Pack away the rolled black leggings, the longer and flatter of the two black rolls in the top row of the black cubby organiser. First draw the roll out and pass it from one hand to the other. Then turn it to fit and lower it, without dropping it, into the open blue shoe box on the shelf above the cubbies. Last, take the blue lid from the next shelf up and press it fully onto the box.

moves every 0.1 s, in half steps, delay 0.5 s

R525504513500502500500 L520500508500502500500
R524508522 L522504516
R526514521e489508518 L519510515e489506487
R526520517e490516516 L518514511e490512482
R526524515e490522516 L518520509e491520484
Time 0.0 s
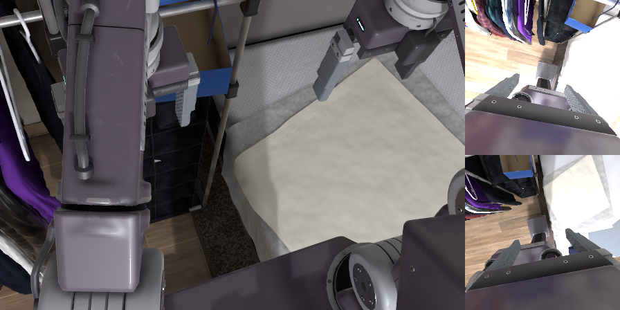C565 R560639344499600502594500535110e588603295 L488640322499600502594500535110e500604271

R525530513e490526516 L519526507e490524482
R525538511e490534514 L518534505e490530482
R525544511e490540514 L519540507e490538482
R525550511e490544514 L517544507e490540482
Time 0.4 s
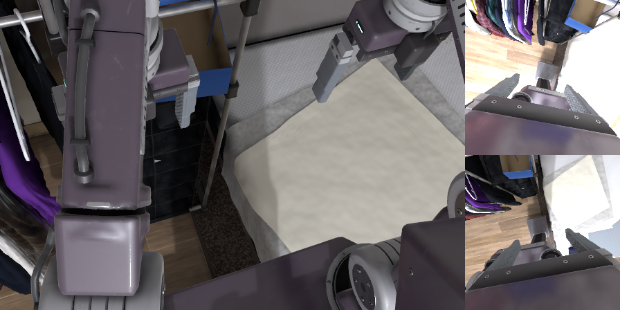C565 R559641344500600501594500535110e588604294 L488641322500600501593500536110e500605271

R523554514e491544511 L515550508e491540480
R521560514e492542509 L515556508e492540475
R521554512e493542511 L515550508e491540480
R522548510e492542513 L515544508e491540484
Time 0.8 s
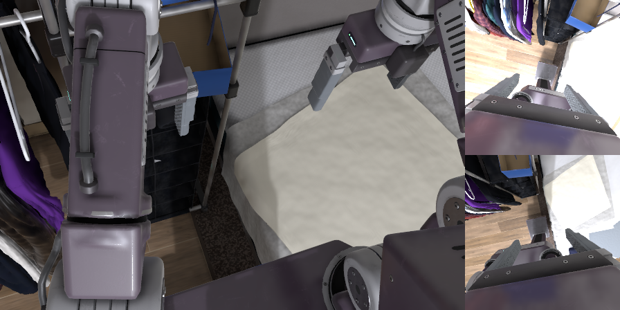C565 R559647345500600501594500535110e588610295 L488647322500600501593500536110e500610271

R520544510e490542516 L515542508e491540486
R521546512e490542516 L514542506e491540484
R521548512e490542516 L513542506e491540484
R520548510e492542513 L513544506e491540484
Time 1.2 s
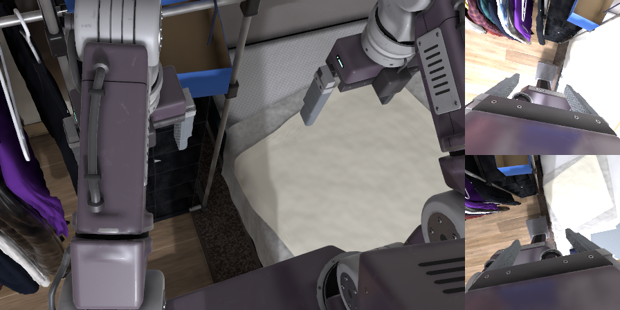C565 R559658345500600501594500535110e588619294 L488658322500600501593500535110e500620270

R518548511e492542513 L513546506e491540484
R518546511e490542516 L513544506e491540486
R518548509e490542516 L511544507e491540486
R518546509e490542516 L511542507e491540486
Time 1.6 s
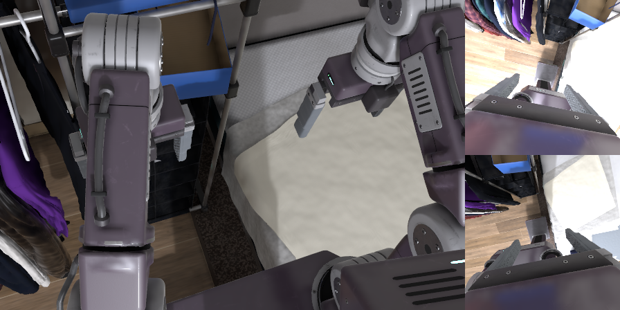C565 R559667345500600501594500535110e588628294 L488667322500600501593500536110e500629270

R516548510e492542515 L511544507e491540484
R516546510e490542516 L511544507e491540486
R516546510e490542516 L508542506498502501500e491540486
R516544510e490542516 L508540506e491540486
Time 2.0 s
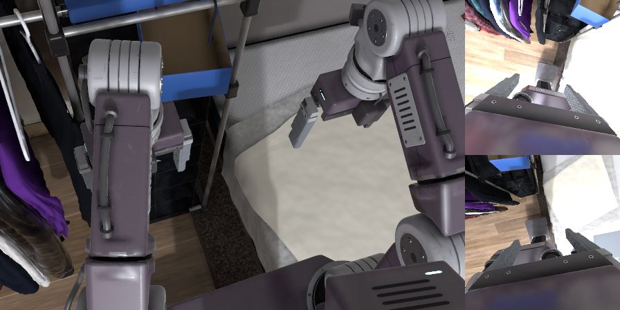C565 R559676345500600501594500535110e588637294 L488677322500600501593500535110e500638270

R516548510e492542513 L508544506e491540484
R516548510e490542514 L508544506e491540484
R515546508e490542516 L508540506e491540486
R513546508e490542516 L506542506e491540484
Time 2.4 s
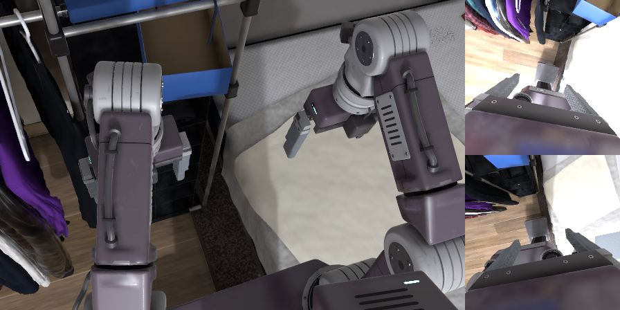C565 R559686344500600501594500535110e588647294 L488686322500600501594500535110e500647269

R513546508e490542516 L506544506e491540484
R513548508e492542513 L506544506e491540484
R513546506e490542514 L506542506e491540484
R511546507e490542516 L504544505e491540484
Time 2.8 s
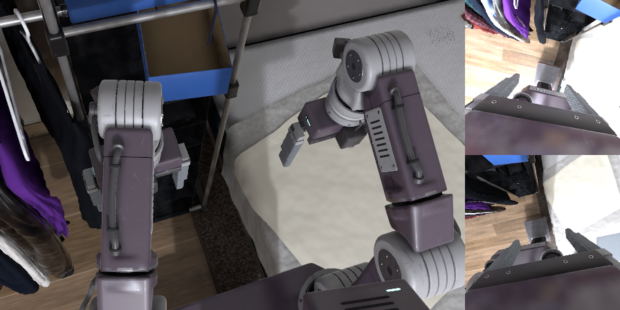C565 R559695345500600501594500535110e588656294 L488695322500600501594500535110e500656270

R511548507498502501500e490542516 L504544505500498500500e491540484
R511548507e490542514 L504544505e493540483
R511546507e492542513 L503542503e493540483
R511544507e492542513 L505542503e491540486
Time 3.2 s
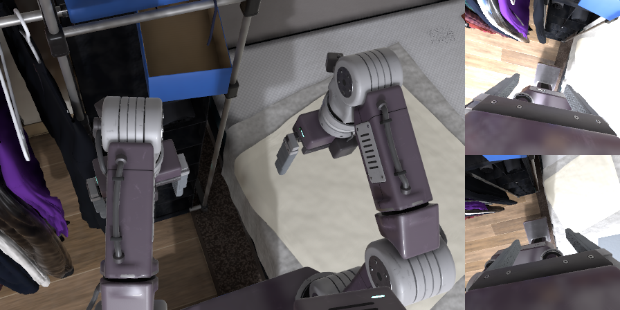C565 R559704345500600501594500535110e588665294 L488704322500600501594500535110e500665270

R508546506e492542513 L506542504e491540486
R508546506e492542513 L506540506e492540488
R508544506500500500500e492542513 L504540505e492540488
R508546506e492542513 L504542505e492540488
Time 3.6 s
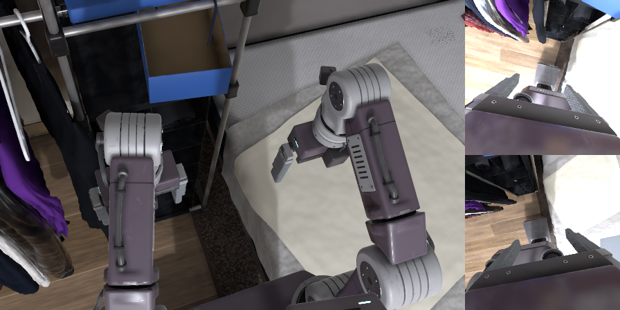C565 R559713345500600501594500535110e588674294 L488713322500600501593500536110e500674269

R508548506e492542513 L506544504e491540486
R508546506e490542516 L506544504e491540486
R506544504e490542516 L504542505e492540488
R506540504e488542516 L504536505e491540490
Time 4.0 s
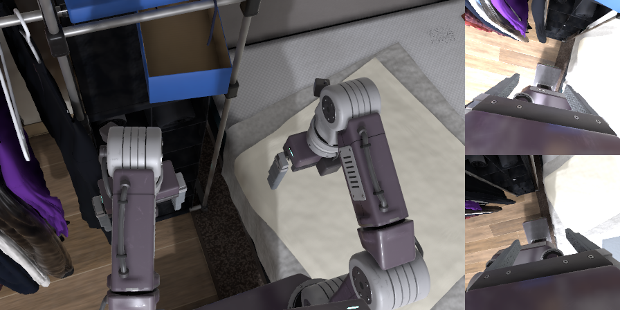C565 R559722345499600501594500535110e588683294 L488722322500600501593500536110e500683269

R506536504e487542519 L506530504e492540494
R506528504e487532519 L506526504e491530492
R508522504498498501500e488520516 L504518505e492518488
R508516504e490508514 L504512505e491506486
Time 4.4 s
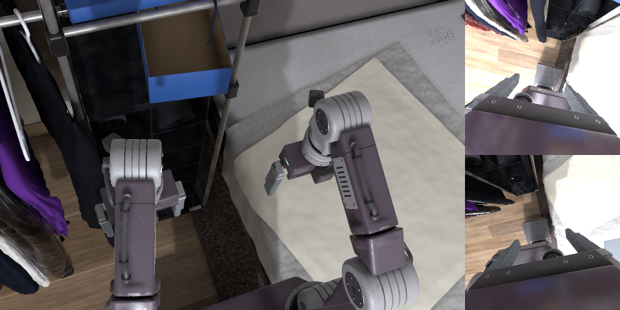C565 R560731345500600501594500535110e588692294 L488731322500600501593500536110e500692269

hold
hold
R506506506
hold
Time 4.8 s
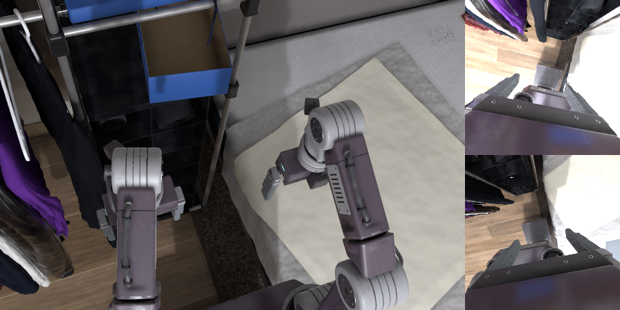C565 R559736344500600501594500535110e588700295 L488737322500600501593500536110e500701270

hold
L512534538510500505500
L518566574522500510500
L519578586526500510500
L520576588528500510500
L520576588529500512500
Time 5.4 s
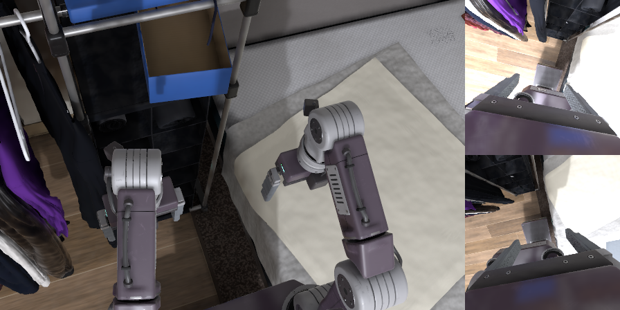C565 R559737345499600501594500535110e588701295 L488738322500600501593500536110e500702270

L517576587529500512500
L517576587530500509500
L519578586530500509500
L519576586529500512500
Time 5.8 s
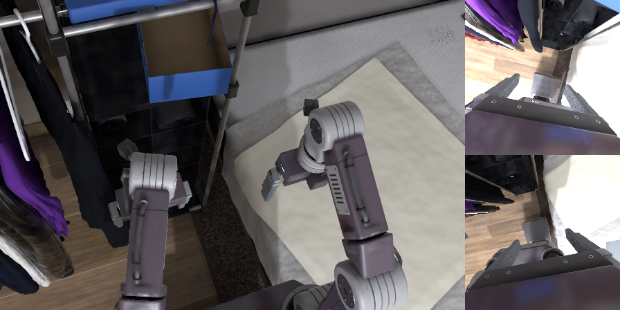C565 R559737345499600501594500535110e588701295 L490749334494599514593500536110e501702267

L521576586529500512500
L521576584528502510500
L518576582528502510500
L519570578528500510500
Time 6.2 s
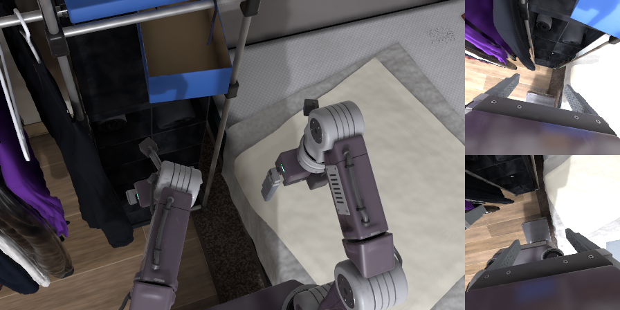C565 R559737345499600501594500535110e588701295 L494765352486593534593501536110e502702269

L522568575528500508500
L523562577528502508500
L521560579526502509500
L522562583528502510500
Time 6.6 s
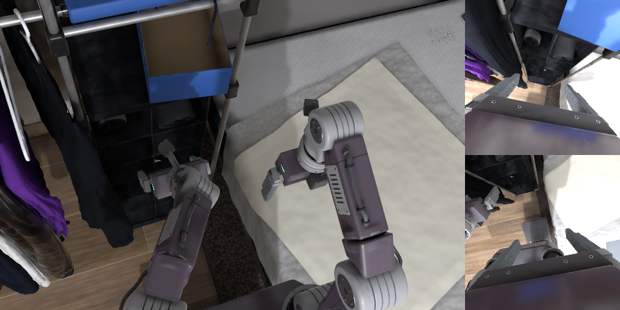C565 R559737345499600501594500535110e588701295 L497780370478583552593501536110e505704279

L524564587531502511500
L524558581528502510500
L520550569525502507500
L515538554521502506500
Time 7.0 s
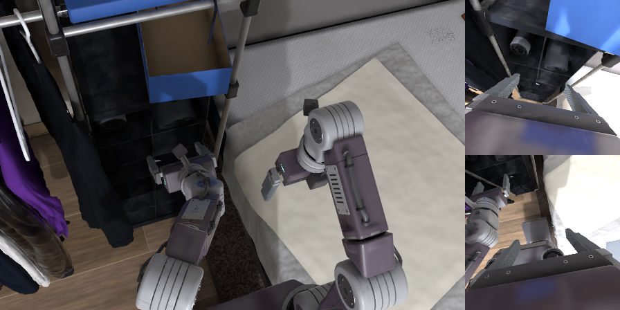C565 R559737345499600501594500535110e588701295 L500795385473569567593501537110e511710294

L512528538514502506500
L509514522
L506502511504500501500
hold
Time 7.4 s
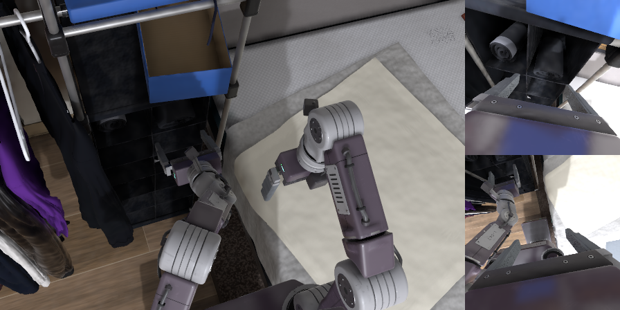C565 R559737345499600501594500535110e588701295 L504809401468553578593501537110e518725311

hold
hold
hold
L504500507
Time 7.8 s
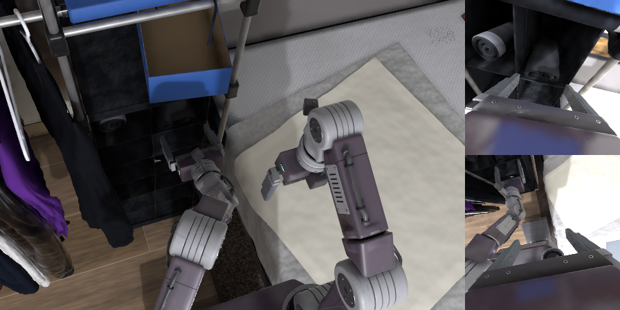C565 R559737345499600501594500535110e588701295 L505816409468545583593501536110e521736318

hold
L504500507
hold
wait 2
L497506522503500503500
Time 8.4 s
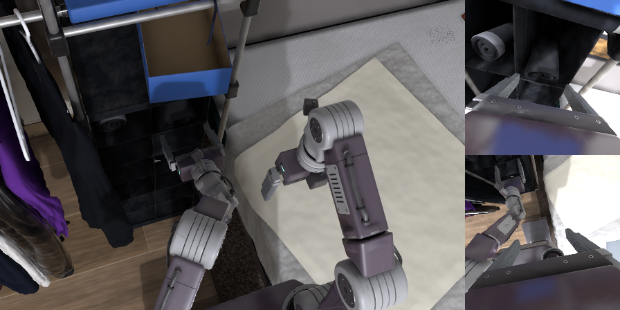C565 R559737345499600501594500535110e588701295 L506815409468544584593500536110e521736318

L489512544508500504500
L485518551509500503500
L485516551509500503500
L488514548508500504500
L489510544506500504500
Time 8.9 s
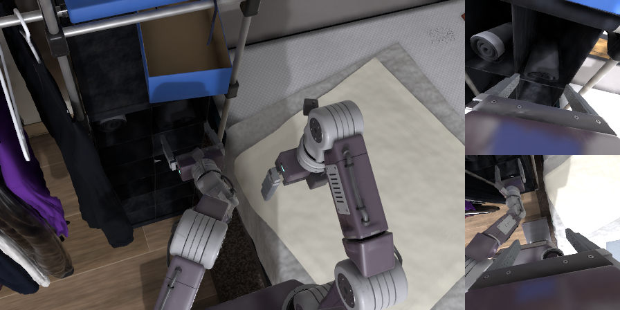C565 R559737345499600501594500535110e588701295 L506816410468544584593500536110e521736318

L493506536
L495502531
L497500528
L495502529
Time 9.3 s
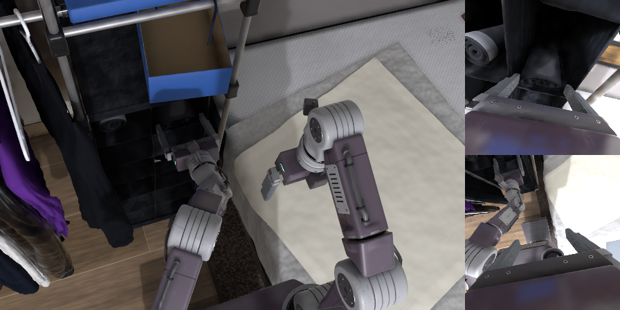C565 R559737345499600501594500535110e588701295 L502819419467538586593500536110e519744323

L495502529
L496502527
L500498519
R507504502 L502500512502500499500
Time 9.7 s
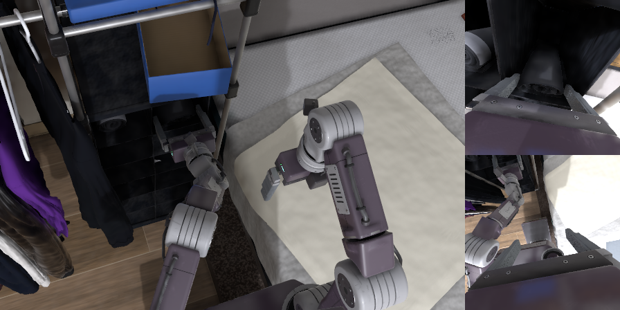C565 R559737345499600501594500535110e588701295 L500820426466536587593501536110e518750326

hold
L504500505501500502494
L504500505501500502500
hold
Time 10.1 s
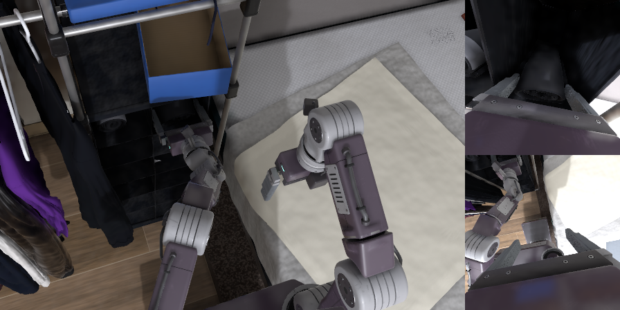C565 R559737345499600501594500535110e588701295 L498821430466536587593501536110e516754328

hold
L504498505500500500494
hold
L504500507501500502494
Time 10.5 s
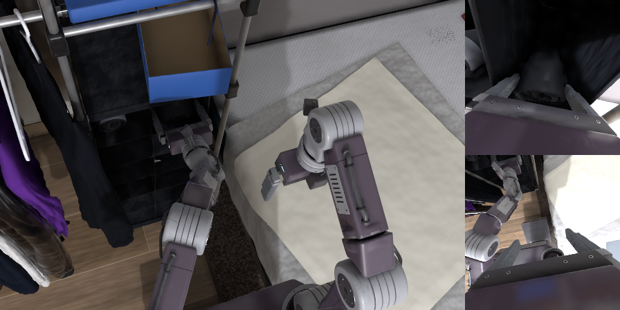C565 R559737345499600501594500535110e588701295 L498820431466536587593500536110e516754328

hold
L504500505501500502494
hold
L502500506500498500494
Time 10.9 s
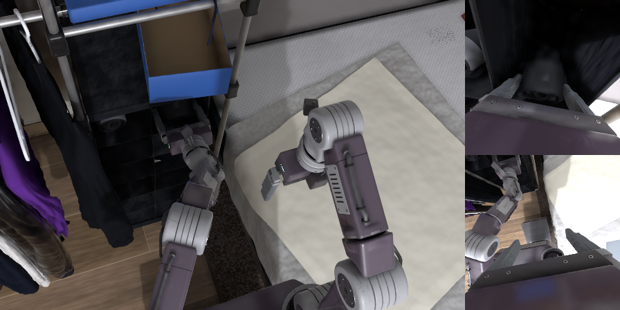C565 R559737345499600501594500535110e588701295 L498820431467536587593500536098e516754328

hold
L504500505501500502494
hold
L504502507500500500494
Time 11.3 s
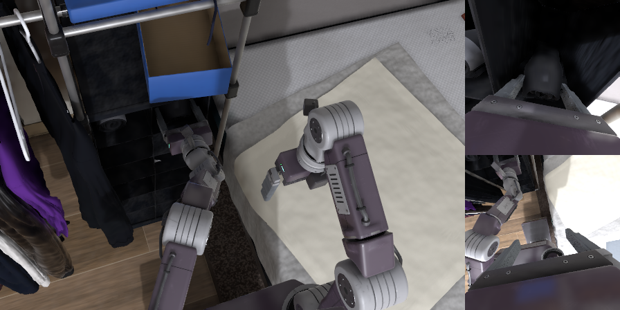C565 R559737345499600501594500535110e588701295 L498820431467535587594500535087e516754328

hold
L504502507500500500494
hold
L504502507500500500494
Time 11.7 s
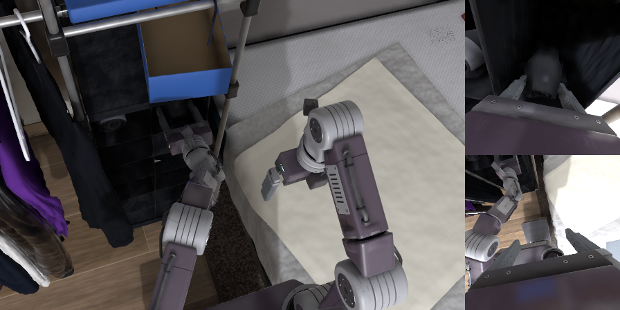C565 R559737345499600501594500535110e588701295 L498820431467535587593500536076e516754328

hold
L504502507500500500494
hold
L504502507500500500494
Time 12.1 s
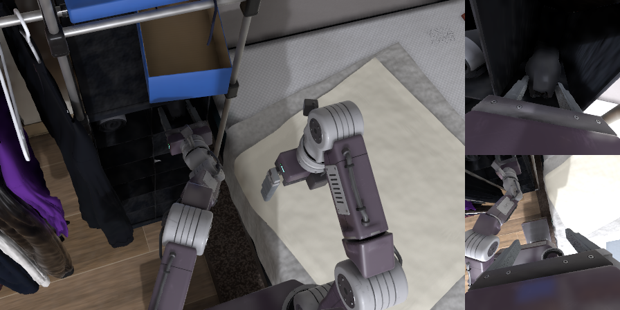C565 R559737345499600501594500535110e588701295 L498820431467535587593500536066e516754328

hold
L504502505500500500494
hold
hold
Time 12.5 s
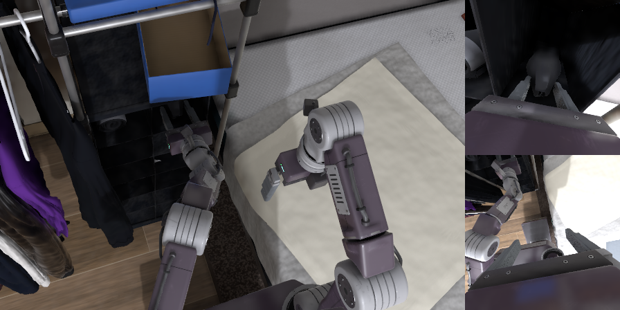C565 R559737345499600501594500535110e588701295 L498820431467535587593500536056e516754328

L504502507
L504502507500500500494
hold
hold
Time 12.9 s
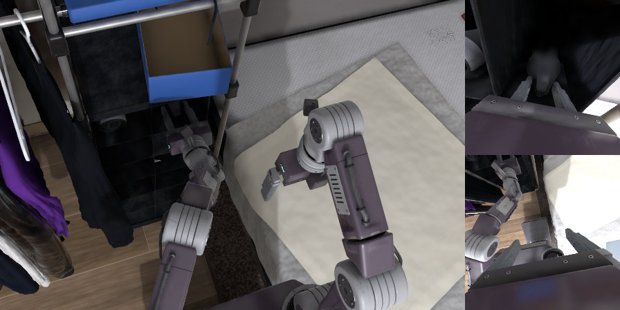C565 R559737345499600501594500535110e588701295 L498820431467535587593500536050e516754328

L509502489498498501500
L516502472496498499500
L519504462
L521502460496500499500
L521502460494500500500
L519502462493500498494
L519502462
L517500463496498499500
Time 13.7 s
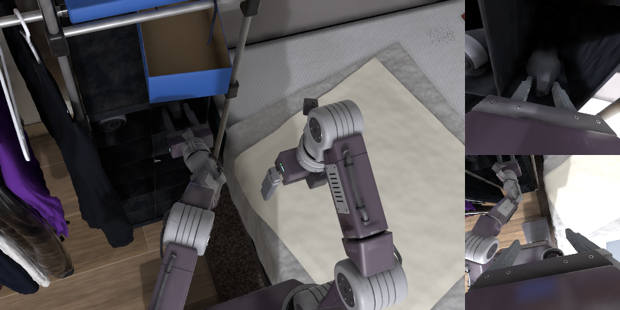C565 R559737345499600501594500535110e588701295 L499820428466536587593500536049e517751327

L520498464496498499494
L518498465496500499500
L518500465
L517500467498500501540
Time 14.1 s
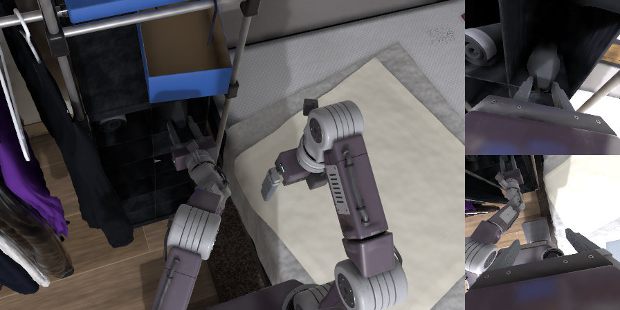C565 R559737345499600501594500535110e588701295 L502821418467540586593500536045e519745324

L512500479498500501540
L507500496498500501540
L503502503498498501540
L502502506500498500525
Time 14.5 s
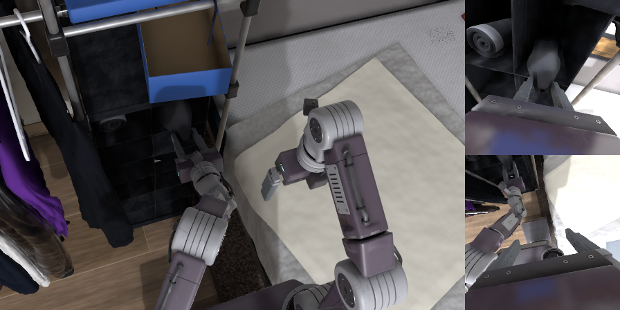C565 R559737345499600501594500535110e588701295 L505821409467542584593500536045e522740320

hold
L502500506501500502500
hold
L503498503
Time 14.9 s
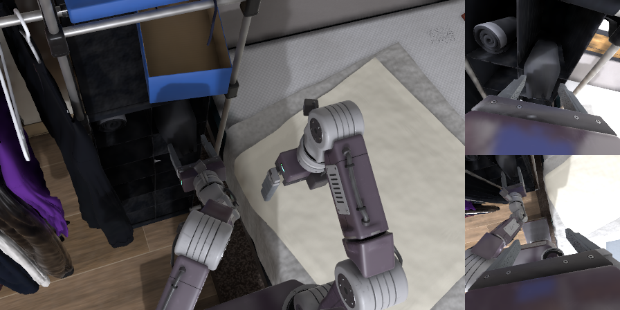C565 R559737345499600501594500535110e588701295 L507820404468544584593500536085e523737318

hold
hold
L499506515
L495512525
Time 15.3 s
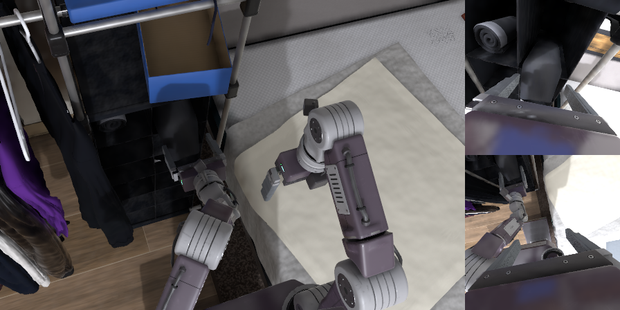C565 R559737345499600501594500535110e588701295 L507821404467544584593500536110e523738319

L493514530
L495514529
L494514527
L492514528
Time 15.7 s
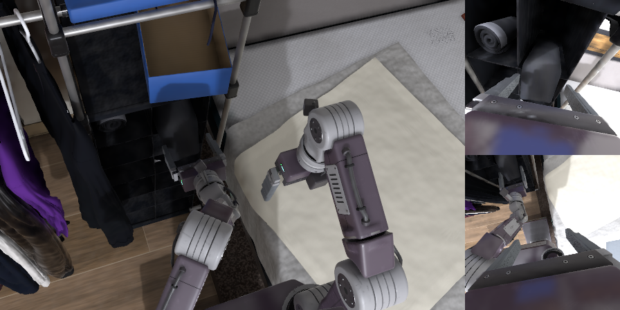C565 R559737345499600501594500535110e588701295 L507821404467544584593500536110e523738318

L492512528
L494512527
L498506520
hold
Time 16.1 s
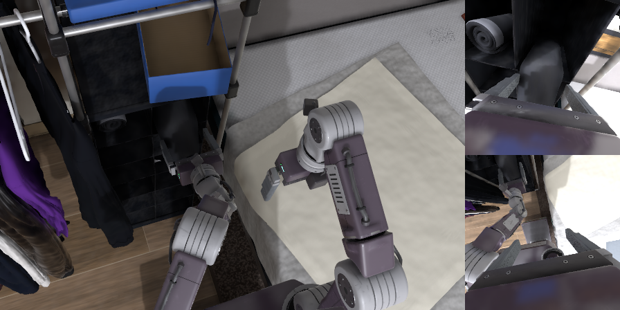C565 R559737345499600501594500535110e588701295 L505824410467544584593500536110e522741321

hold
L505502509500502500494
hold
hold
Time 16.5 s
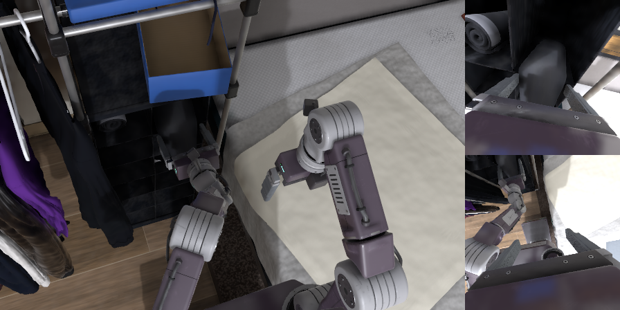C565 R559737344499600501594500535110e588701295 L503826414467544584593500537110e520746324

hold
L507500508502502499494
hold
L506500511500502500494
hold
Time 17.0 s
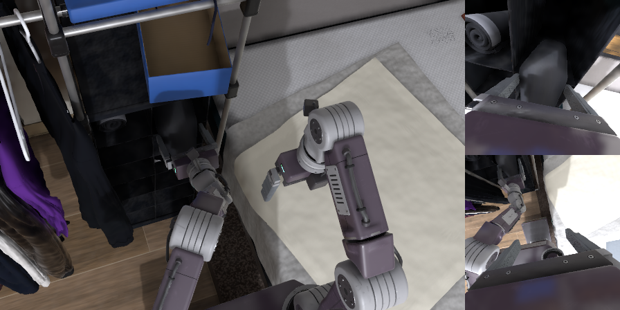C565 R559737344499600501594500535110e588701295 L503826414467544583593501537105e520746324

L506500511500502500494
hold
L506500513503502501494
hold
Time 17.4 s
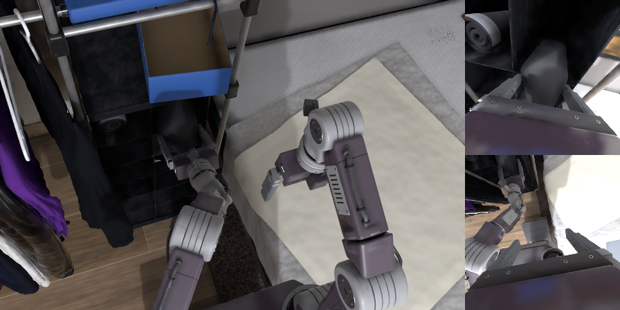C565 R559737344499600501594500535110e588701295 L503826414467544583593500537095e520746324

L508500512500504500494
L508500512500504500500
L506498513501502502494
hold
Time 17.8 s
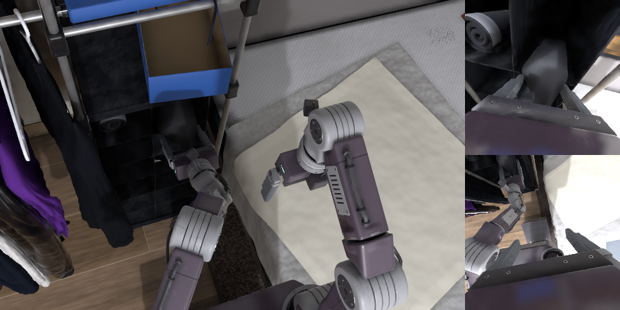C565 R559737344499600501594500535110e588701295 L502826414466544583593500537086e520746324

L506498511502502499494
hold
L504498511503502501494
L504498511501502502500
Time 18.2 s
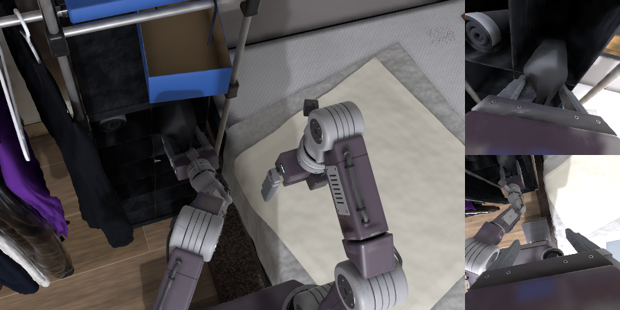C565 R559737344499600501594500535110e588701295 L503827414467544583593500537076e520746324

hold
hold
L506498511503502501494
hold
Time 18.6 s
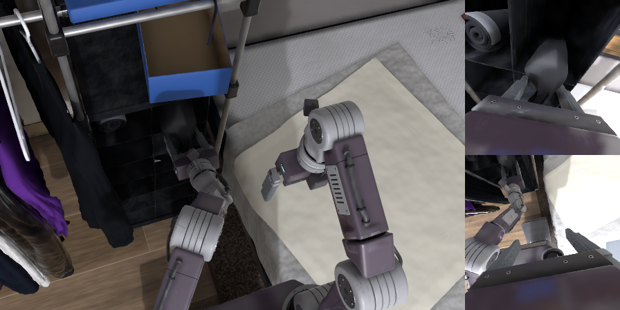C565 R559737344499600501594500535110e588701295 L503827414467544583593500537069e520746324

hold
L511484494
L516470478500502500494
L519464462
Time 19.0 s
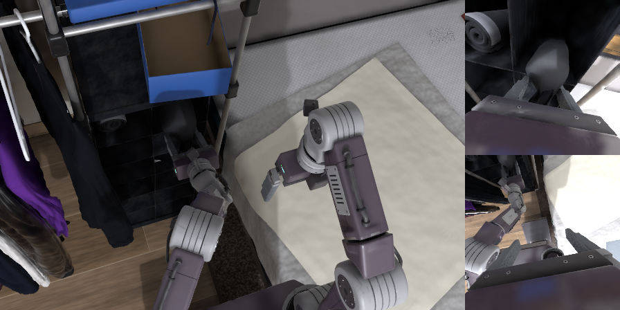C565 R559737344499600501594500535110e588701295 L503827414467544583593500537064e520746324

R503506503 L521464455498500501494
R481520519504500501500 L525462448496502499500
R460534538507500502500 L526462443493502498494
R448540546509500503500 L527460441491500497500
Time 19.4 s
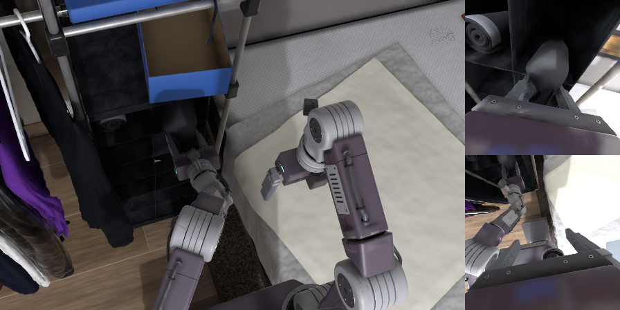C565 R559737345499600501594500535110e588701295 L504825412467544584593500536059e521745323

R446540547510500505500 L529458438489500497500
R445540545510500505500 L530452438489500497500
R445540545510500505500 L532448437489500497504
R446540547510500505500 L530446438488500495500
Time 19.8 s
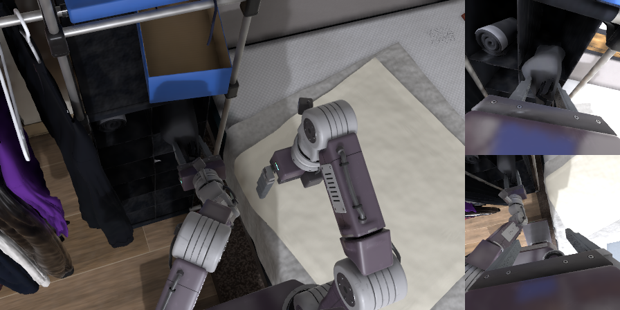C565 R556740347499600503594500535110e587701295 L508817401469546583594500535053e522734317

R446542547510500505500 L529448438488500495500
R445542545510500505500 L527448441489500497504
R446542542510500505500 L526448443489498497504
R452544534508500506500 L527448445489498497500
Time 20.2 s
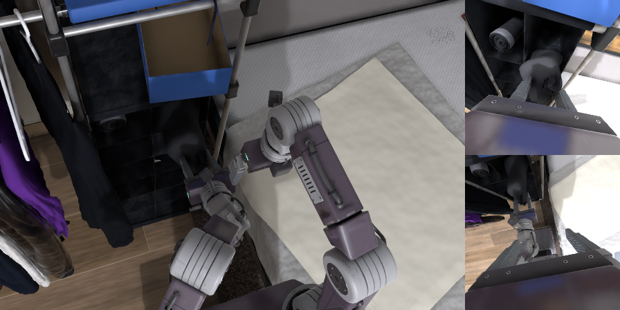C565 R543747357497600509594500535110e584702301 L513807388471554579594500534052e523721305

R460550525506500504500 L526452450491500497504
R467556515 L517470469493500498500
R473554507 L508488491
R486536502
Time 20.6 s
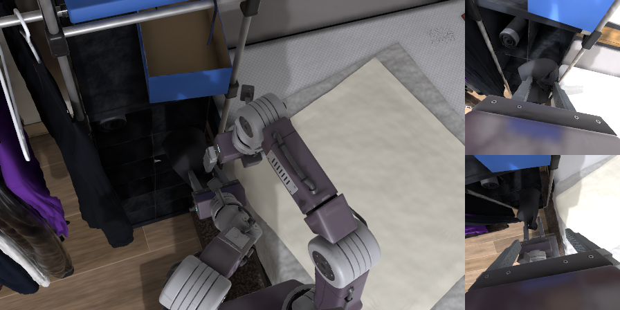C565 R530756366495599516594500534110e579703307 L518797373473562574594500534048e520711291

hold
hold
hold
hold
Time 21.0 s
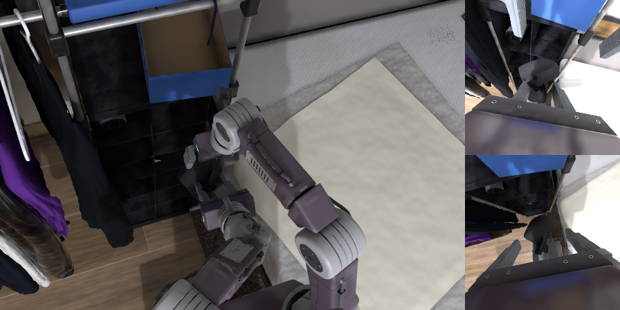C565 R521766370493598519594500534110e574705311 L522789364474567569594500535047e516706280

hold
R509506501
L505496503503500501500
hold
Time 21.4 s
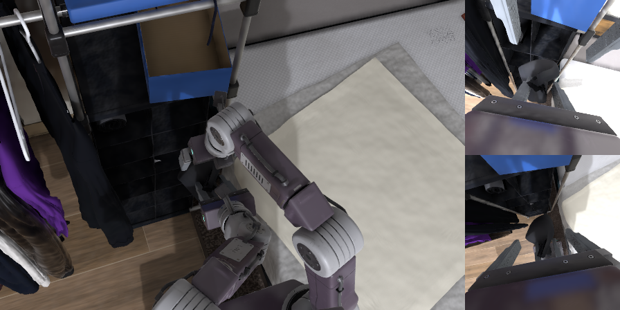C565 R519768371493598519594500534110e573706311 L522790364474567569594500535047e516706280

hold
L504498505
R506506500
R509512503494508506500
R513520506488518514497
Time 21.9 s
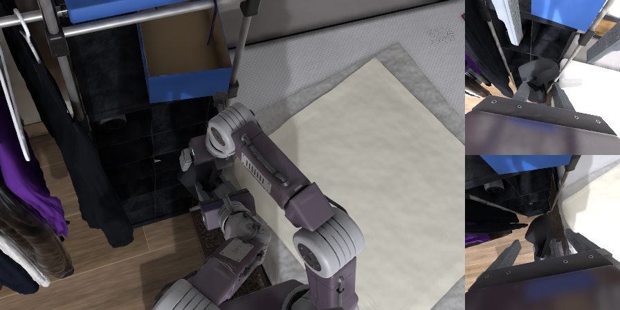C565 R520769371493598519594500534110e573706311 L522789364474567569594500535047e516706280

R515526508483524518500
R516526505481526519495
R514526506481526519500
R514526506481524519500
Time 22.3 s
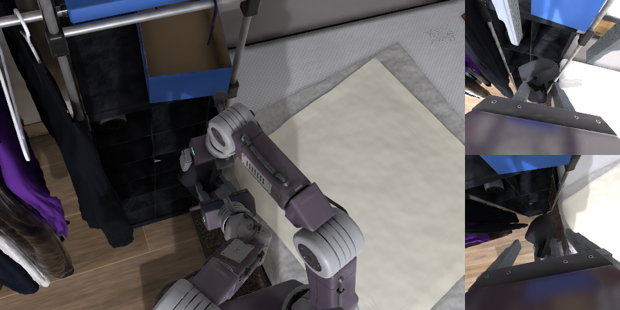C565 R520769371492598519594501534110e573705311 L522790364474567570594500535047e516706280

R514526506481524519500
R514524506481526519500
R515524508481526519500
R515524508483524518496
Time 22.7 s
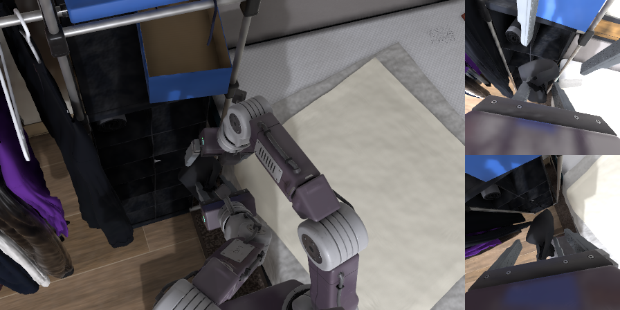C565 R522773372481598509597517515105e575706314 L522790364474567570594500535047e516706280

R513524508482524516500
R513524508480524517496
R515524508481526519500
R515524508483526518500
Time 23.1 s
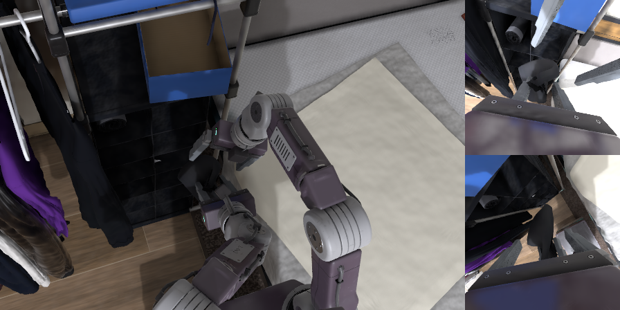C565 R524778373468595500595532493105e577707317 L522790364474567570594500535047e516706280

R513524508483524518500
R513522508481524519497
R514522510481526519500
R514522510482526516500
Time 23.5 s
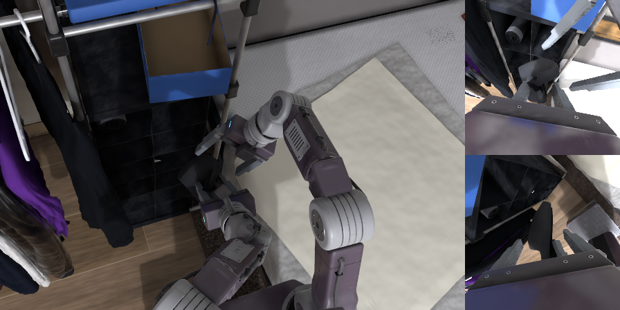C565 R526782375455589494586541471099e580708322 L522790364474567570594500535047e516706280

R514524510482524516500
R514524510481524519497
R514522512481526519500
R514522512483526518500
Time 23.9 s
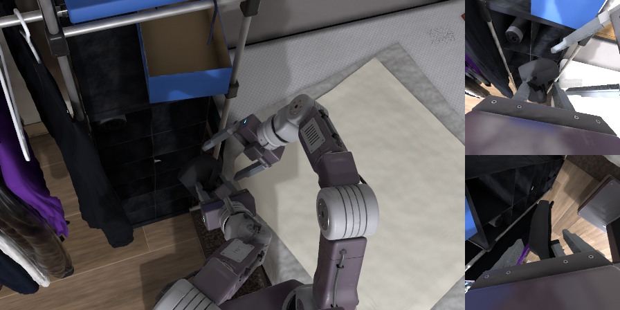C565 R528787377442581492572547449096e583710326 L522790364474567570594500535047e516706280

R514522510483524518500
R512520511482524516497
R512518511483522514500
R511516509487518513500
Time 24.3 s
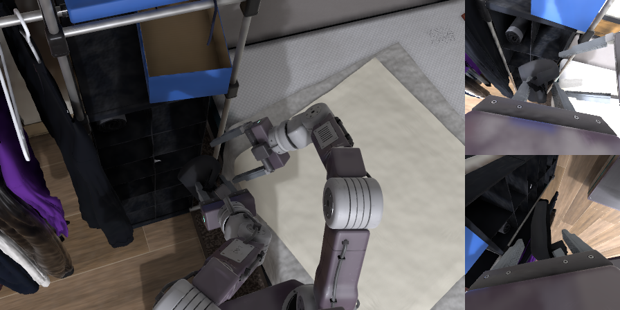C565 R530791379430571494554548431093e587712331 L522790364474567570594500535047e516706280

R509510508494510508500
hold
hold
hold
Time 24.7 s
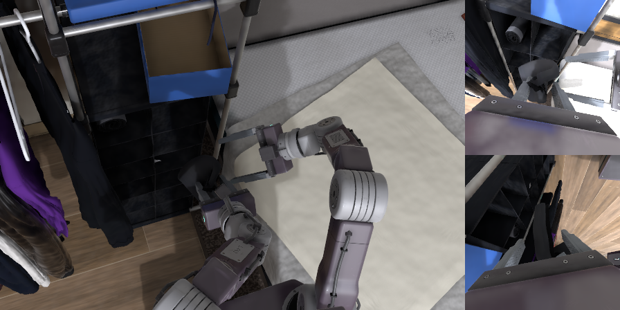C565 R532795381420561499534543416090e590715335 L522790364474567570594500535047e516706280

hold
hold
R501502504
hold
hold
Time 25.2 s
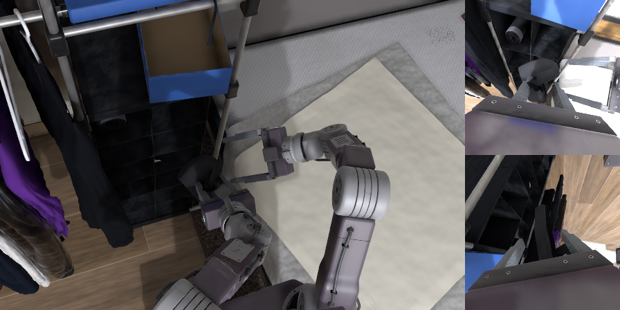C565 R533796382418557502526541413090e592717337 L522790364474567570594500535047e516706280

hold
R482510497
R460516492
R451518491
R453518492
R457516491
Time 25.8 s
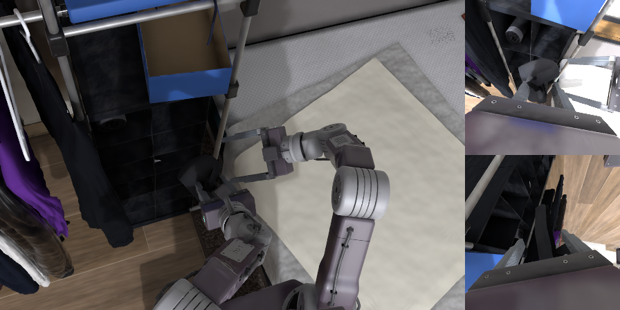C565 R533796382418557502526541413090e592717337 L522790364474567570594501535047e516706280

R462516491
R467514494
R469512495
R471512495
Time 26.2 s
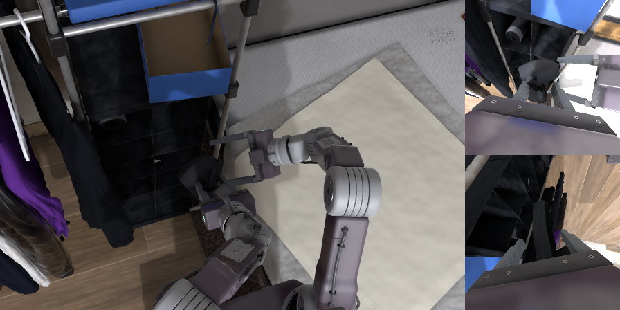C565 R524799381418557502526541413090e589717338 L522790364474567570594501535047e516706280

R473512496
R485510499
hold
hold
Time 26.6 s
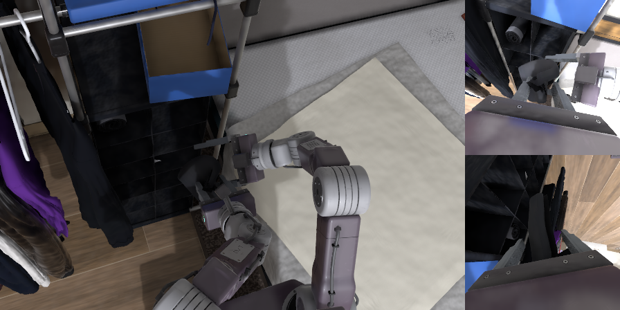C565 R515802379418557502526541413090e584718338 L522790364474567570594501535047e516706280

R504502501500500500494
hold
hold
R503502501500500500494
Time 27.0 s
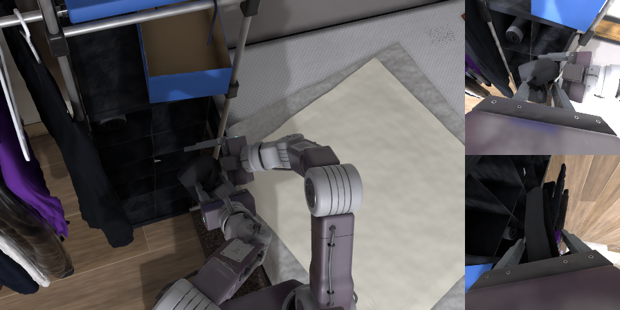C565 R510804378418557502527541413090e580719339 L522790364474567570594501535047e516706280

hold
R503502501500500500494
hold
R504502501500500500494
hold
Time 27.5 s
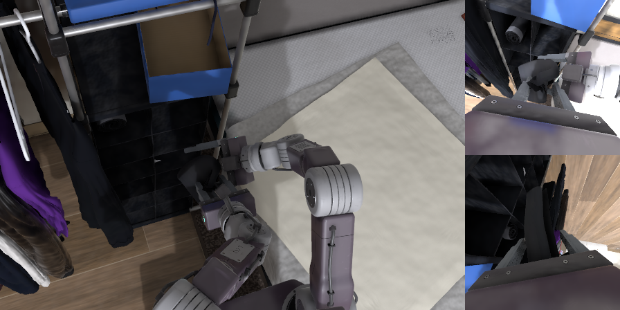C565 R510804378418557502526541413084e580719339 L522790364474567570594500535047e516706280

R503502501500500500494
hold
R503504501500500500494
hold
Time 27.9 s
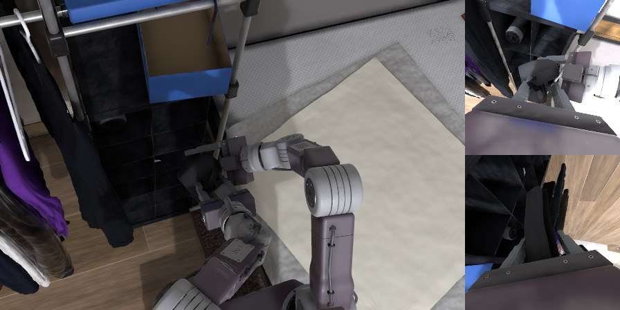C565 R510804378418557502526541413072e580719339 L522790364474567570594501535047e516706280

R504502501500500500494
hold
hold
hold
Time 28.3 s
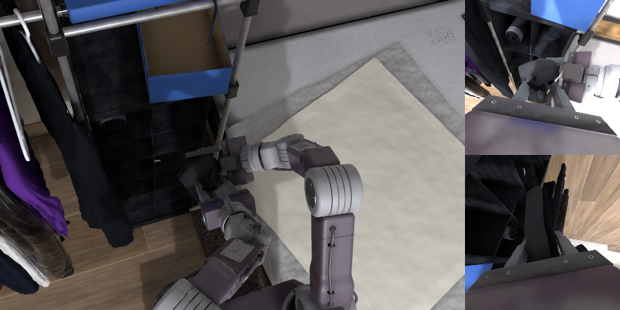C565 R510803378418557502526541413060e580719339 L522790364474567570594501535047e516706280

R504504501500500500494
hold
hold
R503502501
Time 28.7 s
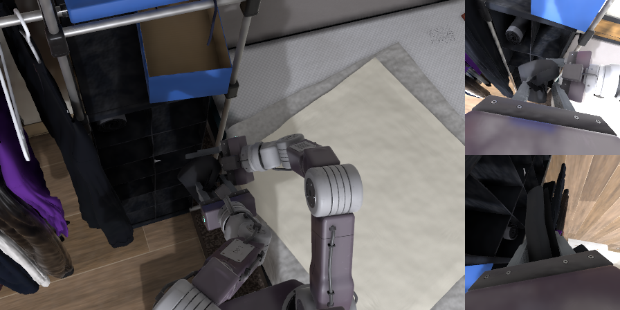C565 R510803378418557502526540412053e580719339 L522790364474567570594500534047e516706280

hold
R503496501e476484483 L503490503e466480471
R504484501e476472483 L503478503e466468471
R504472501e476458483 L503464503e466454471
R504460501e476450483 L503454503e466446471
R504452501e476444478 L503446503e462442468
R504452501e476444478 L503446503e462442468
R504456501e477446480 L504450505e464444467
R504462501e476450483 L504456505e466446471
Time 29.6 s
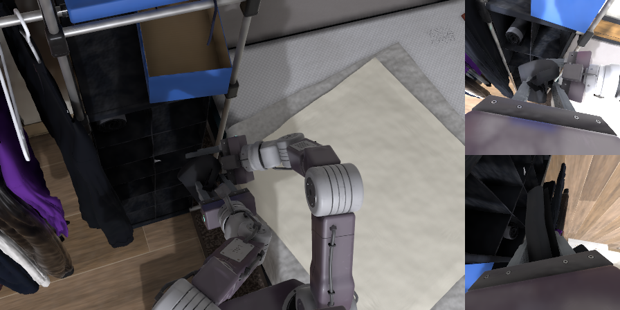C565 R510802378418557502526540412053e580717338 L522788364474567570594500534047e516704280

R503464501e474450483 L504458505e466446471
R503462501e474450483 L504456505e465444469
R504460501e476448483 L504454505e463444470
R504460501e474448483 L503454503e463444470
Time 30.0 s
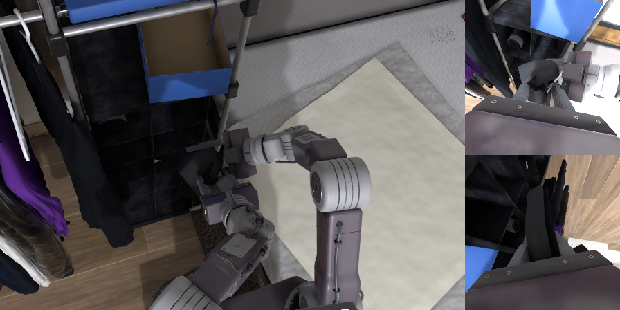C565 R510791378418557502526540412053e581707338 L522777364474567570594500534047e515695279

R504462501e474450483 L503456503e463444470
R503464501e474452483 L504458505e463444470
R503464501e474452483 L504458505e463446470
R504464501e474450483 L504456505e462446468
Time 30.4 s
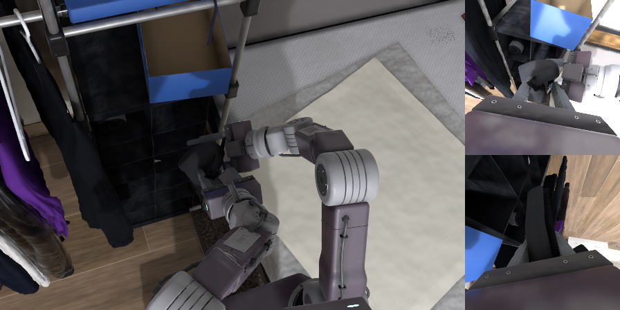C565 R510782378418557502526540412053e581699338 L522768364474567569594500535047e516686279

R504464501e474450483 L504456505502500499504e462444468
R504466501e472452486 L504460505e464444472
R503476501e472456490 L504468505e467448475
R504488501e471472488 L504482505e467462475
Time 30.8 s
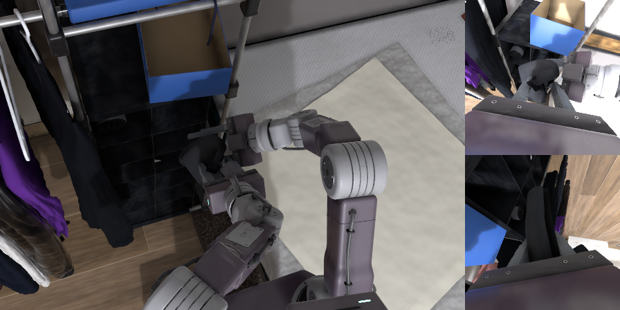C565 R510774378418557502526540412053e581690338 L522760364474567570594500534047e516677279

hold
hold
hold
hold
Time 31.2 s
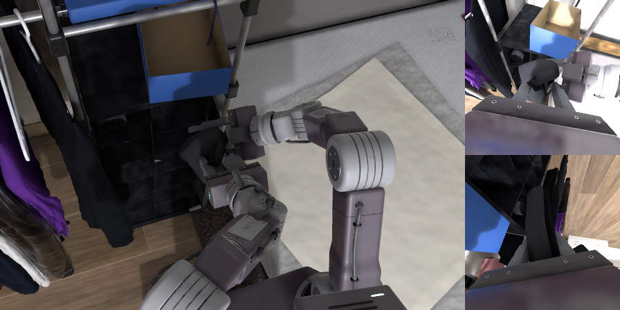C565 R510765378418557502526540412053e581681338 L522751364474567570594500534047e516669280

hold
hold
L499496504501500502513
L492496502501500502532
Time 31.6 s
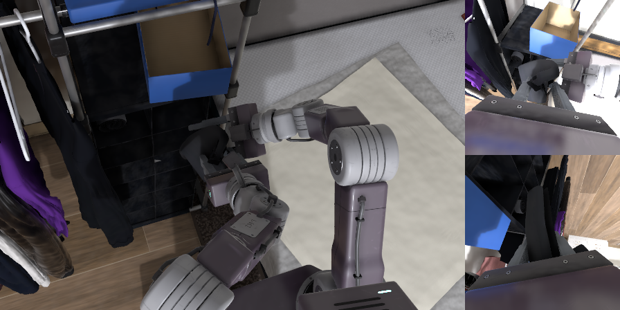C565 R510764378418557502526540412053e581679339 L522750364475567570594500534047e516666280

L485496499
L486496496500500500538
R503502501500500500494 L489494493
R499502503 L498492494
L501494496
R503502503502500499494
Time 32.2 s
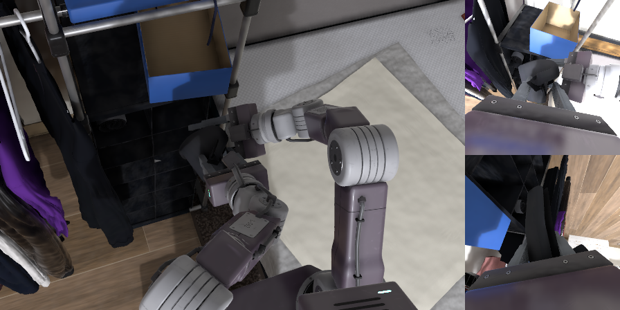C565 R510764378418557502526540412052e581679339 L521750364474567570594500534061e516666280

hold
R505500503500500500494
hold
R503502501500500500494
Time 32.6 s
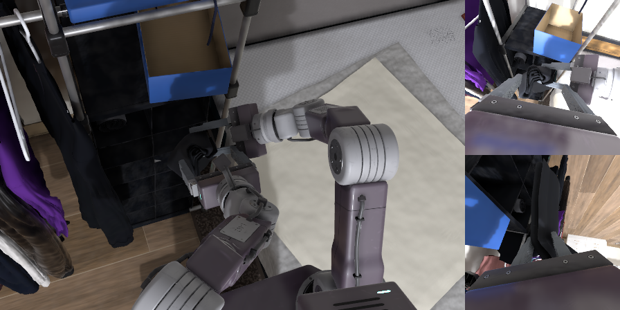C565 R511764378417556501527540412041e581679339 L517749362475567570594500534099e513665278

hold
R506500498500500500494 L506500500
hold
R504502501500500500494
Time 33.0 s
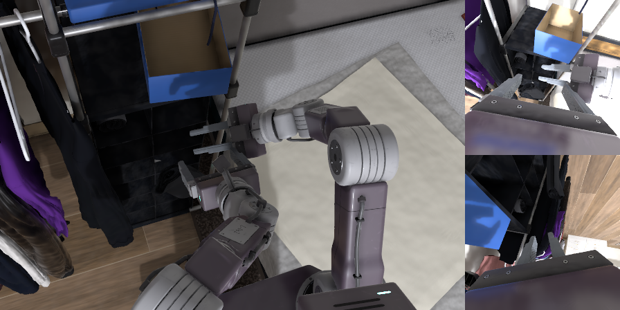C565 R511764378418557501527541413029e581679339 L517749362475567570594500534099e513664277

hold
R503504501500500500496
hold
R505502503500500500530 L504496505500500500507
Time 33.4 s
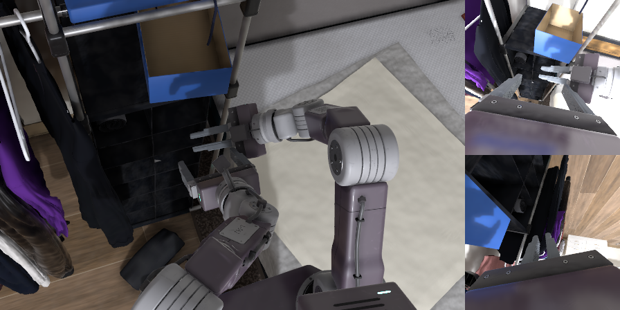C565 R511763377418557501526541413017e581679339 L517749361475567570594500534099e513664277

R523500507505492496500 L481498493493500498500
R552496513511480490540 L450498474481498493509
R571494517514472485530 L434502464472498490500
R575494518515470482509 L439508467469500489500
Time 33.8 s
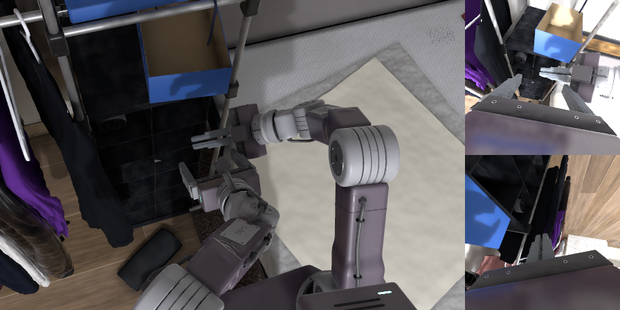C565 R511763377418557502526541412004e581678339 L517749361474567570594500534099e513664277

R567496512515470482500 L450516474467500488500
R554496504516472484506 L462522481465500488500
R540496493516472484500 L467526483464498486500
R526496483515470482506 L467526483464498486500
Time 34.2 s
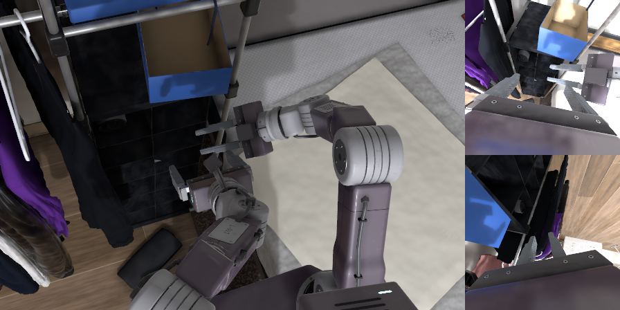C565 R516763378419559498533543416044e583678339 L512749358476572565594501535110e509663274

R520494477515470482500 L467526481465500488500
R517494476515470482505 L466524479465502488500
R519494475515470482500 L466524479465502488500
R519494475516470484506 L466522479465500488500
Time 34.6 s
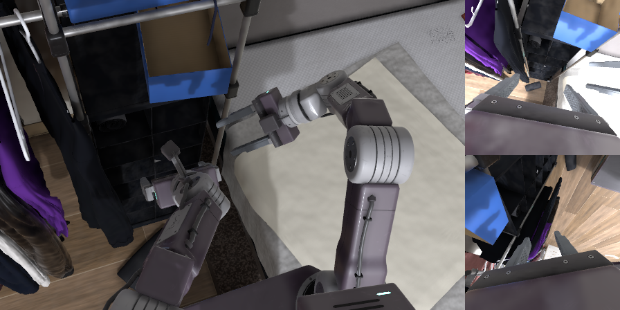C565 R529761380428569490555547431059e587678339 L499751352483587546594500534110e504662271

R522494476516472484500 L476518485472500492500
R522494478515472482506
R522494476513470483500
R521492474513470483505 L504500501500500500500
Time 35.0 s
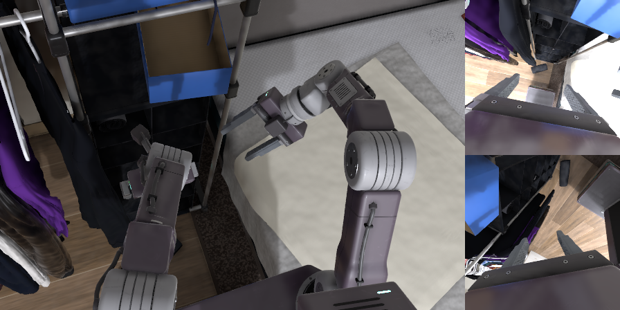C565 R533759375440579484574546451070e586675335 L491756348492597521594500535110e502664279

R520492477515472482500
R520494479516472484506
R521494481514470485500
R521494481513470483506
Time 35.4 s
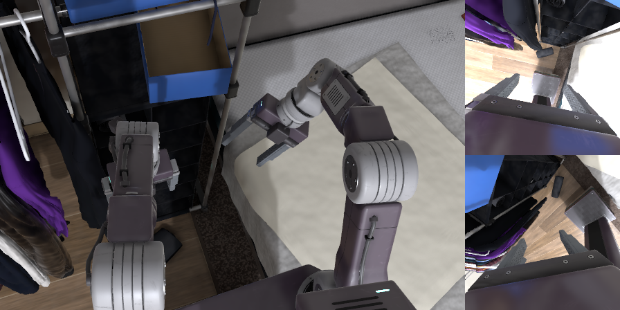C565 R537757370454587483587541473082e584671328 L485760345499600503594500534110e499666287

R521492481515472482500
R522492478515472482505 L504502501
R521492481514472485500
R521492481514470485506
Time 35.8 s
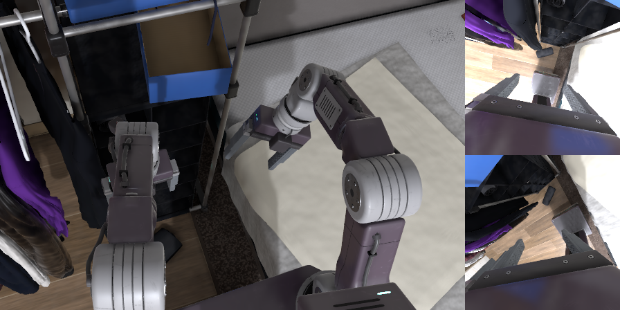C565 R540755365469594486595531498093e583667320 L485759345499600503594500534110e499666287

R522492483513470483500
R522492483513472483500
R517494488511480488500
R511498494504490494500
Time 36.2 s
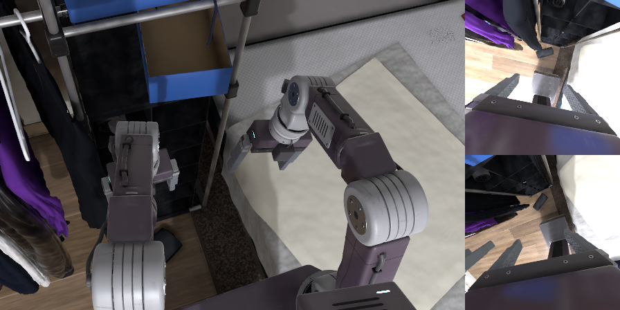C565 R544753360483598492596518521104e582664312 L485760345499600503594500534110e499666287

hold
hold
R506506504
hold
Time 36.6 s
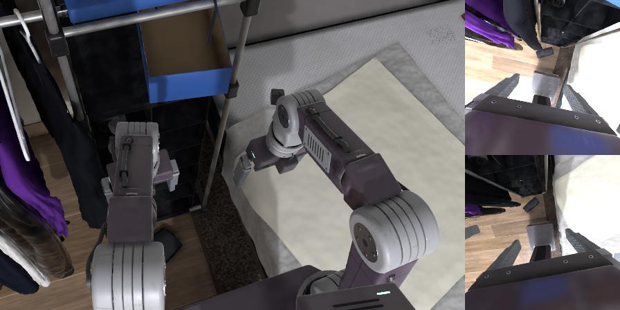C565 R547750356496600501590503543110e584662303 L485760345499600503594500534110e499666287

hold
L505502503
hold
hold
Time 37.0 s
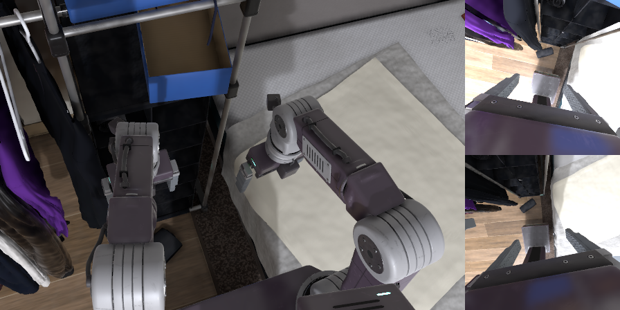C565 R548749355499600504588499547110e584662301 L485760345499600503594500534110e499666287

hold
L504504501
R505510503e487508504 L504510501e481502487
R507518502e487516504 L503516503e481510487
R507524502e486524502 L503520503e481518487
R506528504e487528504 L503526503e481524487
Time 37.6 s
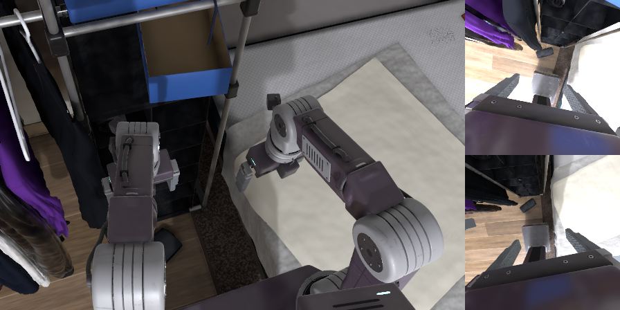C565 R548750355499600503588500547110e584662302 L485760345499600503594500534110e499666287

R505534503e487534504 L504534501e481530487
R505542503e487540504 L504540501e482534489
R505548503e487542504 L503546503e482538489
R505554503e485544507 L503552503e480540492
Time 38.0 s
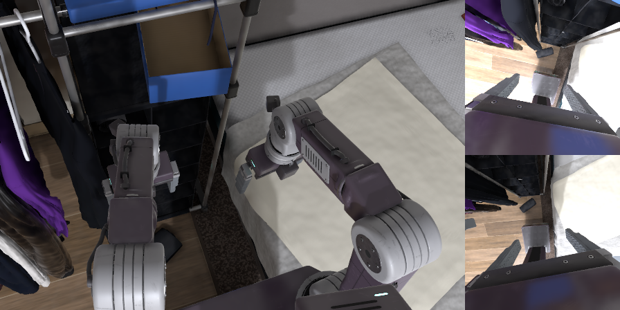C565 R548752354499600503588500547110e584663302 L485762345499600504594500534110e499668287

R505556503e485544507 L503554503e480540492
R505548503e487544504 L504546501e482538489
R505544503e486542502 L504542501e481538487
R505544503e488542502 L504542501e482538489
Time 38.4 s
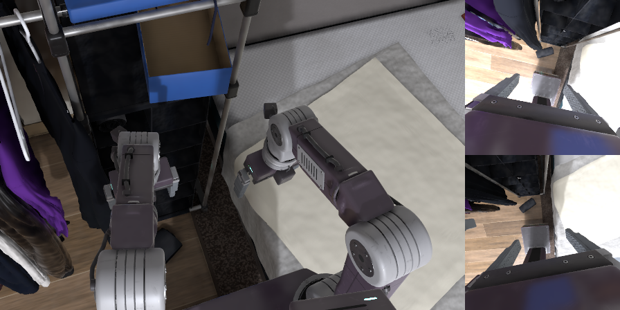C565 R548759355499600503588500547110e584670302 L485769345499600503594500534110e499675287

R505544503e488542502 L503544501e482538489
R505544503e488542502 L503544501e482538489
R505542503e488542502 L505540503e482538489
R505544503e488542502 L505542503e482538489
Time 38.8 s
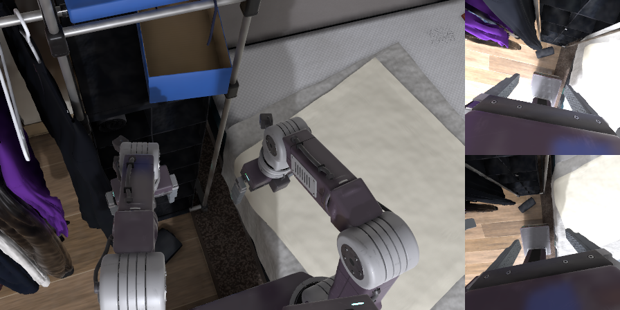C565 R548770355499600503588500547110e584679302 L485780345499600503594500534110e498684288

R504544501e488542502 L504542501e482538489
R506546500e488542502 L503544501e482538489
R507544502e488542502 L503542501e482538489
R505544503e488542502 L503540501e482538489
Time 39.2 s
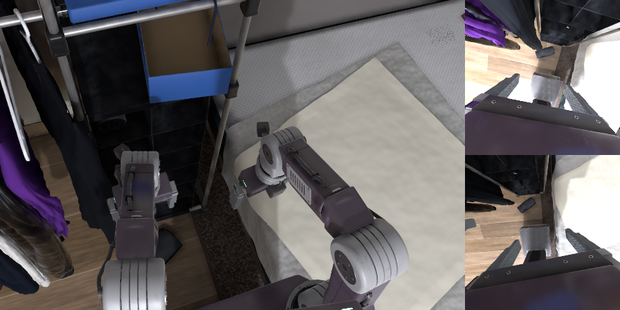C565 R548779355499600503588500547110e584688302 L485789345499600503594500534110e498693288

R505542503e488542502 L504540501e484538488
R505546503e488542502 L504544501e482538491
R505546503e488542502 L503544501e482538491
R504544501e488542502 L503542501e482538491
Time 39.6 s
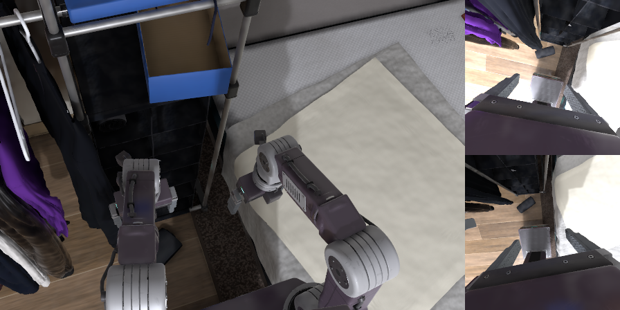C565 R548788355499600503588500547110e584697302 L485798345499600503594500534110e498702288

R504542501e488542502 L503542503e484538490
R504542501e488542502 L505542503e484538490
R505544503e488542502 L504542501e484538488
R505546503e489542504 L504544501e484538490
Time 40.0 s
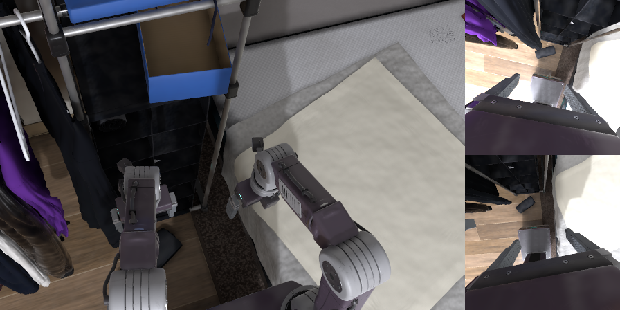C565 R548797355499600503588500547110e584706302 L485807345499600503594500534110e498711288

R505546503e488542502 L503544501e484538490
R504544501e490542501 L503542501e484538490
R504544501e488542502 L503542501e484538490
R504544501e490542501 L503540501e484538490
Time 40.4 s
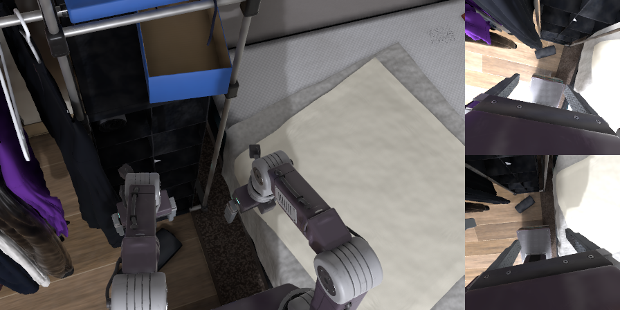C565 R548805355499600503588500547110e584715302 L485816345499600503594500534110e498720288

R505544503e488542502 L504542501e484538490
R505542503e490542501 L504542501e484538490
R504542501e490542501 L503542501e484538490
R504544501e490542501 L503542501e484538490
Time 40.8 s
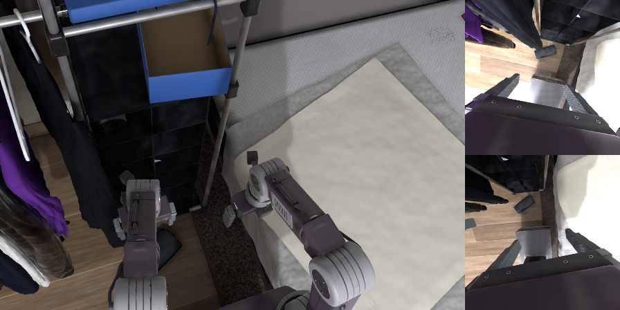C565 R548814355499600503588500547110e583724302 L485825345499600503594500534110e498729288

R504544501e490542501 L503542501e484538490
R505544503e490542501 L504542501e484538490
R503546503e490542501 L504542501e486538490
R503544501e490542501 L503542501e486538490
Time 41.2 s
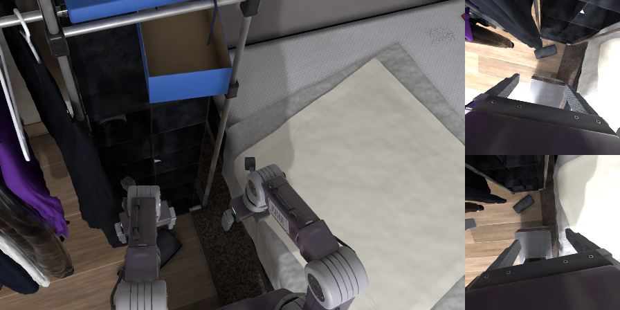C565 R548823355499600503588500547110e583733302 L485833345499600503594500534110e498737288

R504544501e490542501 L503544501e485538492
R504544501e490542501 L503542501e487538492
R504544501e490542501 L504542501e487538492
R504542501e490542501 L503540501e486538490
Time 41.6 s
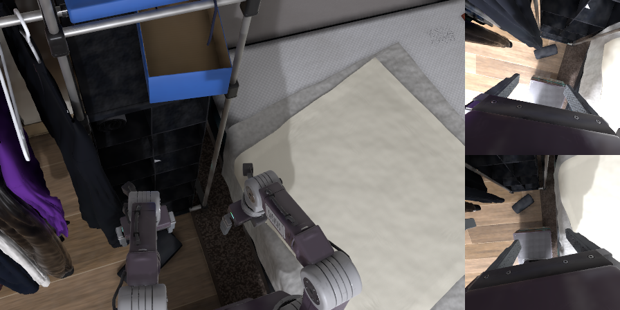C565 R548832355499600503588500547110e583742302 L485842345499600503594500534110e498746288

R504538501e491542499 L503538501e486538490
R504532501e493542498 L503530501e487536487
R503526503e491532499 L504524501e487526487
R505520503e490518501 L504516501e487514492
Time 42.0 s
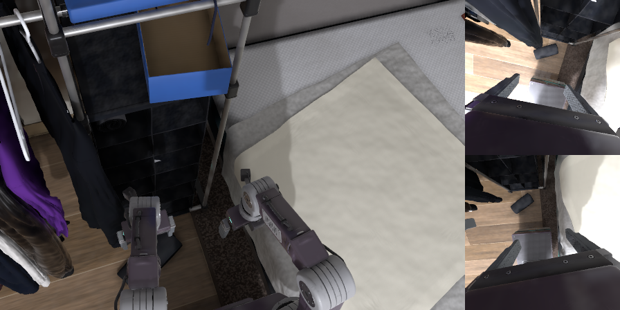C565 R548841355499600503588500547110e583751302 L485851345499600503594500534110e498755288

R504512501e490508503 L503510501e487504492
L503506501
hold
hold
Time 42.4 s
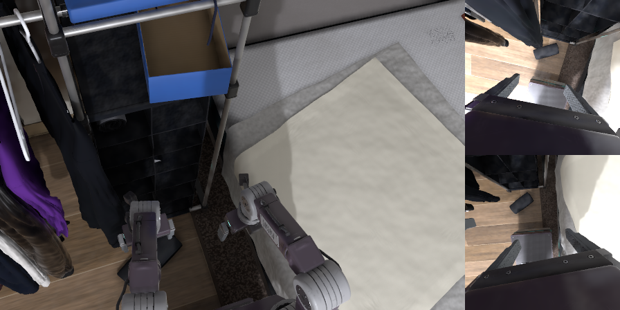C565 R548848355499600503588500547110e584760302 L485858345499600503594500534110e498764287

R504508501 L504504501
R504514501e490510501 L503512501e487506492
R504524501e492522501 L503522501e487518492
R503534501e492534501 L503532501e487530492
R503542501e490540501 L503540501e487536492
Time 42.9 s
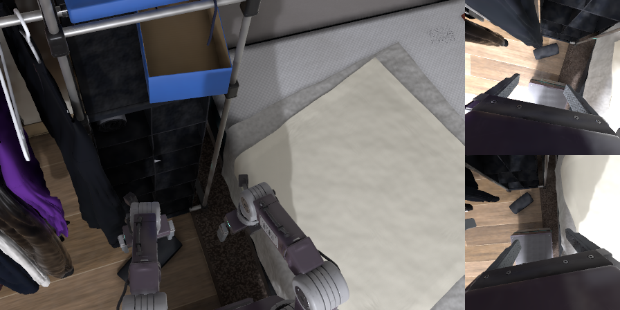C565 R548849355499600503588500547110e584762302 L485860345499600503594500534110e498766287

R504550501e490542503 L502550499e487540494
R504556501e489542504 L502556499e486540496
R503552501e490542503 L503550501e488540495
R503546501e492542501 L504542501e487540494
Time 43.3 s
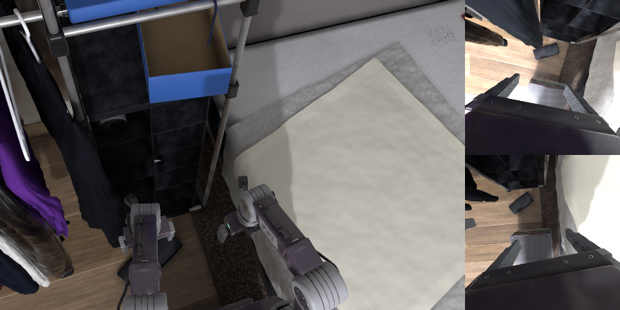C565 R548853355499600503588500547110e584764302 L485863345499600503594500534110e498768287

R504544501e492542501 L504542501e489540491
R504544501e492542501 L503544501e487540492
R504546501e492542501 L502546499e487540494
R503544501e492542501 L502542499e489538491
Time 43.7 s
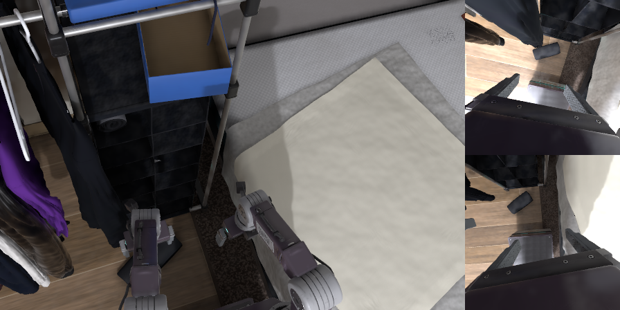C565 R548863355499600503588500547110e583773302 L485873345499600503594500534110e498777287

R503544501e492542501 L503542501e489538493
R504542501e492542501 L503540501e489538493
R504544501e492542501 L503542501e489538493
R503546501e492542501 L503542501e489538493
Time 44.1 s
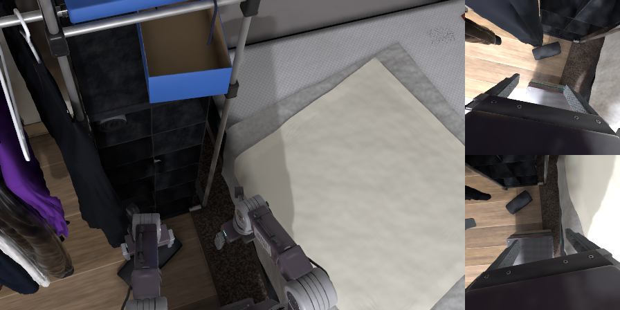C565 R548872355499600503588500547110e583782302 L485882345499600503594500534110e498786287

R503546501e492542501 L503544501e489540493
R504542501e493542498 L502542499e489540493
R504542501e493542498 L504542499e489540493
R503544501e494542500 L504542501e489540493
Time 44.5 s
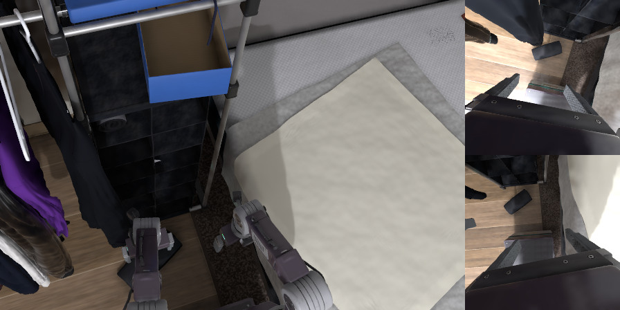C565 R548881355499600503588500547110e583791302 L485891345499600503594500534110e498795287

R502546499e492542501 L503544501e489540493
R502544499e494542500 L502542499e489540493
R504540501e493542498 L502538499e489538491
R504532501e495542497 L503530501e490538489
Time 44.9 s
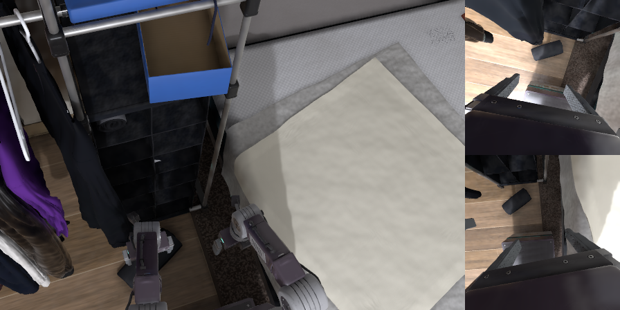C565 R548890355499600503588500547110e583800302 L485900345499600503594500534110e497804287

R503522501e495528497 L503520501e491526490
hold
hold
hold
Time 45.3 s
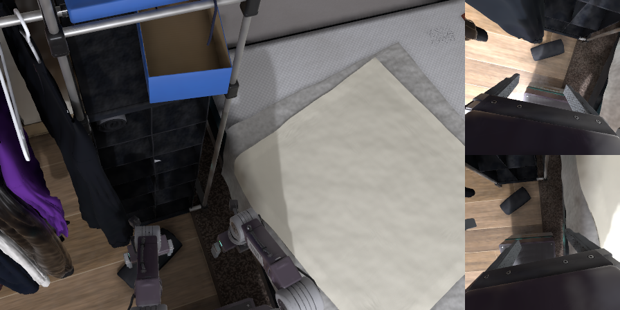C565 R548899355499600503588500547110e583809302 L485909345499600503594500534110e497813287

hold
hold
L486546502507512496500
L470588505515526489500
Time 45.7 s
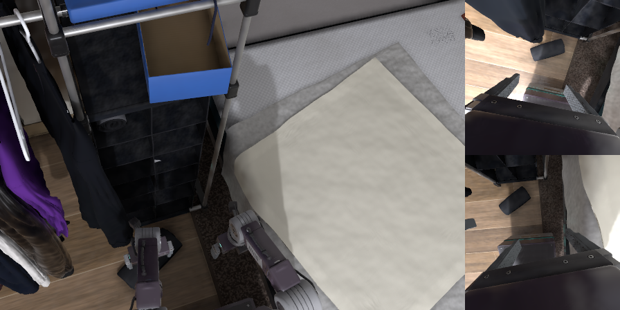C565 R548902355498600503588500547110e583815302 L485912345499600503594500534110e497819286

L464604505519530488500
L464602505519530488500
L466598505518528490500
L468592504518526492500
L471586501517524494500
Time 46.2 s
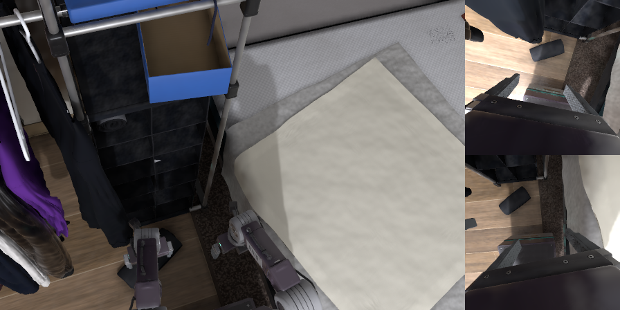C565 R548902355498600503588500547110e583814302 L484915345501600505595498531110e497819287

L473582500515522495500
L475580500515522495500
L475580500517522494500
L475586500518524496500
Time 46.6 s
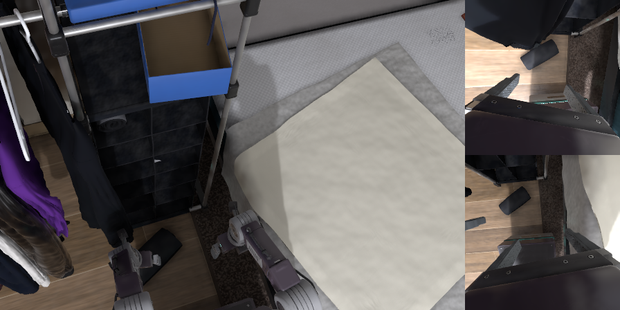C565 R548902355498600503588500547110e583814302 L477937346513598516599485508110e487824295

L477594499520524498500
L476602497521524500500
L477604495521526500500
L479606494523526501500
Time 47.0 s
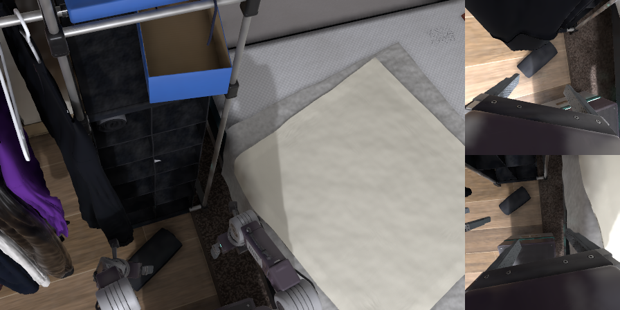C565 R548902355498600503588500547110e583814302 L471955346522594524597480489110e475835304

L481606493524524503500
L482606491524524503500
L484606490524524503500
L486600488523522505500
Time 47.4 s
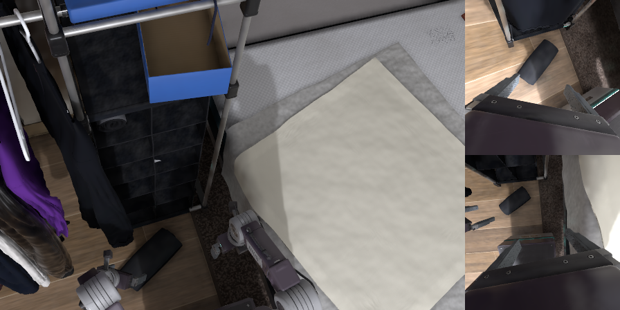C565 R548902355498600503588500547110e583814302 L465975346530590532593480469110e460852310

L490592489521518506500
L493574490518516505500
L495554491514512504500
L498528494
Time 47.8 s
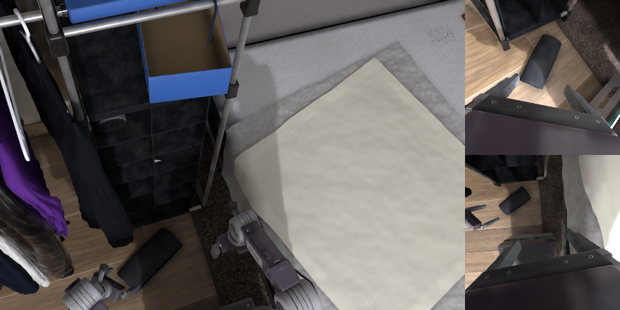C565 R548902355498600503588500547110e583814302 L461998345537584540585486449110e448877309

hold
L502500499
hold
hold
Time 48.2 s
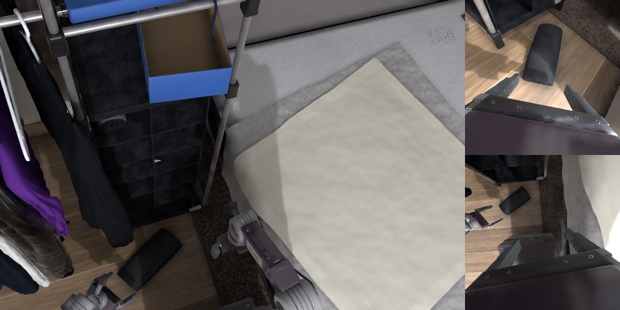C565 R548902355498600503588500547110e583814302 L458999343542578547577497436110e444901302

hold
L504498499
L503496497
hold
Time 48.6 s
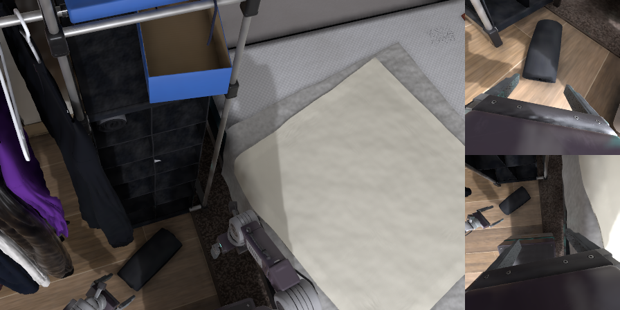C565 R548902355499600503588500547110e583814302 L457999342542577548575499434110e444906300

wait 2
L511516513
L517532526503500501500
L520540529
L519536527
L519528526
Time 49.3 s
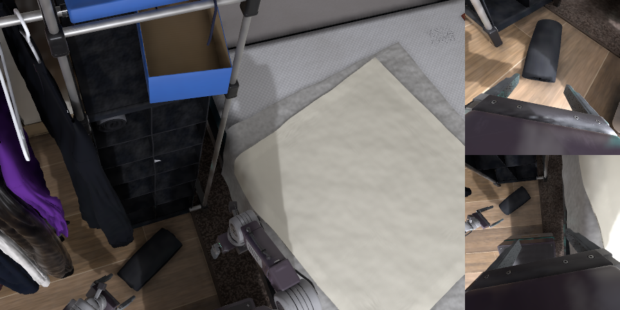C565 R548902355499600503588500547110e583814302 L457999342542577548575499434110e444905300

L520518523
L519510519
L518506517
L518504517
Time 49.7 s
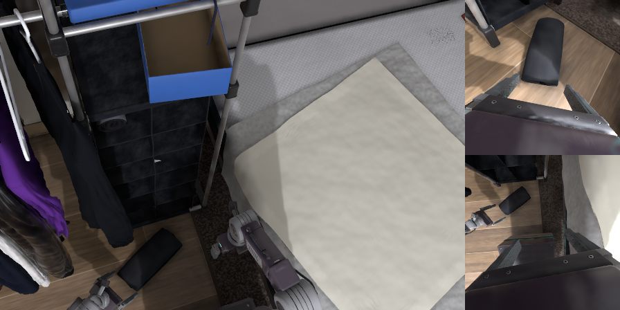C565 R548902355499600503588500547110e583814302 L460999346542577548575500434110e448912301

L518504517
L518502517502498499500
L518502515
L513502508
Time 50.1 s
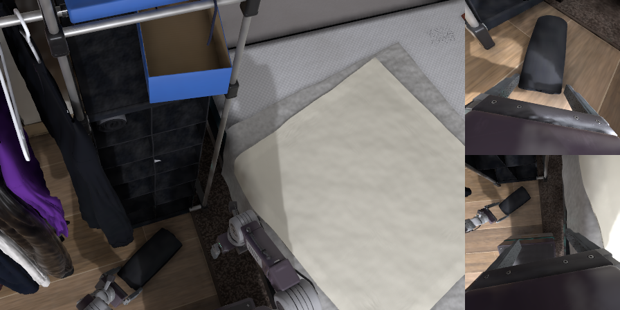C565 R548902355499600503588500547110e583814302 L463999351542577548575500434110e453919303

hold
hold
L504496499500500500494
hold
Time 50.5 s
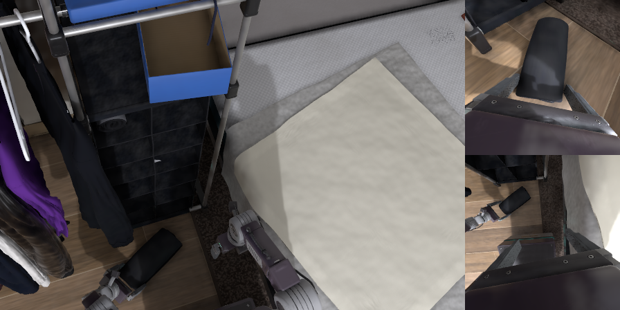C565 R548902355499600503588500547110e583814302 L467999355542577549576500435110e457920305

hold
hold
hold
hold
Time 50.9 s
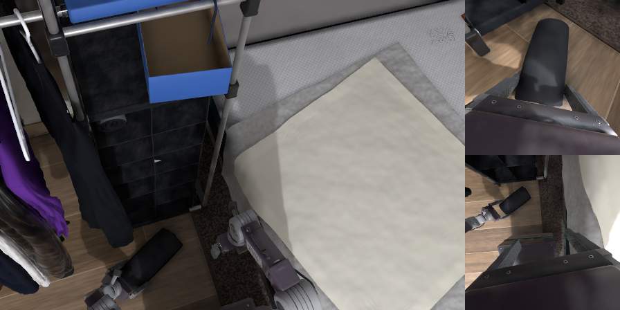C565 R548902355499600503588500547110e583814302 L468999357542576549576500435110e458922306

L501498497500500500494
hold
L501498497501500502494
hold
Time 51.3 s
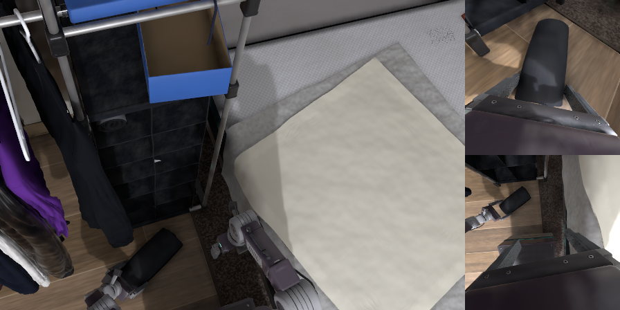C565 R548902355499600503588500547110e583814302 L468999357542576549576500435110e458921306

L502498499501500502494
hold
L504498499500500500494
hold
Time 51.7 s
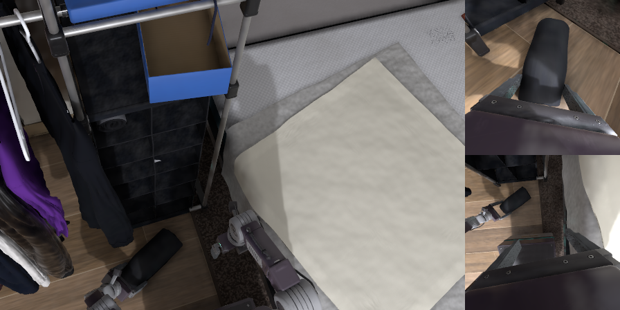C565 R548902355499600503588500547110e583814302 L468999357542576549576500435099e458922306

L504498499500500500494
hold
L503498497500500500494
hold
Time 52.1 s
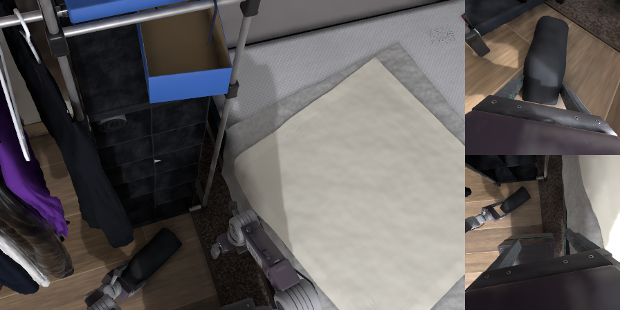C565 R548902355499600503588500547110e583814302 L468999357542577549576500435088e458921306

L503498497500500500494
hold
L506498498500500500494
hold
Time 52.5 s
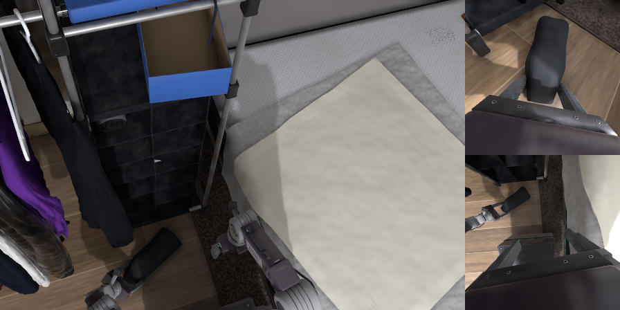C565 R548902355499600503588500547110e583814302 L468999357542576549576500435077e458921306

L504498499500500500494
hold
L503498497500500500494
hold
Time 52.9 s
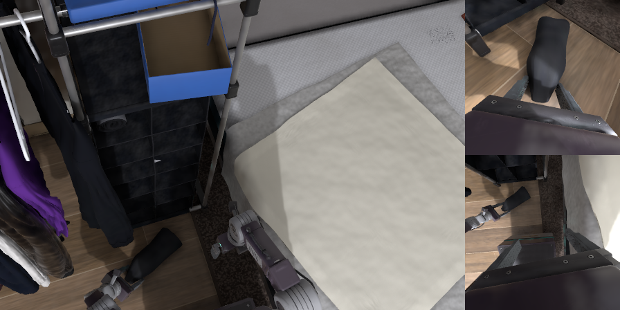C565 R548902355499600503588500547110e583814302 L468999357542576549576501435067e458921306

hold
hold
L504496499500500500540
L504496499500500500540
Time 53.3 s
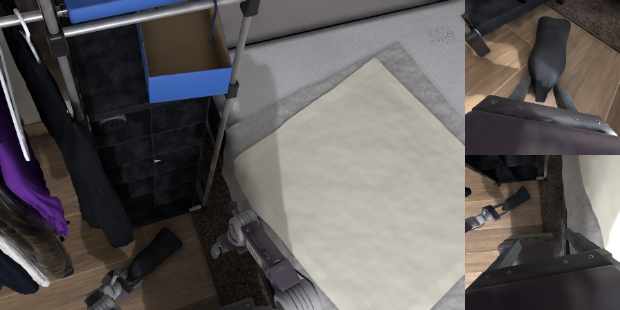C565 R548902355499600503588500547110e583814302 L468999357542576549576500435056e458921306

L502496499500500500540
L502498499500500500540
L501498497500500500523
hold
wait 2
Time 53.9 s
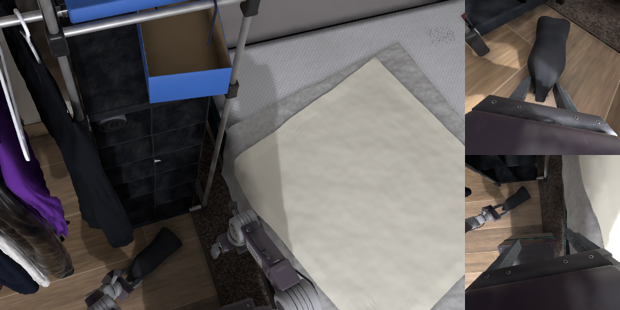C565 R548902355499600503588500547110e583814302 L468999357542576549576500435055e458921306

L509498508501500502500
L519498519499500503500
L526498527497500503500
L529498531497500505500
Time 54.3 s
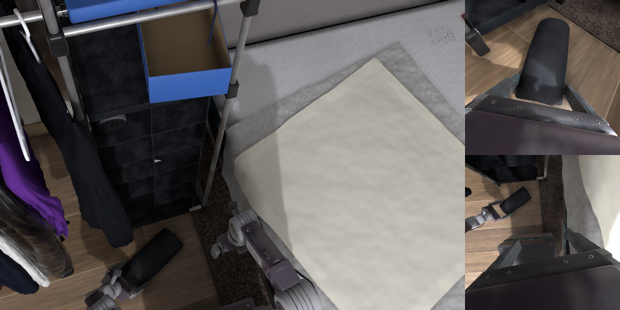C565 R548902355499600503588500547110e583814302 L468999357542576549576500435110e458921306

L529498533497500505500
L527498533497500503500
L527500531497500503500
L529500531497500503500
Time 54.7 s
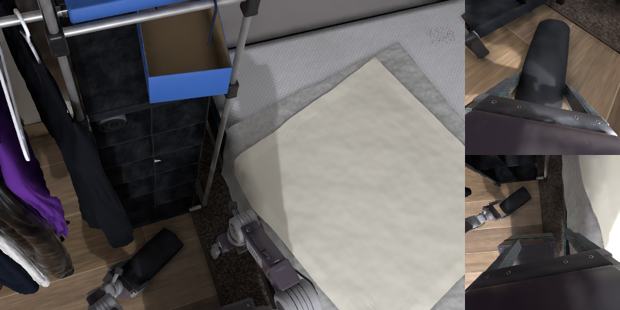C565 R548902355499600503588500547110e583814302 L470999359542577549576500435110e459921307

L522498524
L512498511
hold
hold
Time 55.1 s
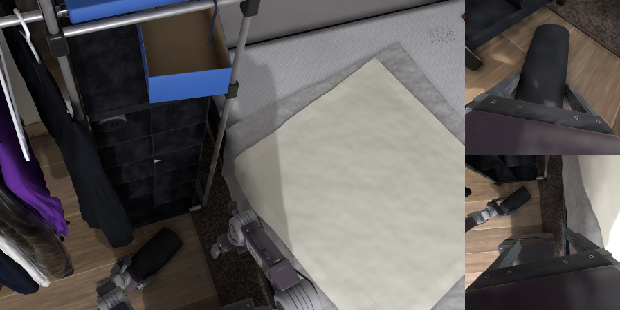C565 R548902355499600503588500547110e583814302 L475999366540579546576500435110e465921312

L502498499501500502495
hold
hold
L499498498500500500495
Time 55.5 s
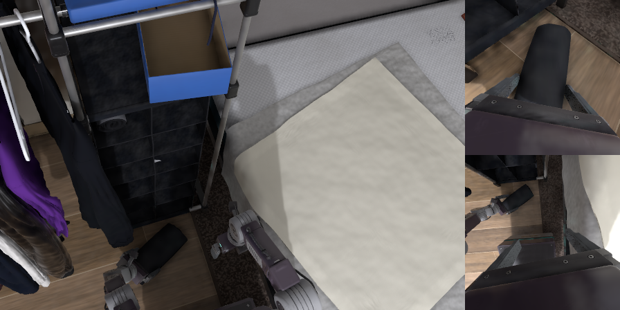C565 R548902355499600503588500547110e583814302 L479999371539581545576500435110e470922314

hold
L501500497500500500495
hold
L502498499500498500495
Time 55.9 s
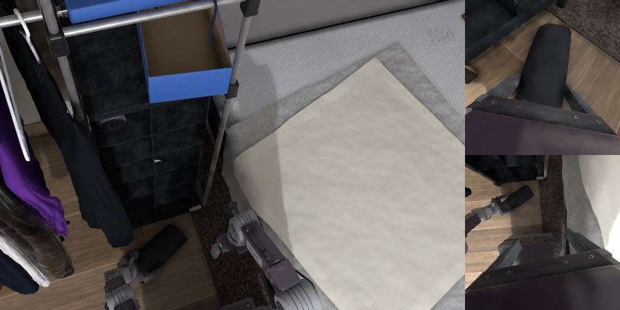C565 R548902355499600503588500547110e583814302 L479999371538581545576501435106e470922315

hold
L502498499503500501495
hold
L501500497500500500495
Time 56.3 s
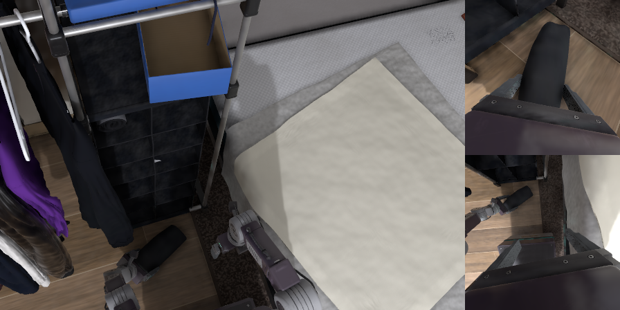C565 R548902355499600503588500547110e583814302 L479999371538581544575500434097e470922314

hold
L499498498500500500495
hold
L502498499501500502495
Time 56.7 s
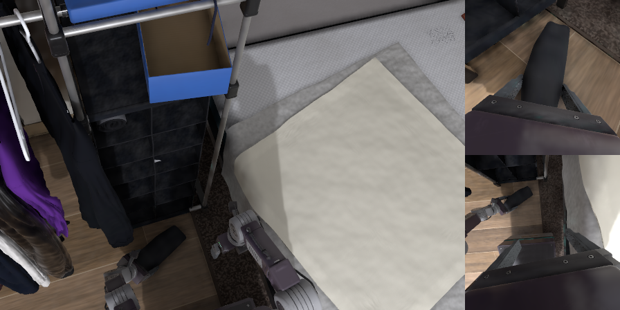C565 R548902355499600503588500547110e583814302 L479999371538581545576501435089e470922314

hold
L502498499500500500495
L501498497
L501498497500500500495
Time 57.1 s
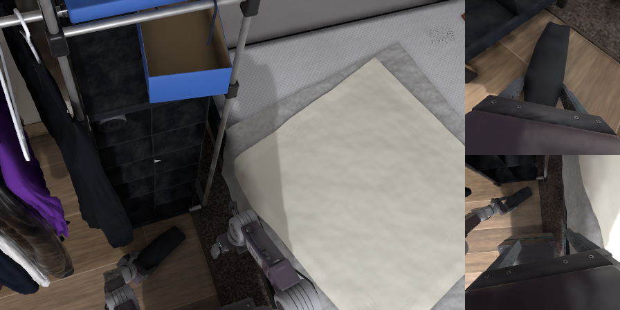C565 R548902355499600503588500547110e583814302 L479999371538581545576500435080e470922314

hold
L501498497500500500495
hold
L502498499500500500495
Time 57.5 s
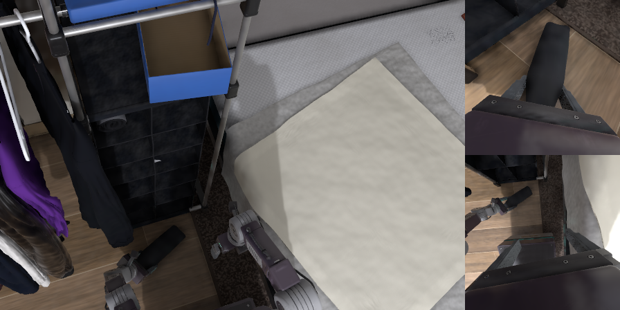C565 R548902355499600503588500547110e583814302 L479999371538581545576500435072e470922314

hold
hold
L501498497
L501498497502500499495
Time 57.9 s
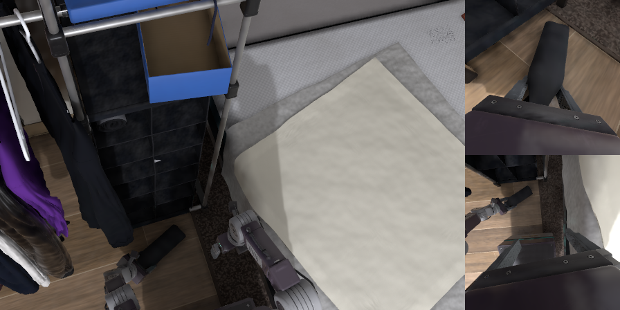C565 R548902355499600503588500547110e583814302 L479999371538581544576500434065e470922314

hold
hold
hold
hold
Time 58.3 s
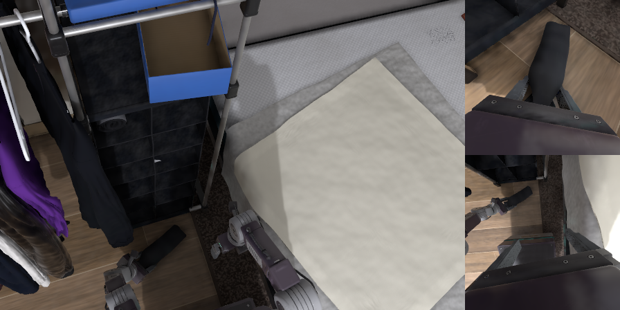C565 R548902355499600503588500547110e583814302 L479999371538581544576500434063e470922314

hold
L499496496
hold
hold
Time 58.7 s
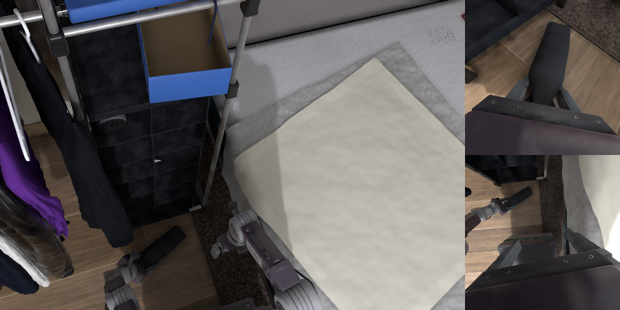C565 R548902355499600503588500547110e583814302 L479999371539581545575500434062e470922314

L502498499
hold
L503494497
L503484495
L503476495502502499500
L504474494502504499500
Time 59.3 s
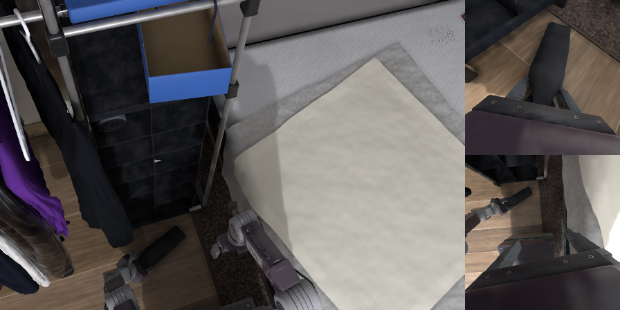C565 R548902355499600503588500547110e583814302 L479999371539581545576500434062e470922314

L506472492501506497500
L505468490503506497500
L506464486503508497500
L508462485503512497500
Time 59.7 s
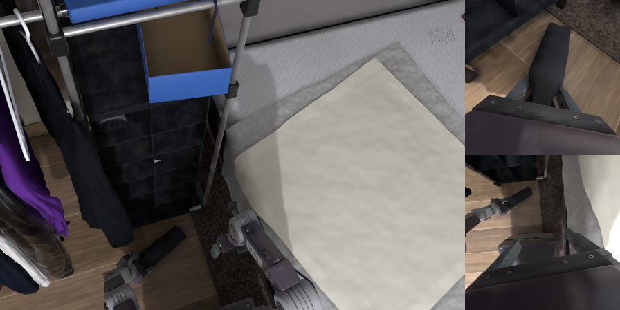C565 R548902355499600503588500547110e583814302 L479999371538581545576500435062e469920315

L508462485503514497500
L507462483503512497500
L507462483503512497500
L508462485503512497500
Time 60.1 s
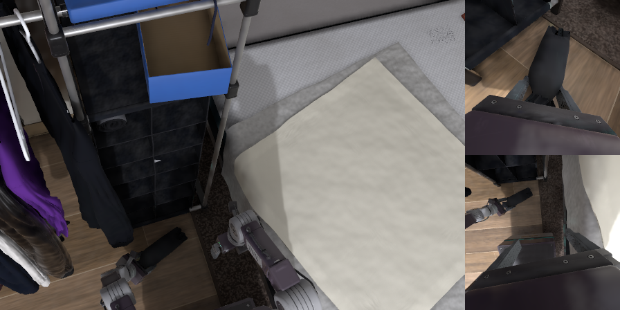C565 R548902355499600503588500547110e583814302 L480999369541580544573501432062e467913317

L506470487503510497500
L504486492501506497500
hold
hold
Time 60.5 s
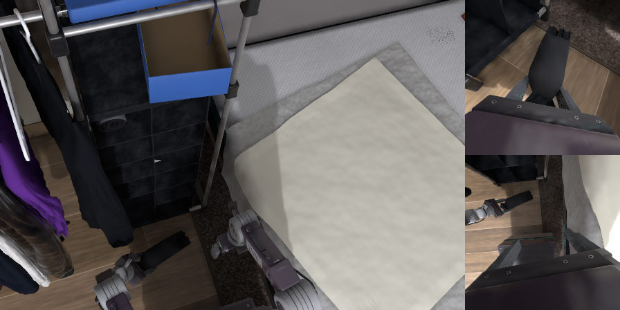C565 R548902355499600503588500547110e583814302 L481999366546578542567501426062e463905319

hold
hold
hold
L503500501
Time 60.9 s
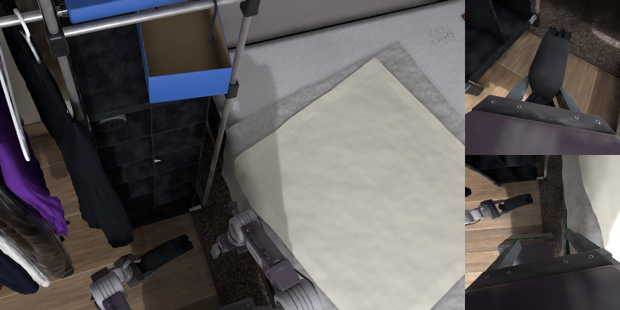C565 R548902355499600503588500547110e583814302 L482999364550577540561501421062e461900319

hold
L502500499
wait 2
R490514503502486508500 L504482494502504499500
R475526508504472513500 L505466490502508499500
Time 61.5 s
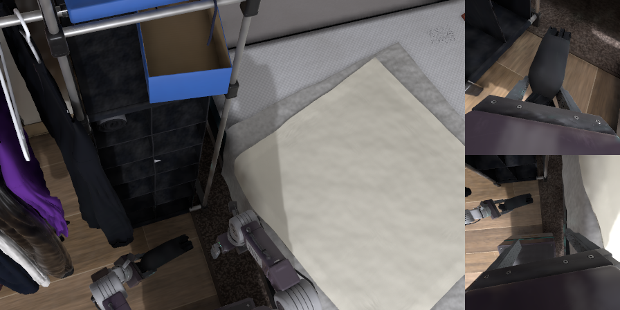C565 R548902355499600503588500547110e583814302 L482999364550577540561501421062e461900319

R469532508504468513500 L506458487500510500500
R469530508502468514500 L508456487499510498500
R471530507503468516500 L510450486500510500500
R471530507505468515500 L510444486498508501500
R471528507505466515500 L512438486498508501500
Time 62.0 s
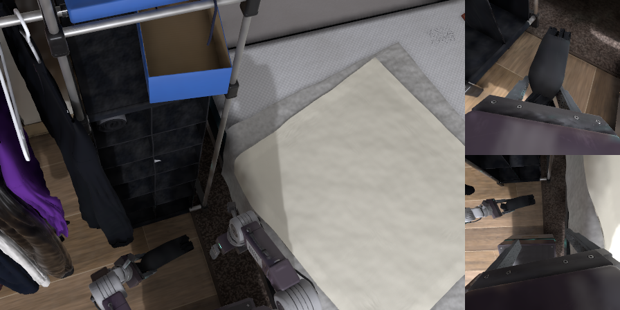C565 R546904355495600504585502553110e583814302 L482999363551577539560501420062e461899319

R471528507505466515500 L512438486500510500500
R473530509505468515500 L512438486500510500500
R473530509505468515500 L512438484498508501500
R473528507505466515500 L512438486498506501500
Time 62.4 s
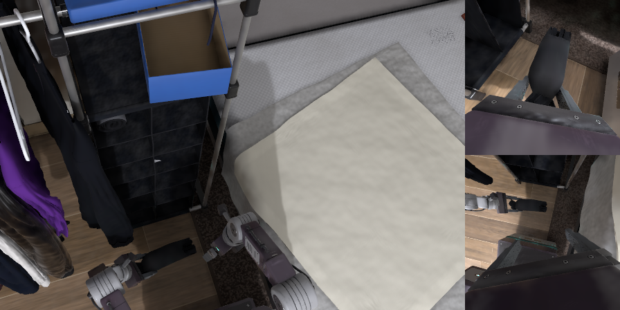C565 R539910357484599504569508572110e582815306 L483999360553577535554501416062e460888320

R475528506505466515500 L512438486
R477528507503468516500 L510438486500502500500
R478530509503468516500 L510440486498500501500
R480530509505468515500 L510440486498498501500
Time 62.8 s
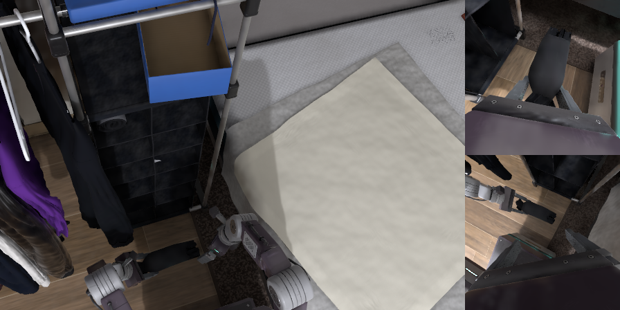C565 R532916359473596502549512587110e579817311 L485987357554578531549501413062e462874320

R482528508506468517500 L509442489500496500500
R483528507506468517500 L507452489500498500500
R486530509505468515500 L508464491
R489528510505468515500 L504480494
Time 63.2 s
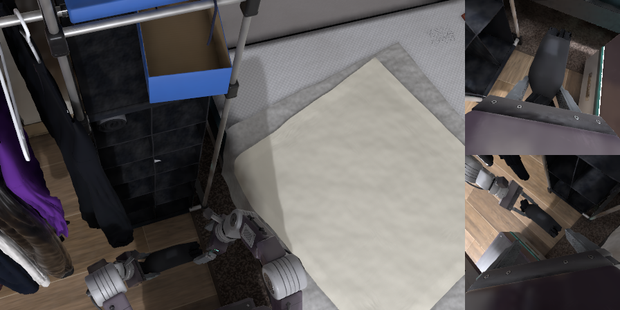C565 R526921360462593496524514596110e577819318 L487974354554579529547501412062e464861317

R490528509505468515500 L504494499
R494528513505468515500
R498528513505468515500
R505528515506470517500
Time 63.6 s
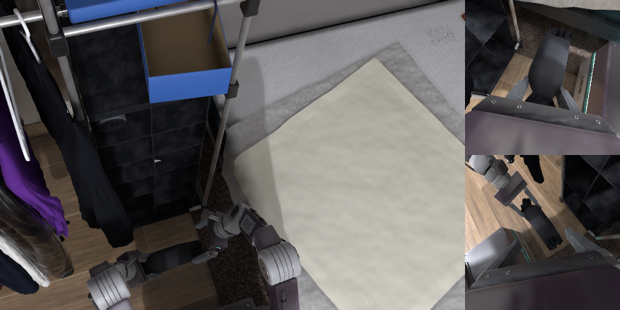C565 R521927362453588489499512599110e574824327 L488962351552580530549501413062e468848313

R509526516503470516500
R509522514502474514500
R507518510503480510500
R506512504502490506500
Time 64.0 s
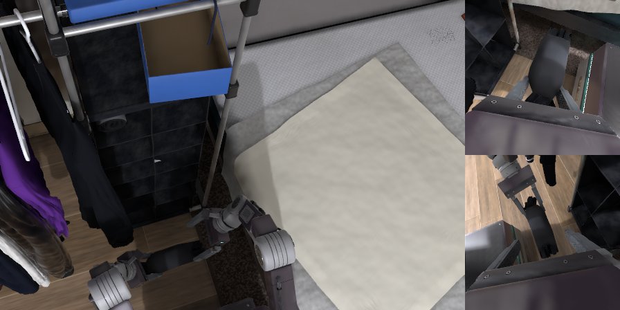C565 R519932365448583480474507596110e573831337 L489961351552580529548501413062e469846312

hold
R503502501
hold
R497504499
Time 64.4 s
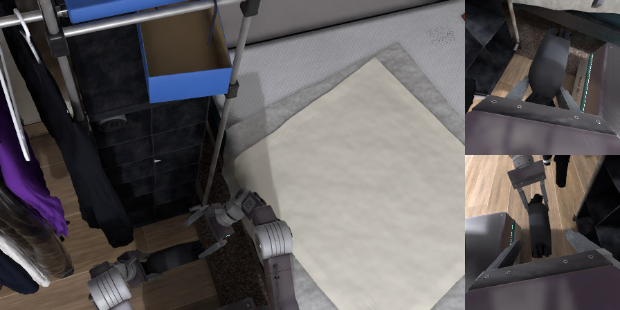C565 R520937368444577470454501589110e574840346 L489961351552580529548501413062e469846312

R486520488501504502500
R474538477499508504500
R467548471497510505500
R465550469497510505500
R466548471497508505500
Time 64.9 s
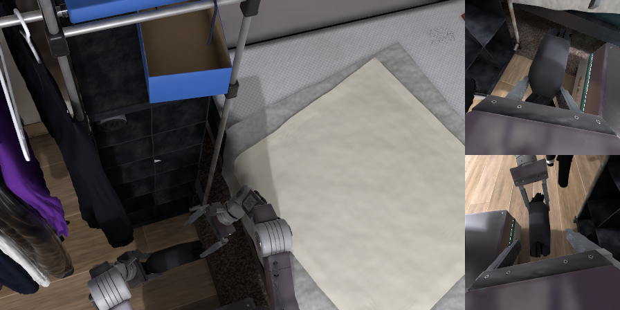C565 R520938368444576469451500587110e574842348 L489961351552580529548501412062e469846312

R468546472497508505500
R469544476499508503500
R470540480
R472536484501502502500
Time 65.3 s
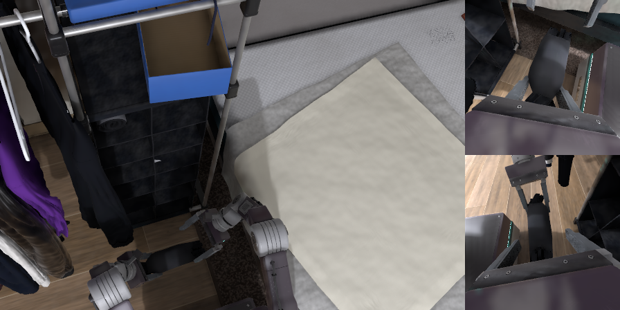C565 R515944364440575471456500590110e571845349 L489961351552580529548501413062e469846312

R473532488
R475532489
R475530489
R485520492
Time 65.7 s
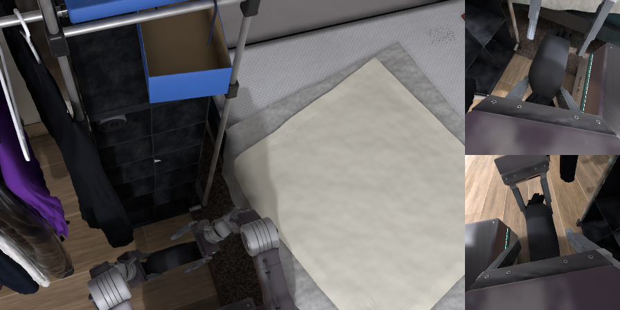C565 R508954359437573473461500592110e565850351 L489961351552580529548501413062e469846312

hold
hold
R502502499500500500495
R502502499
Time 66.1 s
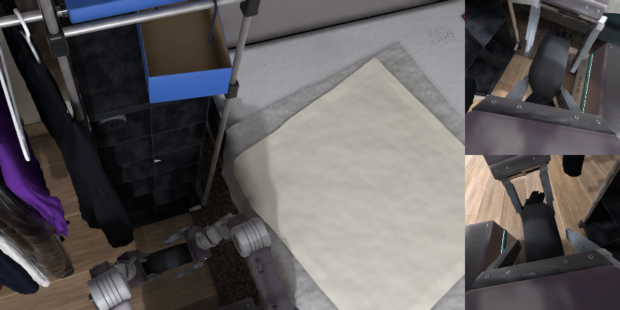C565 R501961356436572474462500592110e560856351 L489961351552580529548501413062e469846312

hold
R502502499500500500495
hold
R502502499500500500495
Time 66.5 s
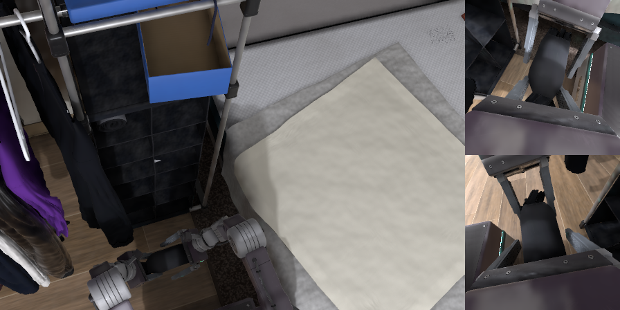C565 R499963355436572474462500592110e558858351 L489961351552580530548501412062e469846312

hold
R502502499500500500495
hold
R502502499500500500495
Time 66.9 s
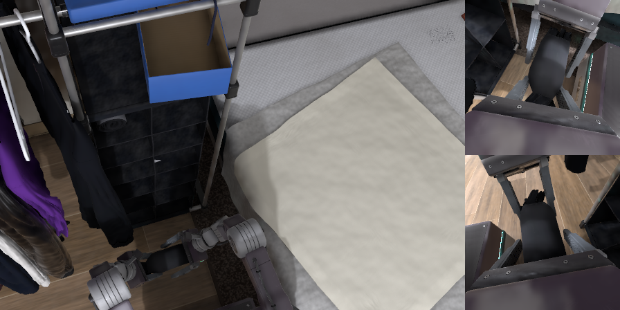C565 R499963355436572474462500593100e558858351 L489961351552580529548501412062e469846312

hold
R502502499500500500495
hold
R502502499500500500495
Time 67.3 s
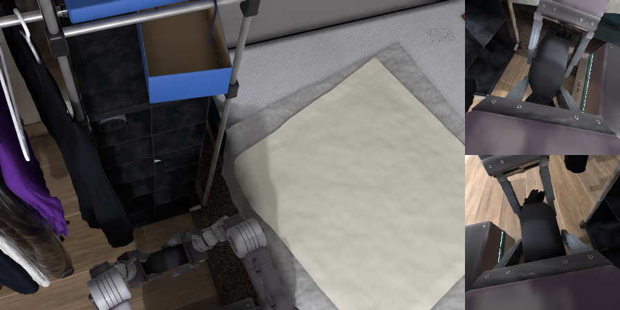C565 R499963355436572474462500593090e558858351 L489961351552580529548501412062e469846312

hold
R500502500501500502495
hold
hold
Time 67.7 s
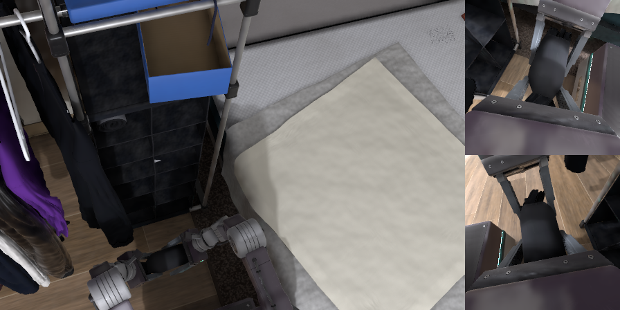C565 R499963355436572474462500593080e558857351 L489961351552580529548501412062e469846312

hold
R502502499500500500495
hold
hold
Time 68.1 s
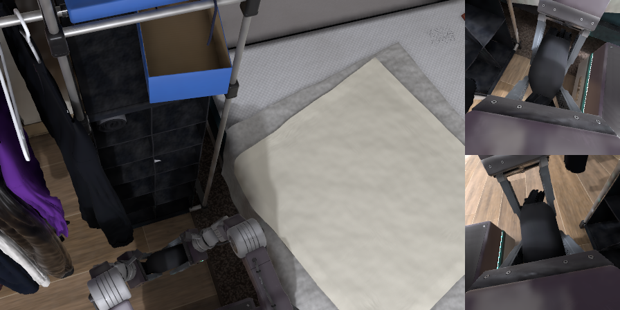C565 R499963355436572474462500593073e558858351 L489961351552580529548501412062e469846312

hold
hold
R499502498
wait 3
L503502501500500500510
L503502501500500500506
R501502497
hold
L501500502
L501500502500498500497
hold
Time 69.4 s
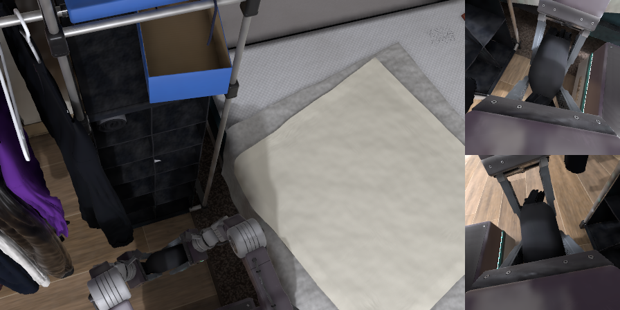C565 R499963355436572474462500593073e558858351 L489961351552580529548501412070e469846312

L501500502500498500490
L501500502500500500520
hold
hold
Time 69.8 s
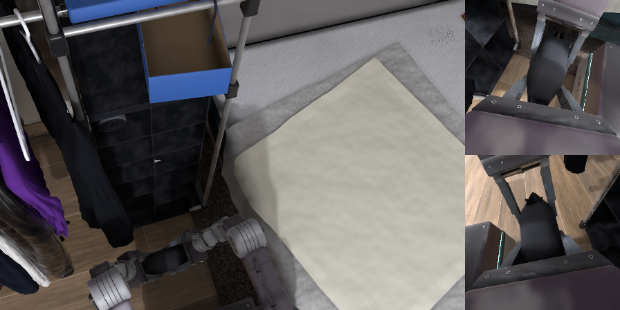C565 R499963355436572474463500593072e558858351 L489961351553580529548500412069e469846312

hold
hold
R502500499500500500505 L502502499
L502502499500498500522
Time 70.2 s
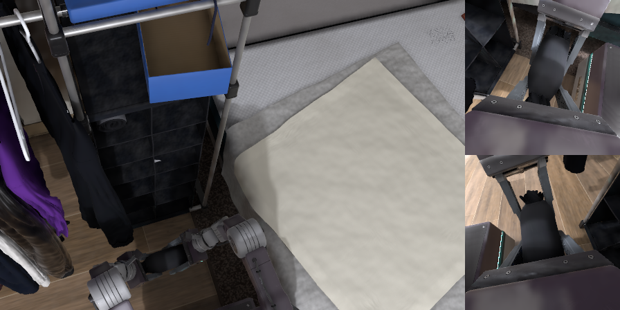C565 R499963355435572475463500593073e558858351 L489961351553580529548500412060e469846312

hold
hold
hold
L497492497
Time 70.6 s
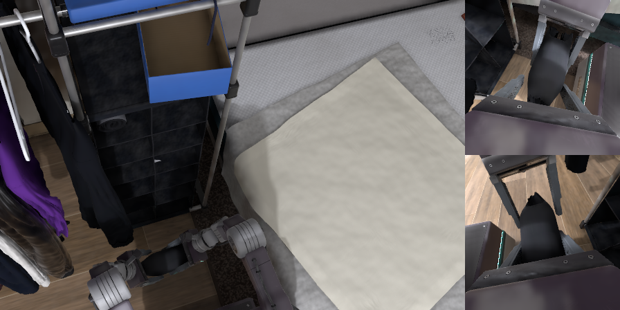C565 R499964355436572474462500593072e558858351 L489961351553580529548500412088e469846312

L487476492
L481462487
L481458487
L481460487
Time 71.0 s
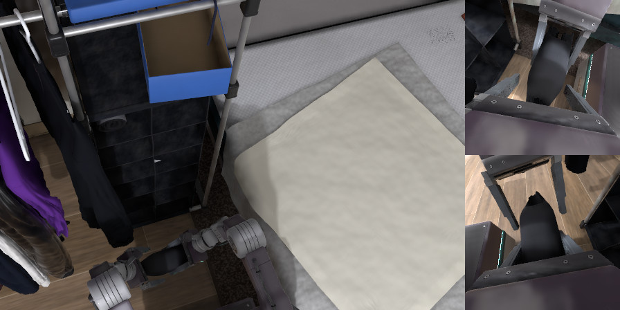C565 R499963355436572474462500593072e558857351 L489961351552580529549500413110e469846312

L479462488
L479460488
L479460488
L484470490
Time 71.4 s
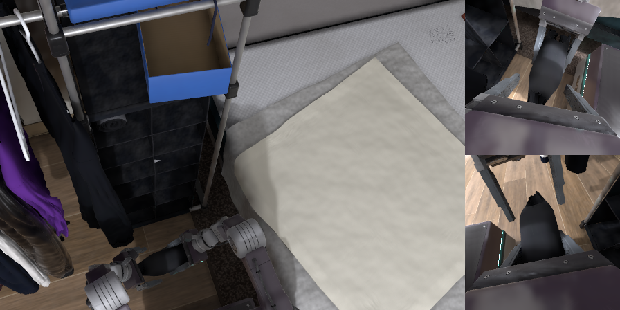C565 R499963355436572474462500593072e558857351 L486955349552580530549500413110e468843308

L494486496
hold
hold
hold
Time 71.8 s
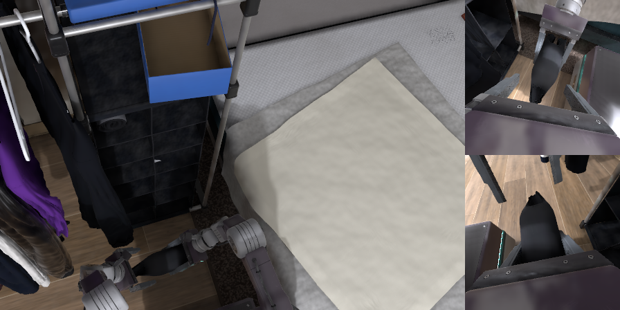C565 R499963355436572474462500593072e558857351 L481946346552580530549500413110e469836302

hold
hold
hold
L503502501
hold
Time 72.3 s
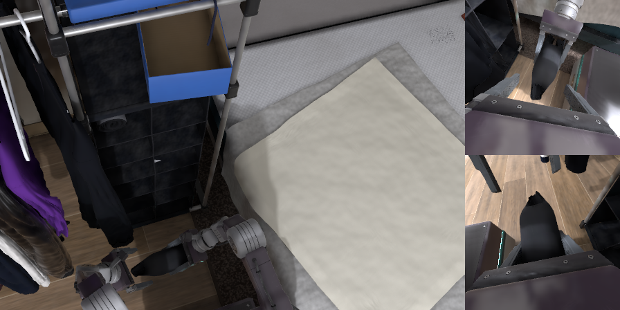C565 R499963355436572474462500593072e558857351 L479943345552580529549500413110e469834299

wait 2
R503490503500504500500 L504468507504488505500
R506480504499510498500 L507434517506474511500
R508472506499514498500 L511420520506468513500
R509470508499514498500 L509422520504468513500
R512458511497518497500 L507422521504468513500
R514448512497524497500 L508422518506468513500
R514444512499526496500 L508422518508470512500
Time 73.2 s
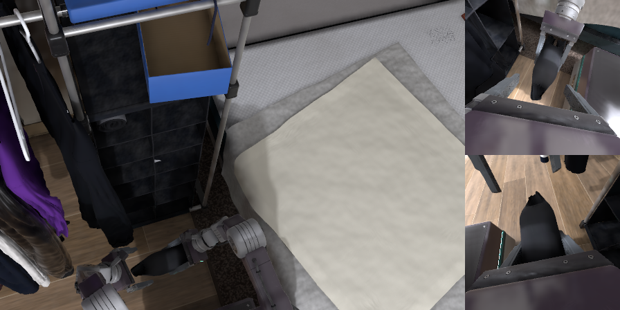C565 R499963355436572475463500593072e558857351 L479941346550580532552501415110e471832298

R514442512498526494500 L509424520508470512500
R517442513496526495500 L511428520506470511500
R517442513499528496500 L512430517506472511500
R517444513499528496500 L509438516507476510500
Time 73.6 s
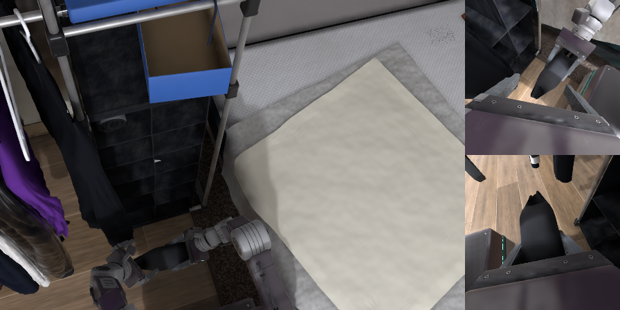C565 R501955357435574482475501597072e561849347 L480923350532583546570511430110e486819284

R517444513496528495500 L509446514507478508500
R517446513496528495500 L513454513506478506500
R517446513499528496500 L514458510506478506500
R519448513499526496500 L514462510506478506500
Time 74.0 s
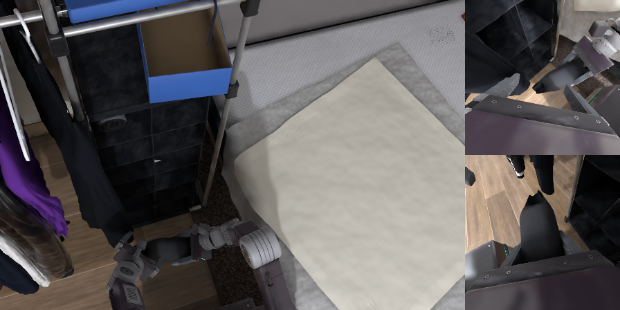C565 R504942360435576494495503600072e565836339 L482907354513582556583522448110e497814269

R521450512499526496500 L516466512508478506500
R521454512498528494500 L514470512509480510500
R521456512498528494500 L510468511513480513500
R521456514499528496500 L508462512515478514500
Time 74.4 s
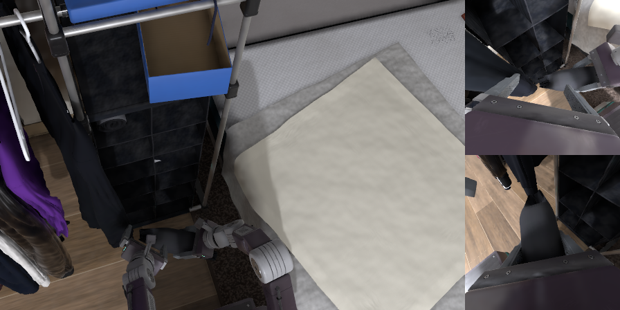C565 R507929363438578507517505598072e570826328 L482895358498578562588531463110e500814261

R523456514499530498500 L506460513515478514500
R524458515501528497500 L501462510514480512500
R524460515503526497500 L499470509514486510500
R524462515502528499500 L502484506508492506500
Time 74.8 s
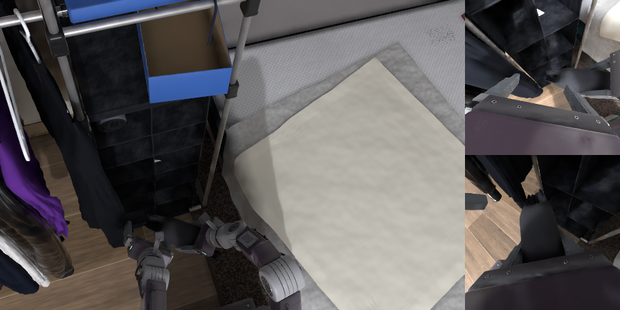C565 R511917366444581519537504593072e575819316 L482886360484573566589539478110e501814257

R524464517502530499500
R524466517503530501500
R524468515505528503500
R523470514506528504500
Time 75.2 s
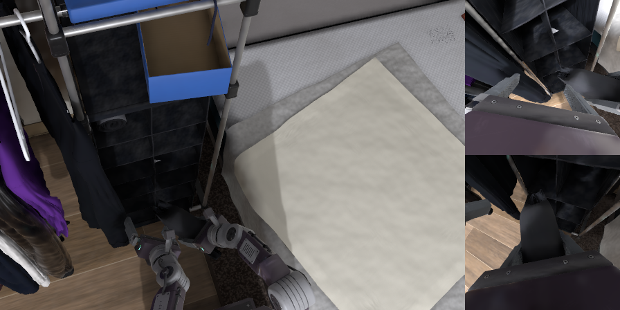C565 R515906369451582530556503583072e580815306 L482876362466563570587549497110e500814257

R523474514506528504500
R523478514508526504500
R521480514508526504500
R519484513508524506500
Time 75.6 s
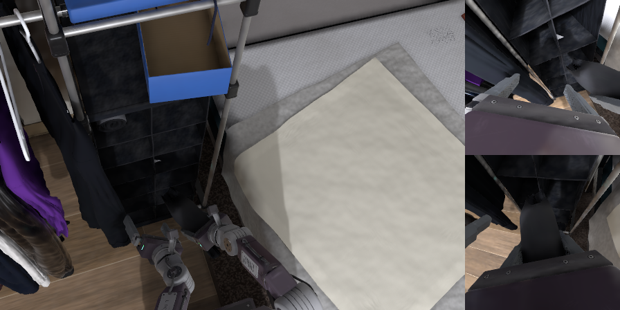C565 R518896372460581542573501568072e584814299 L482874363462560571586552502110e500814258

R516486510508520506500
R515490508506518504500
R513492508505514503500
R508496506503508501500
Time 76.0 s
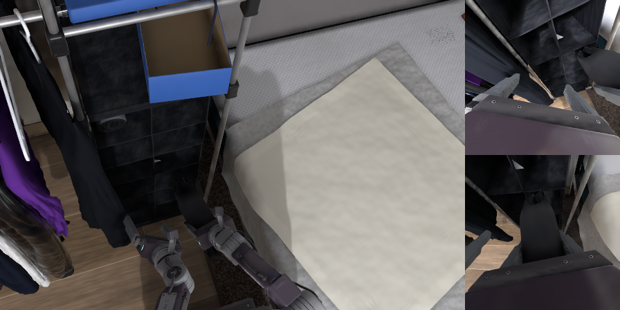C565 R521890374467577554585499552072e587814295 L482874363462560571586552502110e500814257

hold
hold
hold
hold
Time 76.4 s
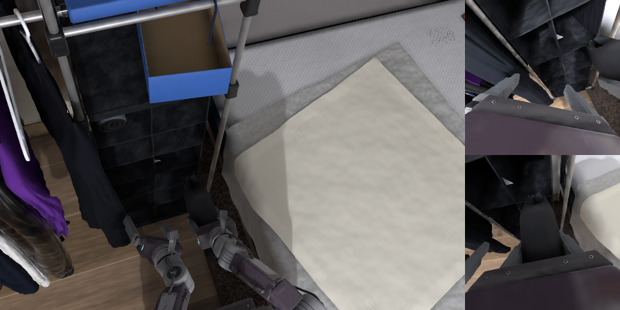C565 R524887375474573563593500538072e588814293 L482874363462560571586552502110e500814257

hold
R505502503 L504506501
hold
R505502503
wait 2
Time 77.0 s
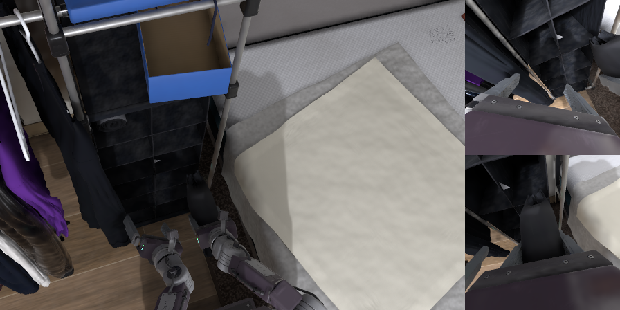C565 R525886376476572565594500534072e588814293 L482874363462560571586552502110e500814257

hold
R505496503 L503500501
R505488503e489488510 L503492501e500488481
R503482503500500500500e487478511 L504484501e500478481
R503478501e487470511 L504480501e500472481
R504472501e489468510 L504474501e500468481
R504462501e489462510 L504466501e500462481
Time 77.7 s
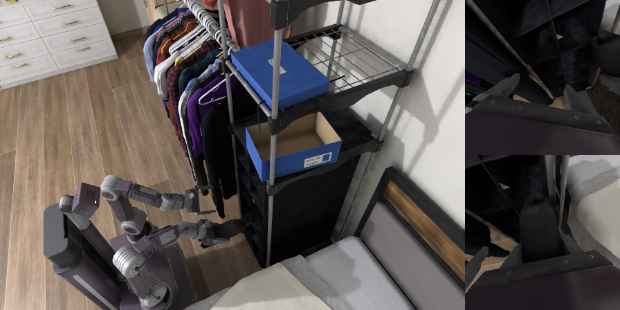C548 R473843425563572529541500409072e395770356 L457830467568560543508552415110e353770441

R503458495e509458512 L501460496e479460499
R503452495e507458511 L501456496e477460499
R503450495e506458509 L501454496e477460499
R503454495e509458512 L501458496e479460499
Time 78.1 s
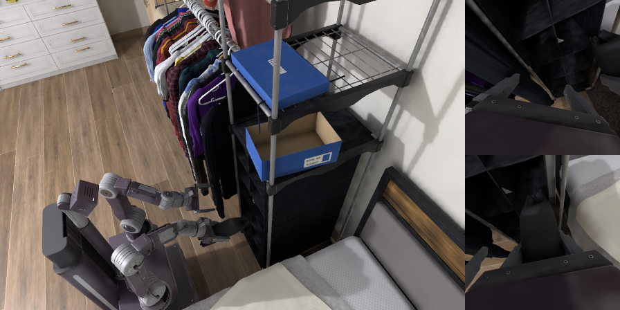C548 R474838425563572529541500409072e395766356 L457825467568560543508552415110e353766441

R503460495e510458514 L503464495e481460498
R503462495e510458514 L503466495e481460498
R503462495e510458514 L501464496e479460499
R503462495e512458514 L501464496e479460499
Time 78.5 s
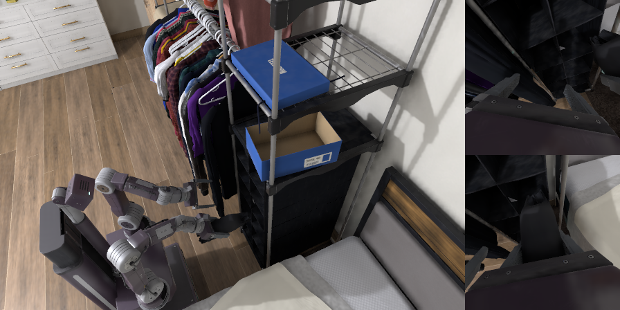C548 R474828425563572529541500409072e395758355 L457815467568560543508552415110e353758441

R501460496e510458514 L501464496e479460499
R501458496e510458514 L501462496e479460499
R503460497e512458516 L501464496e479460499
R503460497e512458516 L503464495e479460499
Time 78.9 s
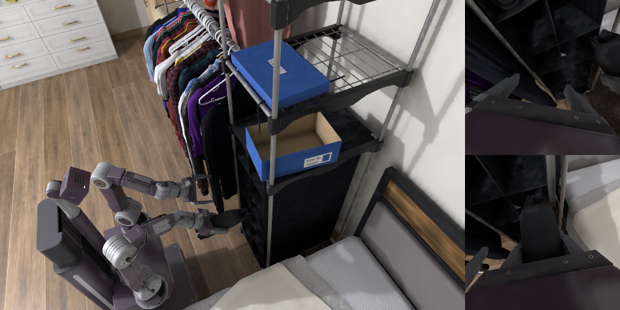C548 R474818425563572529541500409072e395748355 L457806467568560543508552415110e353749441

R503462495e512458514 L503464495e479460499
R503462495e512458514 L501464496e477460499
R503460495e512458514 L501464496e477460499
R503460495e512458514 L501464496e477460499
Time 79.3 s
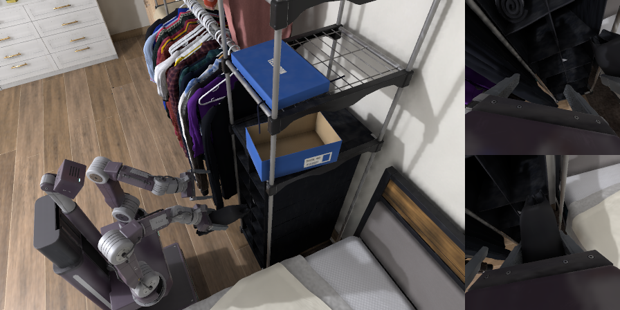C548 R473809425563572529541500409072e395739355 L457797467568559543508552415110e353739441

R503460495e512458516 L501466494e477460499
R503462495e512458516 L501466494e477460499
R503462495e512458516 L503466495e477460499
R503460495e512458516 L503462495e477460499
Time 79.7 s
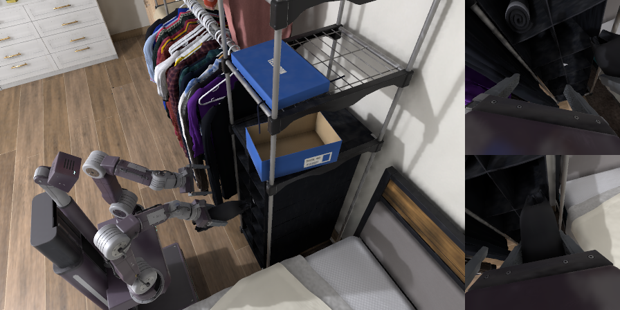C548 R474800425563572529541500409072e395730355 L457788467568559543508552415110e353730441

R503460495e512458516 L503462495e477460499
R503460495e512458516 L501466496e477460499
R504460493e512458516 L501466496e475460500
R505460495e512458516 L501464494e475460500
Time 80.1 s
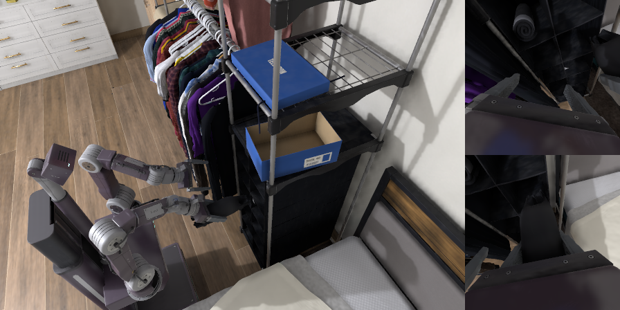C548 R474791425564572529541500409072e395721355 L457779467568559543509552415110e353721441

R503460495e512458516 L502462493e475460500
R503462495e512458518 L503466495e477460499
R503460495e512458518 L503466495e475460500
R503460495e512458518 L502464493e475460500
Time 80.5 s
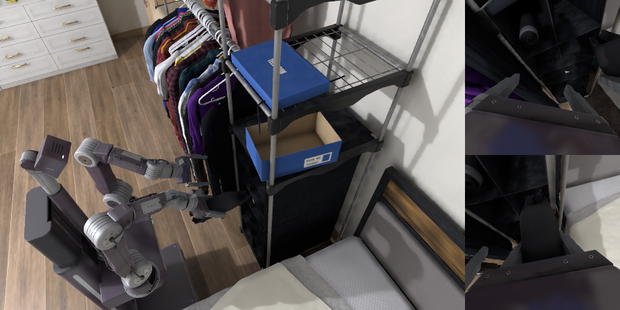C548 R474782425564572529541500409072e395712355 L457770467568559543509552415110e354712441

R503460495e512458518 L502464493e475460500
R504460493e512458518 L501466496e475460500
R504462493e514458517 L501468496e475460500
R503462495e514458517 L502466493e475460500
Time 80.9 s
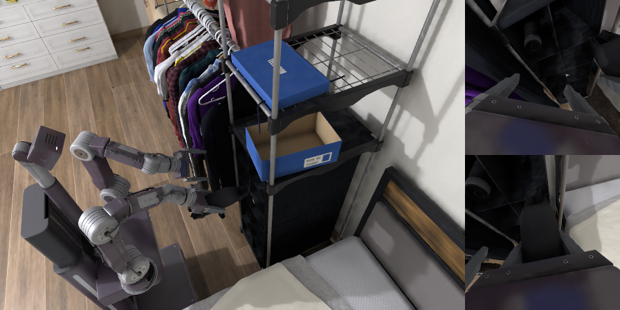C548 R474773425564572529541500409072e394703355 L457761467568559543509552415110e354703441

R503460495e515458519 L502464493e475460500
R505458495e514458517 L503464495e473460500
R504460493e514458517 L503464495e473460500
R504460493e515458519 L502466493e473460500
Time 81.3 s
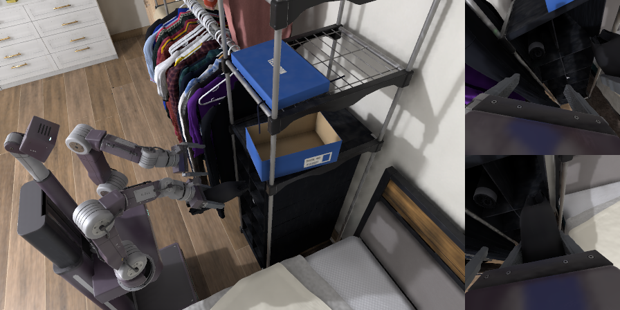C548 R474764425564572529541500409072e394694355 L457752467568559543509552415110e354694441

R505460495e515458519 L501466494e473460500
R505464495e515458521 L501470496e473460500
R503470495e518458522 L503474495499500502500e475460500
R502476493e518464522 L502480493e477464499
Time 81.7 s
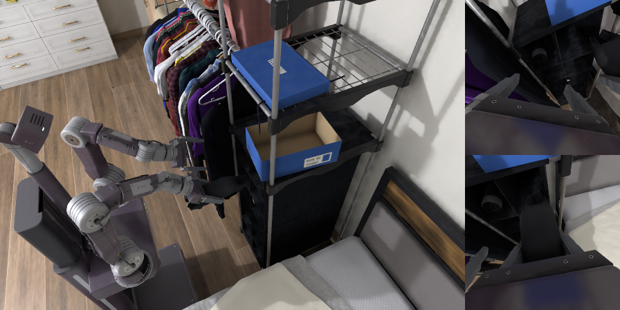C548 R474755425564572529541500409072e394685355 L457743467568559543509552415110e354685441

R504482493e515474521 L502488493e475476500
R504490493e515488521 L503494495e473488500
L503500495
hold
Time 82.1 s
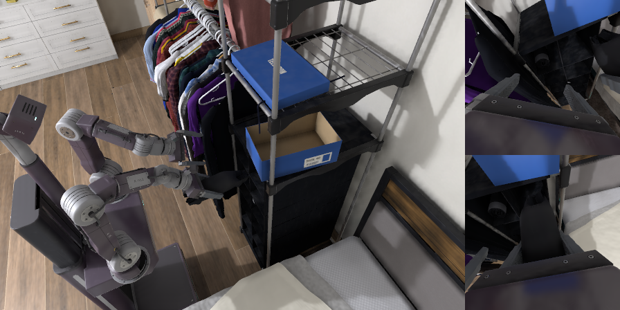C548 R474747425564572529541500409072e394676355 L457734467568559543509552415110e354676441

hold
hold
R505498495
R505492495e515492519 L501498496e471492501
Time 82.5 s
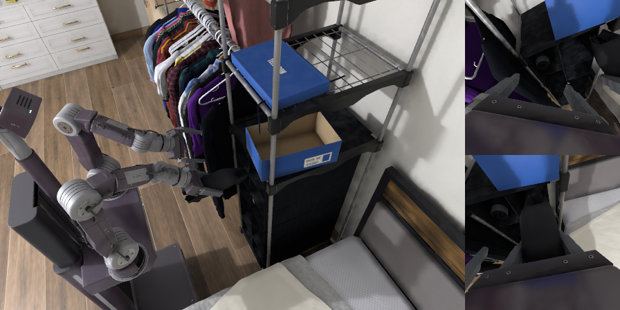C548 R474743425564572529541500409072e395670355 L457731467568560543508551415110e355670441

R504484493e515480519 L501488496e471482501
R502474493e515470519 L502478493e473470500
R502464493e515462519 L502468493e473464500
R505454495e514458517 L502458493e471460501
R505448495e512458518 L503454495e469460499
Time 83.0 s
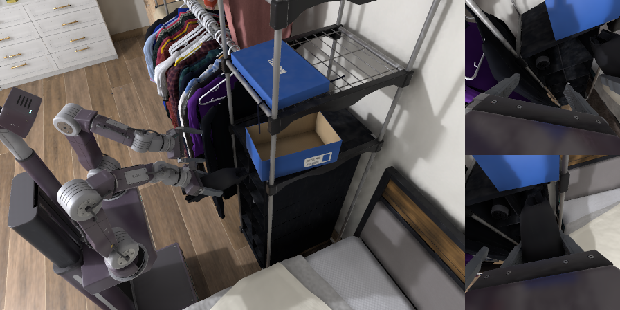C548 R474743425564572529541500409072e395670355 L457730467568560543508551415110e355670441

R504452493e512458518 L503458495e469460499
R504458493e515458519 L502462493e471460501
R504460493e517458521 L502466493e471460501
R504462493e517458521 L502470493e471460501
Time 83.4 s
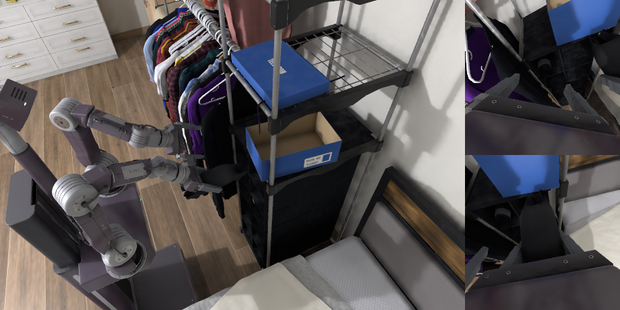C548 R474736425564572529541500409072e395664355 L457723467568560543508551415110e355664441

R505462495e517458521 L503468495e471460501
R505460495e517458521 L503464495e469460499
R504462493e517458521 L502466493e471460501
R504460493e517458521 L502466493e471460501
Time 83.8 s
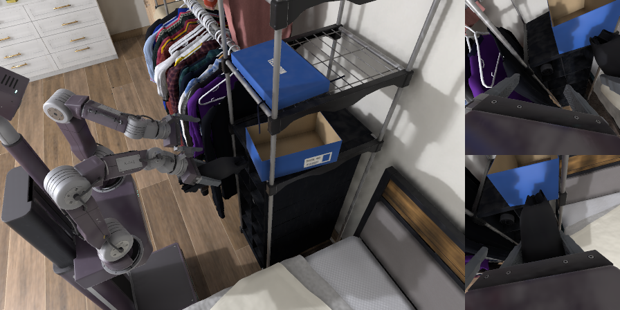C548 R474725425564572529541500409072e394655354 L457713467568560543508551415110e354655441

R504460493e517458521 L502466493e469460499
R504460493e517458521 L503466495e469460499
R504460493e518458522 L502466493e469460499
R504462493e518458522 L502468493e469460501
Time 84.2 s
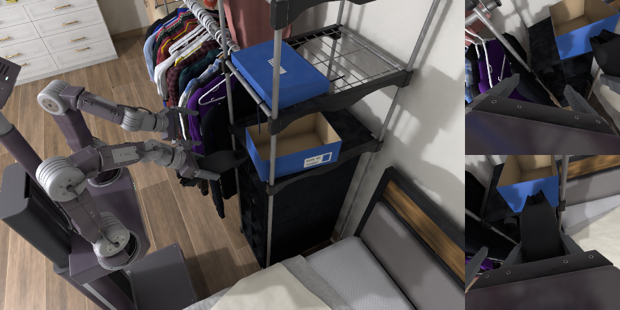C548 R474716425564571529541500409072e394646354 L457704467568560543509551415110e355646441

R504462493e518458522 L502468493e469460499
R506460492e518458522 L503466495e469460499
R506460492e518458522 L505466495e469460499
R504462493e520458522 L504468493e469460499
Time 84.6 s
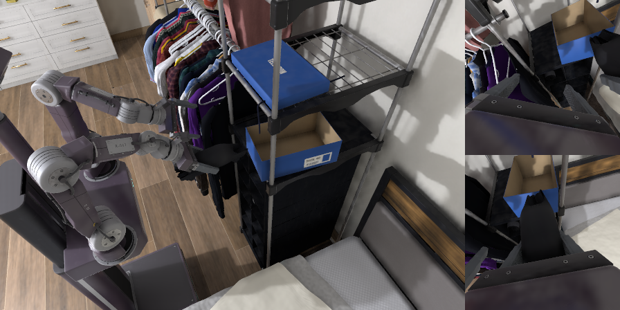C548 R474707425564571529541500409072e394637354 L457695467568560543509551415110e355637441

R504466493e520458524 L502472493e469460501
R504474493e521458528 L502478493e471460501
R504486493e521472528 L502490493e471474501
R506494492
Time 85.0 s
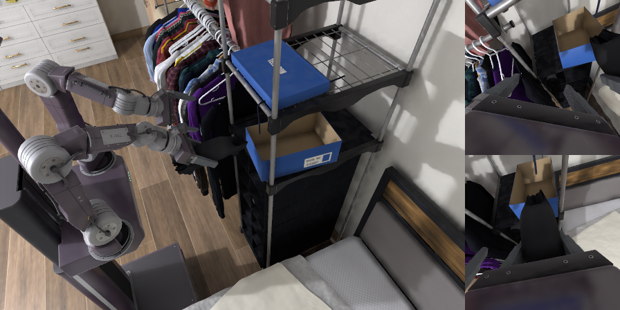C548 R474698425564571529541500409072e394628354 L457686467568560543509551415110e355628441

hold
hold
hold
R528498504500500498500 L511498502507504502500
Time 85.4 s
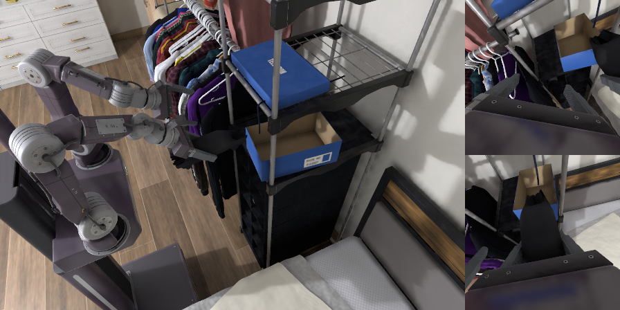C548 R474691425564571529541500409072e394619354 L457678467568560543509551415110e356619441

R553494514502502493500 L520488507515508503500
R573494522504502491500 L528484514523510503500
R585492527505502488500 L531480519527510502500
R589490528505502486500 L533478519527510502500
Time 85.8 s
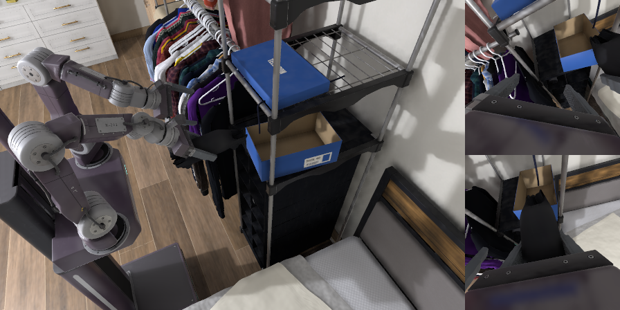C548 R474691425564571529541500409072e394618355 L457678467568560543509551415110e356618441

R588490530507500486500 L533474517527512500500
R587490528507500486500 L531472517527512500500
R587490527507500486500 L531472517527512500500
R587492527505500486500 L533472517529512499500
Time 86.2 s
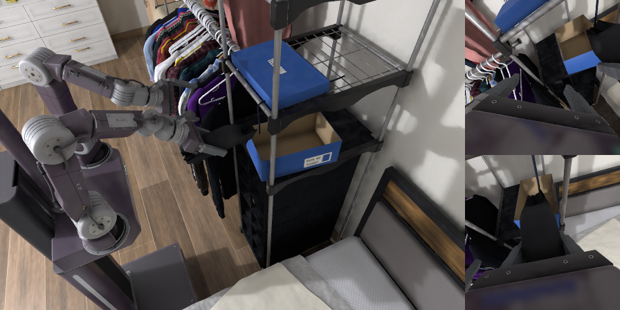C548 R485689429568567529540500408072e399618360 L461675470570554546503562422110e357618441

R587496528505500486500 L535470516529512499500
R587496528507500486500 L535468516527512500500
R585498529507500486500 L535464516526512498500
R583500527505500486500 L534462514528512497500
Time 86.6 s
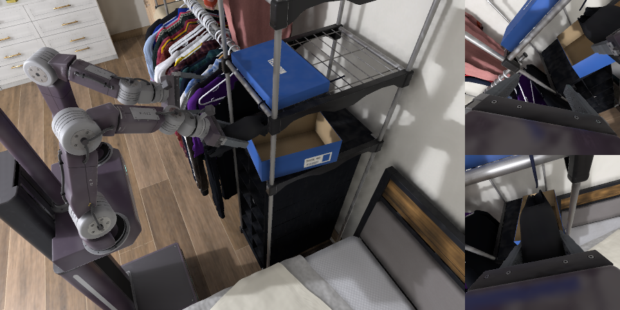C548 R503687437574559531539500408072e411621369 L467669475574545550497576435110e360618440

R579504528504500489500 L534462512528512497500
R576510527504500491500 L533460511528512497500
R574516527 L533460511528512495500
R566522525 L535460508528512495500
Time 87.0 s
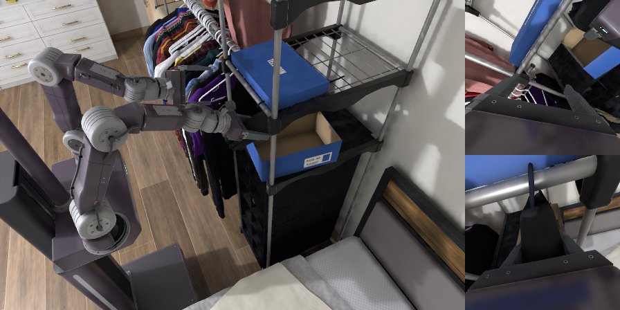C548 R521686443579552533538500408072e423627376 L474663480579535551491588453110e363618440

R553532522499498502500 L530464507524510496500
R541550517496500509500 L524468505518506498500
R528572512495500514500 L519474502512504499500
R510588506494498518500 L512482497508502498500
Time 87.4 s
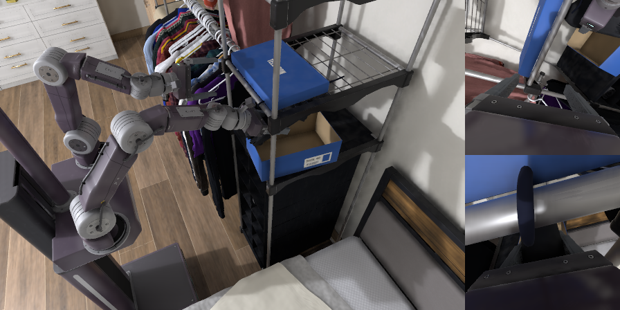C548 R539687450582546534538500407072e435637383 L480657484583525550487595473110e366618441

R496592499493498520500 L506488492
R486588495494500520500
R482580494496500517500
R482566492495500514500
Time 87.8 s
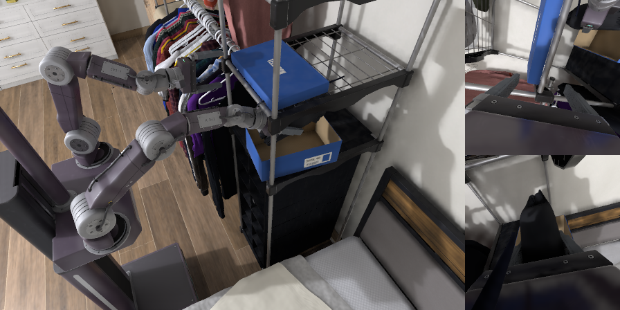C548 R550695455580550532537500407072e445651389 L485652487587517547486599490110e369619442

R483550490496500511500
R483540490498500509500
R485536489498498509500
R485532489498498509500
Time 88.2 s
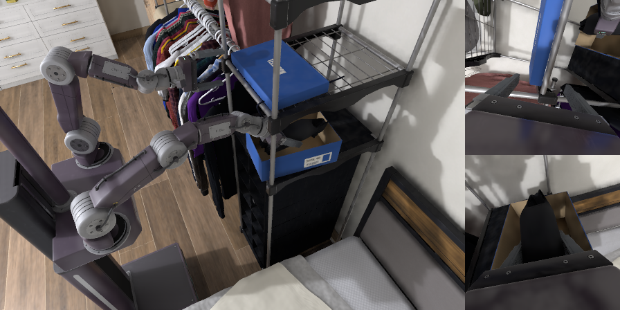C548 R550714457573562529537501407072e451664393 L486651488587515546487599493110e370619442

R485532489498500507500
R485524489497500505500
hold
hold
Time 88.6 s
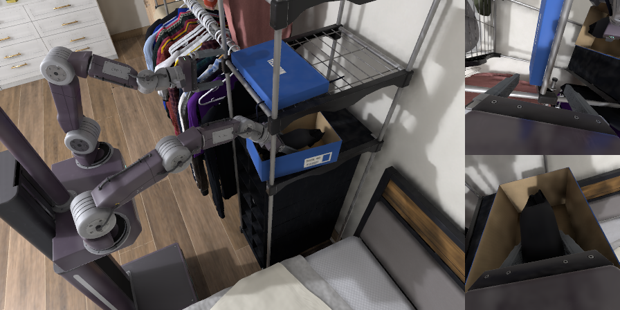C548 R548724456568568527536501407072e452671394 L486651488587515546487599493110e370619442

hold
hold
hold
R489502488500498500510
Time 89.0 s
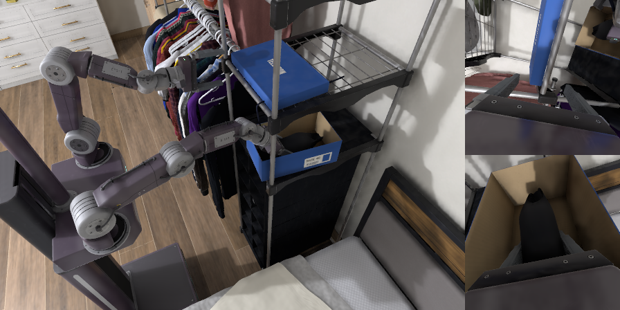C548 R547729456565572526536501407072e454678395 L486651488587515546487599493110e370619442

R489502490500498500506
hold
hold
hold
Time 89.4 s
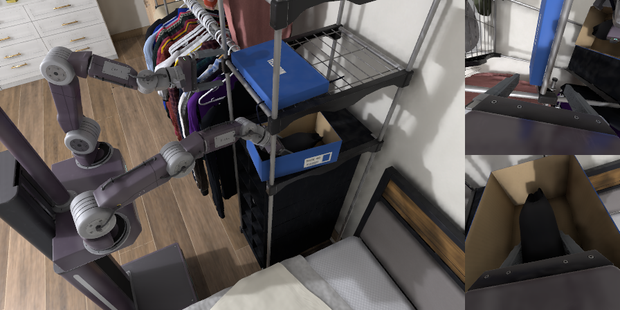C548 R547729456565572526536501407072e454678395 L486651488587515546487599493110e370619442

hold
R487504489500500500510
hold
hold
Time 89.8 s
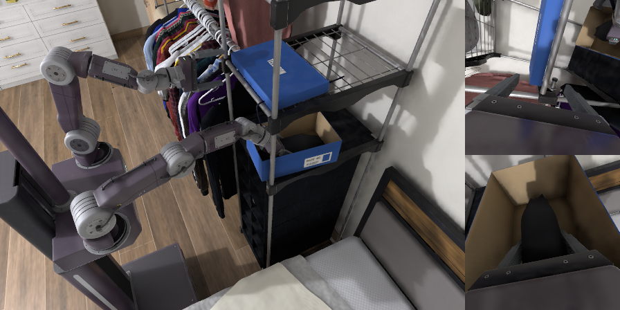C548 R548729456565572526537501407079e454678395 L486651488587515546487599493110e370619442

hold
R489502488502498501510
hold
R489504488500500500500
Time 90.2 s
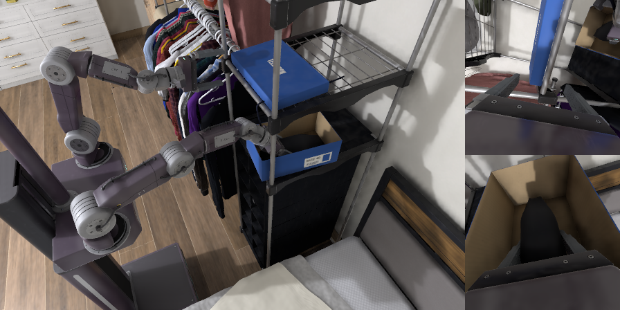C548 R547729456565571526536500407081e454678395 L486651488587515546487599493110e370619442

R491504490
R489504490500500500510
hold
R489502490
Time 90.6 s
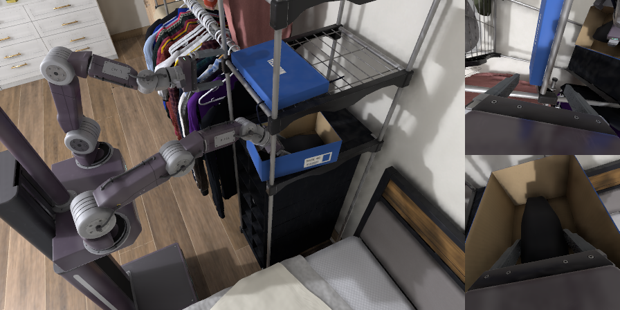C548 R547729456565571526537501407100e454677395 L486651488587515546487599493110e370619442

R492502492500498502500
hold
hold
R483494490500502500500
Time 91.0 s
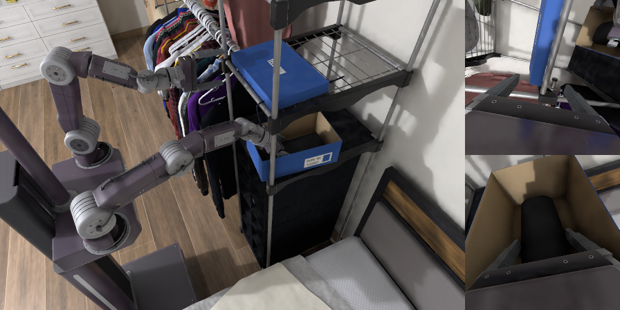C548 R547729456565571526536501407110e453676395 L486651488587515546487599493110e370619442

R473474490502506500500
R465460492502508501500
R464456494503508503500
R461452491505510505500
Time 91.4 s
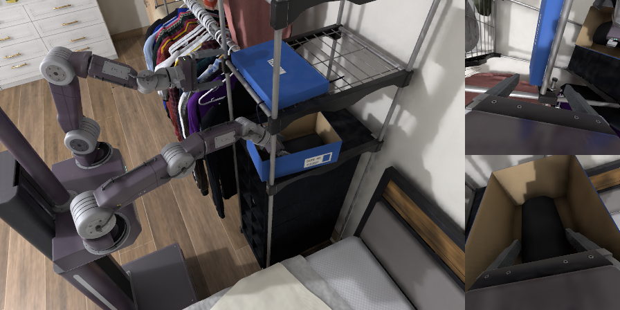C548 R548729457565572526536501407110e454679395 L486651488587515546487599493110e370619442

R455442484508512506500
R448432473514510507500
R444430462523510509500
R441434452528508512500
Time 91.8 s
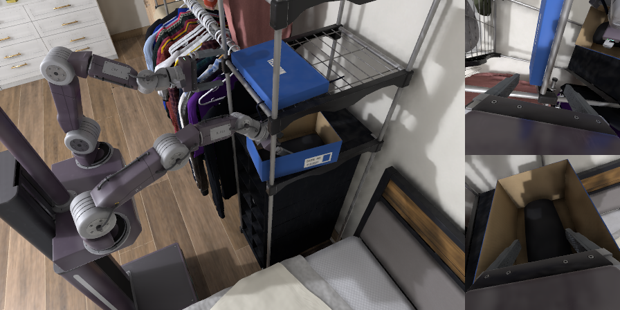C548 R544722457566572524532502405110e451669395 L485651488587515546487599493110e370619442

R444446448532504513500
R452460446530498513500
R460474452528494514500
R467482457528494512500 L506494492
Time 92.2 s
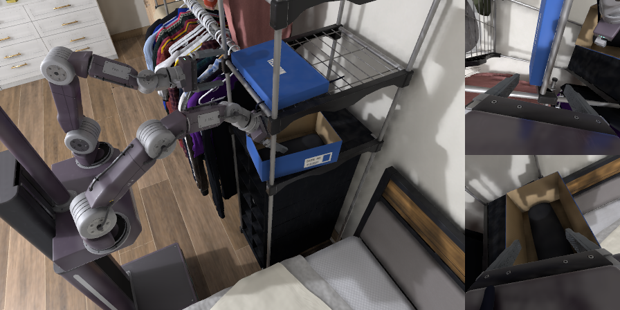C548 R535708454565572524523512403110e444653393 L486651488587515546487599493110e370619442

R473490455522492507500
R474496451522492507500
R472500445525492508500
R474496443529496509500
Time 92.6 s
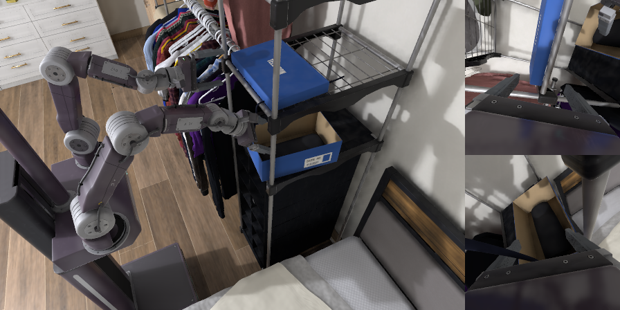C548 R523697444561569538518535408110e434634380 L485651488587515546487599493110e370619442

R475492438530496507500
R473492432533496509500
R473492430535496510500
R475494432535496510493 L515490486500496498490
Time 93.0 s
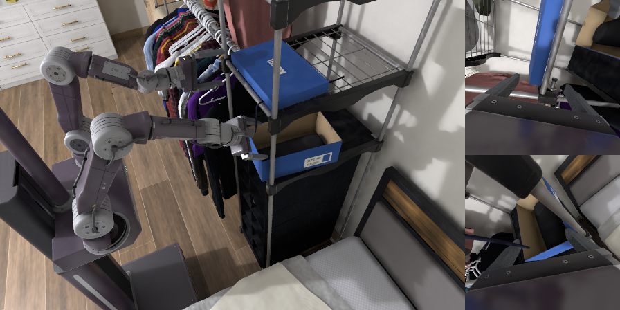C548 R517693435556565551515552416110e428628370 L486651488587515546487599493110e370619442

R479494431533496511500 L538490477501492498500
R483494430533494511486 L559492470500488498484
R485494428533494511500 L568494473500486498500
R485496428533494511492 L570496481502490500500
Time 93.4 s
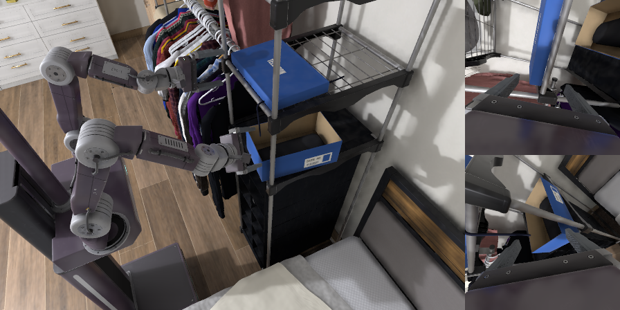C548 R512688423552553567514572432110e425624361 L485651488587515546487599493110e370619442

R483494428535496510500 L568496494502494500500
R481492429535494510492 L567496505
R481492430533494511500 L566496511
R486494433531494509493 L569494512501500498497
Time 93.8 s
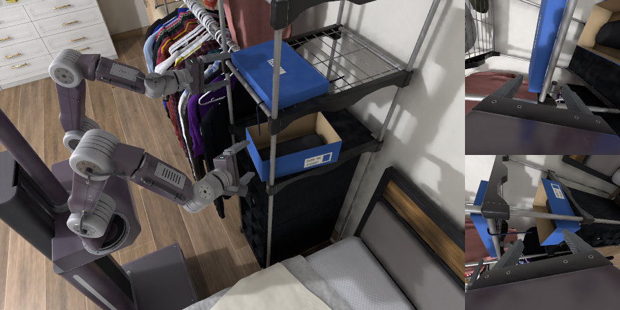C548 R506685408547536580511588454096e426625353 L493651484584515552487599492094e377621441

R488496443527494508500 L571494514501500498497
R495498460518496506500 L562494512
R499502480509498504500 L536494506
hold
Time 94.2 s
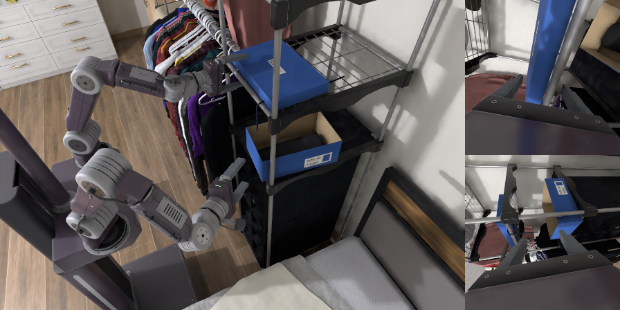C548 R502683393543517589506597478080e432629342 L507652484581516556486599491094e391627440

hold
hold
hold
hold
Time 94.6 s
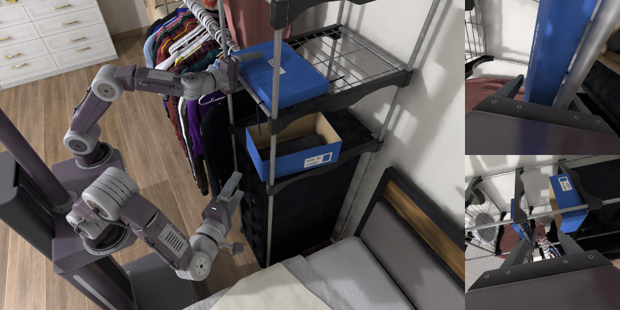C548 R499681382541504591502600495073e436635333 L519653487581516556487599491091e403635441

hold
hold
hold
hold
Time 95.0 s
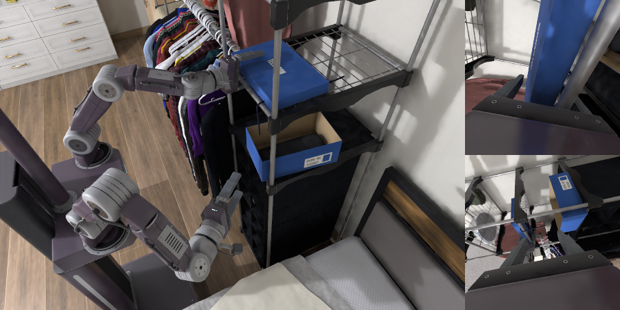C548 R498681383540504592501600495073e437635333 L519652487582515556487599492091e404636441

hold
R505500497 L505494497
L505492497
R505500495
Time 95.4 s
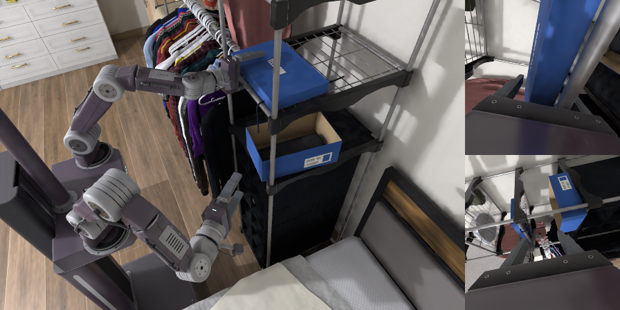C548 R499681383540504592501600495073e437636333 L519652487582515556487599492091e404636441

hold
hold
L505504495
L506512492
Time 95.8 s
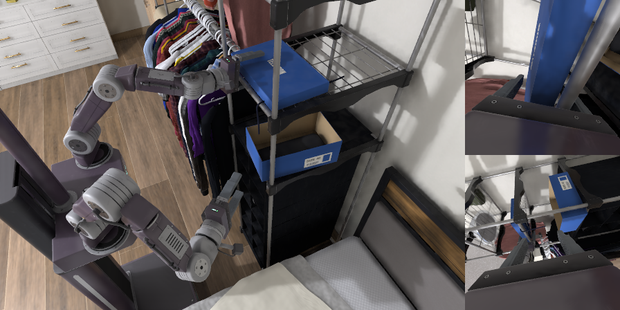C548 R499681383540504592501600495073e437636333 L519652487582515556487599492091e404636441

L507512494
L507510496
L505504497
hold
hold
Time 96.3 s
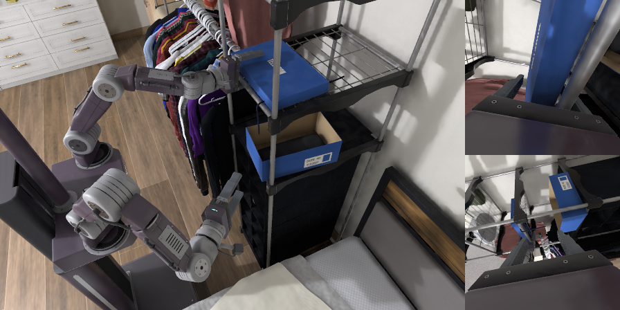C548 R499681382540504592501600495073e437636333 L519652487582515556487599492091e404635441

hold
L507500496
L507504496
L504502491500504500500
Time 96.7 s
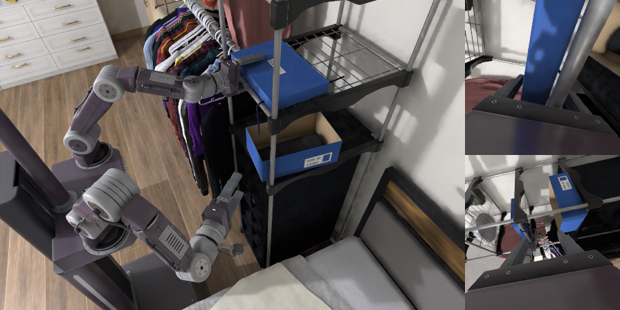C548 R499681382540504592501600495073e437636333 L519655487582515556487599492091e404636441

L501502487500510500500
L498500484500512500500
L498500482500514500500
L498498482500514500500
L497498480500514502500
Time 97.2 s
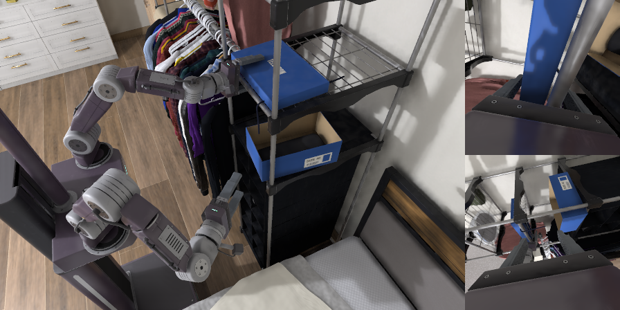C548 R499681382540504592501600495073e437636333 L519656487582515556488599492092e404636441

L497496478500514502500
L497496478500512500500
L500498484500508500500
hold
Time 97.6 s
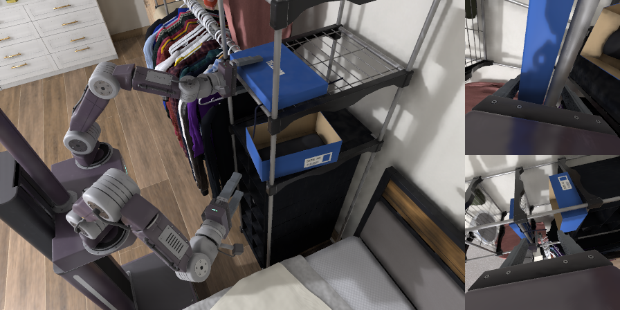C548 R499681382540504592501600495073e437636333 L518656485586514549488599493092e401633442

R505500497 L508496490
hold
hold
hold
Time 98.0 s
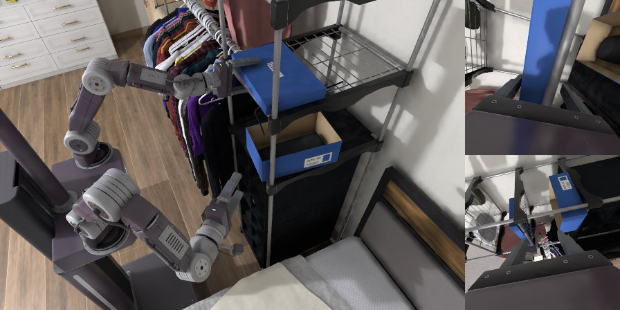C548 R499681382540504592501600495073e437636333 L516655482590514541487599495092e396630443

hold
hold
hold
hold
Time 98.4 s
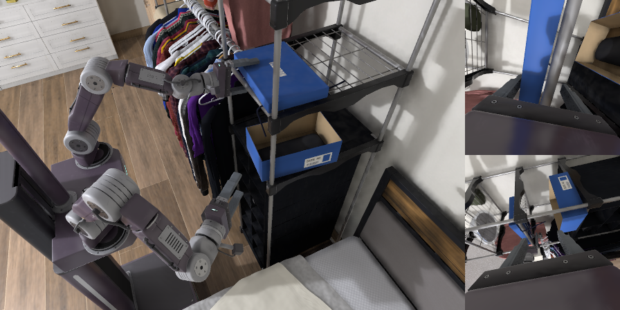C548 R499681383540504592501600495073e437636333 L515656482591514539487599495092e396630443

hold
hold
hold
hold
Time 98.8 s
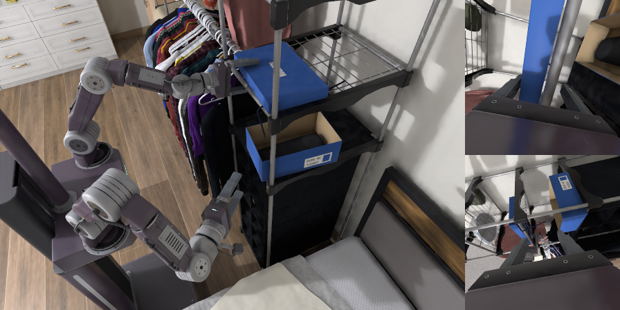C548 R499681383540504592501600495073e437636333 L515656482591514539487599495092e396630443

hold
hold
hold
hold
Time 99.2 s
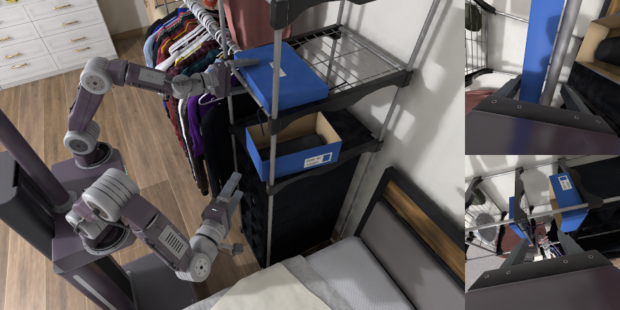C548 R499681383540504592501600495073e437636333 L515656482591514539487599495092e396630443

hold
hold
hold
hold
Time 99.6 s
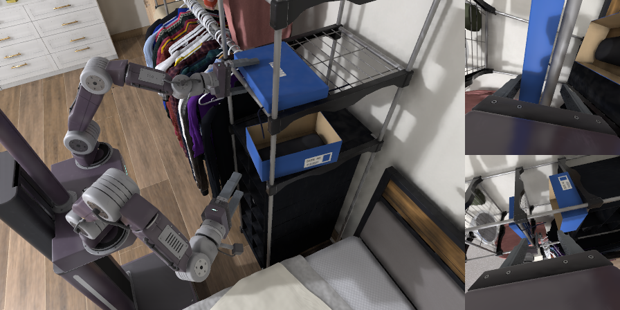C548 R499681383540504592501600495073e437636333 L515656482591514539487599495092e396630443

L510498491
L508500490
L501500487
L496498484
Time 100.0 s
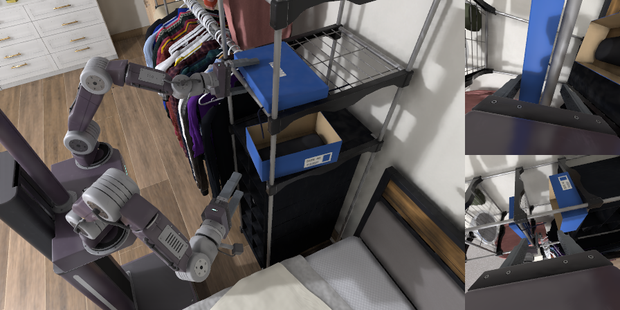C548 R499681383540504592501600495073e437636333 L515656482591514539487599495092e396629443

L494498483500506502500
L493500481499510502500
L491502481499512502500
L491502481501510504500
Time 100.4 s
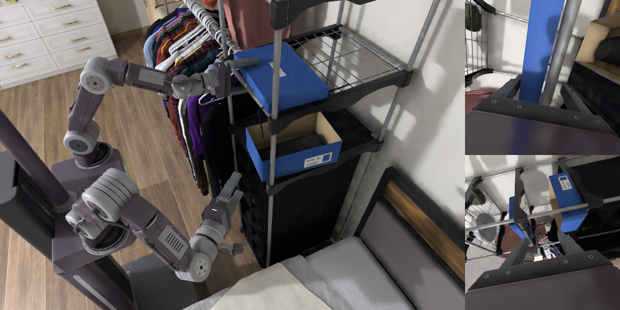C548 R499681383540504592501600495073e437636333 L515656482591514539487599495092e396629443

L496504482501506504500
hold
hold
hold
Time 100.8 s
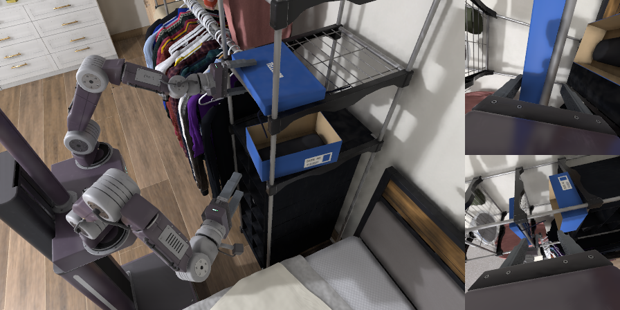C548 R499681383540504592501600495073e437636333 L513656480592514536487599495092e393628443

hold
hold
hold
hold
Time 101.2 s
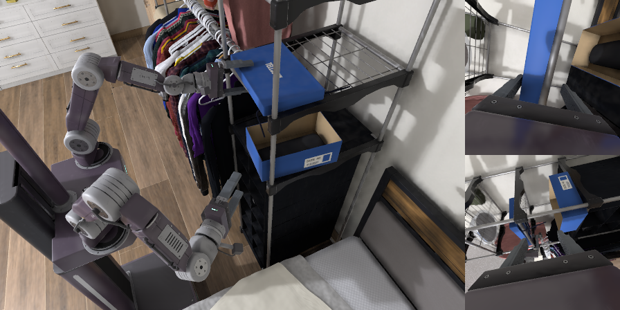C548 R498681383540504592501600495073e437636333 L510656479594514531487599496092e390626444

hold
hold
hold
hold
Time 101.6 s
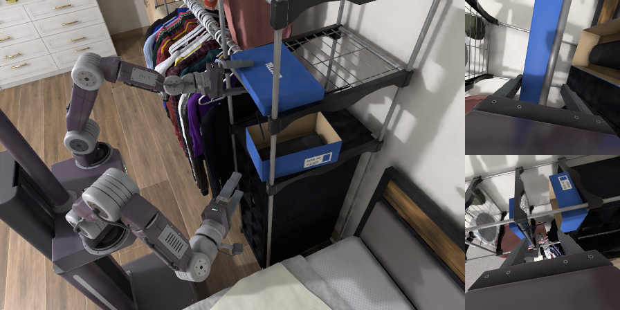C548 R499681383540504592501600495073e437636333 L510656479594514531487599496092e390626444

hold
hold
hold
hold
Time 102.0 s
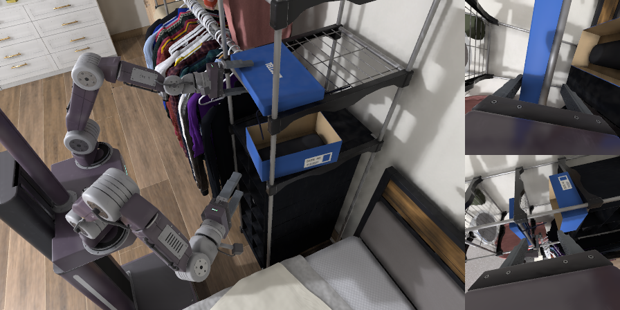C548 R499681383540504592501600495073e437636333 L510656479594514531487599496092e390626444

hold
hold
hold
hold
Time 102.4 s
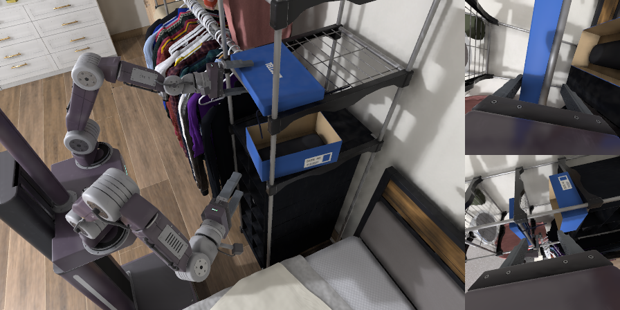C548 R499681383540504592501600495073e437636333 L510656479594514531487599496092e390626444

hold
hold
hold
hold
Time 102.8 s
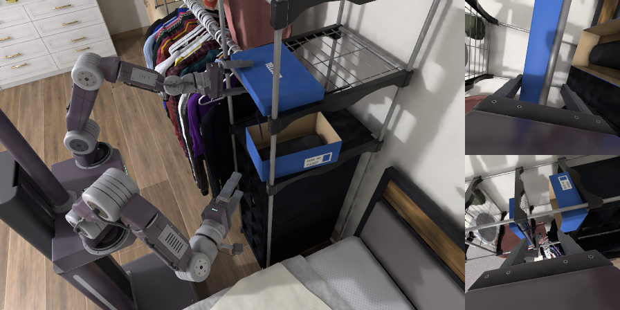C548 R499681383540504592501600495073e437636333 L510656479594514531487599496092e390626444

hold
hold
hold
L499504488
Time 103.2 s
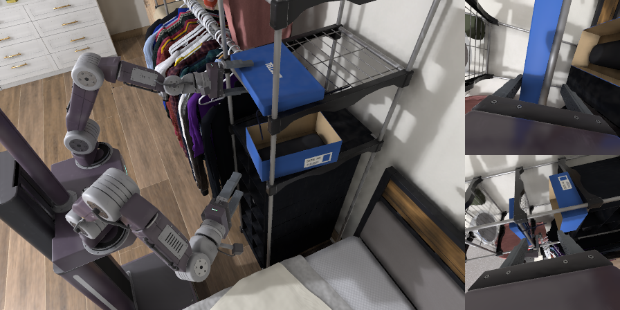C548 R499681383540504592501600495073e437636333 L510656479594514531487599496092e390626444

L492504485
L490504484
L490504486
L495504489
L502502489
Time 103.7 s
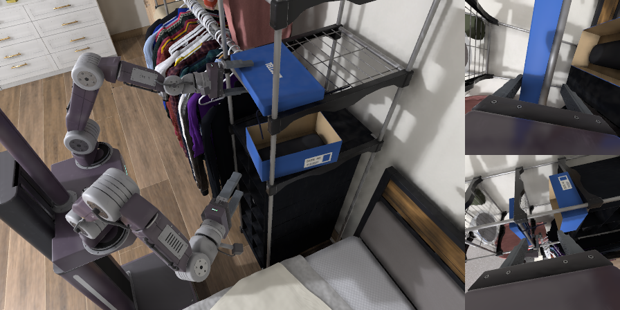C548 R499681383540504592501600495073e437636333 L510656479594514530487599496092e390626444

L504490491
L505476486
L504466474502492500500
L503468460503484495500
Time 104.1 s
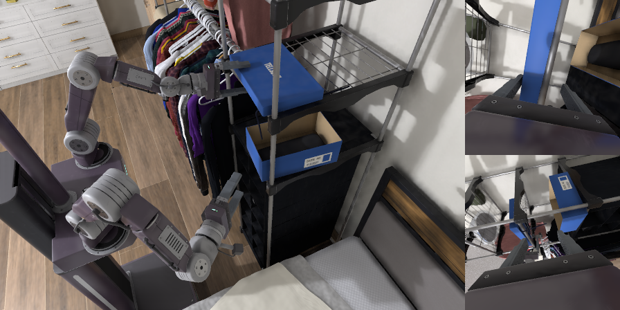C548 R499681382540504592501600495073e437636333 L507656477594513530487599496092e388625443

L497480445502474493500
L495490435502470493500
L492496434505468495500
L490496434505466495490
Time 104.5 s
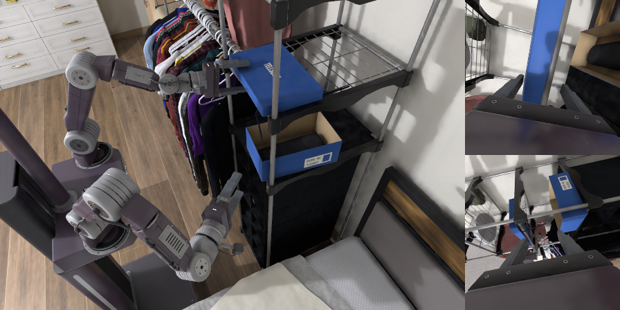C548 R499681383540504592501600495073e437636333 L507654477594515531486599496091e386624443

L493490436504466493500
L497484435504466493477
L498480433506468492500
L499478436506470492500
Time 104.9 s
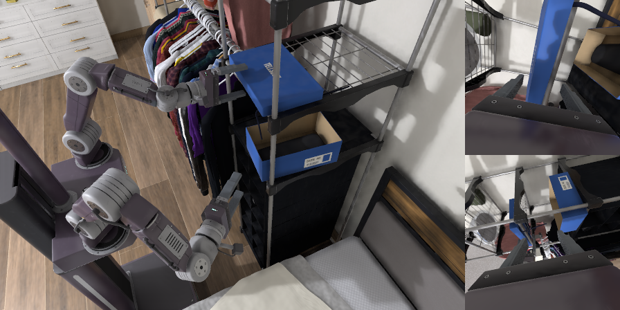C548 R499681382540504592501600495073e437635333 L505651466587511548490599495091e389625436

L502484458503480495500
L506490482
hold
hold
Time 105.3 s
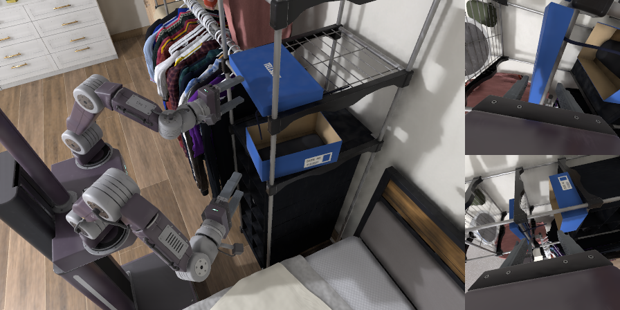C548 R499681383540504592501600495073e437635333 L502650452573506568495600496068e398633424

L526492488501504498500
L543492481501506498500
L550492484501506498500
L547488489499506496500
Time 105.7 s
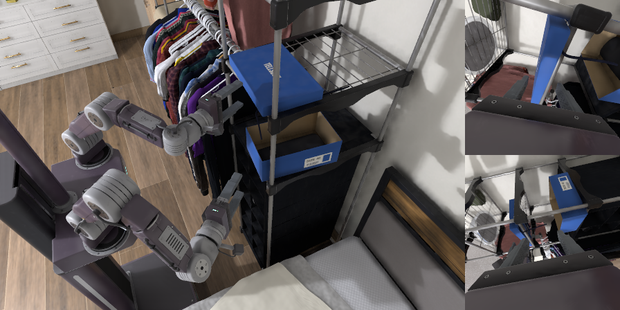C548 R499681382540504592501600495073e437635333 L501648446564504576497600497068e405643415

L539484499
L529482508
L522484505
hold
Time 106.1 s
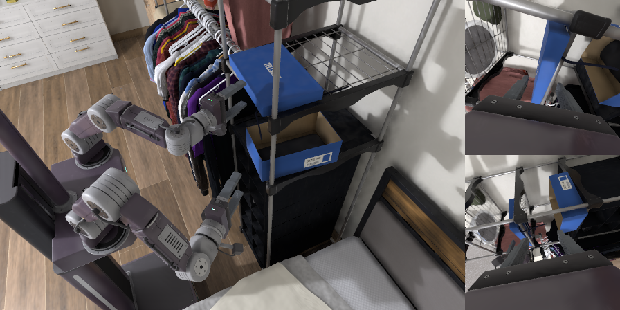C548 R499681383540504592501600495073e437635333 L505648445566503575497600498068e406645415

hold
L510488491501500498495
hold
L511490493500500498500
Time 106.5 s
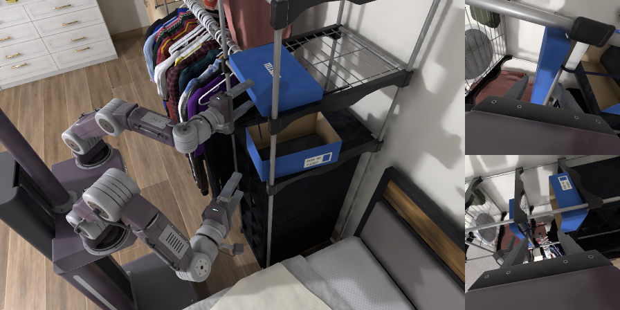C548 R499681383540504592501600495073e437635333 L511648447568503573498600498068e410649415

L513490493500500498495
hold
L512492491500500500495
hold
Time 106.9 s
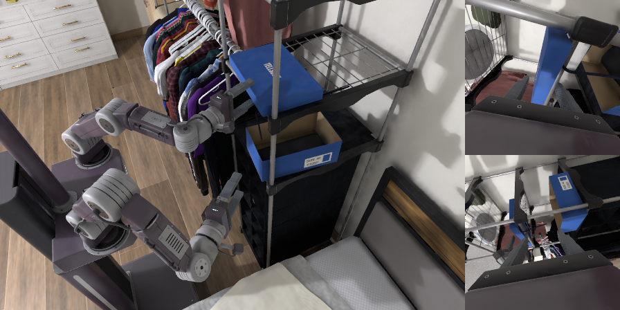C548 R499681382540504592501600495073e437635333 L511648447568503573498600498063e410649416

L511490493500500498495
L511490493
L511492493501500498495
hold
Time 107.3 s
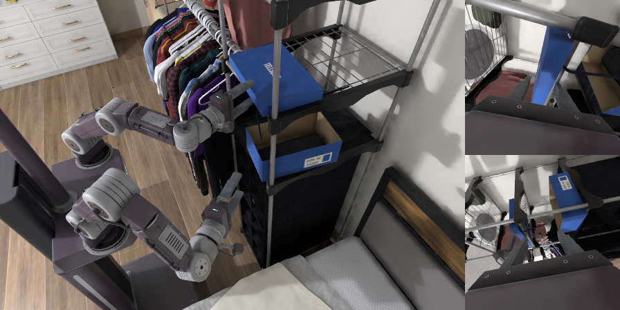C548 R499681383540504592501600495073e437635333 L511648447568503573498600498053e410649416

L513492493500498500495
hold
L512490491500500498495
hold
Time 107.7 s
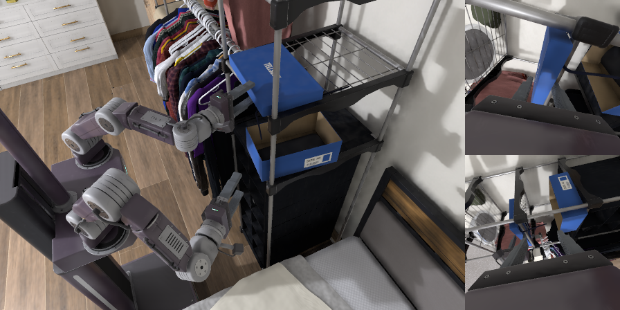C548 R499681383540504592501600495073e437635333 L511648447568503573498600498043e410649416

L511490493501500498495
hold
hold
hold
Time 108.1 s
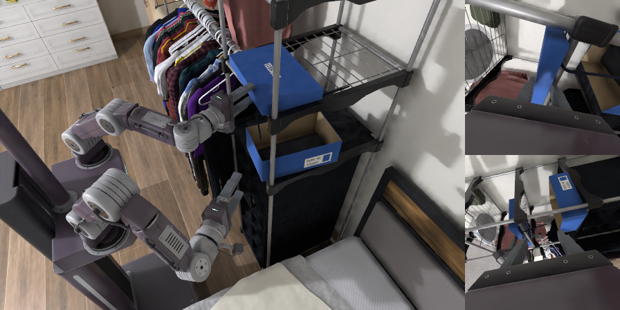C548 R499681383540504592501600495073e437635333 L511648447568503573498600498035e410649416

hold
L510490491
hold
hold
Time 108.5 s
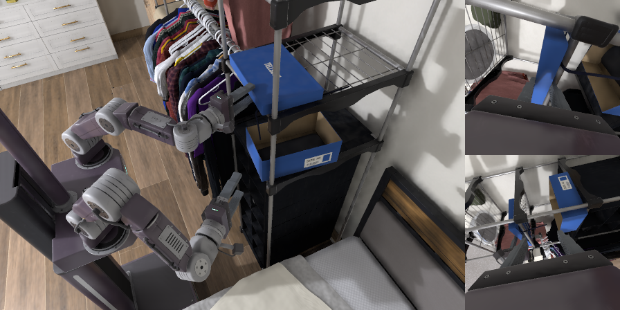C548 R499681383540504592501600495073e437635333 L511648447568503573498600498035e410649416

hold
hold
L510476491500500498500
L508460490
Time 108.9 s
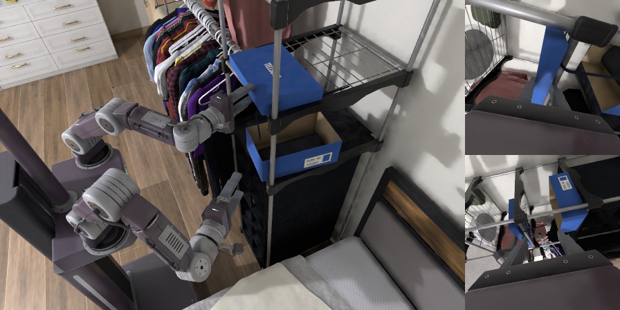C548 R499681383540504592501600495073e437635333 L511648447568503573498600498035e410649416

L499454486
L488458484
L470470495504498499500
L452478505
L436484499504498501500
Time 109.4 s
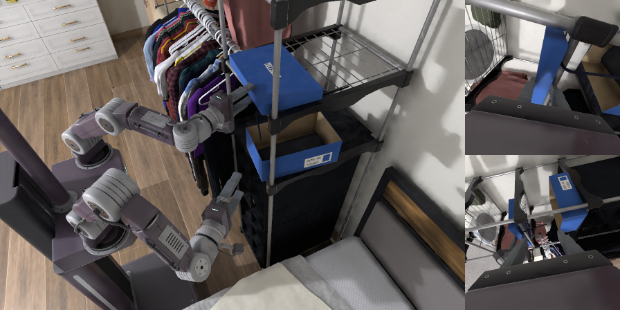C548 R499681383540504592501600495073e437635333 L511647447568503573498600498035e410649416

L426488483504498501500
L423494469
L426500464
L428504464
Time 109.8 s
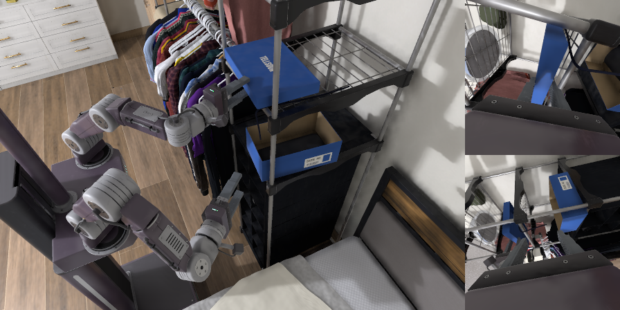C548 R499681383540504592501600495073e437635333 L506640446568502573498600498035e406643416

L428506464
L426508464
L426510464
L428512464
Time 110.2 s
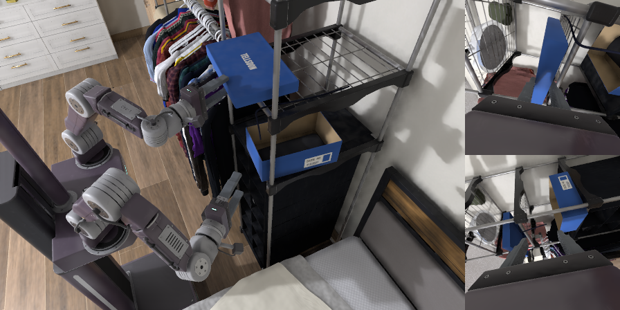C548 R499681383540504592501600495073e437635333 L489638444568500573498600501035e393631419

L430512463499498502500
L439512467
L452510472
L475504483
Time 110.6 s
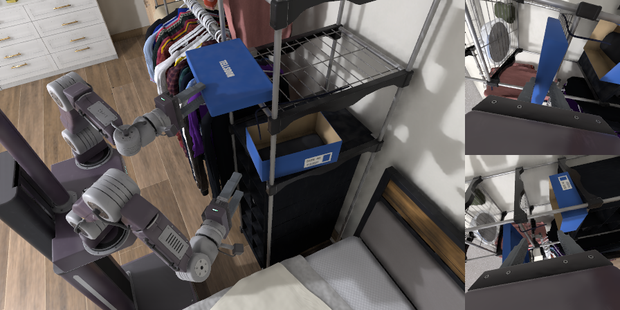C548 R499681383540504592501600495073e437635333 L472639438568500573498600501035e382626419

hold
hold
L506500492500500500500
R505502497
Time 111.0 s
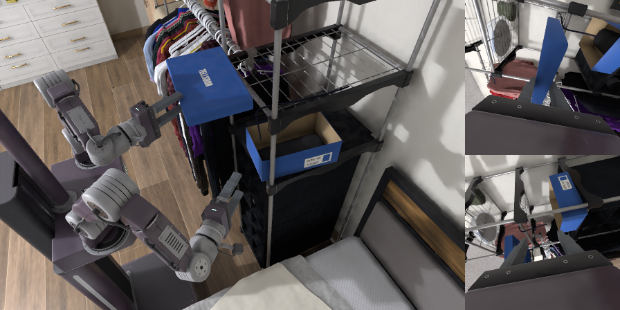C548 R499681382540504592501600495073e437635333 L456642431568501573497600501035e374623419

R505508497e475476535 L504504493e467484549
R505518497e475486535 L502514493e467496551
R505530497e473500535 L504526493e467510551
R505542497e473510535 L505538495e467520549
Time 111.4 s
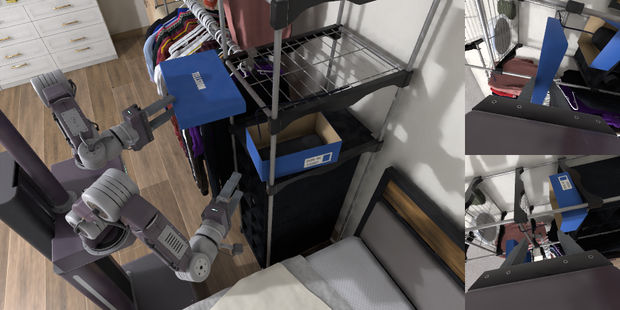C548 R499681383540504592501600495073e437635333 L452643430567502574497600500035e373623419

R505552497e477516534 L505548495e468524549
R505556497e481518531 L505552495e470524546
R505550497e479514534 L502548493e468522547
R505544497e477512534 L502542493e468520549
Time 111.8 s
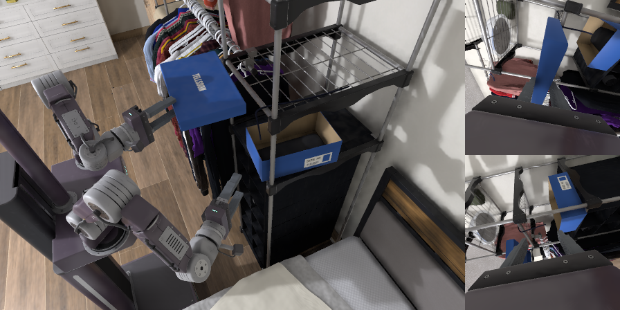C548 R499683383540504592501600495073e437637333 L452645430568502574497600500035e373625419

R503540497e473508535 L503536495e467520549
R503540495e473510535 L503536495e468520549
R505542495e475510533 L505538495e468522547
R505544497e477512534 L504540493e470522546
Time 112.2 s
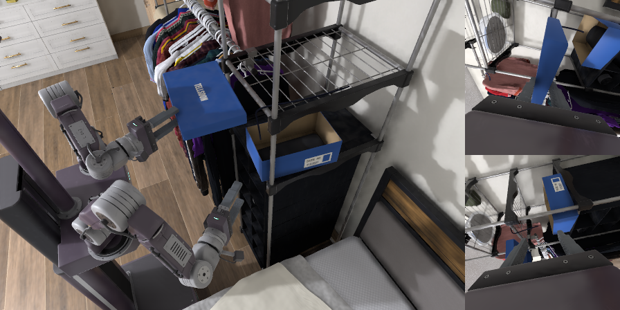C548 R499693383540504592501600495073e438647333 L453655430568502574497600500035e373634419

R505544497e477512534 L504540493e468522547
R505540497e475510535 L503538495e468522547
R505540497e475510533 L503538495e468522547
R503544497e477512532 L503540495e470522546
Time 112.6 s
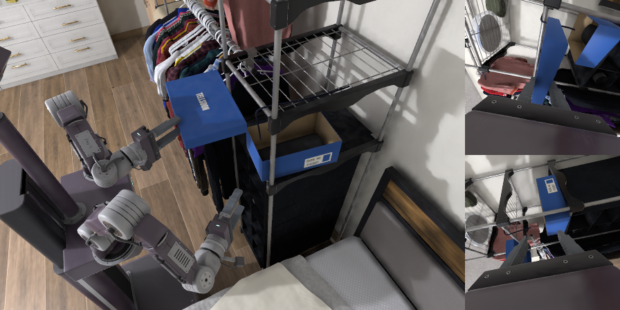C548 R498702383540504592501600495073e437656333 L452664430568502574497600500035e373643419

R503544497e477512532 L503538495e470522546
R505540497e475510533 L505536495e470522546
R505532497e472508536 L503530495e468522547
R503522497e470500536 L503520495e468514547
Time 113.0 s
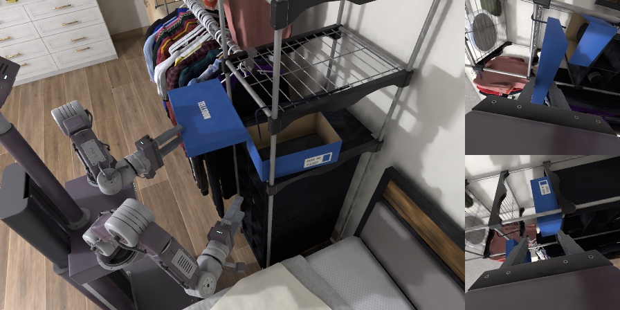C548 R499711382540504592501600495073e437665333 L453673430568502574497600500035e373652419

R503510497 L502508493
hold
hold
hold
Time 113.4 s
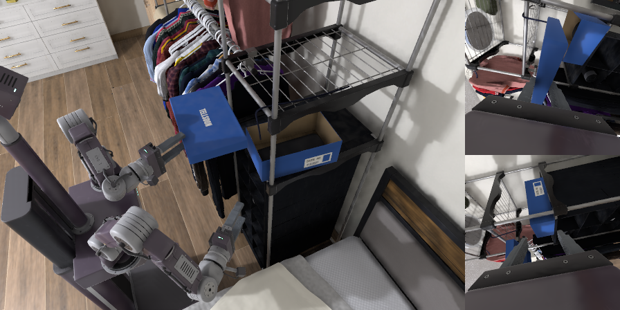C548 R499720382540504592501600495073e437673333 L453682430568502574497600500035e373660419

hold
L515504505500508500500
R506500501500496500500 L526508514500518500500
R513478521500486502500 L532512521500524500500
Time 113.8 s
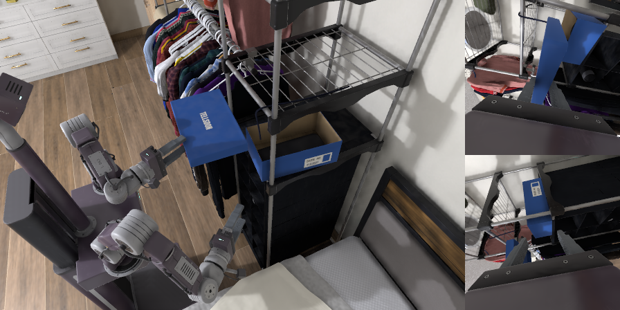C548 R499722383540504592501600495073e436677334 L452685430568502574497600500035e373665420

R524454541502474501500 L537514524500526500500
R528442549504468501500 L541516525500528500500
R530440548504468501500 L542516523500530500500
R530440548504468501500 L540516521500530502500
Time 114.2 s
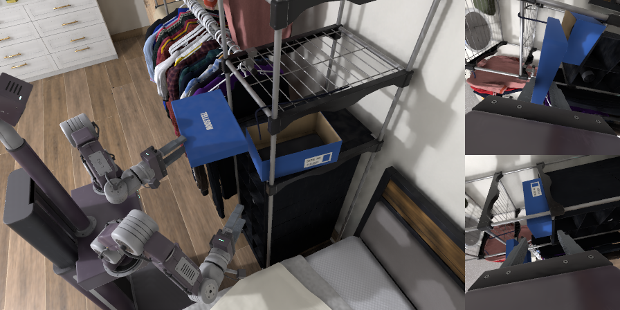C548 R499723382540504592501600495073e437677334 L454685430569502572497600500035e372664421

R528440549504468501500 L536516522500530502500
R528442547504470501500 L536514522500528500500
R531446542505474503500 L536512520500526500500
R530456532507480502500 L530508513500522500500
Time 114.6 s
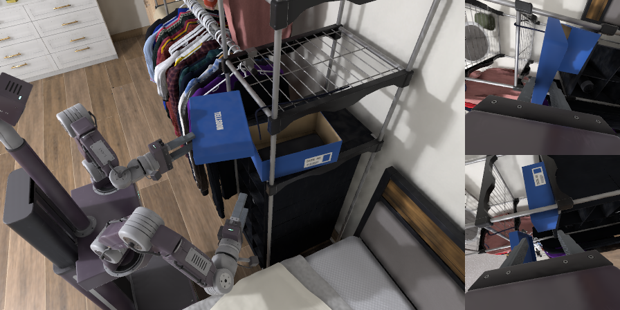C548 R502714390524503597501600496073e441679337 L461688436582501557498600501035e367661430

R526466521506486501500 L521508509500518500500
R516480508 L511504502
R512490499
hold
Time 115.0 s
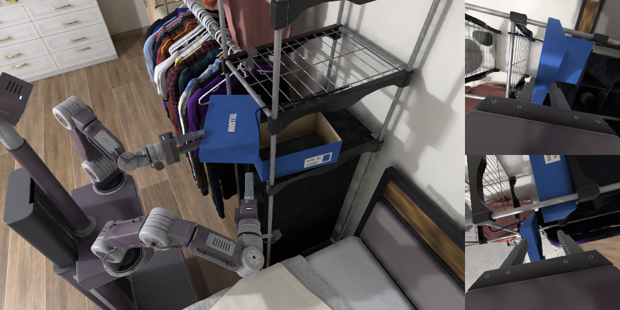C548 R507702401500503600500600497073e450688341 L469691442593502538498600501035e362660438

R511498495502500500500
hold
hold
hold
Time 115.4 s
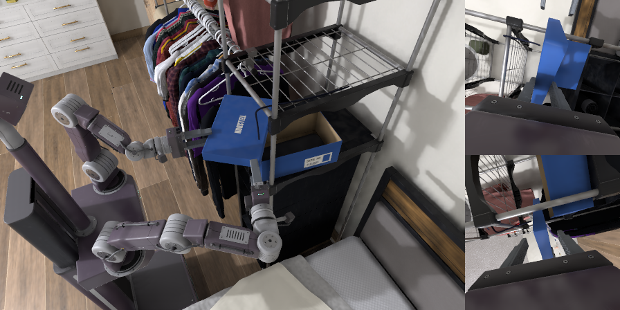C548 R510695407488501599499600499073e458699344 L474694446597502525497600502035e359659440

hold
R507498496
hold
L502496493
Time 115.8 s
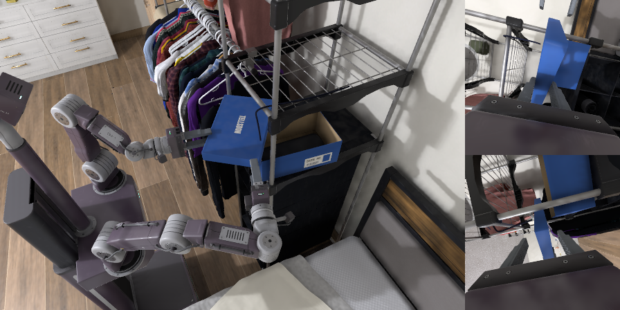C548 R510695407488500599499600500073e458699344 L473694446597502526497600502035e360659439

hold
hold
hold
hold
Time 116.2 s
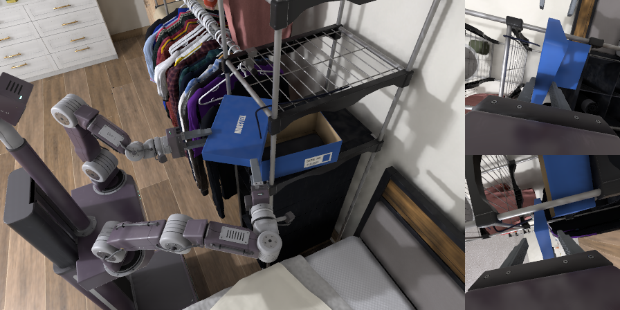C548 R510694407488500599499600500073e458699344 L473694446597502526497600502035e360659439

R504500516502498501500
R500500535503496503500
R499500539
R501500531
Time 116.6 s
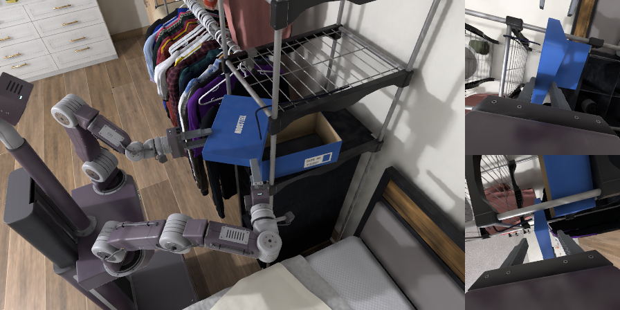C548 R510694407488500599499600500073e458699344 L474694446597502526497600502035e360659439

R504500516
hold
hold
R507500496500500500493
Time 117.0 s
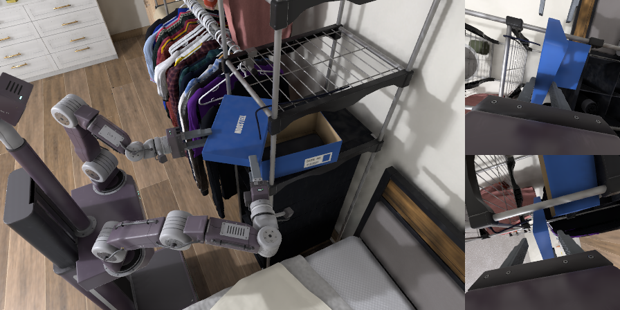C548 R509695412487499599498600501073e458698346 L474694446597502526497600502035e360659439

R506500499
R506498499
R506498499500500500493
R507500496
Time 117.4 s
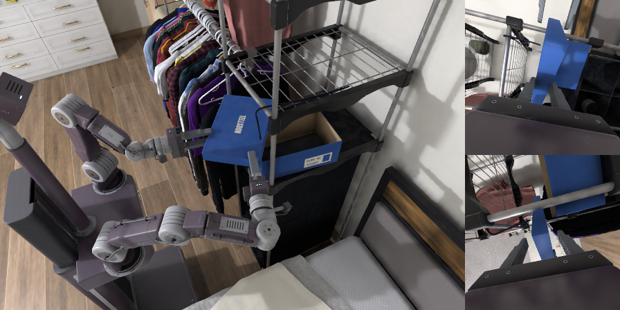C548 R508695416487499599498600501073e457696348 L474694446597502526497600502035e360659439

R507500496502498500493
hold
R508500498500500502493
hold
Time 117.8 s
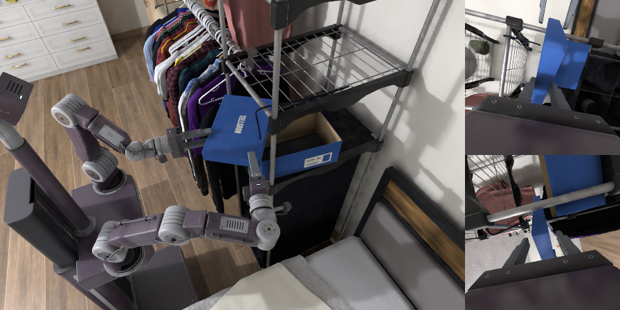C548 R508695416487499599498600501059e457696348 L474694446597502526497600502035e360659439

R505498497500500500493
hold
R507500496500500500493
hold
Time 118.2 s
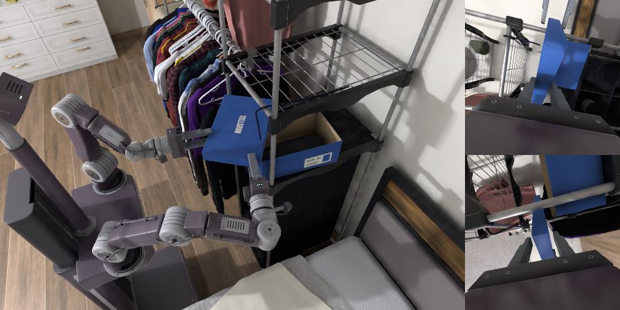C548 R508695416486498599498600501045e458697348 L474694446597502526497600502035e360659439

R507500496500500500493
hold
hold
R507500496500500500504 L502494493500500498520
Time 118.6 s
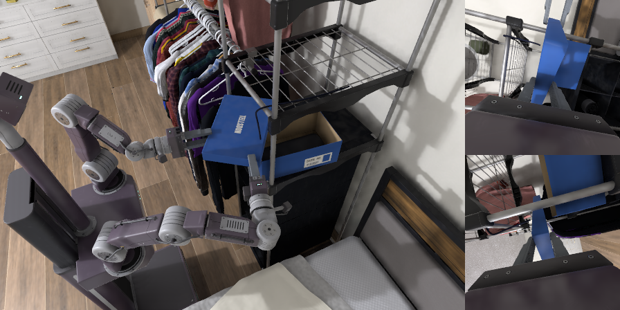C548 R508695416486499599498600501035e457696348 L473694446597502526497600502035e360659439

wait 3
R506498499502500500500 L500498492500500500511
hold
hold
L502496493
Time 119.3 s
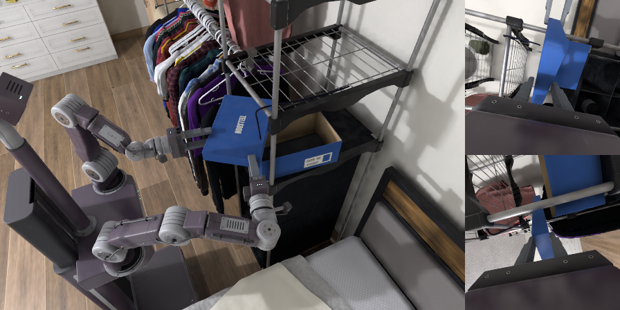C548 R508695416487499599498600501035e457696348 L474694446597502526497600501055e360659439

L496496491
L480496486
R506498501500504502500 L469496483
R506496509500510502500 L465494484
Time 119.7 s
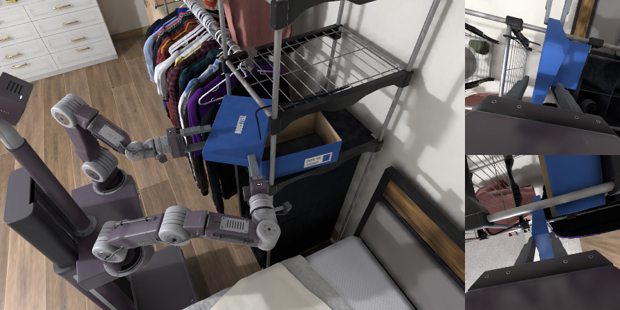C548 R508695416487499599498600501035e457696348 L473694446597503526497600501066e360659439

R506496517500516502500 L474496486
R507494521499522502500 L489498490
R508494525497526503500
R508494527497526503500 L502496493
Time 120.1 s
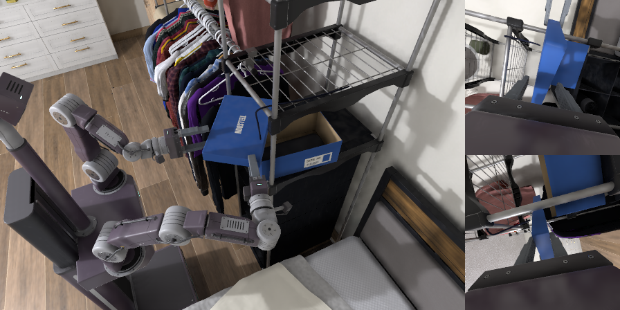C548 R508695416487499599498600501035e457696348 L470694445597503526497600502066e358659440

R508494527499528502500
R508494525499528502500
R508494525497528505500
R509494522497528505500
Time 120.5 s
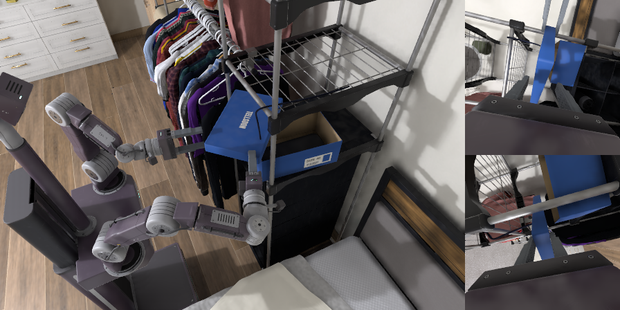C548 R509693420501499600497600501035e451686350 L466694444597503526497600502066e354659442

R509494522499528504500
R509494520499528502500
R510496518499528502500
R510494516499528502500
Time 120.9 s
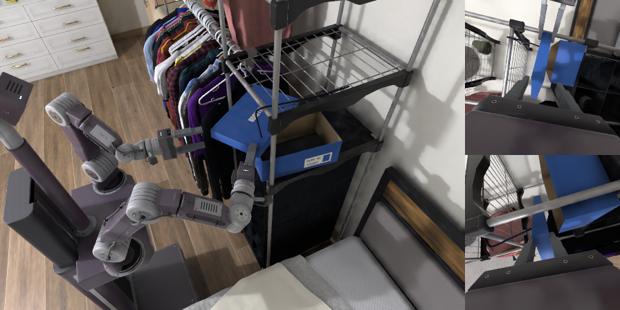C548 R510692427522501598495600500035e440675354 L466694444597503526497600502066e354659442

R511494512499528504500
R512494507499528504500
R515494503499528502500
R518492498499530502500
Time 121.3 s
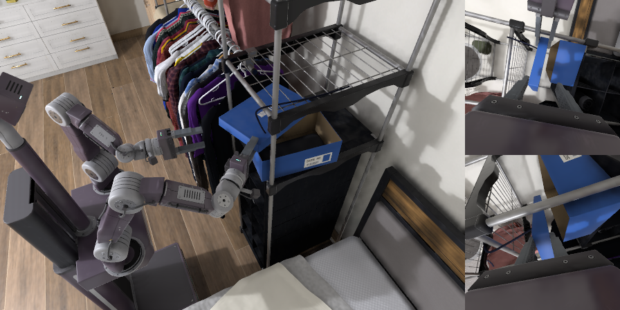C548 R512690432543503590492600500035e428668358 L466694444597503526497600502066e354659442

R523490486499530502500
R525488475498528500500
R526490471500524500500
R524490470500520500500
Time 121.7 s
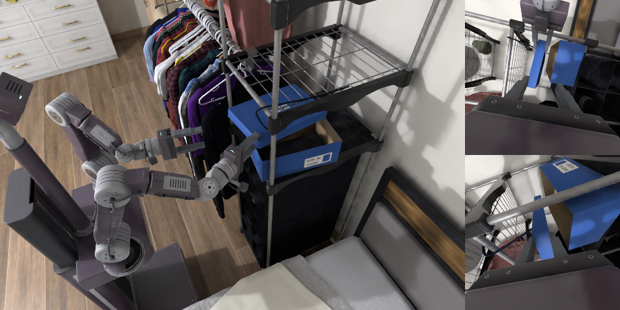C548 R514688435561506579489599501035e419664360 L466694444597503526497600502066e354659442

R518492473500514500500
hold
hold
R509494487
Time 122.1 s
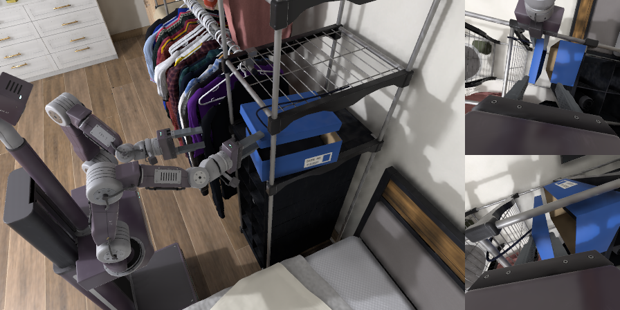C548 R518687433577509564488599501035e413662362 L466694444597503526497600502066e354659442

hold
hold
hold
hold
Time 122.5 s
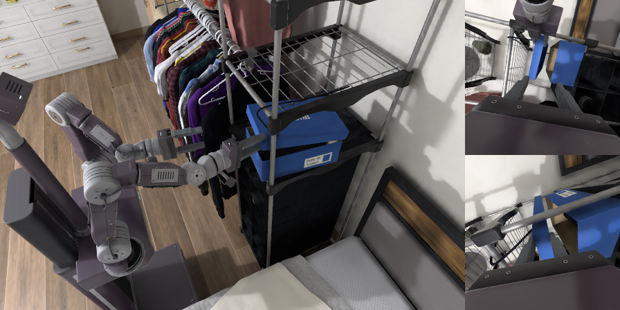C548 R519687431582510557487599502035e411662362 L466694444597503526497600502066e354659442

hold
R510506489
R510518489
R509524487504500499500 L504498493
R509522487
R509518487501500498500
R507514488
R508506490
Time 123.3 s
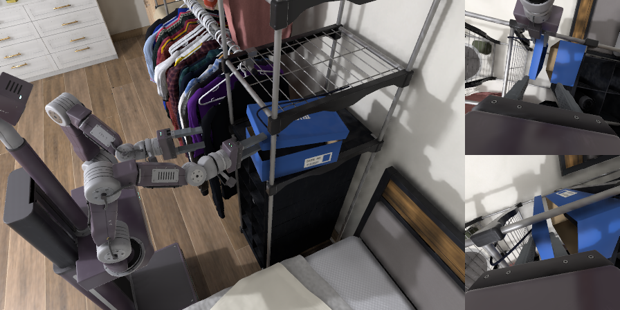C548 R520687431581509557487599502035e412662362 L466694444597503526497600502066e354659442

R508500490500498498500
R508498490
R508496490501496498500
R508496492
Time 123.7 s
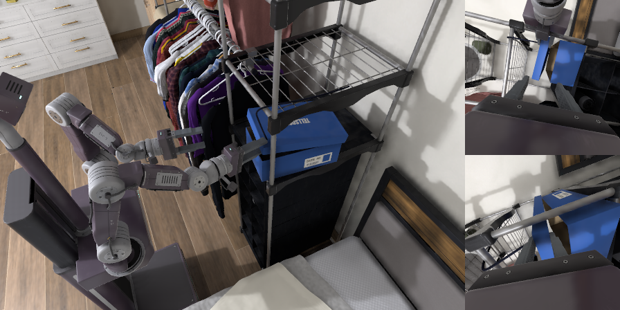C548 R520693431581509558487599504035e414662363 L466694444597503526497600502066e354659442

R508496492500498498500
R506502492497498497500
R504506493495498495500
R504510491493498498500
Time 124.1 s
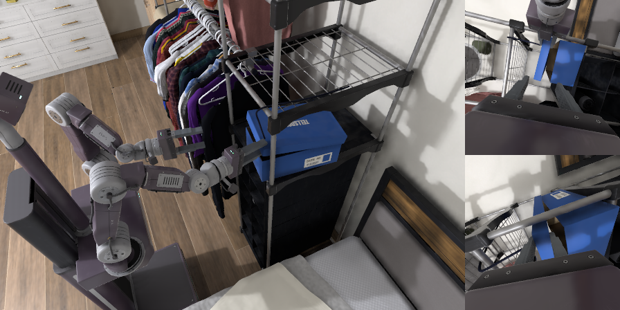C548 R520694431581509559487599503035e415663363 L466694444597503526497600502066e354659442

R504510491493500498500
R504510489
R504510489497500497500
R502506489
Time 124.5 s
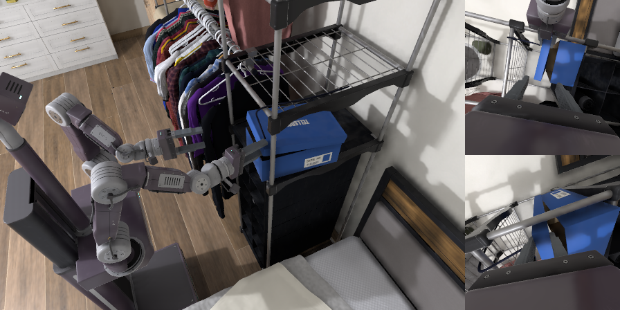C548 R520694431579509560487599502035e416663363 L466694444597503526497600502066e354659442

R502502489500502498500
R504498489
hold
hold
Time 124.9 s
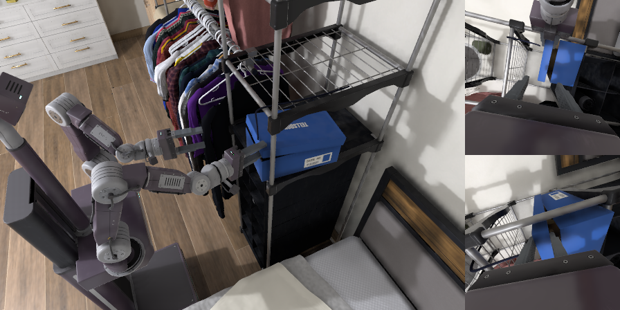C548 R519697431579511560489599497035e416663363 L466694444597503526497600502066e354659442

L502496491
hold
hold
hold
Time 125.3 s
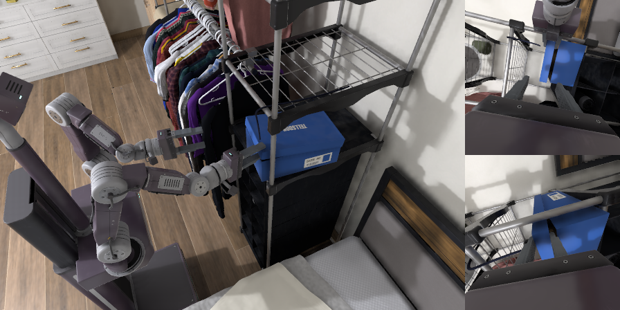C548 R519698431579511560489599496035e415663363 L466694444597503526497600502066e354659442

hold
hold
hold
hold
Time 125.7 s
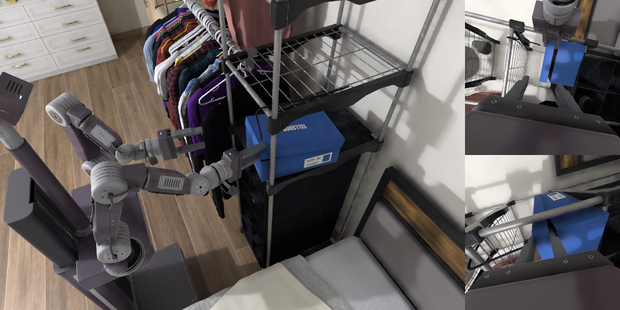C548 R519698431579511560489599496035e415663363 L466694444597503526497600502066e354659442

hold
hold
hold
hold
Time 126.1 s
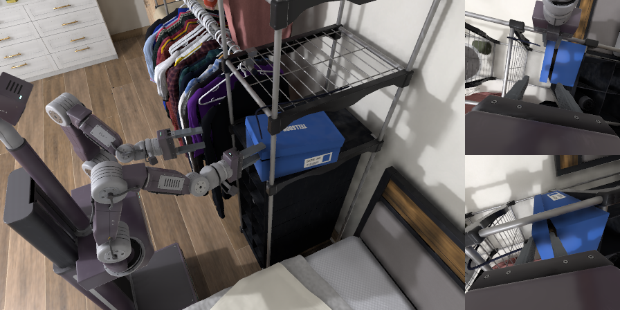C548 R519698431579511560489599496035e415663363 L466694444597503526497600502066e354659442

R506494490500500498510
R506494490500500498507
R506494490
R505496488
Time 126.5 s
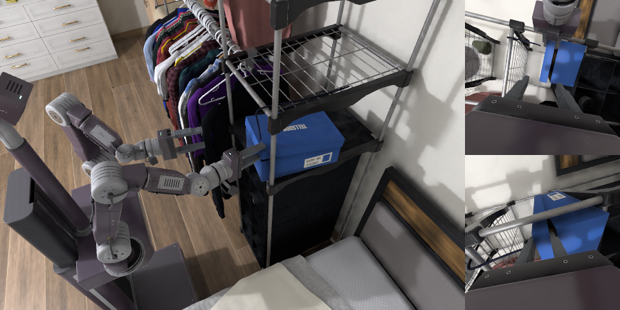C548 R519698431579511560489599496035e415663363 L466694444597503526497600502066e354659442

R499496486
R492498483
R488498484
R486496485
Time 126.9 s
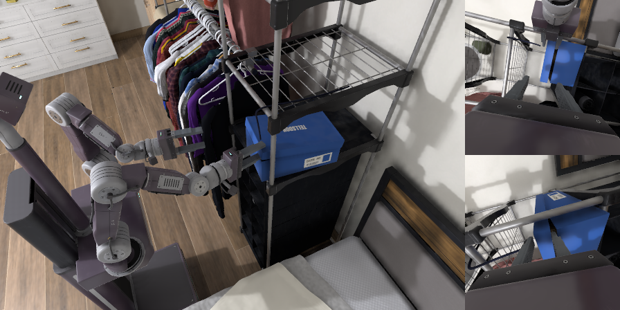C548 R518698431579511560489599496042e415663363 L466694444597503526497600502066e354659442

R486496483
R488496482500500500520
R489492488493492506500
R488492493484482512539
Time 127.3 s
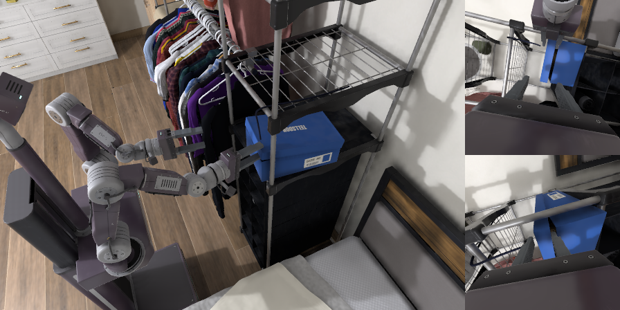C548 R516698430579511560489599496042e414662362 L466694444597503526497600502066e354659442

R486494493481478515500
R486496493481480515500
R492506500479484517510
R503524512477492524500
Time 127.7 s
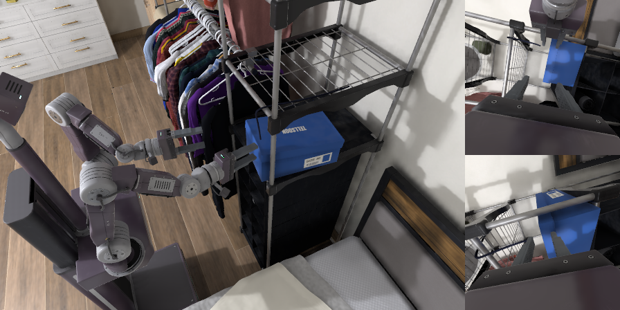C548 R511698429578512561488599495056e409661361 L466694444597503526497600502066e354659442

R513532521475500525510
R518530531473504523500
R519530535473504523508
R520530532475508525500
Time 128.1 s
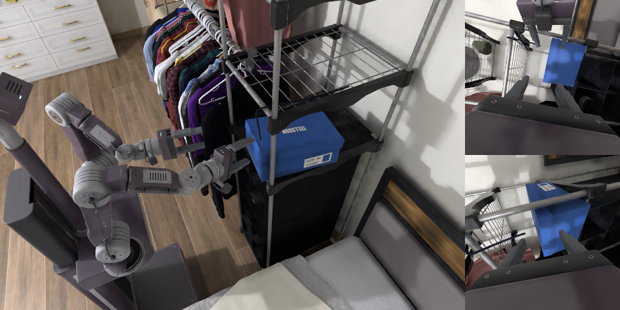C548 R507696429566529569479596479090e407660359 L466694444597503526497600502066e354659442

R523532527478508522500
R531532517485506516500
R535532508
R523524501
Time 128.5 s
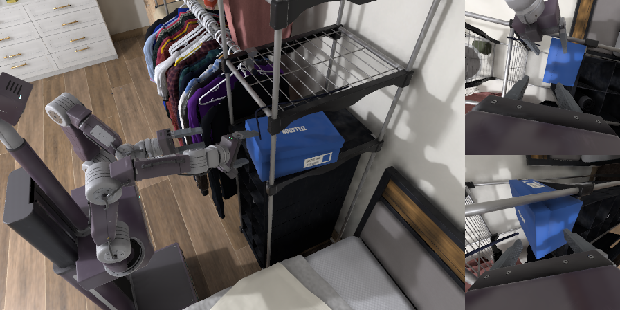C548 R509700436558552562464585462109e412662362 L466694444597503526497600502066e354659442

hold
hold
R498506492
R501508494
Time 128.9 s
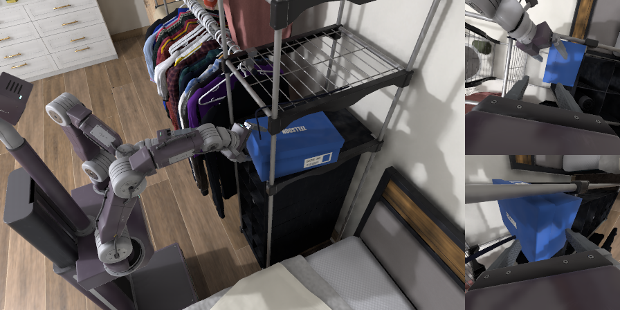C548 R515705443553568551451574453109e425668371 L466694444597503526497600502066e354659442

R501512494
R499518496
R497520497
R497518497
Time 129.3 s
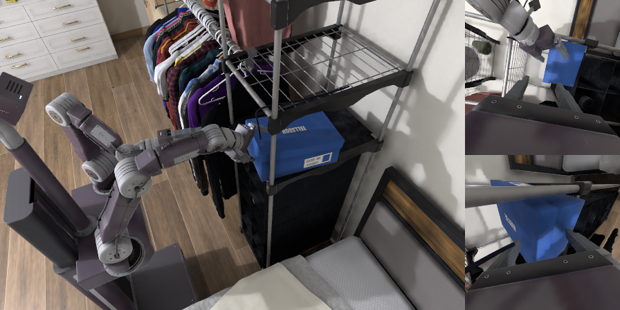C548 R517706444553567551451574453109e428669372 L466694444597503526497600502066e354659442

R497512495
hold
hold
hold
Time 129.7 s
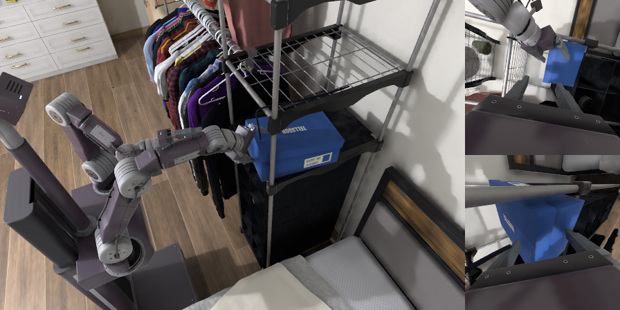C548 R517708444553567551451574454109e428669372 L466694444597503526497600502066e354659442

hold
hold
R499508494
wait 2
R501510494
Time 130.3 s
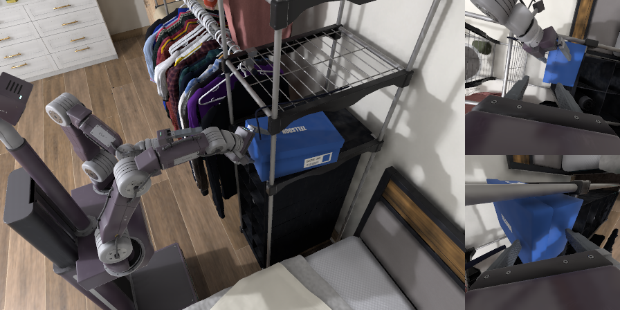C548 R516709444553567551451574454109e427669372 L466694444597503526497600502066e354659442

hold
R496510493499500502500
R494510491
R489510490
R489510490
R490508492
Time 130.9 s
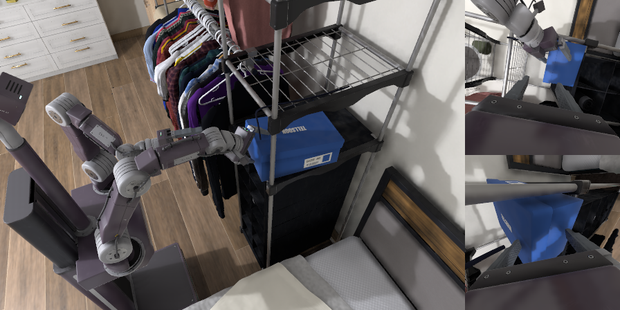C548 R516709444553567552451574454109e427669372 L466694444597503526497600502066e354659442

R492506492 L502496493
hold
R498506492
hold
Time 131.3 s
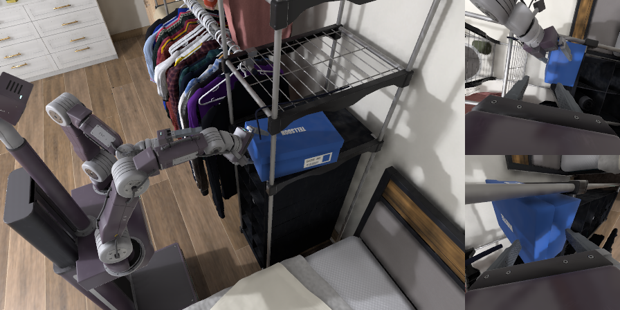C548 R515710444553568551451574454109e426668372 L466694444597503526497600502066e354659442

hold
R487486489503500497465
R476464485508502492460
R480438486512504483460
R495422495520506479469
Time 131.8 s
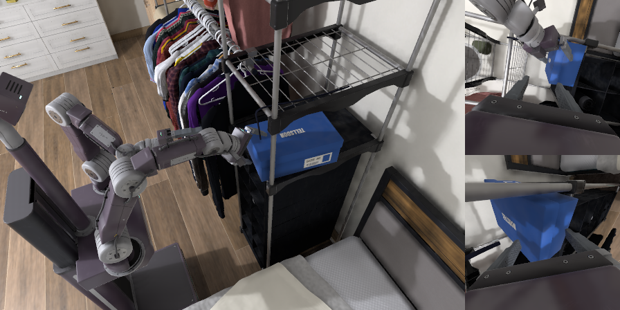C548 R514710443553568551451574453109e425668371 L466694444597503526497600502066e354659442

R523438509520506481500
R553468524517504484500
R579496537513504487500
R593512544512504489500
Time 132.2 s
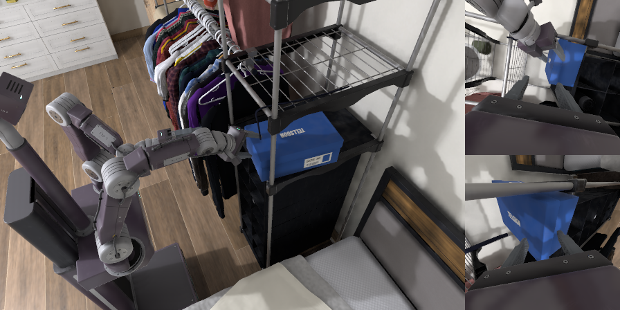C548 R511704442557563553454578457061e421665369 L466694444597503526497600502066e354659442

R597520543510504491500
R591522538509502494500
R582526526505502495500
R572530516
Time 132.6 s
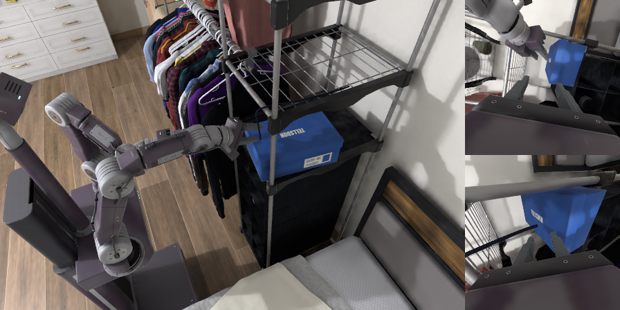C548 R518692446569547555463588471040e418664368 L466693444597503526497600502066e354659442

R544526504502500500500
hold
R498508490
hold
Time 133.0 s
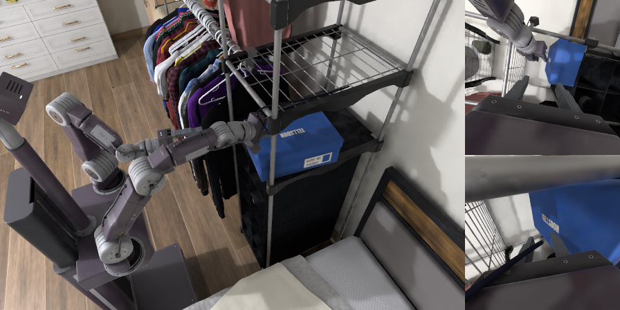C548 R538694456573540555468592476040e434676378 L466694444597503526497600502066e354659442

hold
R496516493
R496522493
R496524491
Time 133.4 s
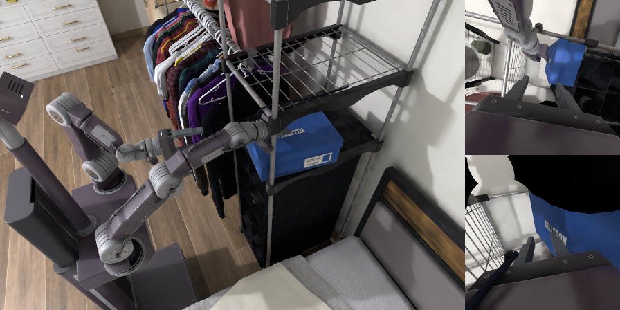C548 R546697458574539555468592477040e445688383 L466694444597503526497600502066e354659442

R496524491
R496528491
R496532493
R496532493
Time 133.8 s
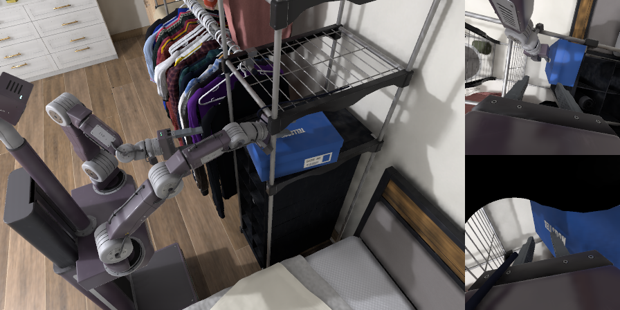C548 R546698459574539555469592477040e445688383 L466694444597503526497600502066e354659442

hold
R498528492500498508500
hold
hold
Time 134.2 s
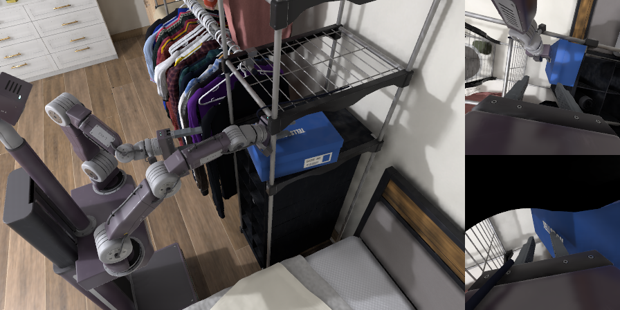C548 R546699458575537555470593477038e444686383 L466693444597502526497600502066e354659442

R498516492499498506505
R496504493499498506507
R496494493
R491486490499498502506
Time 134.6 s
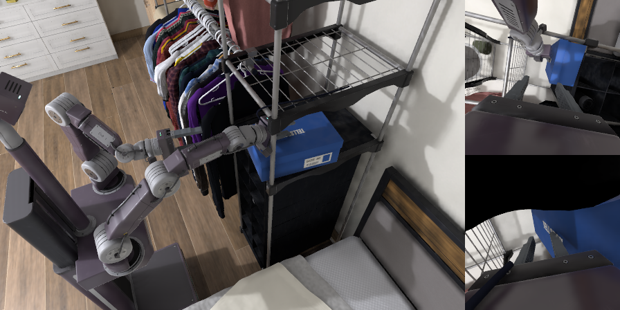C548 R546700458575537555471593478037e444686383 L465693444597502526497600502066e354659442

R474474475
R451470458500500502507
R427476445502498501500
R417492436500496502507
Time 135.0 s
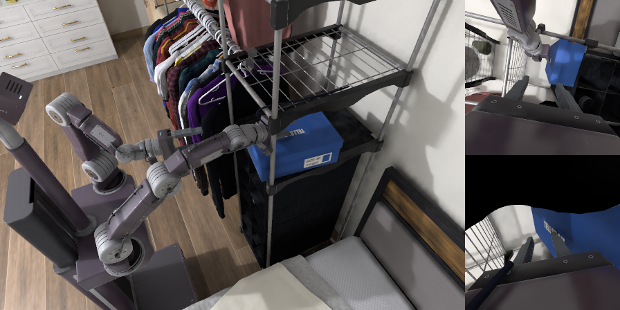C548 R546698458574538555469592478044e444686383 L466694444597503526497600502066e354659442

R414502432
R416506432502494501507
R418508431502494501500
R421510426500494502507
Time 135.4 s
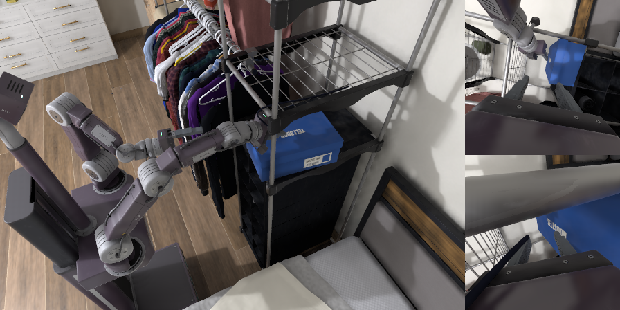C548 R540692454575538554469592478056e439680380 L466694444597503526497600502066e354659442

R422512422
R429514427
R459516448
R493518471502496501500
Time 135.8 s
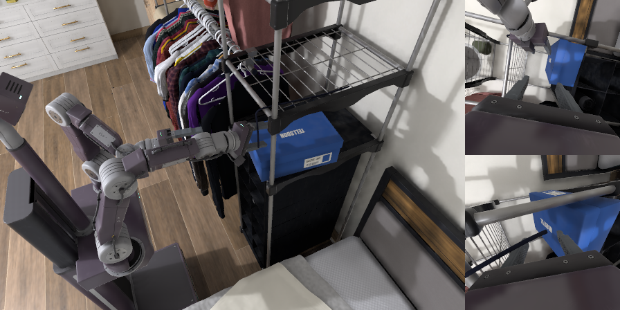C548 R522690440575538553469592477070e420665368 L466694444597503526497600502066e354659442

hold
hold
hold
hold
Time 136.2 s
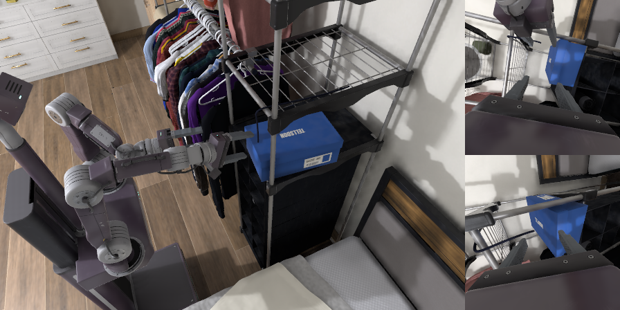C548 R505689428575539553469592477077e401660358 L466693444597502526497600502066e354659442

R509518479
hold
hold
hold
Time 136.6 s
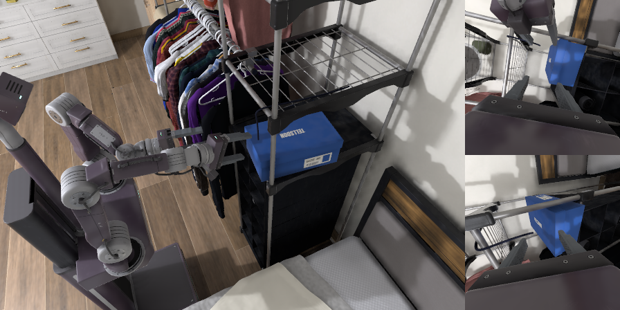C548 R504690427575540553468592476077e399659357 L466694444597503526497600502066e354659442

hold
hold
hold
hold
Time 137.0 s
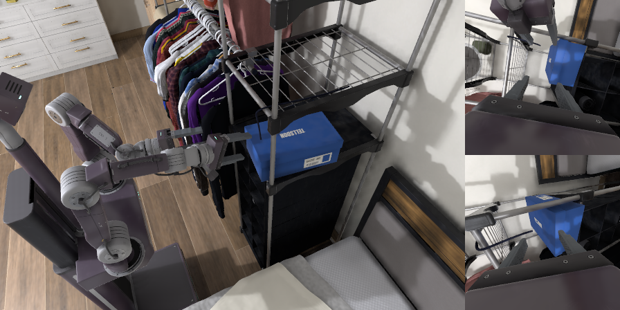C548 R504690427574540554468592477077e399659357 L466694444597503526497600502066e354659442

hold
hold
hold
hold
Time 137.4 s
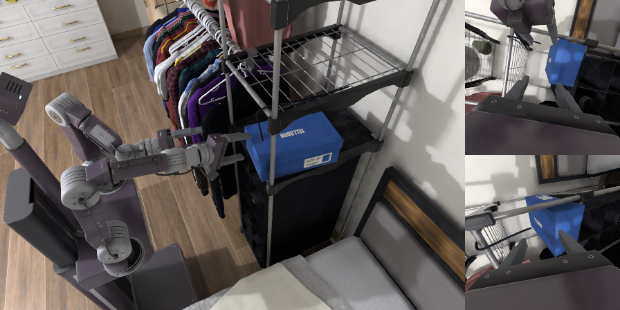C548 R504690427574540554468592476077e399659357 L466694444597503526497600502066e354659442

hold
hold
hold
hold
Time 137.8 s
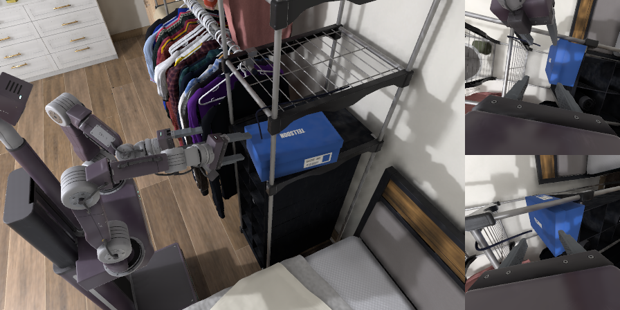C548 R504690427574540554468592476077e399659357 L466694444597503526497600502066e354659442

hold
R510518481
R510514481 L502492493
R510506481e503488503 L504484493e454492513
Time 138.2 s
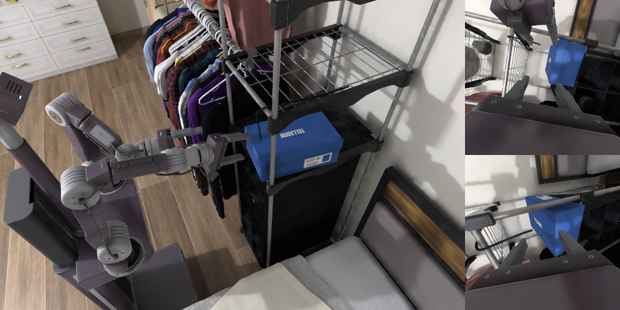C548 R504690427574540554468592476077e399659357 L466694444597503526497600502066e354659442

R510498481e501478504 L504478493e456482513
R509492479e501470504 L502472493e458474512
R509488479e501466504 L502466493e456470513
R510478481e501462504 L504456493e454464513
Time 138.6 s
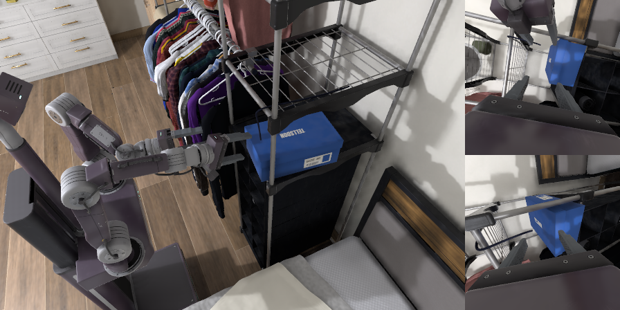C548 R504689427574540554468592476077e399659357 L466693444597503526497600502066e354659442

R510472481e501460504 L504450493e452464514
R510468481e501460504 L502444493e446464517
R508472482e501460504 L502450491e450464514
R508474484e501460504 L504454491e452464514
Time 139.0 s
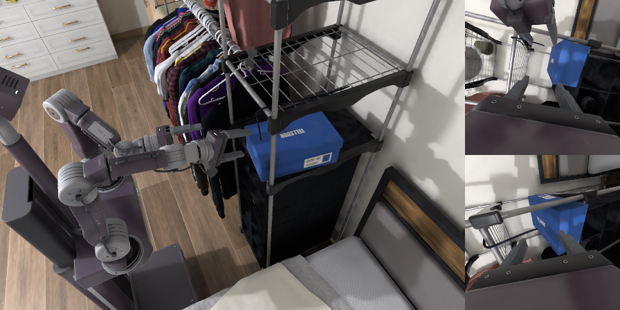C548 R504685427574540554468592477077e399656357 L466689444597503526497600502066e354656442

R508474484e503460503 L504458493e454464513
R510474483e503460503 L504456493e452464514
R508478484e503460503 L504458493e454464513
R508476484e503460503 L504456493e452464514
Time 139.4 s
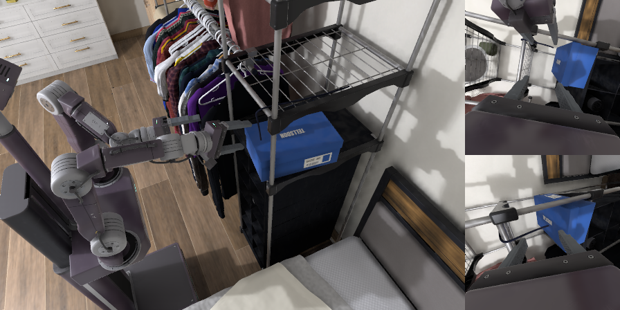C548 R504675427575540553468592476077e399647357 L466678444597503526497600502066e353647442

R508476484e503460503 L504458493e452464514
R508474484e503460503 L504456493e450464514
R508476484e503460503 L504456493e450464514
R510476483e503460503 L504456493e450464514
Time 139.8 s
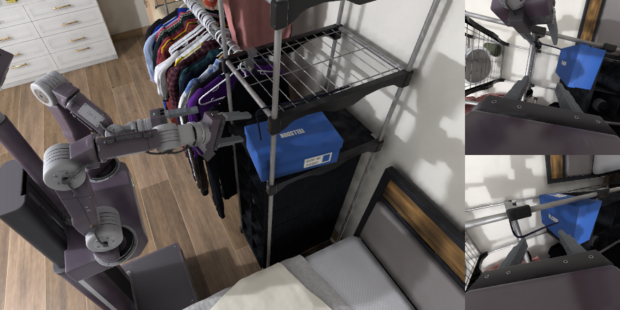C548 R504666427575540553468592477077e399638357 L466669444597503526497600502066e353638442

R510476483e503460505 L504456493e450464514
R508478484e503460503 L504458493e450464514
R508478484e501460504 L504458493e450464514
R508476484e503460503 L504456491e450464514
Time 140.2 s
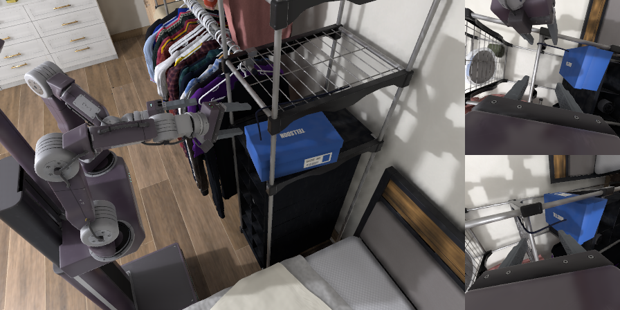C548 R504657427575540553468592476077e399630357 L466661444597503526497600502066e354630442

R510472483e503460503 L504452491e448464515
R510474481e503460505 L504452493e446464515
R510476481e503460503 L504456493e448464515
R508478484e503460505 L504458493e448464515
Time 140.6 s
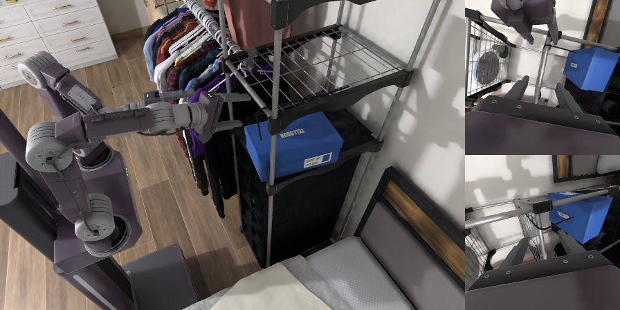C548 R504649427575540553467592477077e399621357 L466652444597503526497600502066e354621442

R508478484e503460505 L504458493e448464515
R508474484e503460505 L504454493e446464515
R510476483e503460505 L506454492e448464515
R510476483e503460505 L506454492e446464515
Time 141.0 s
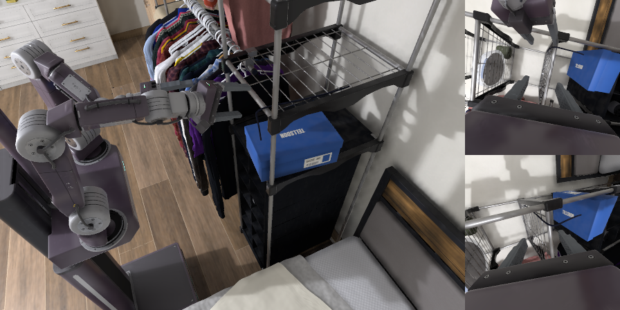C548 R504640427575540553467592477077e399612357 L466643444597503526497600502066e354612442

R510478483e503460505 L504456493e446464515
R510474483501494498500e503460505 L504454493e445464517
R510474483e503460505 L504454493498502499500e445464517
R508476484e501458506 L506454492e446464515
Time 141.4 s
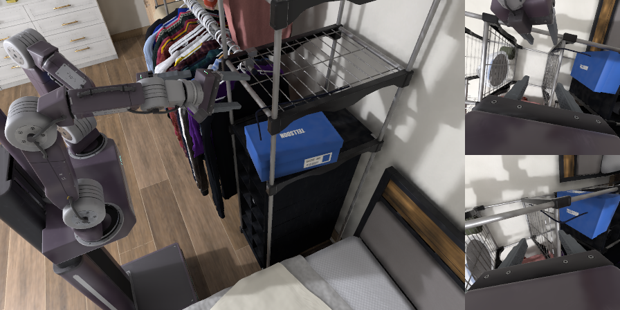C548 R504631427575540553467592477077e399604357 L466635444597503526497600502066e354604442

R508476484e501458504 L506454492500500498500e448462515
R510474483e503458505 L506452490e446462515
R512474481e503458505 L506452490e445462517
R510476481e503458505 L506454492e445462517
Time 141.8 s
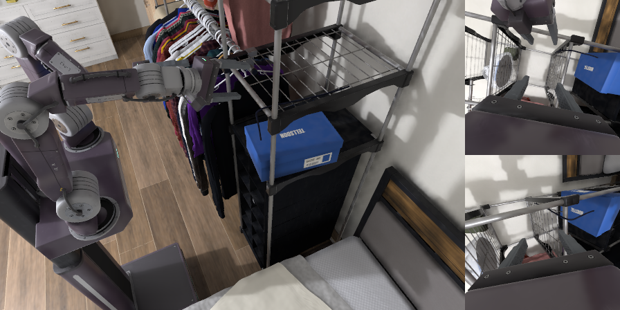C548 R504623427575540553467591476077e399595357 L466626444597503526497600502066e354595442

R510476483e501458506 L504454493e445462517
R510480483e503458505 L504458493e446462517
R510486481e503458505 L506464492e450462514
R510494481e503468505 L506472492e448472516
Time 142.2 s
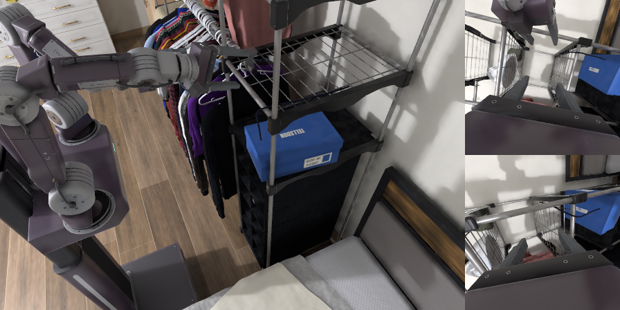C548 R504614427575540552467591476077e399586357 L466617444597503525497600501066e355586442

R512504481e503482505 L506478492e445486517
R512512481e503494505 Le443496518
hold
hold
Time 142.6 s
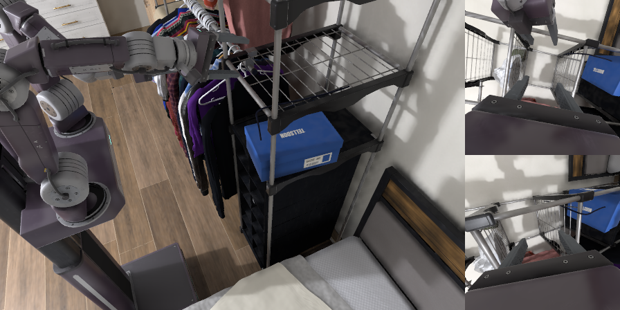C548 R504605427575540553468592476077e399577357 L466609444597503525497600502066e355577441

R514522480501494498483
R523528486495492495500
R536538495488492493467
R547542505481490490500
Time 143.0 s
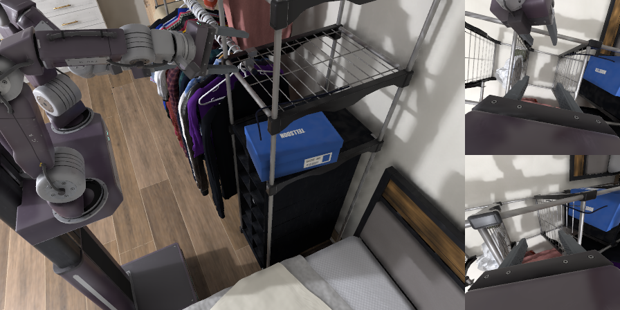C548 R504602427575540553467591476077e399572357 L466606444597503526497600502066e356572441

R551544515476488487486
R553544522472488488500
R552542527472488488500
R551542525472486488500
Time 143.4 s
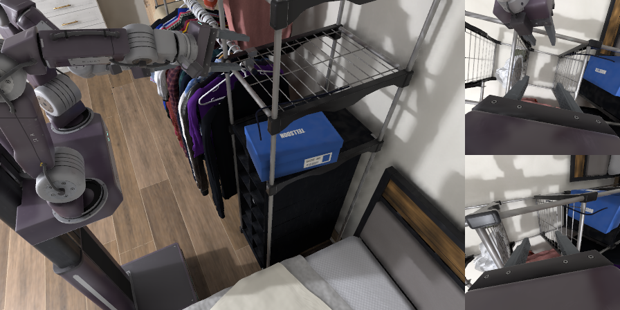C548 R506604428575541552469591472048e400572358 L466606444597503526497600502066e356572441

R551540525471486491500
R553538524469490491500
R553538524471492491500
R553540524471492491500
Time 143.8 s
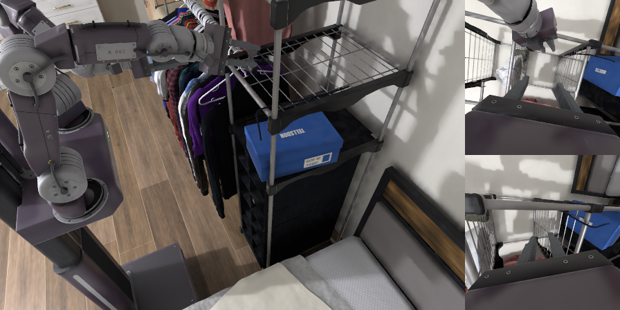C548 R515611435577545545477585453030e410574363 L466606444597503526497600501066e356572441

R553538524469494491500
R553538522469496491500
R552538518469496489500 L504492491
R552540512469494489500
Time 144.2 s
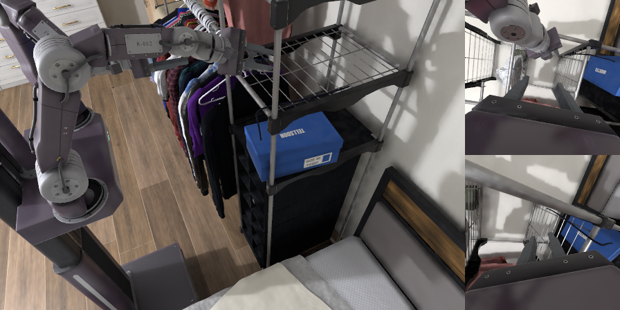C548 R525619443579547538487575435030e421579372 L466606444597503526497600502066e356572441

R551542506469494489500
R549544500469496489500
R548542495471496489500
R544542487471494489500
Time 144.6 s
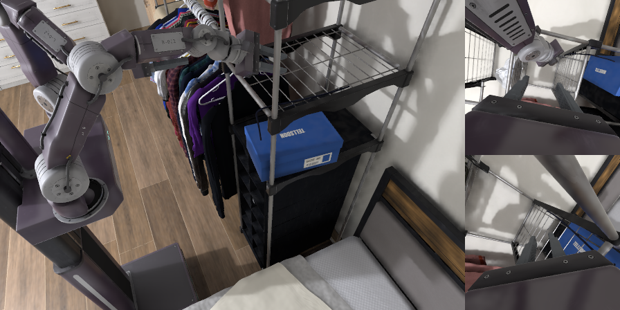C548 R536627449582549531495559420030e432588381 L466606444597503526497600501066e356572441

R540542478472494488500
R530536472477496489500
R521528468482496492500
R515524468486496493500
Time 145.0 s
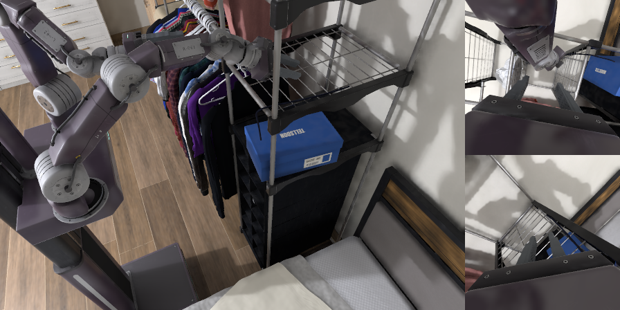C548 R547636453585548523502539408030e441600389 L466606444597503526497600501066e356572441

R511522471488496493500
R506514480
R499508488
hold
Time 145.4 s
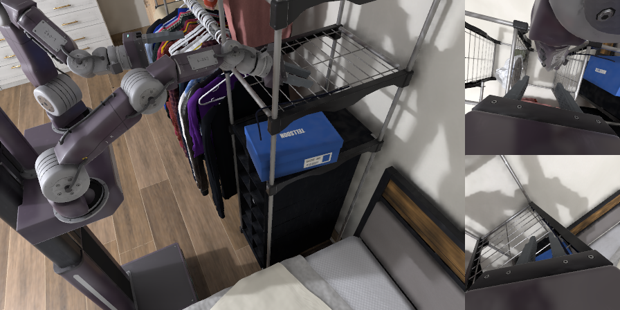C548 R556643450587546517508521403030e448612393 L466606444597503526497600501066e356572441

hold
hold
hold
R493502489
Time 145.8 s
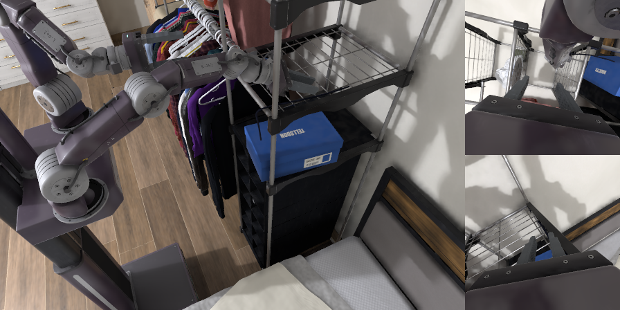C548 R559646447589543516510514402030e449614392 L466606444597503526497600501066e355572441

R491500490
hold
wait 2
R496510482498500500500
R494516475496502501500
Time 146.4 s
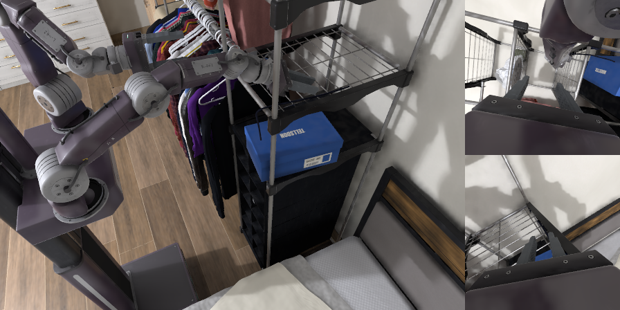C548 R559646447589543516510514402030e449614392 L466606444597503526497600501066e355572441

R495518479496502501500
R495518487
R496520491
R496518493500500500500
R496514493
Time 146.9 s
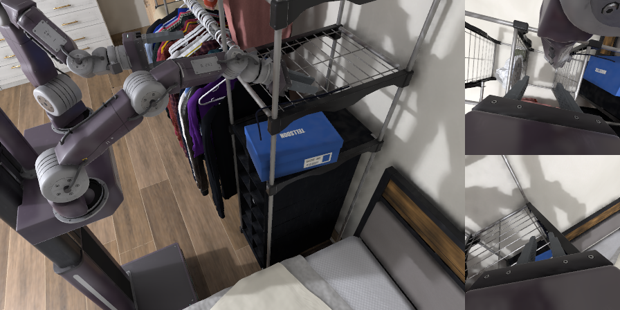C548 R559646446589544515510514401030e449613391 L466606444597503526497600501066e356572441

hold
R492512502
R486512512
R482512519
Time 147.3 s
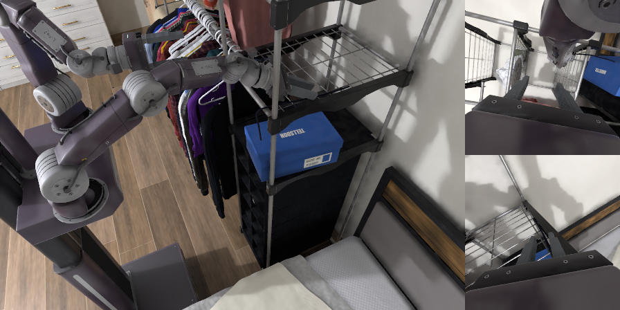C548 R558649444589544514509512401030e449613391 L466606444597503526497600501066e355572441

R482506519
R478506522
R478506522
R479506515
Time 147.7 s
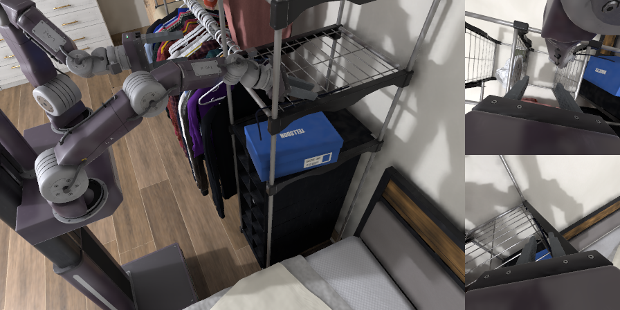C548 R558650444589544513509512401031e449613391 L466606444597503526497600502066e356572441

R480506513500500502500
R484506502
hold
R489496488
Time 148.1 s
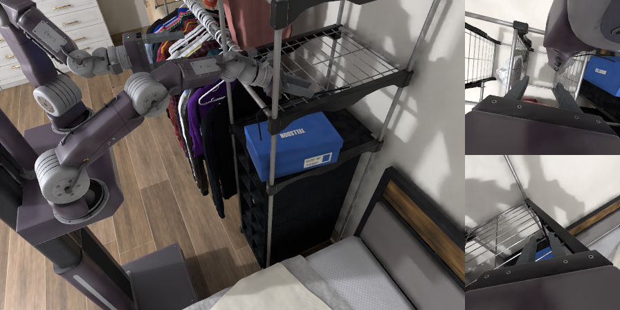C548 R556650449589544513509512401031e448615394 L466606444597503526497600501066e355572441

R490486486
R492478483
R489478480
R483484479500498500500
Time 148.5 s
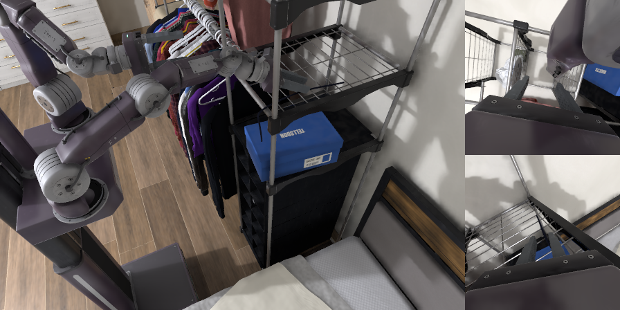C548 R554650454589545512508511401030e448618397 L466606444597503526497600501066e355572441

R472492478500496500500
R466494477500494502500
R457490475499494502500
R441484467497490505500
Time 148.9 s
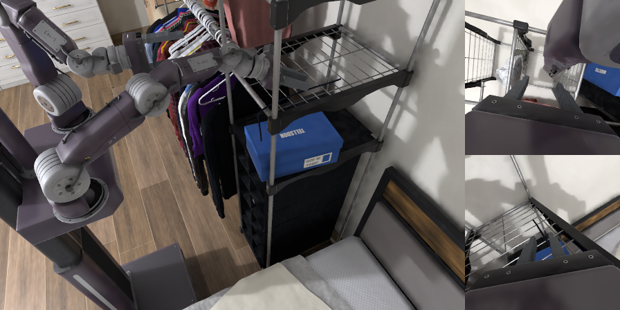C548 R554647454588545513508512401030e448618397 L466606444597503526497600501066e355572441

R422480459498488507500
R415478455496488507500
R415480453496488507519
R415482453496488509500
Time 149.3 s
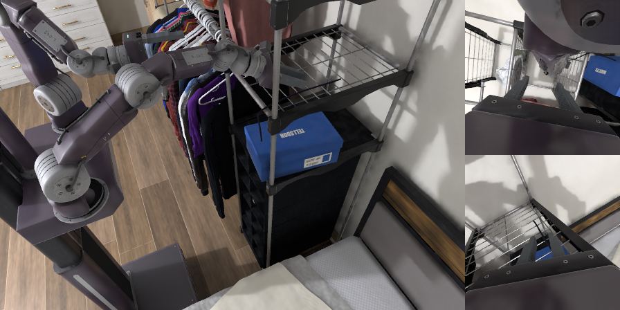C548 R550644452588546515511512401030e444608393 L466606444597503525497600501066e356572441

R417484452494488510540
R418486452494488508527
R427490454494488508507
R441492459496490507500
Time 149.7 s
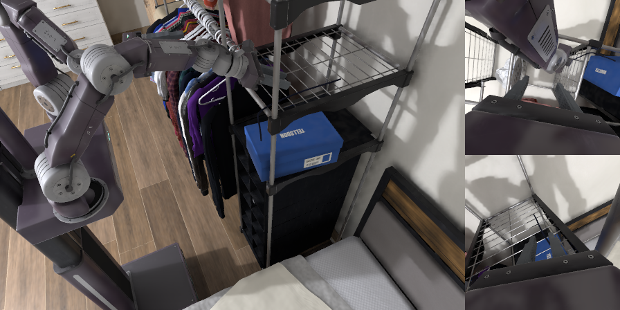C548 R535639446584550521518510402030e433590384 L466606444597503525497600501066e356572441

R460496469496492507500
R483502481
hold
R507504496
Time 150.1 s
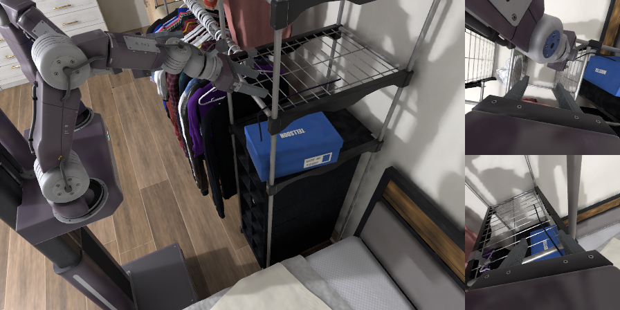C548 R515635437579555527527508404076e418578373 L466606444597503525497600501066e356572441

hold
hold
hold
hold
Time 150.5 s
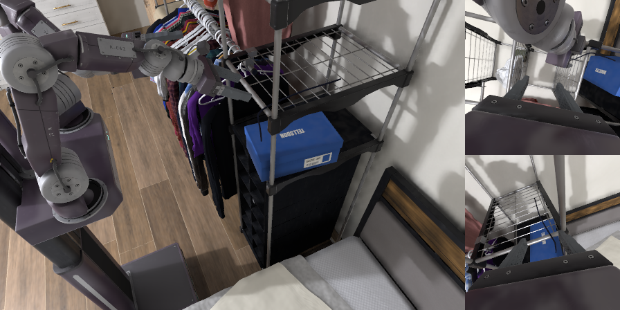C548 R505633431576558530532507406077e409574366 L465606444597502525497600502066e356572441

hold
hold
hold
hold
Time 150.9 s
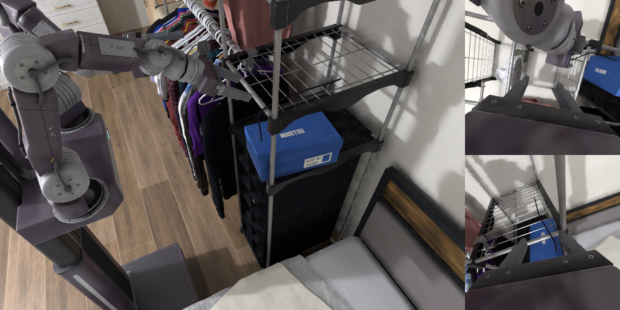C548 R505633431576558530532507405077e409574366 L466606444597503526497600501066e356572441

hold
hold
hold
hold
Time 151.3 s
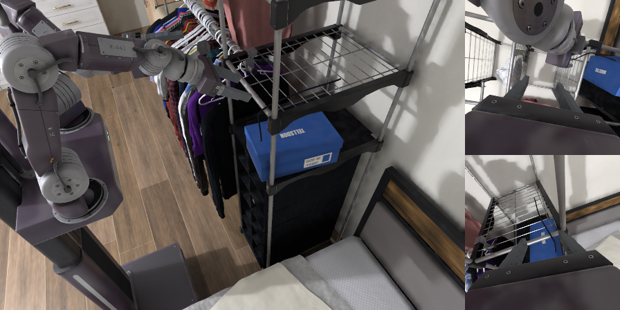C548 R505633431576558530532507405077e409574366 L466606444597503526497600502066e356572441

hold
hold
hold
hold
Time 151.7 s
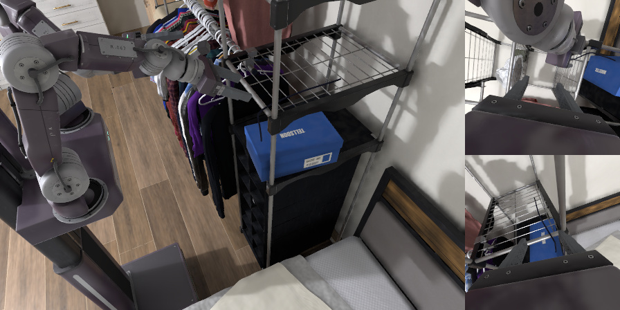C548 R505633431576558530532507405077e409574366 L466606444597503526497600501066e356572441

hold
hold
hold
hold
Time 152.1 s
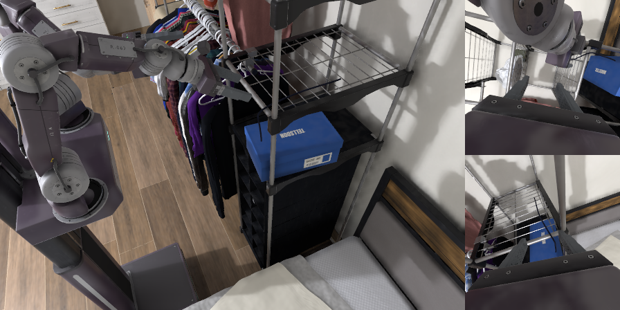C548 R505633431576558530532507405077e409574366 L466606444597503526497600501066e356572441

done
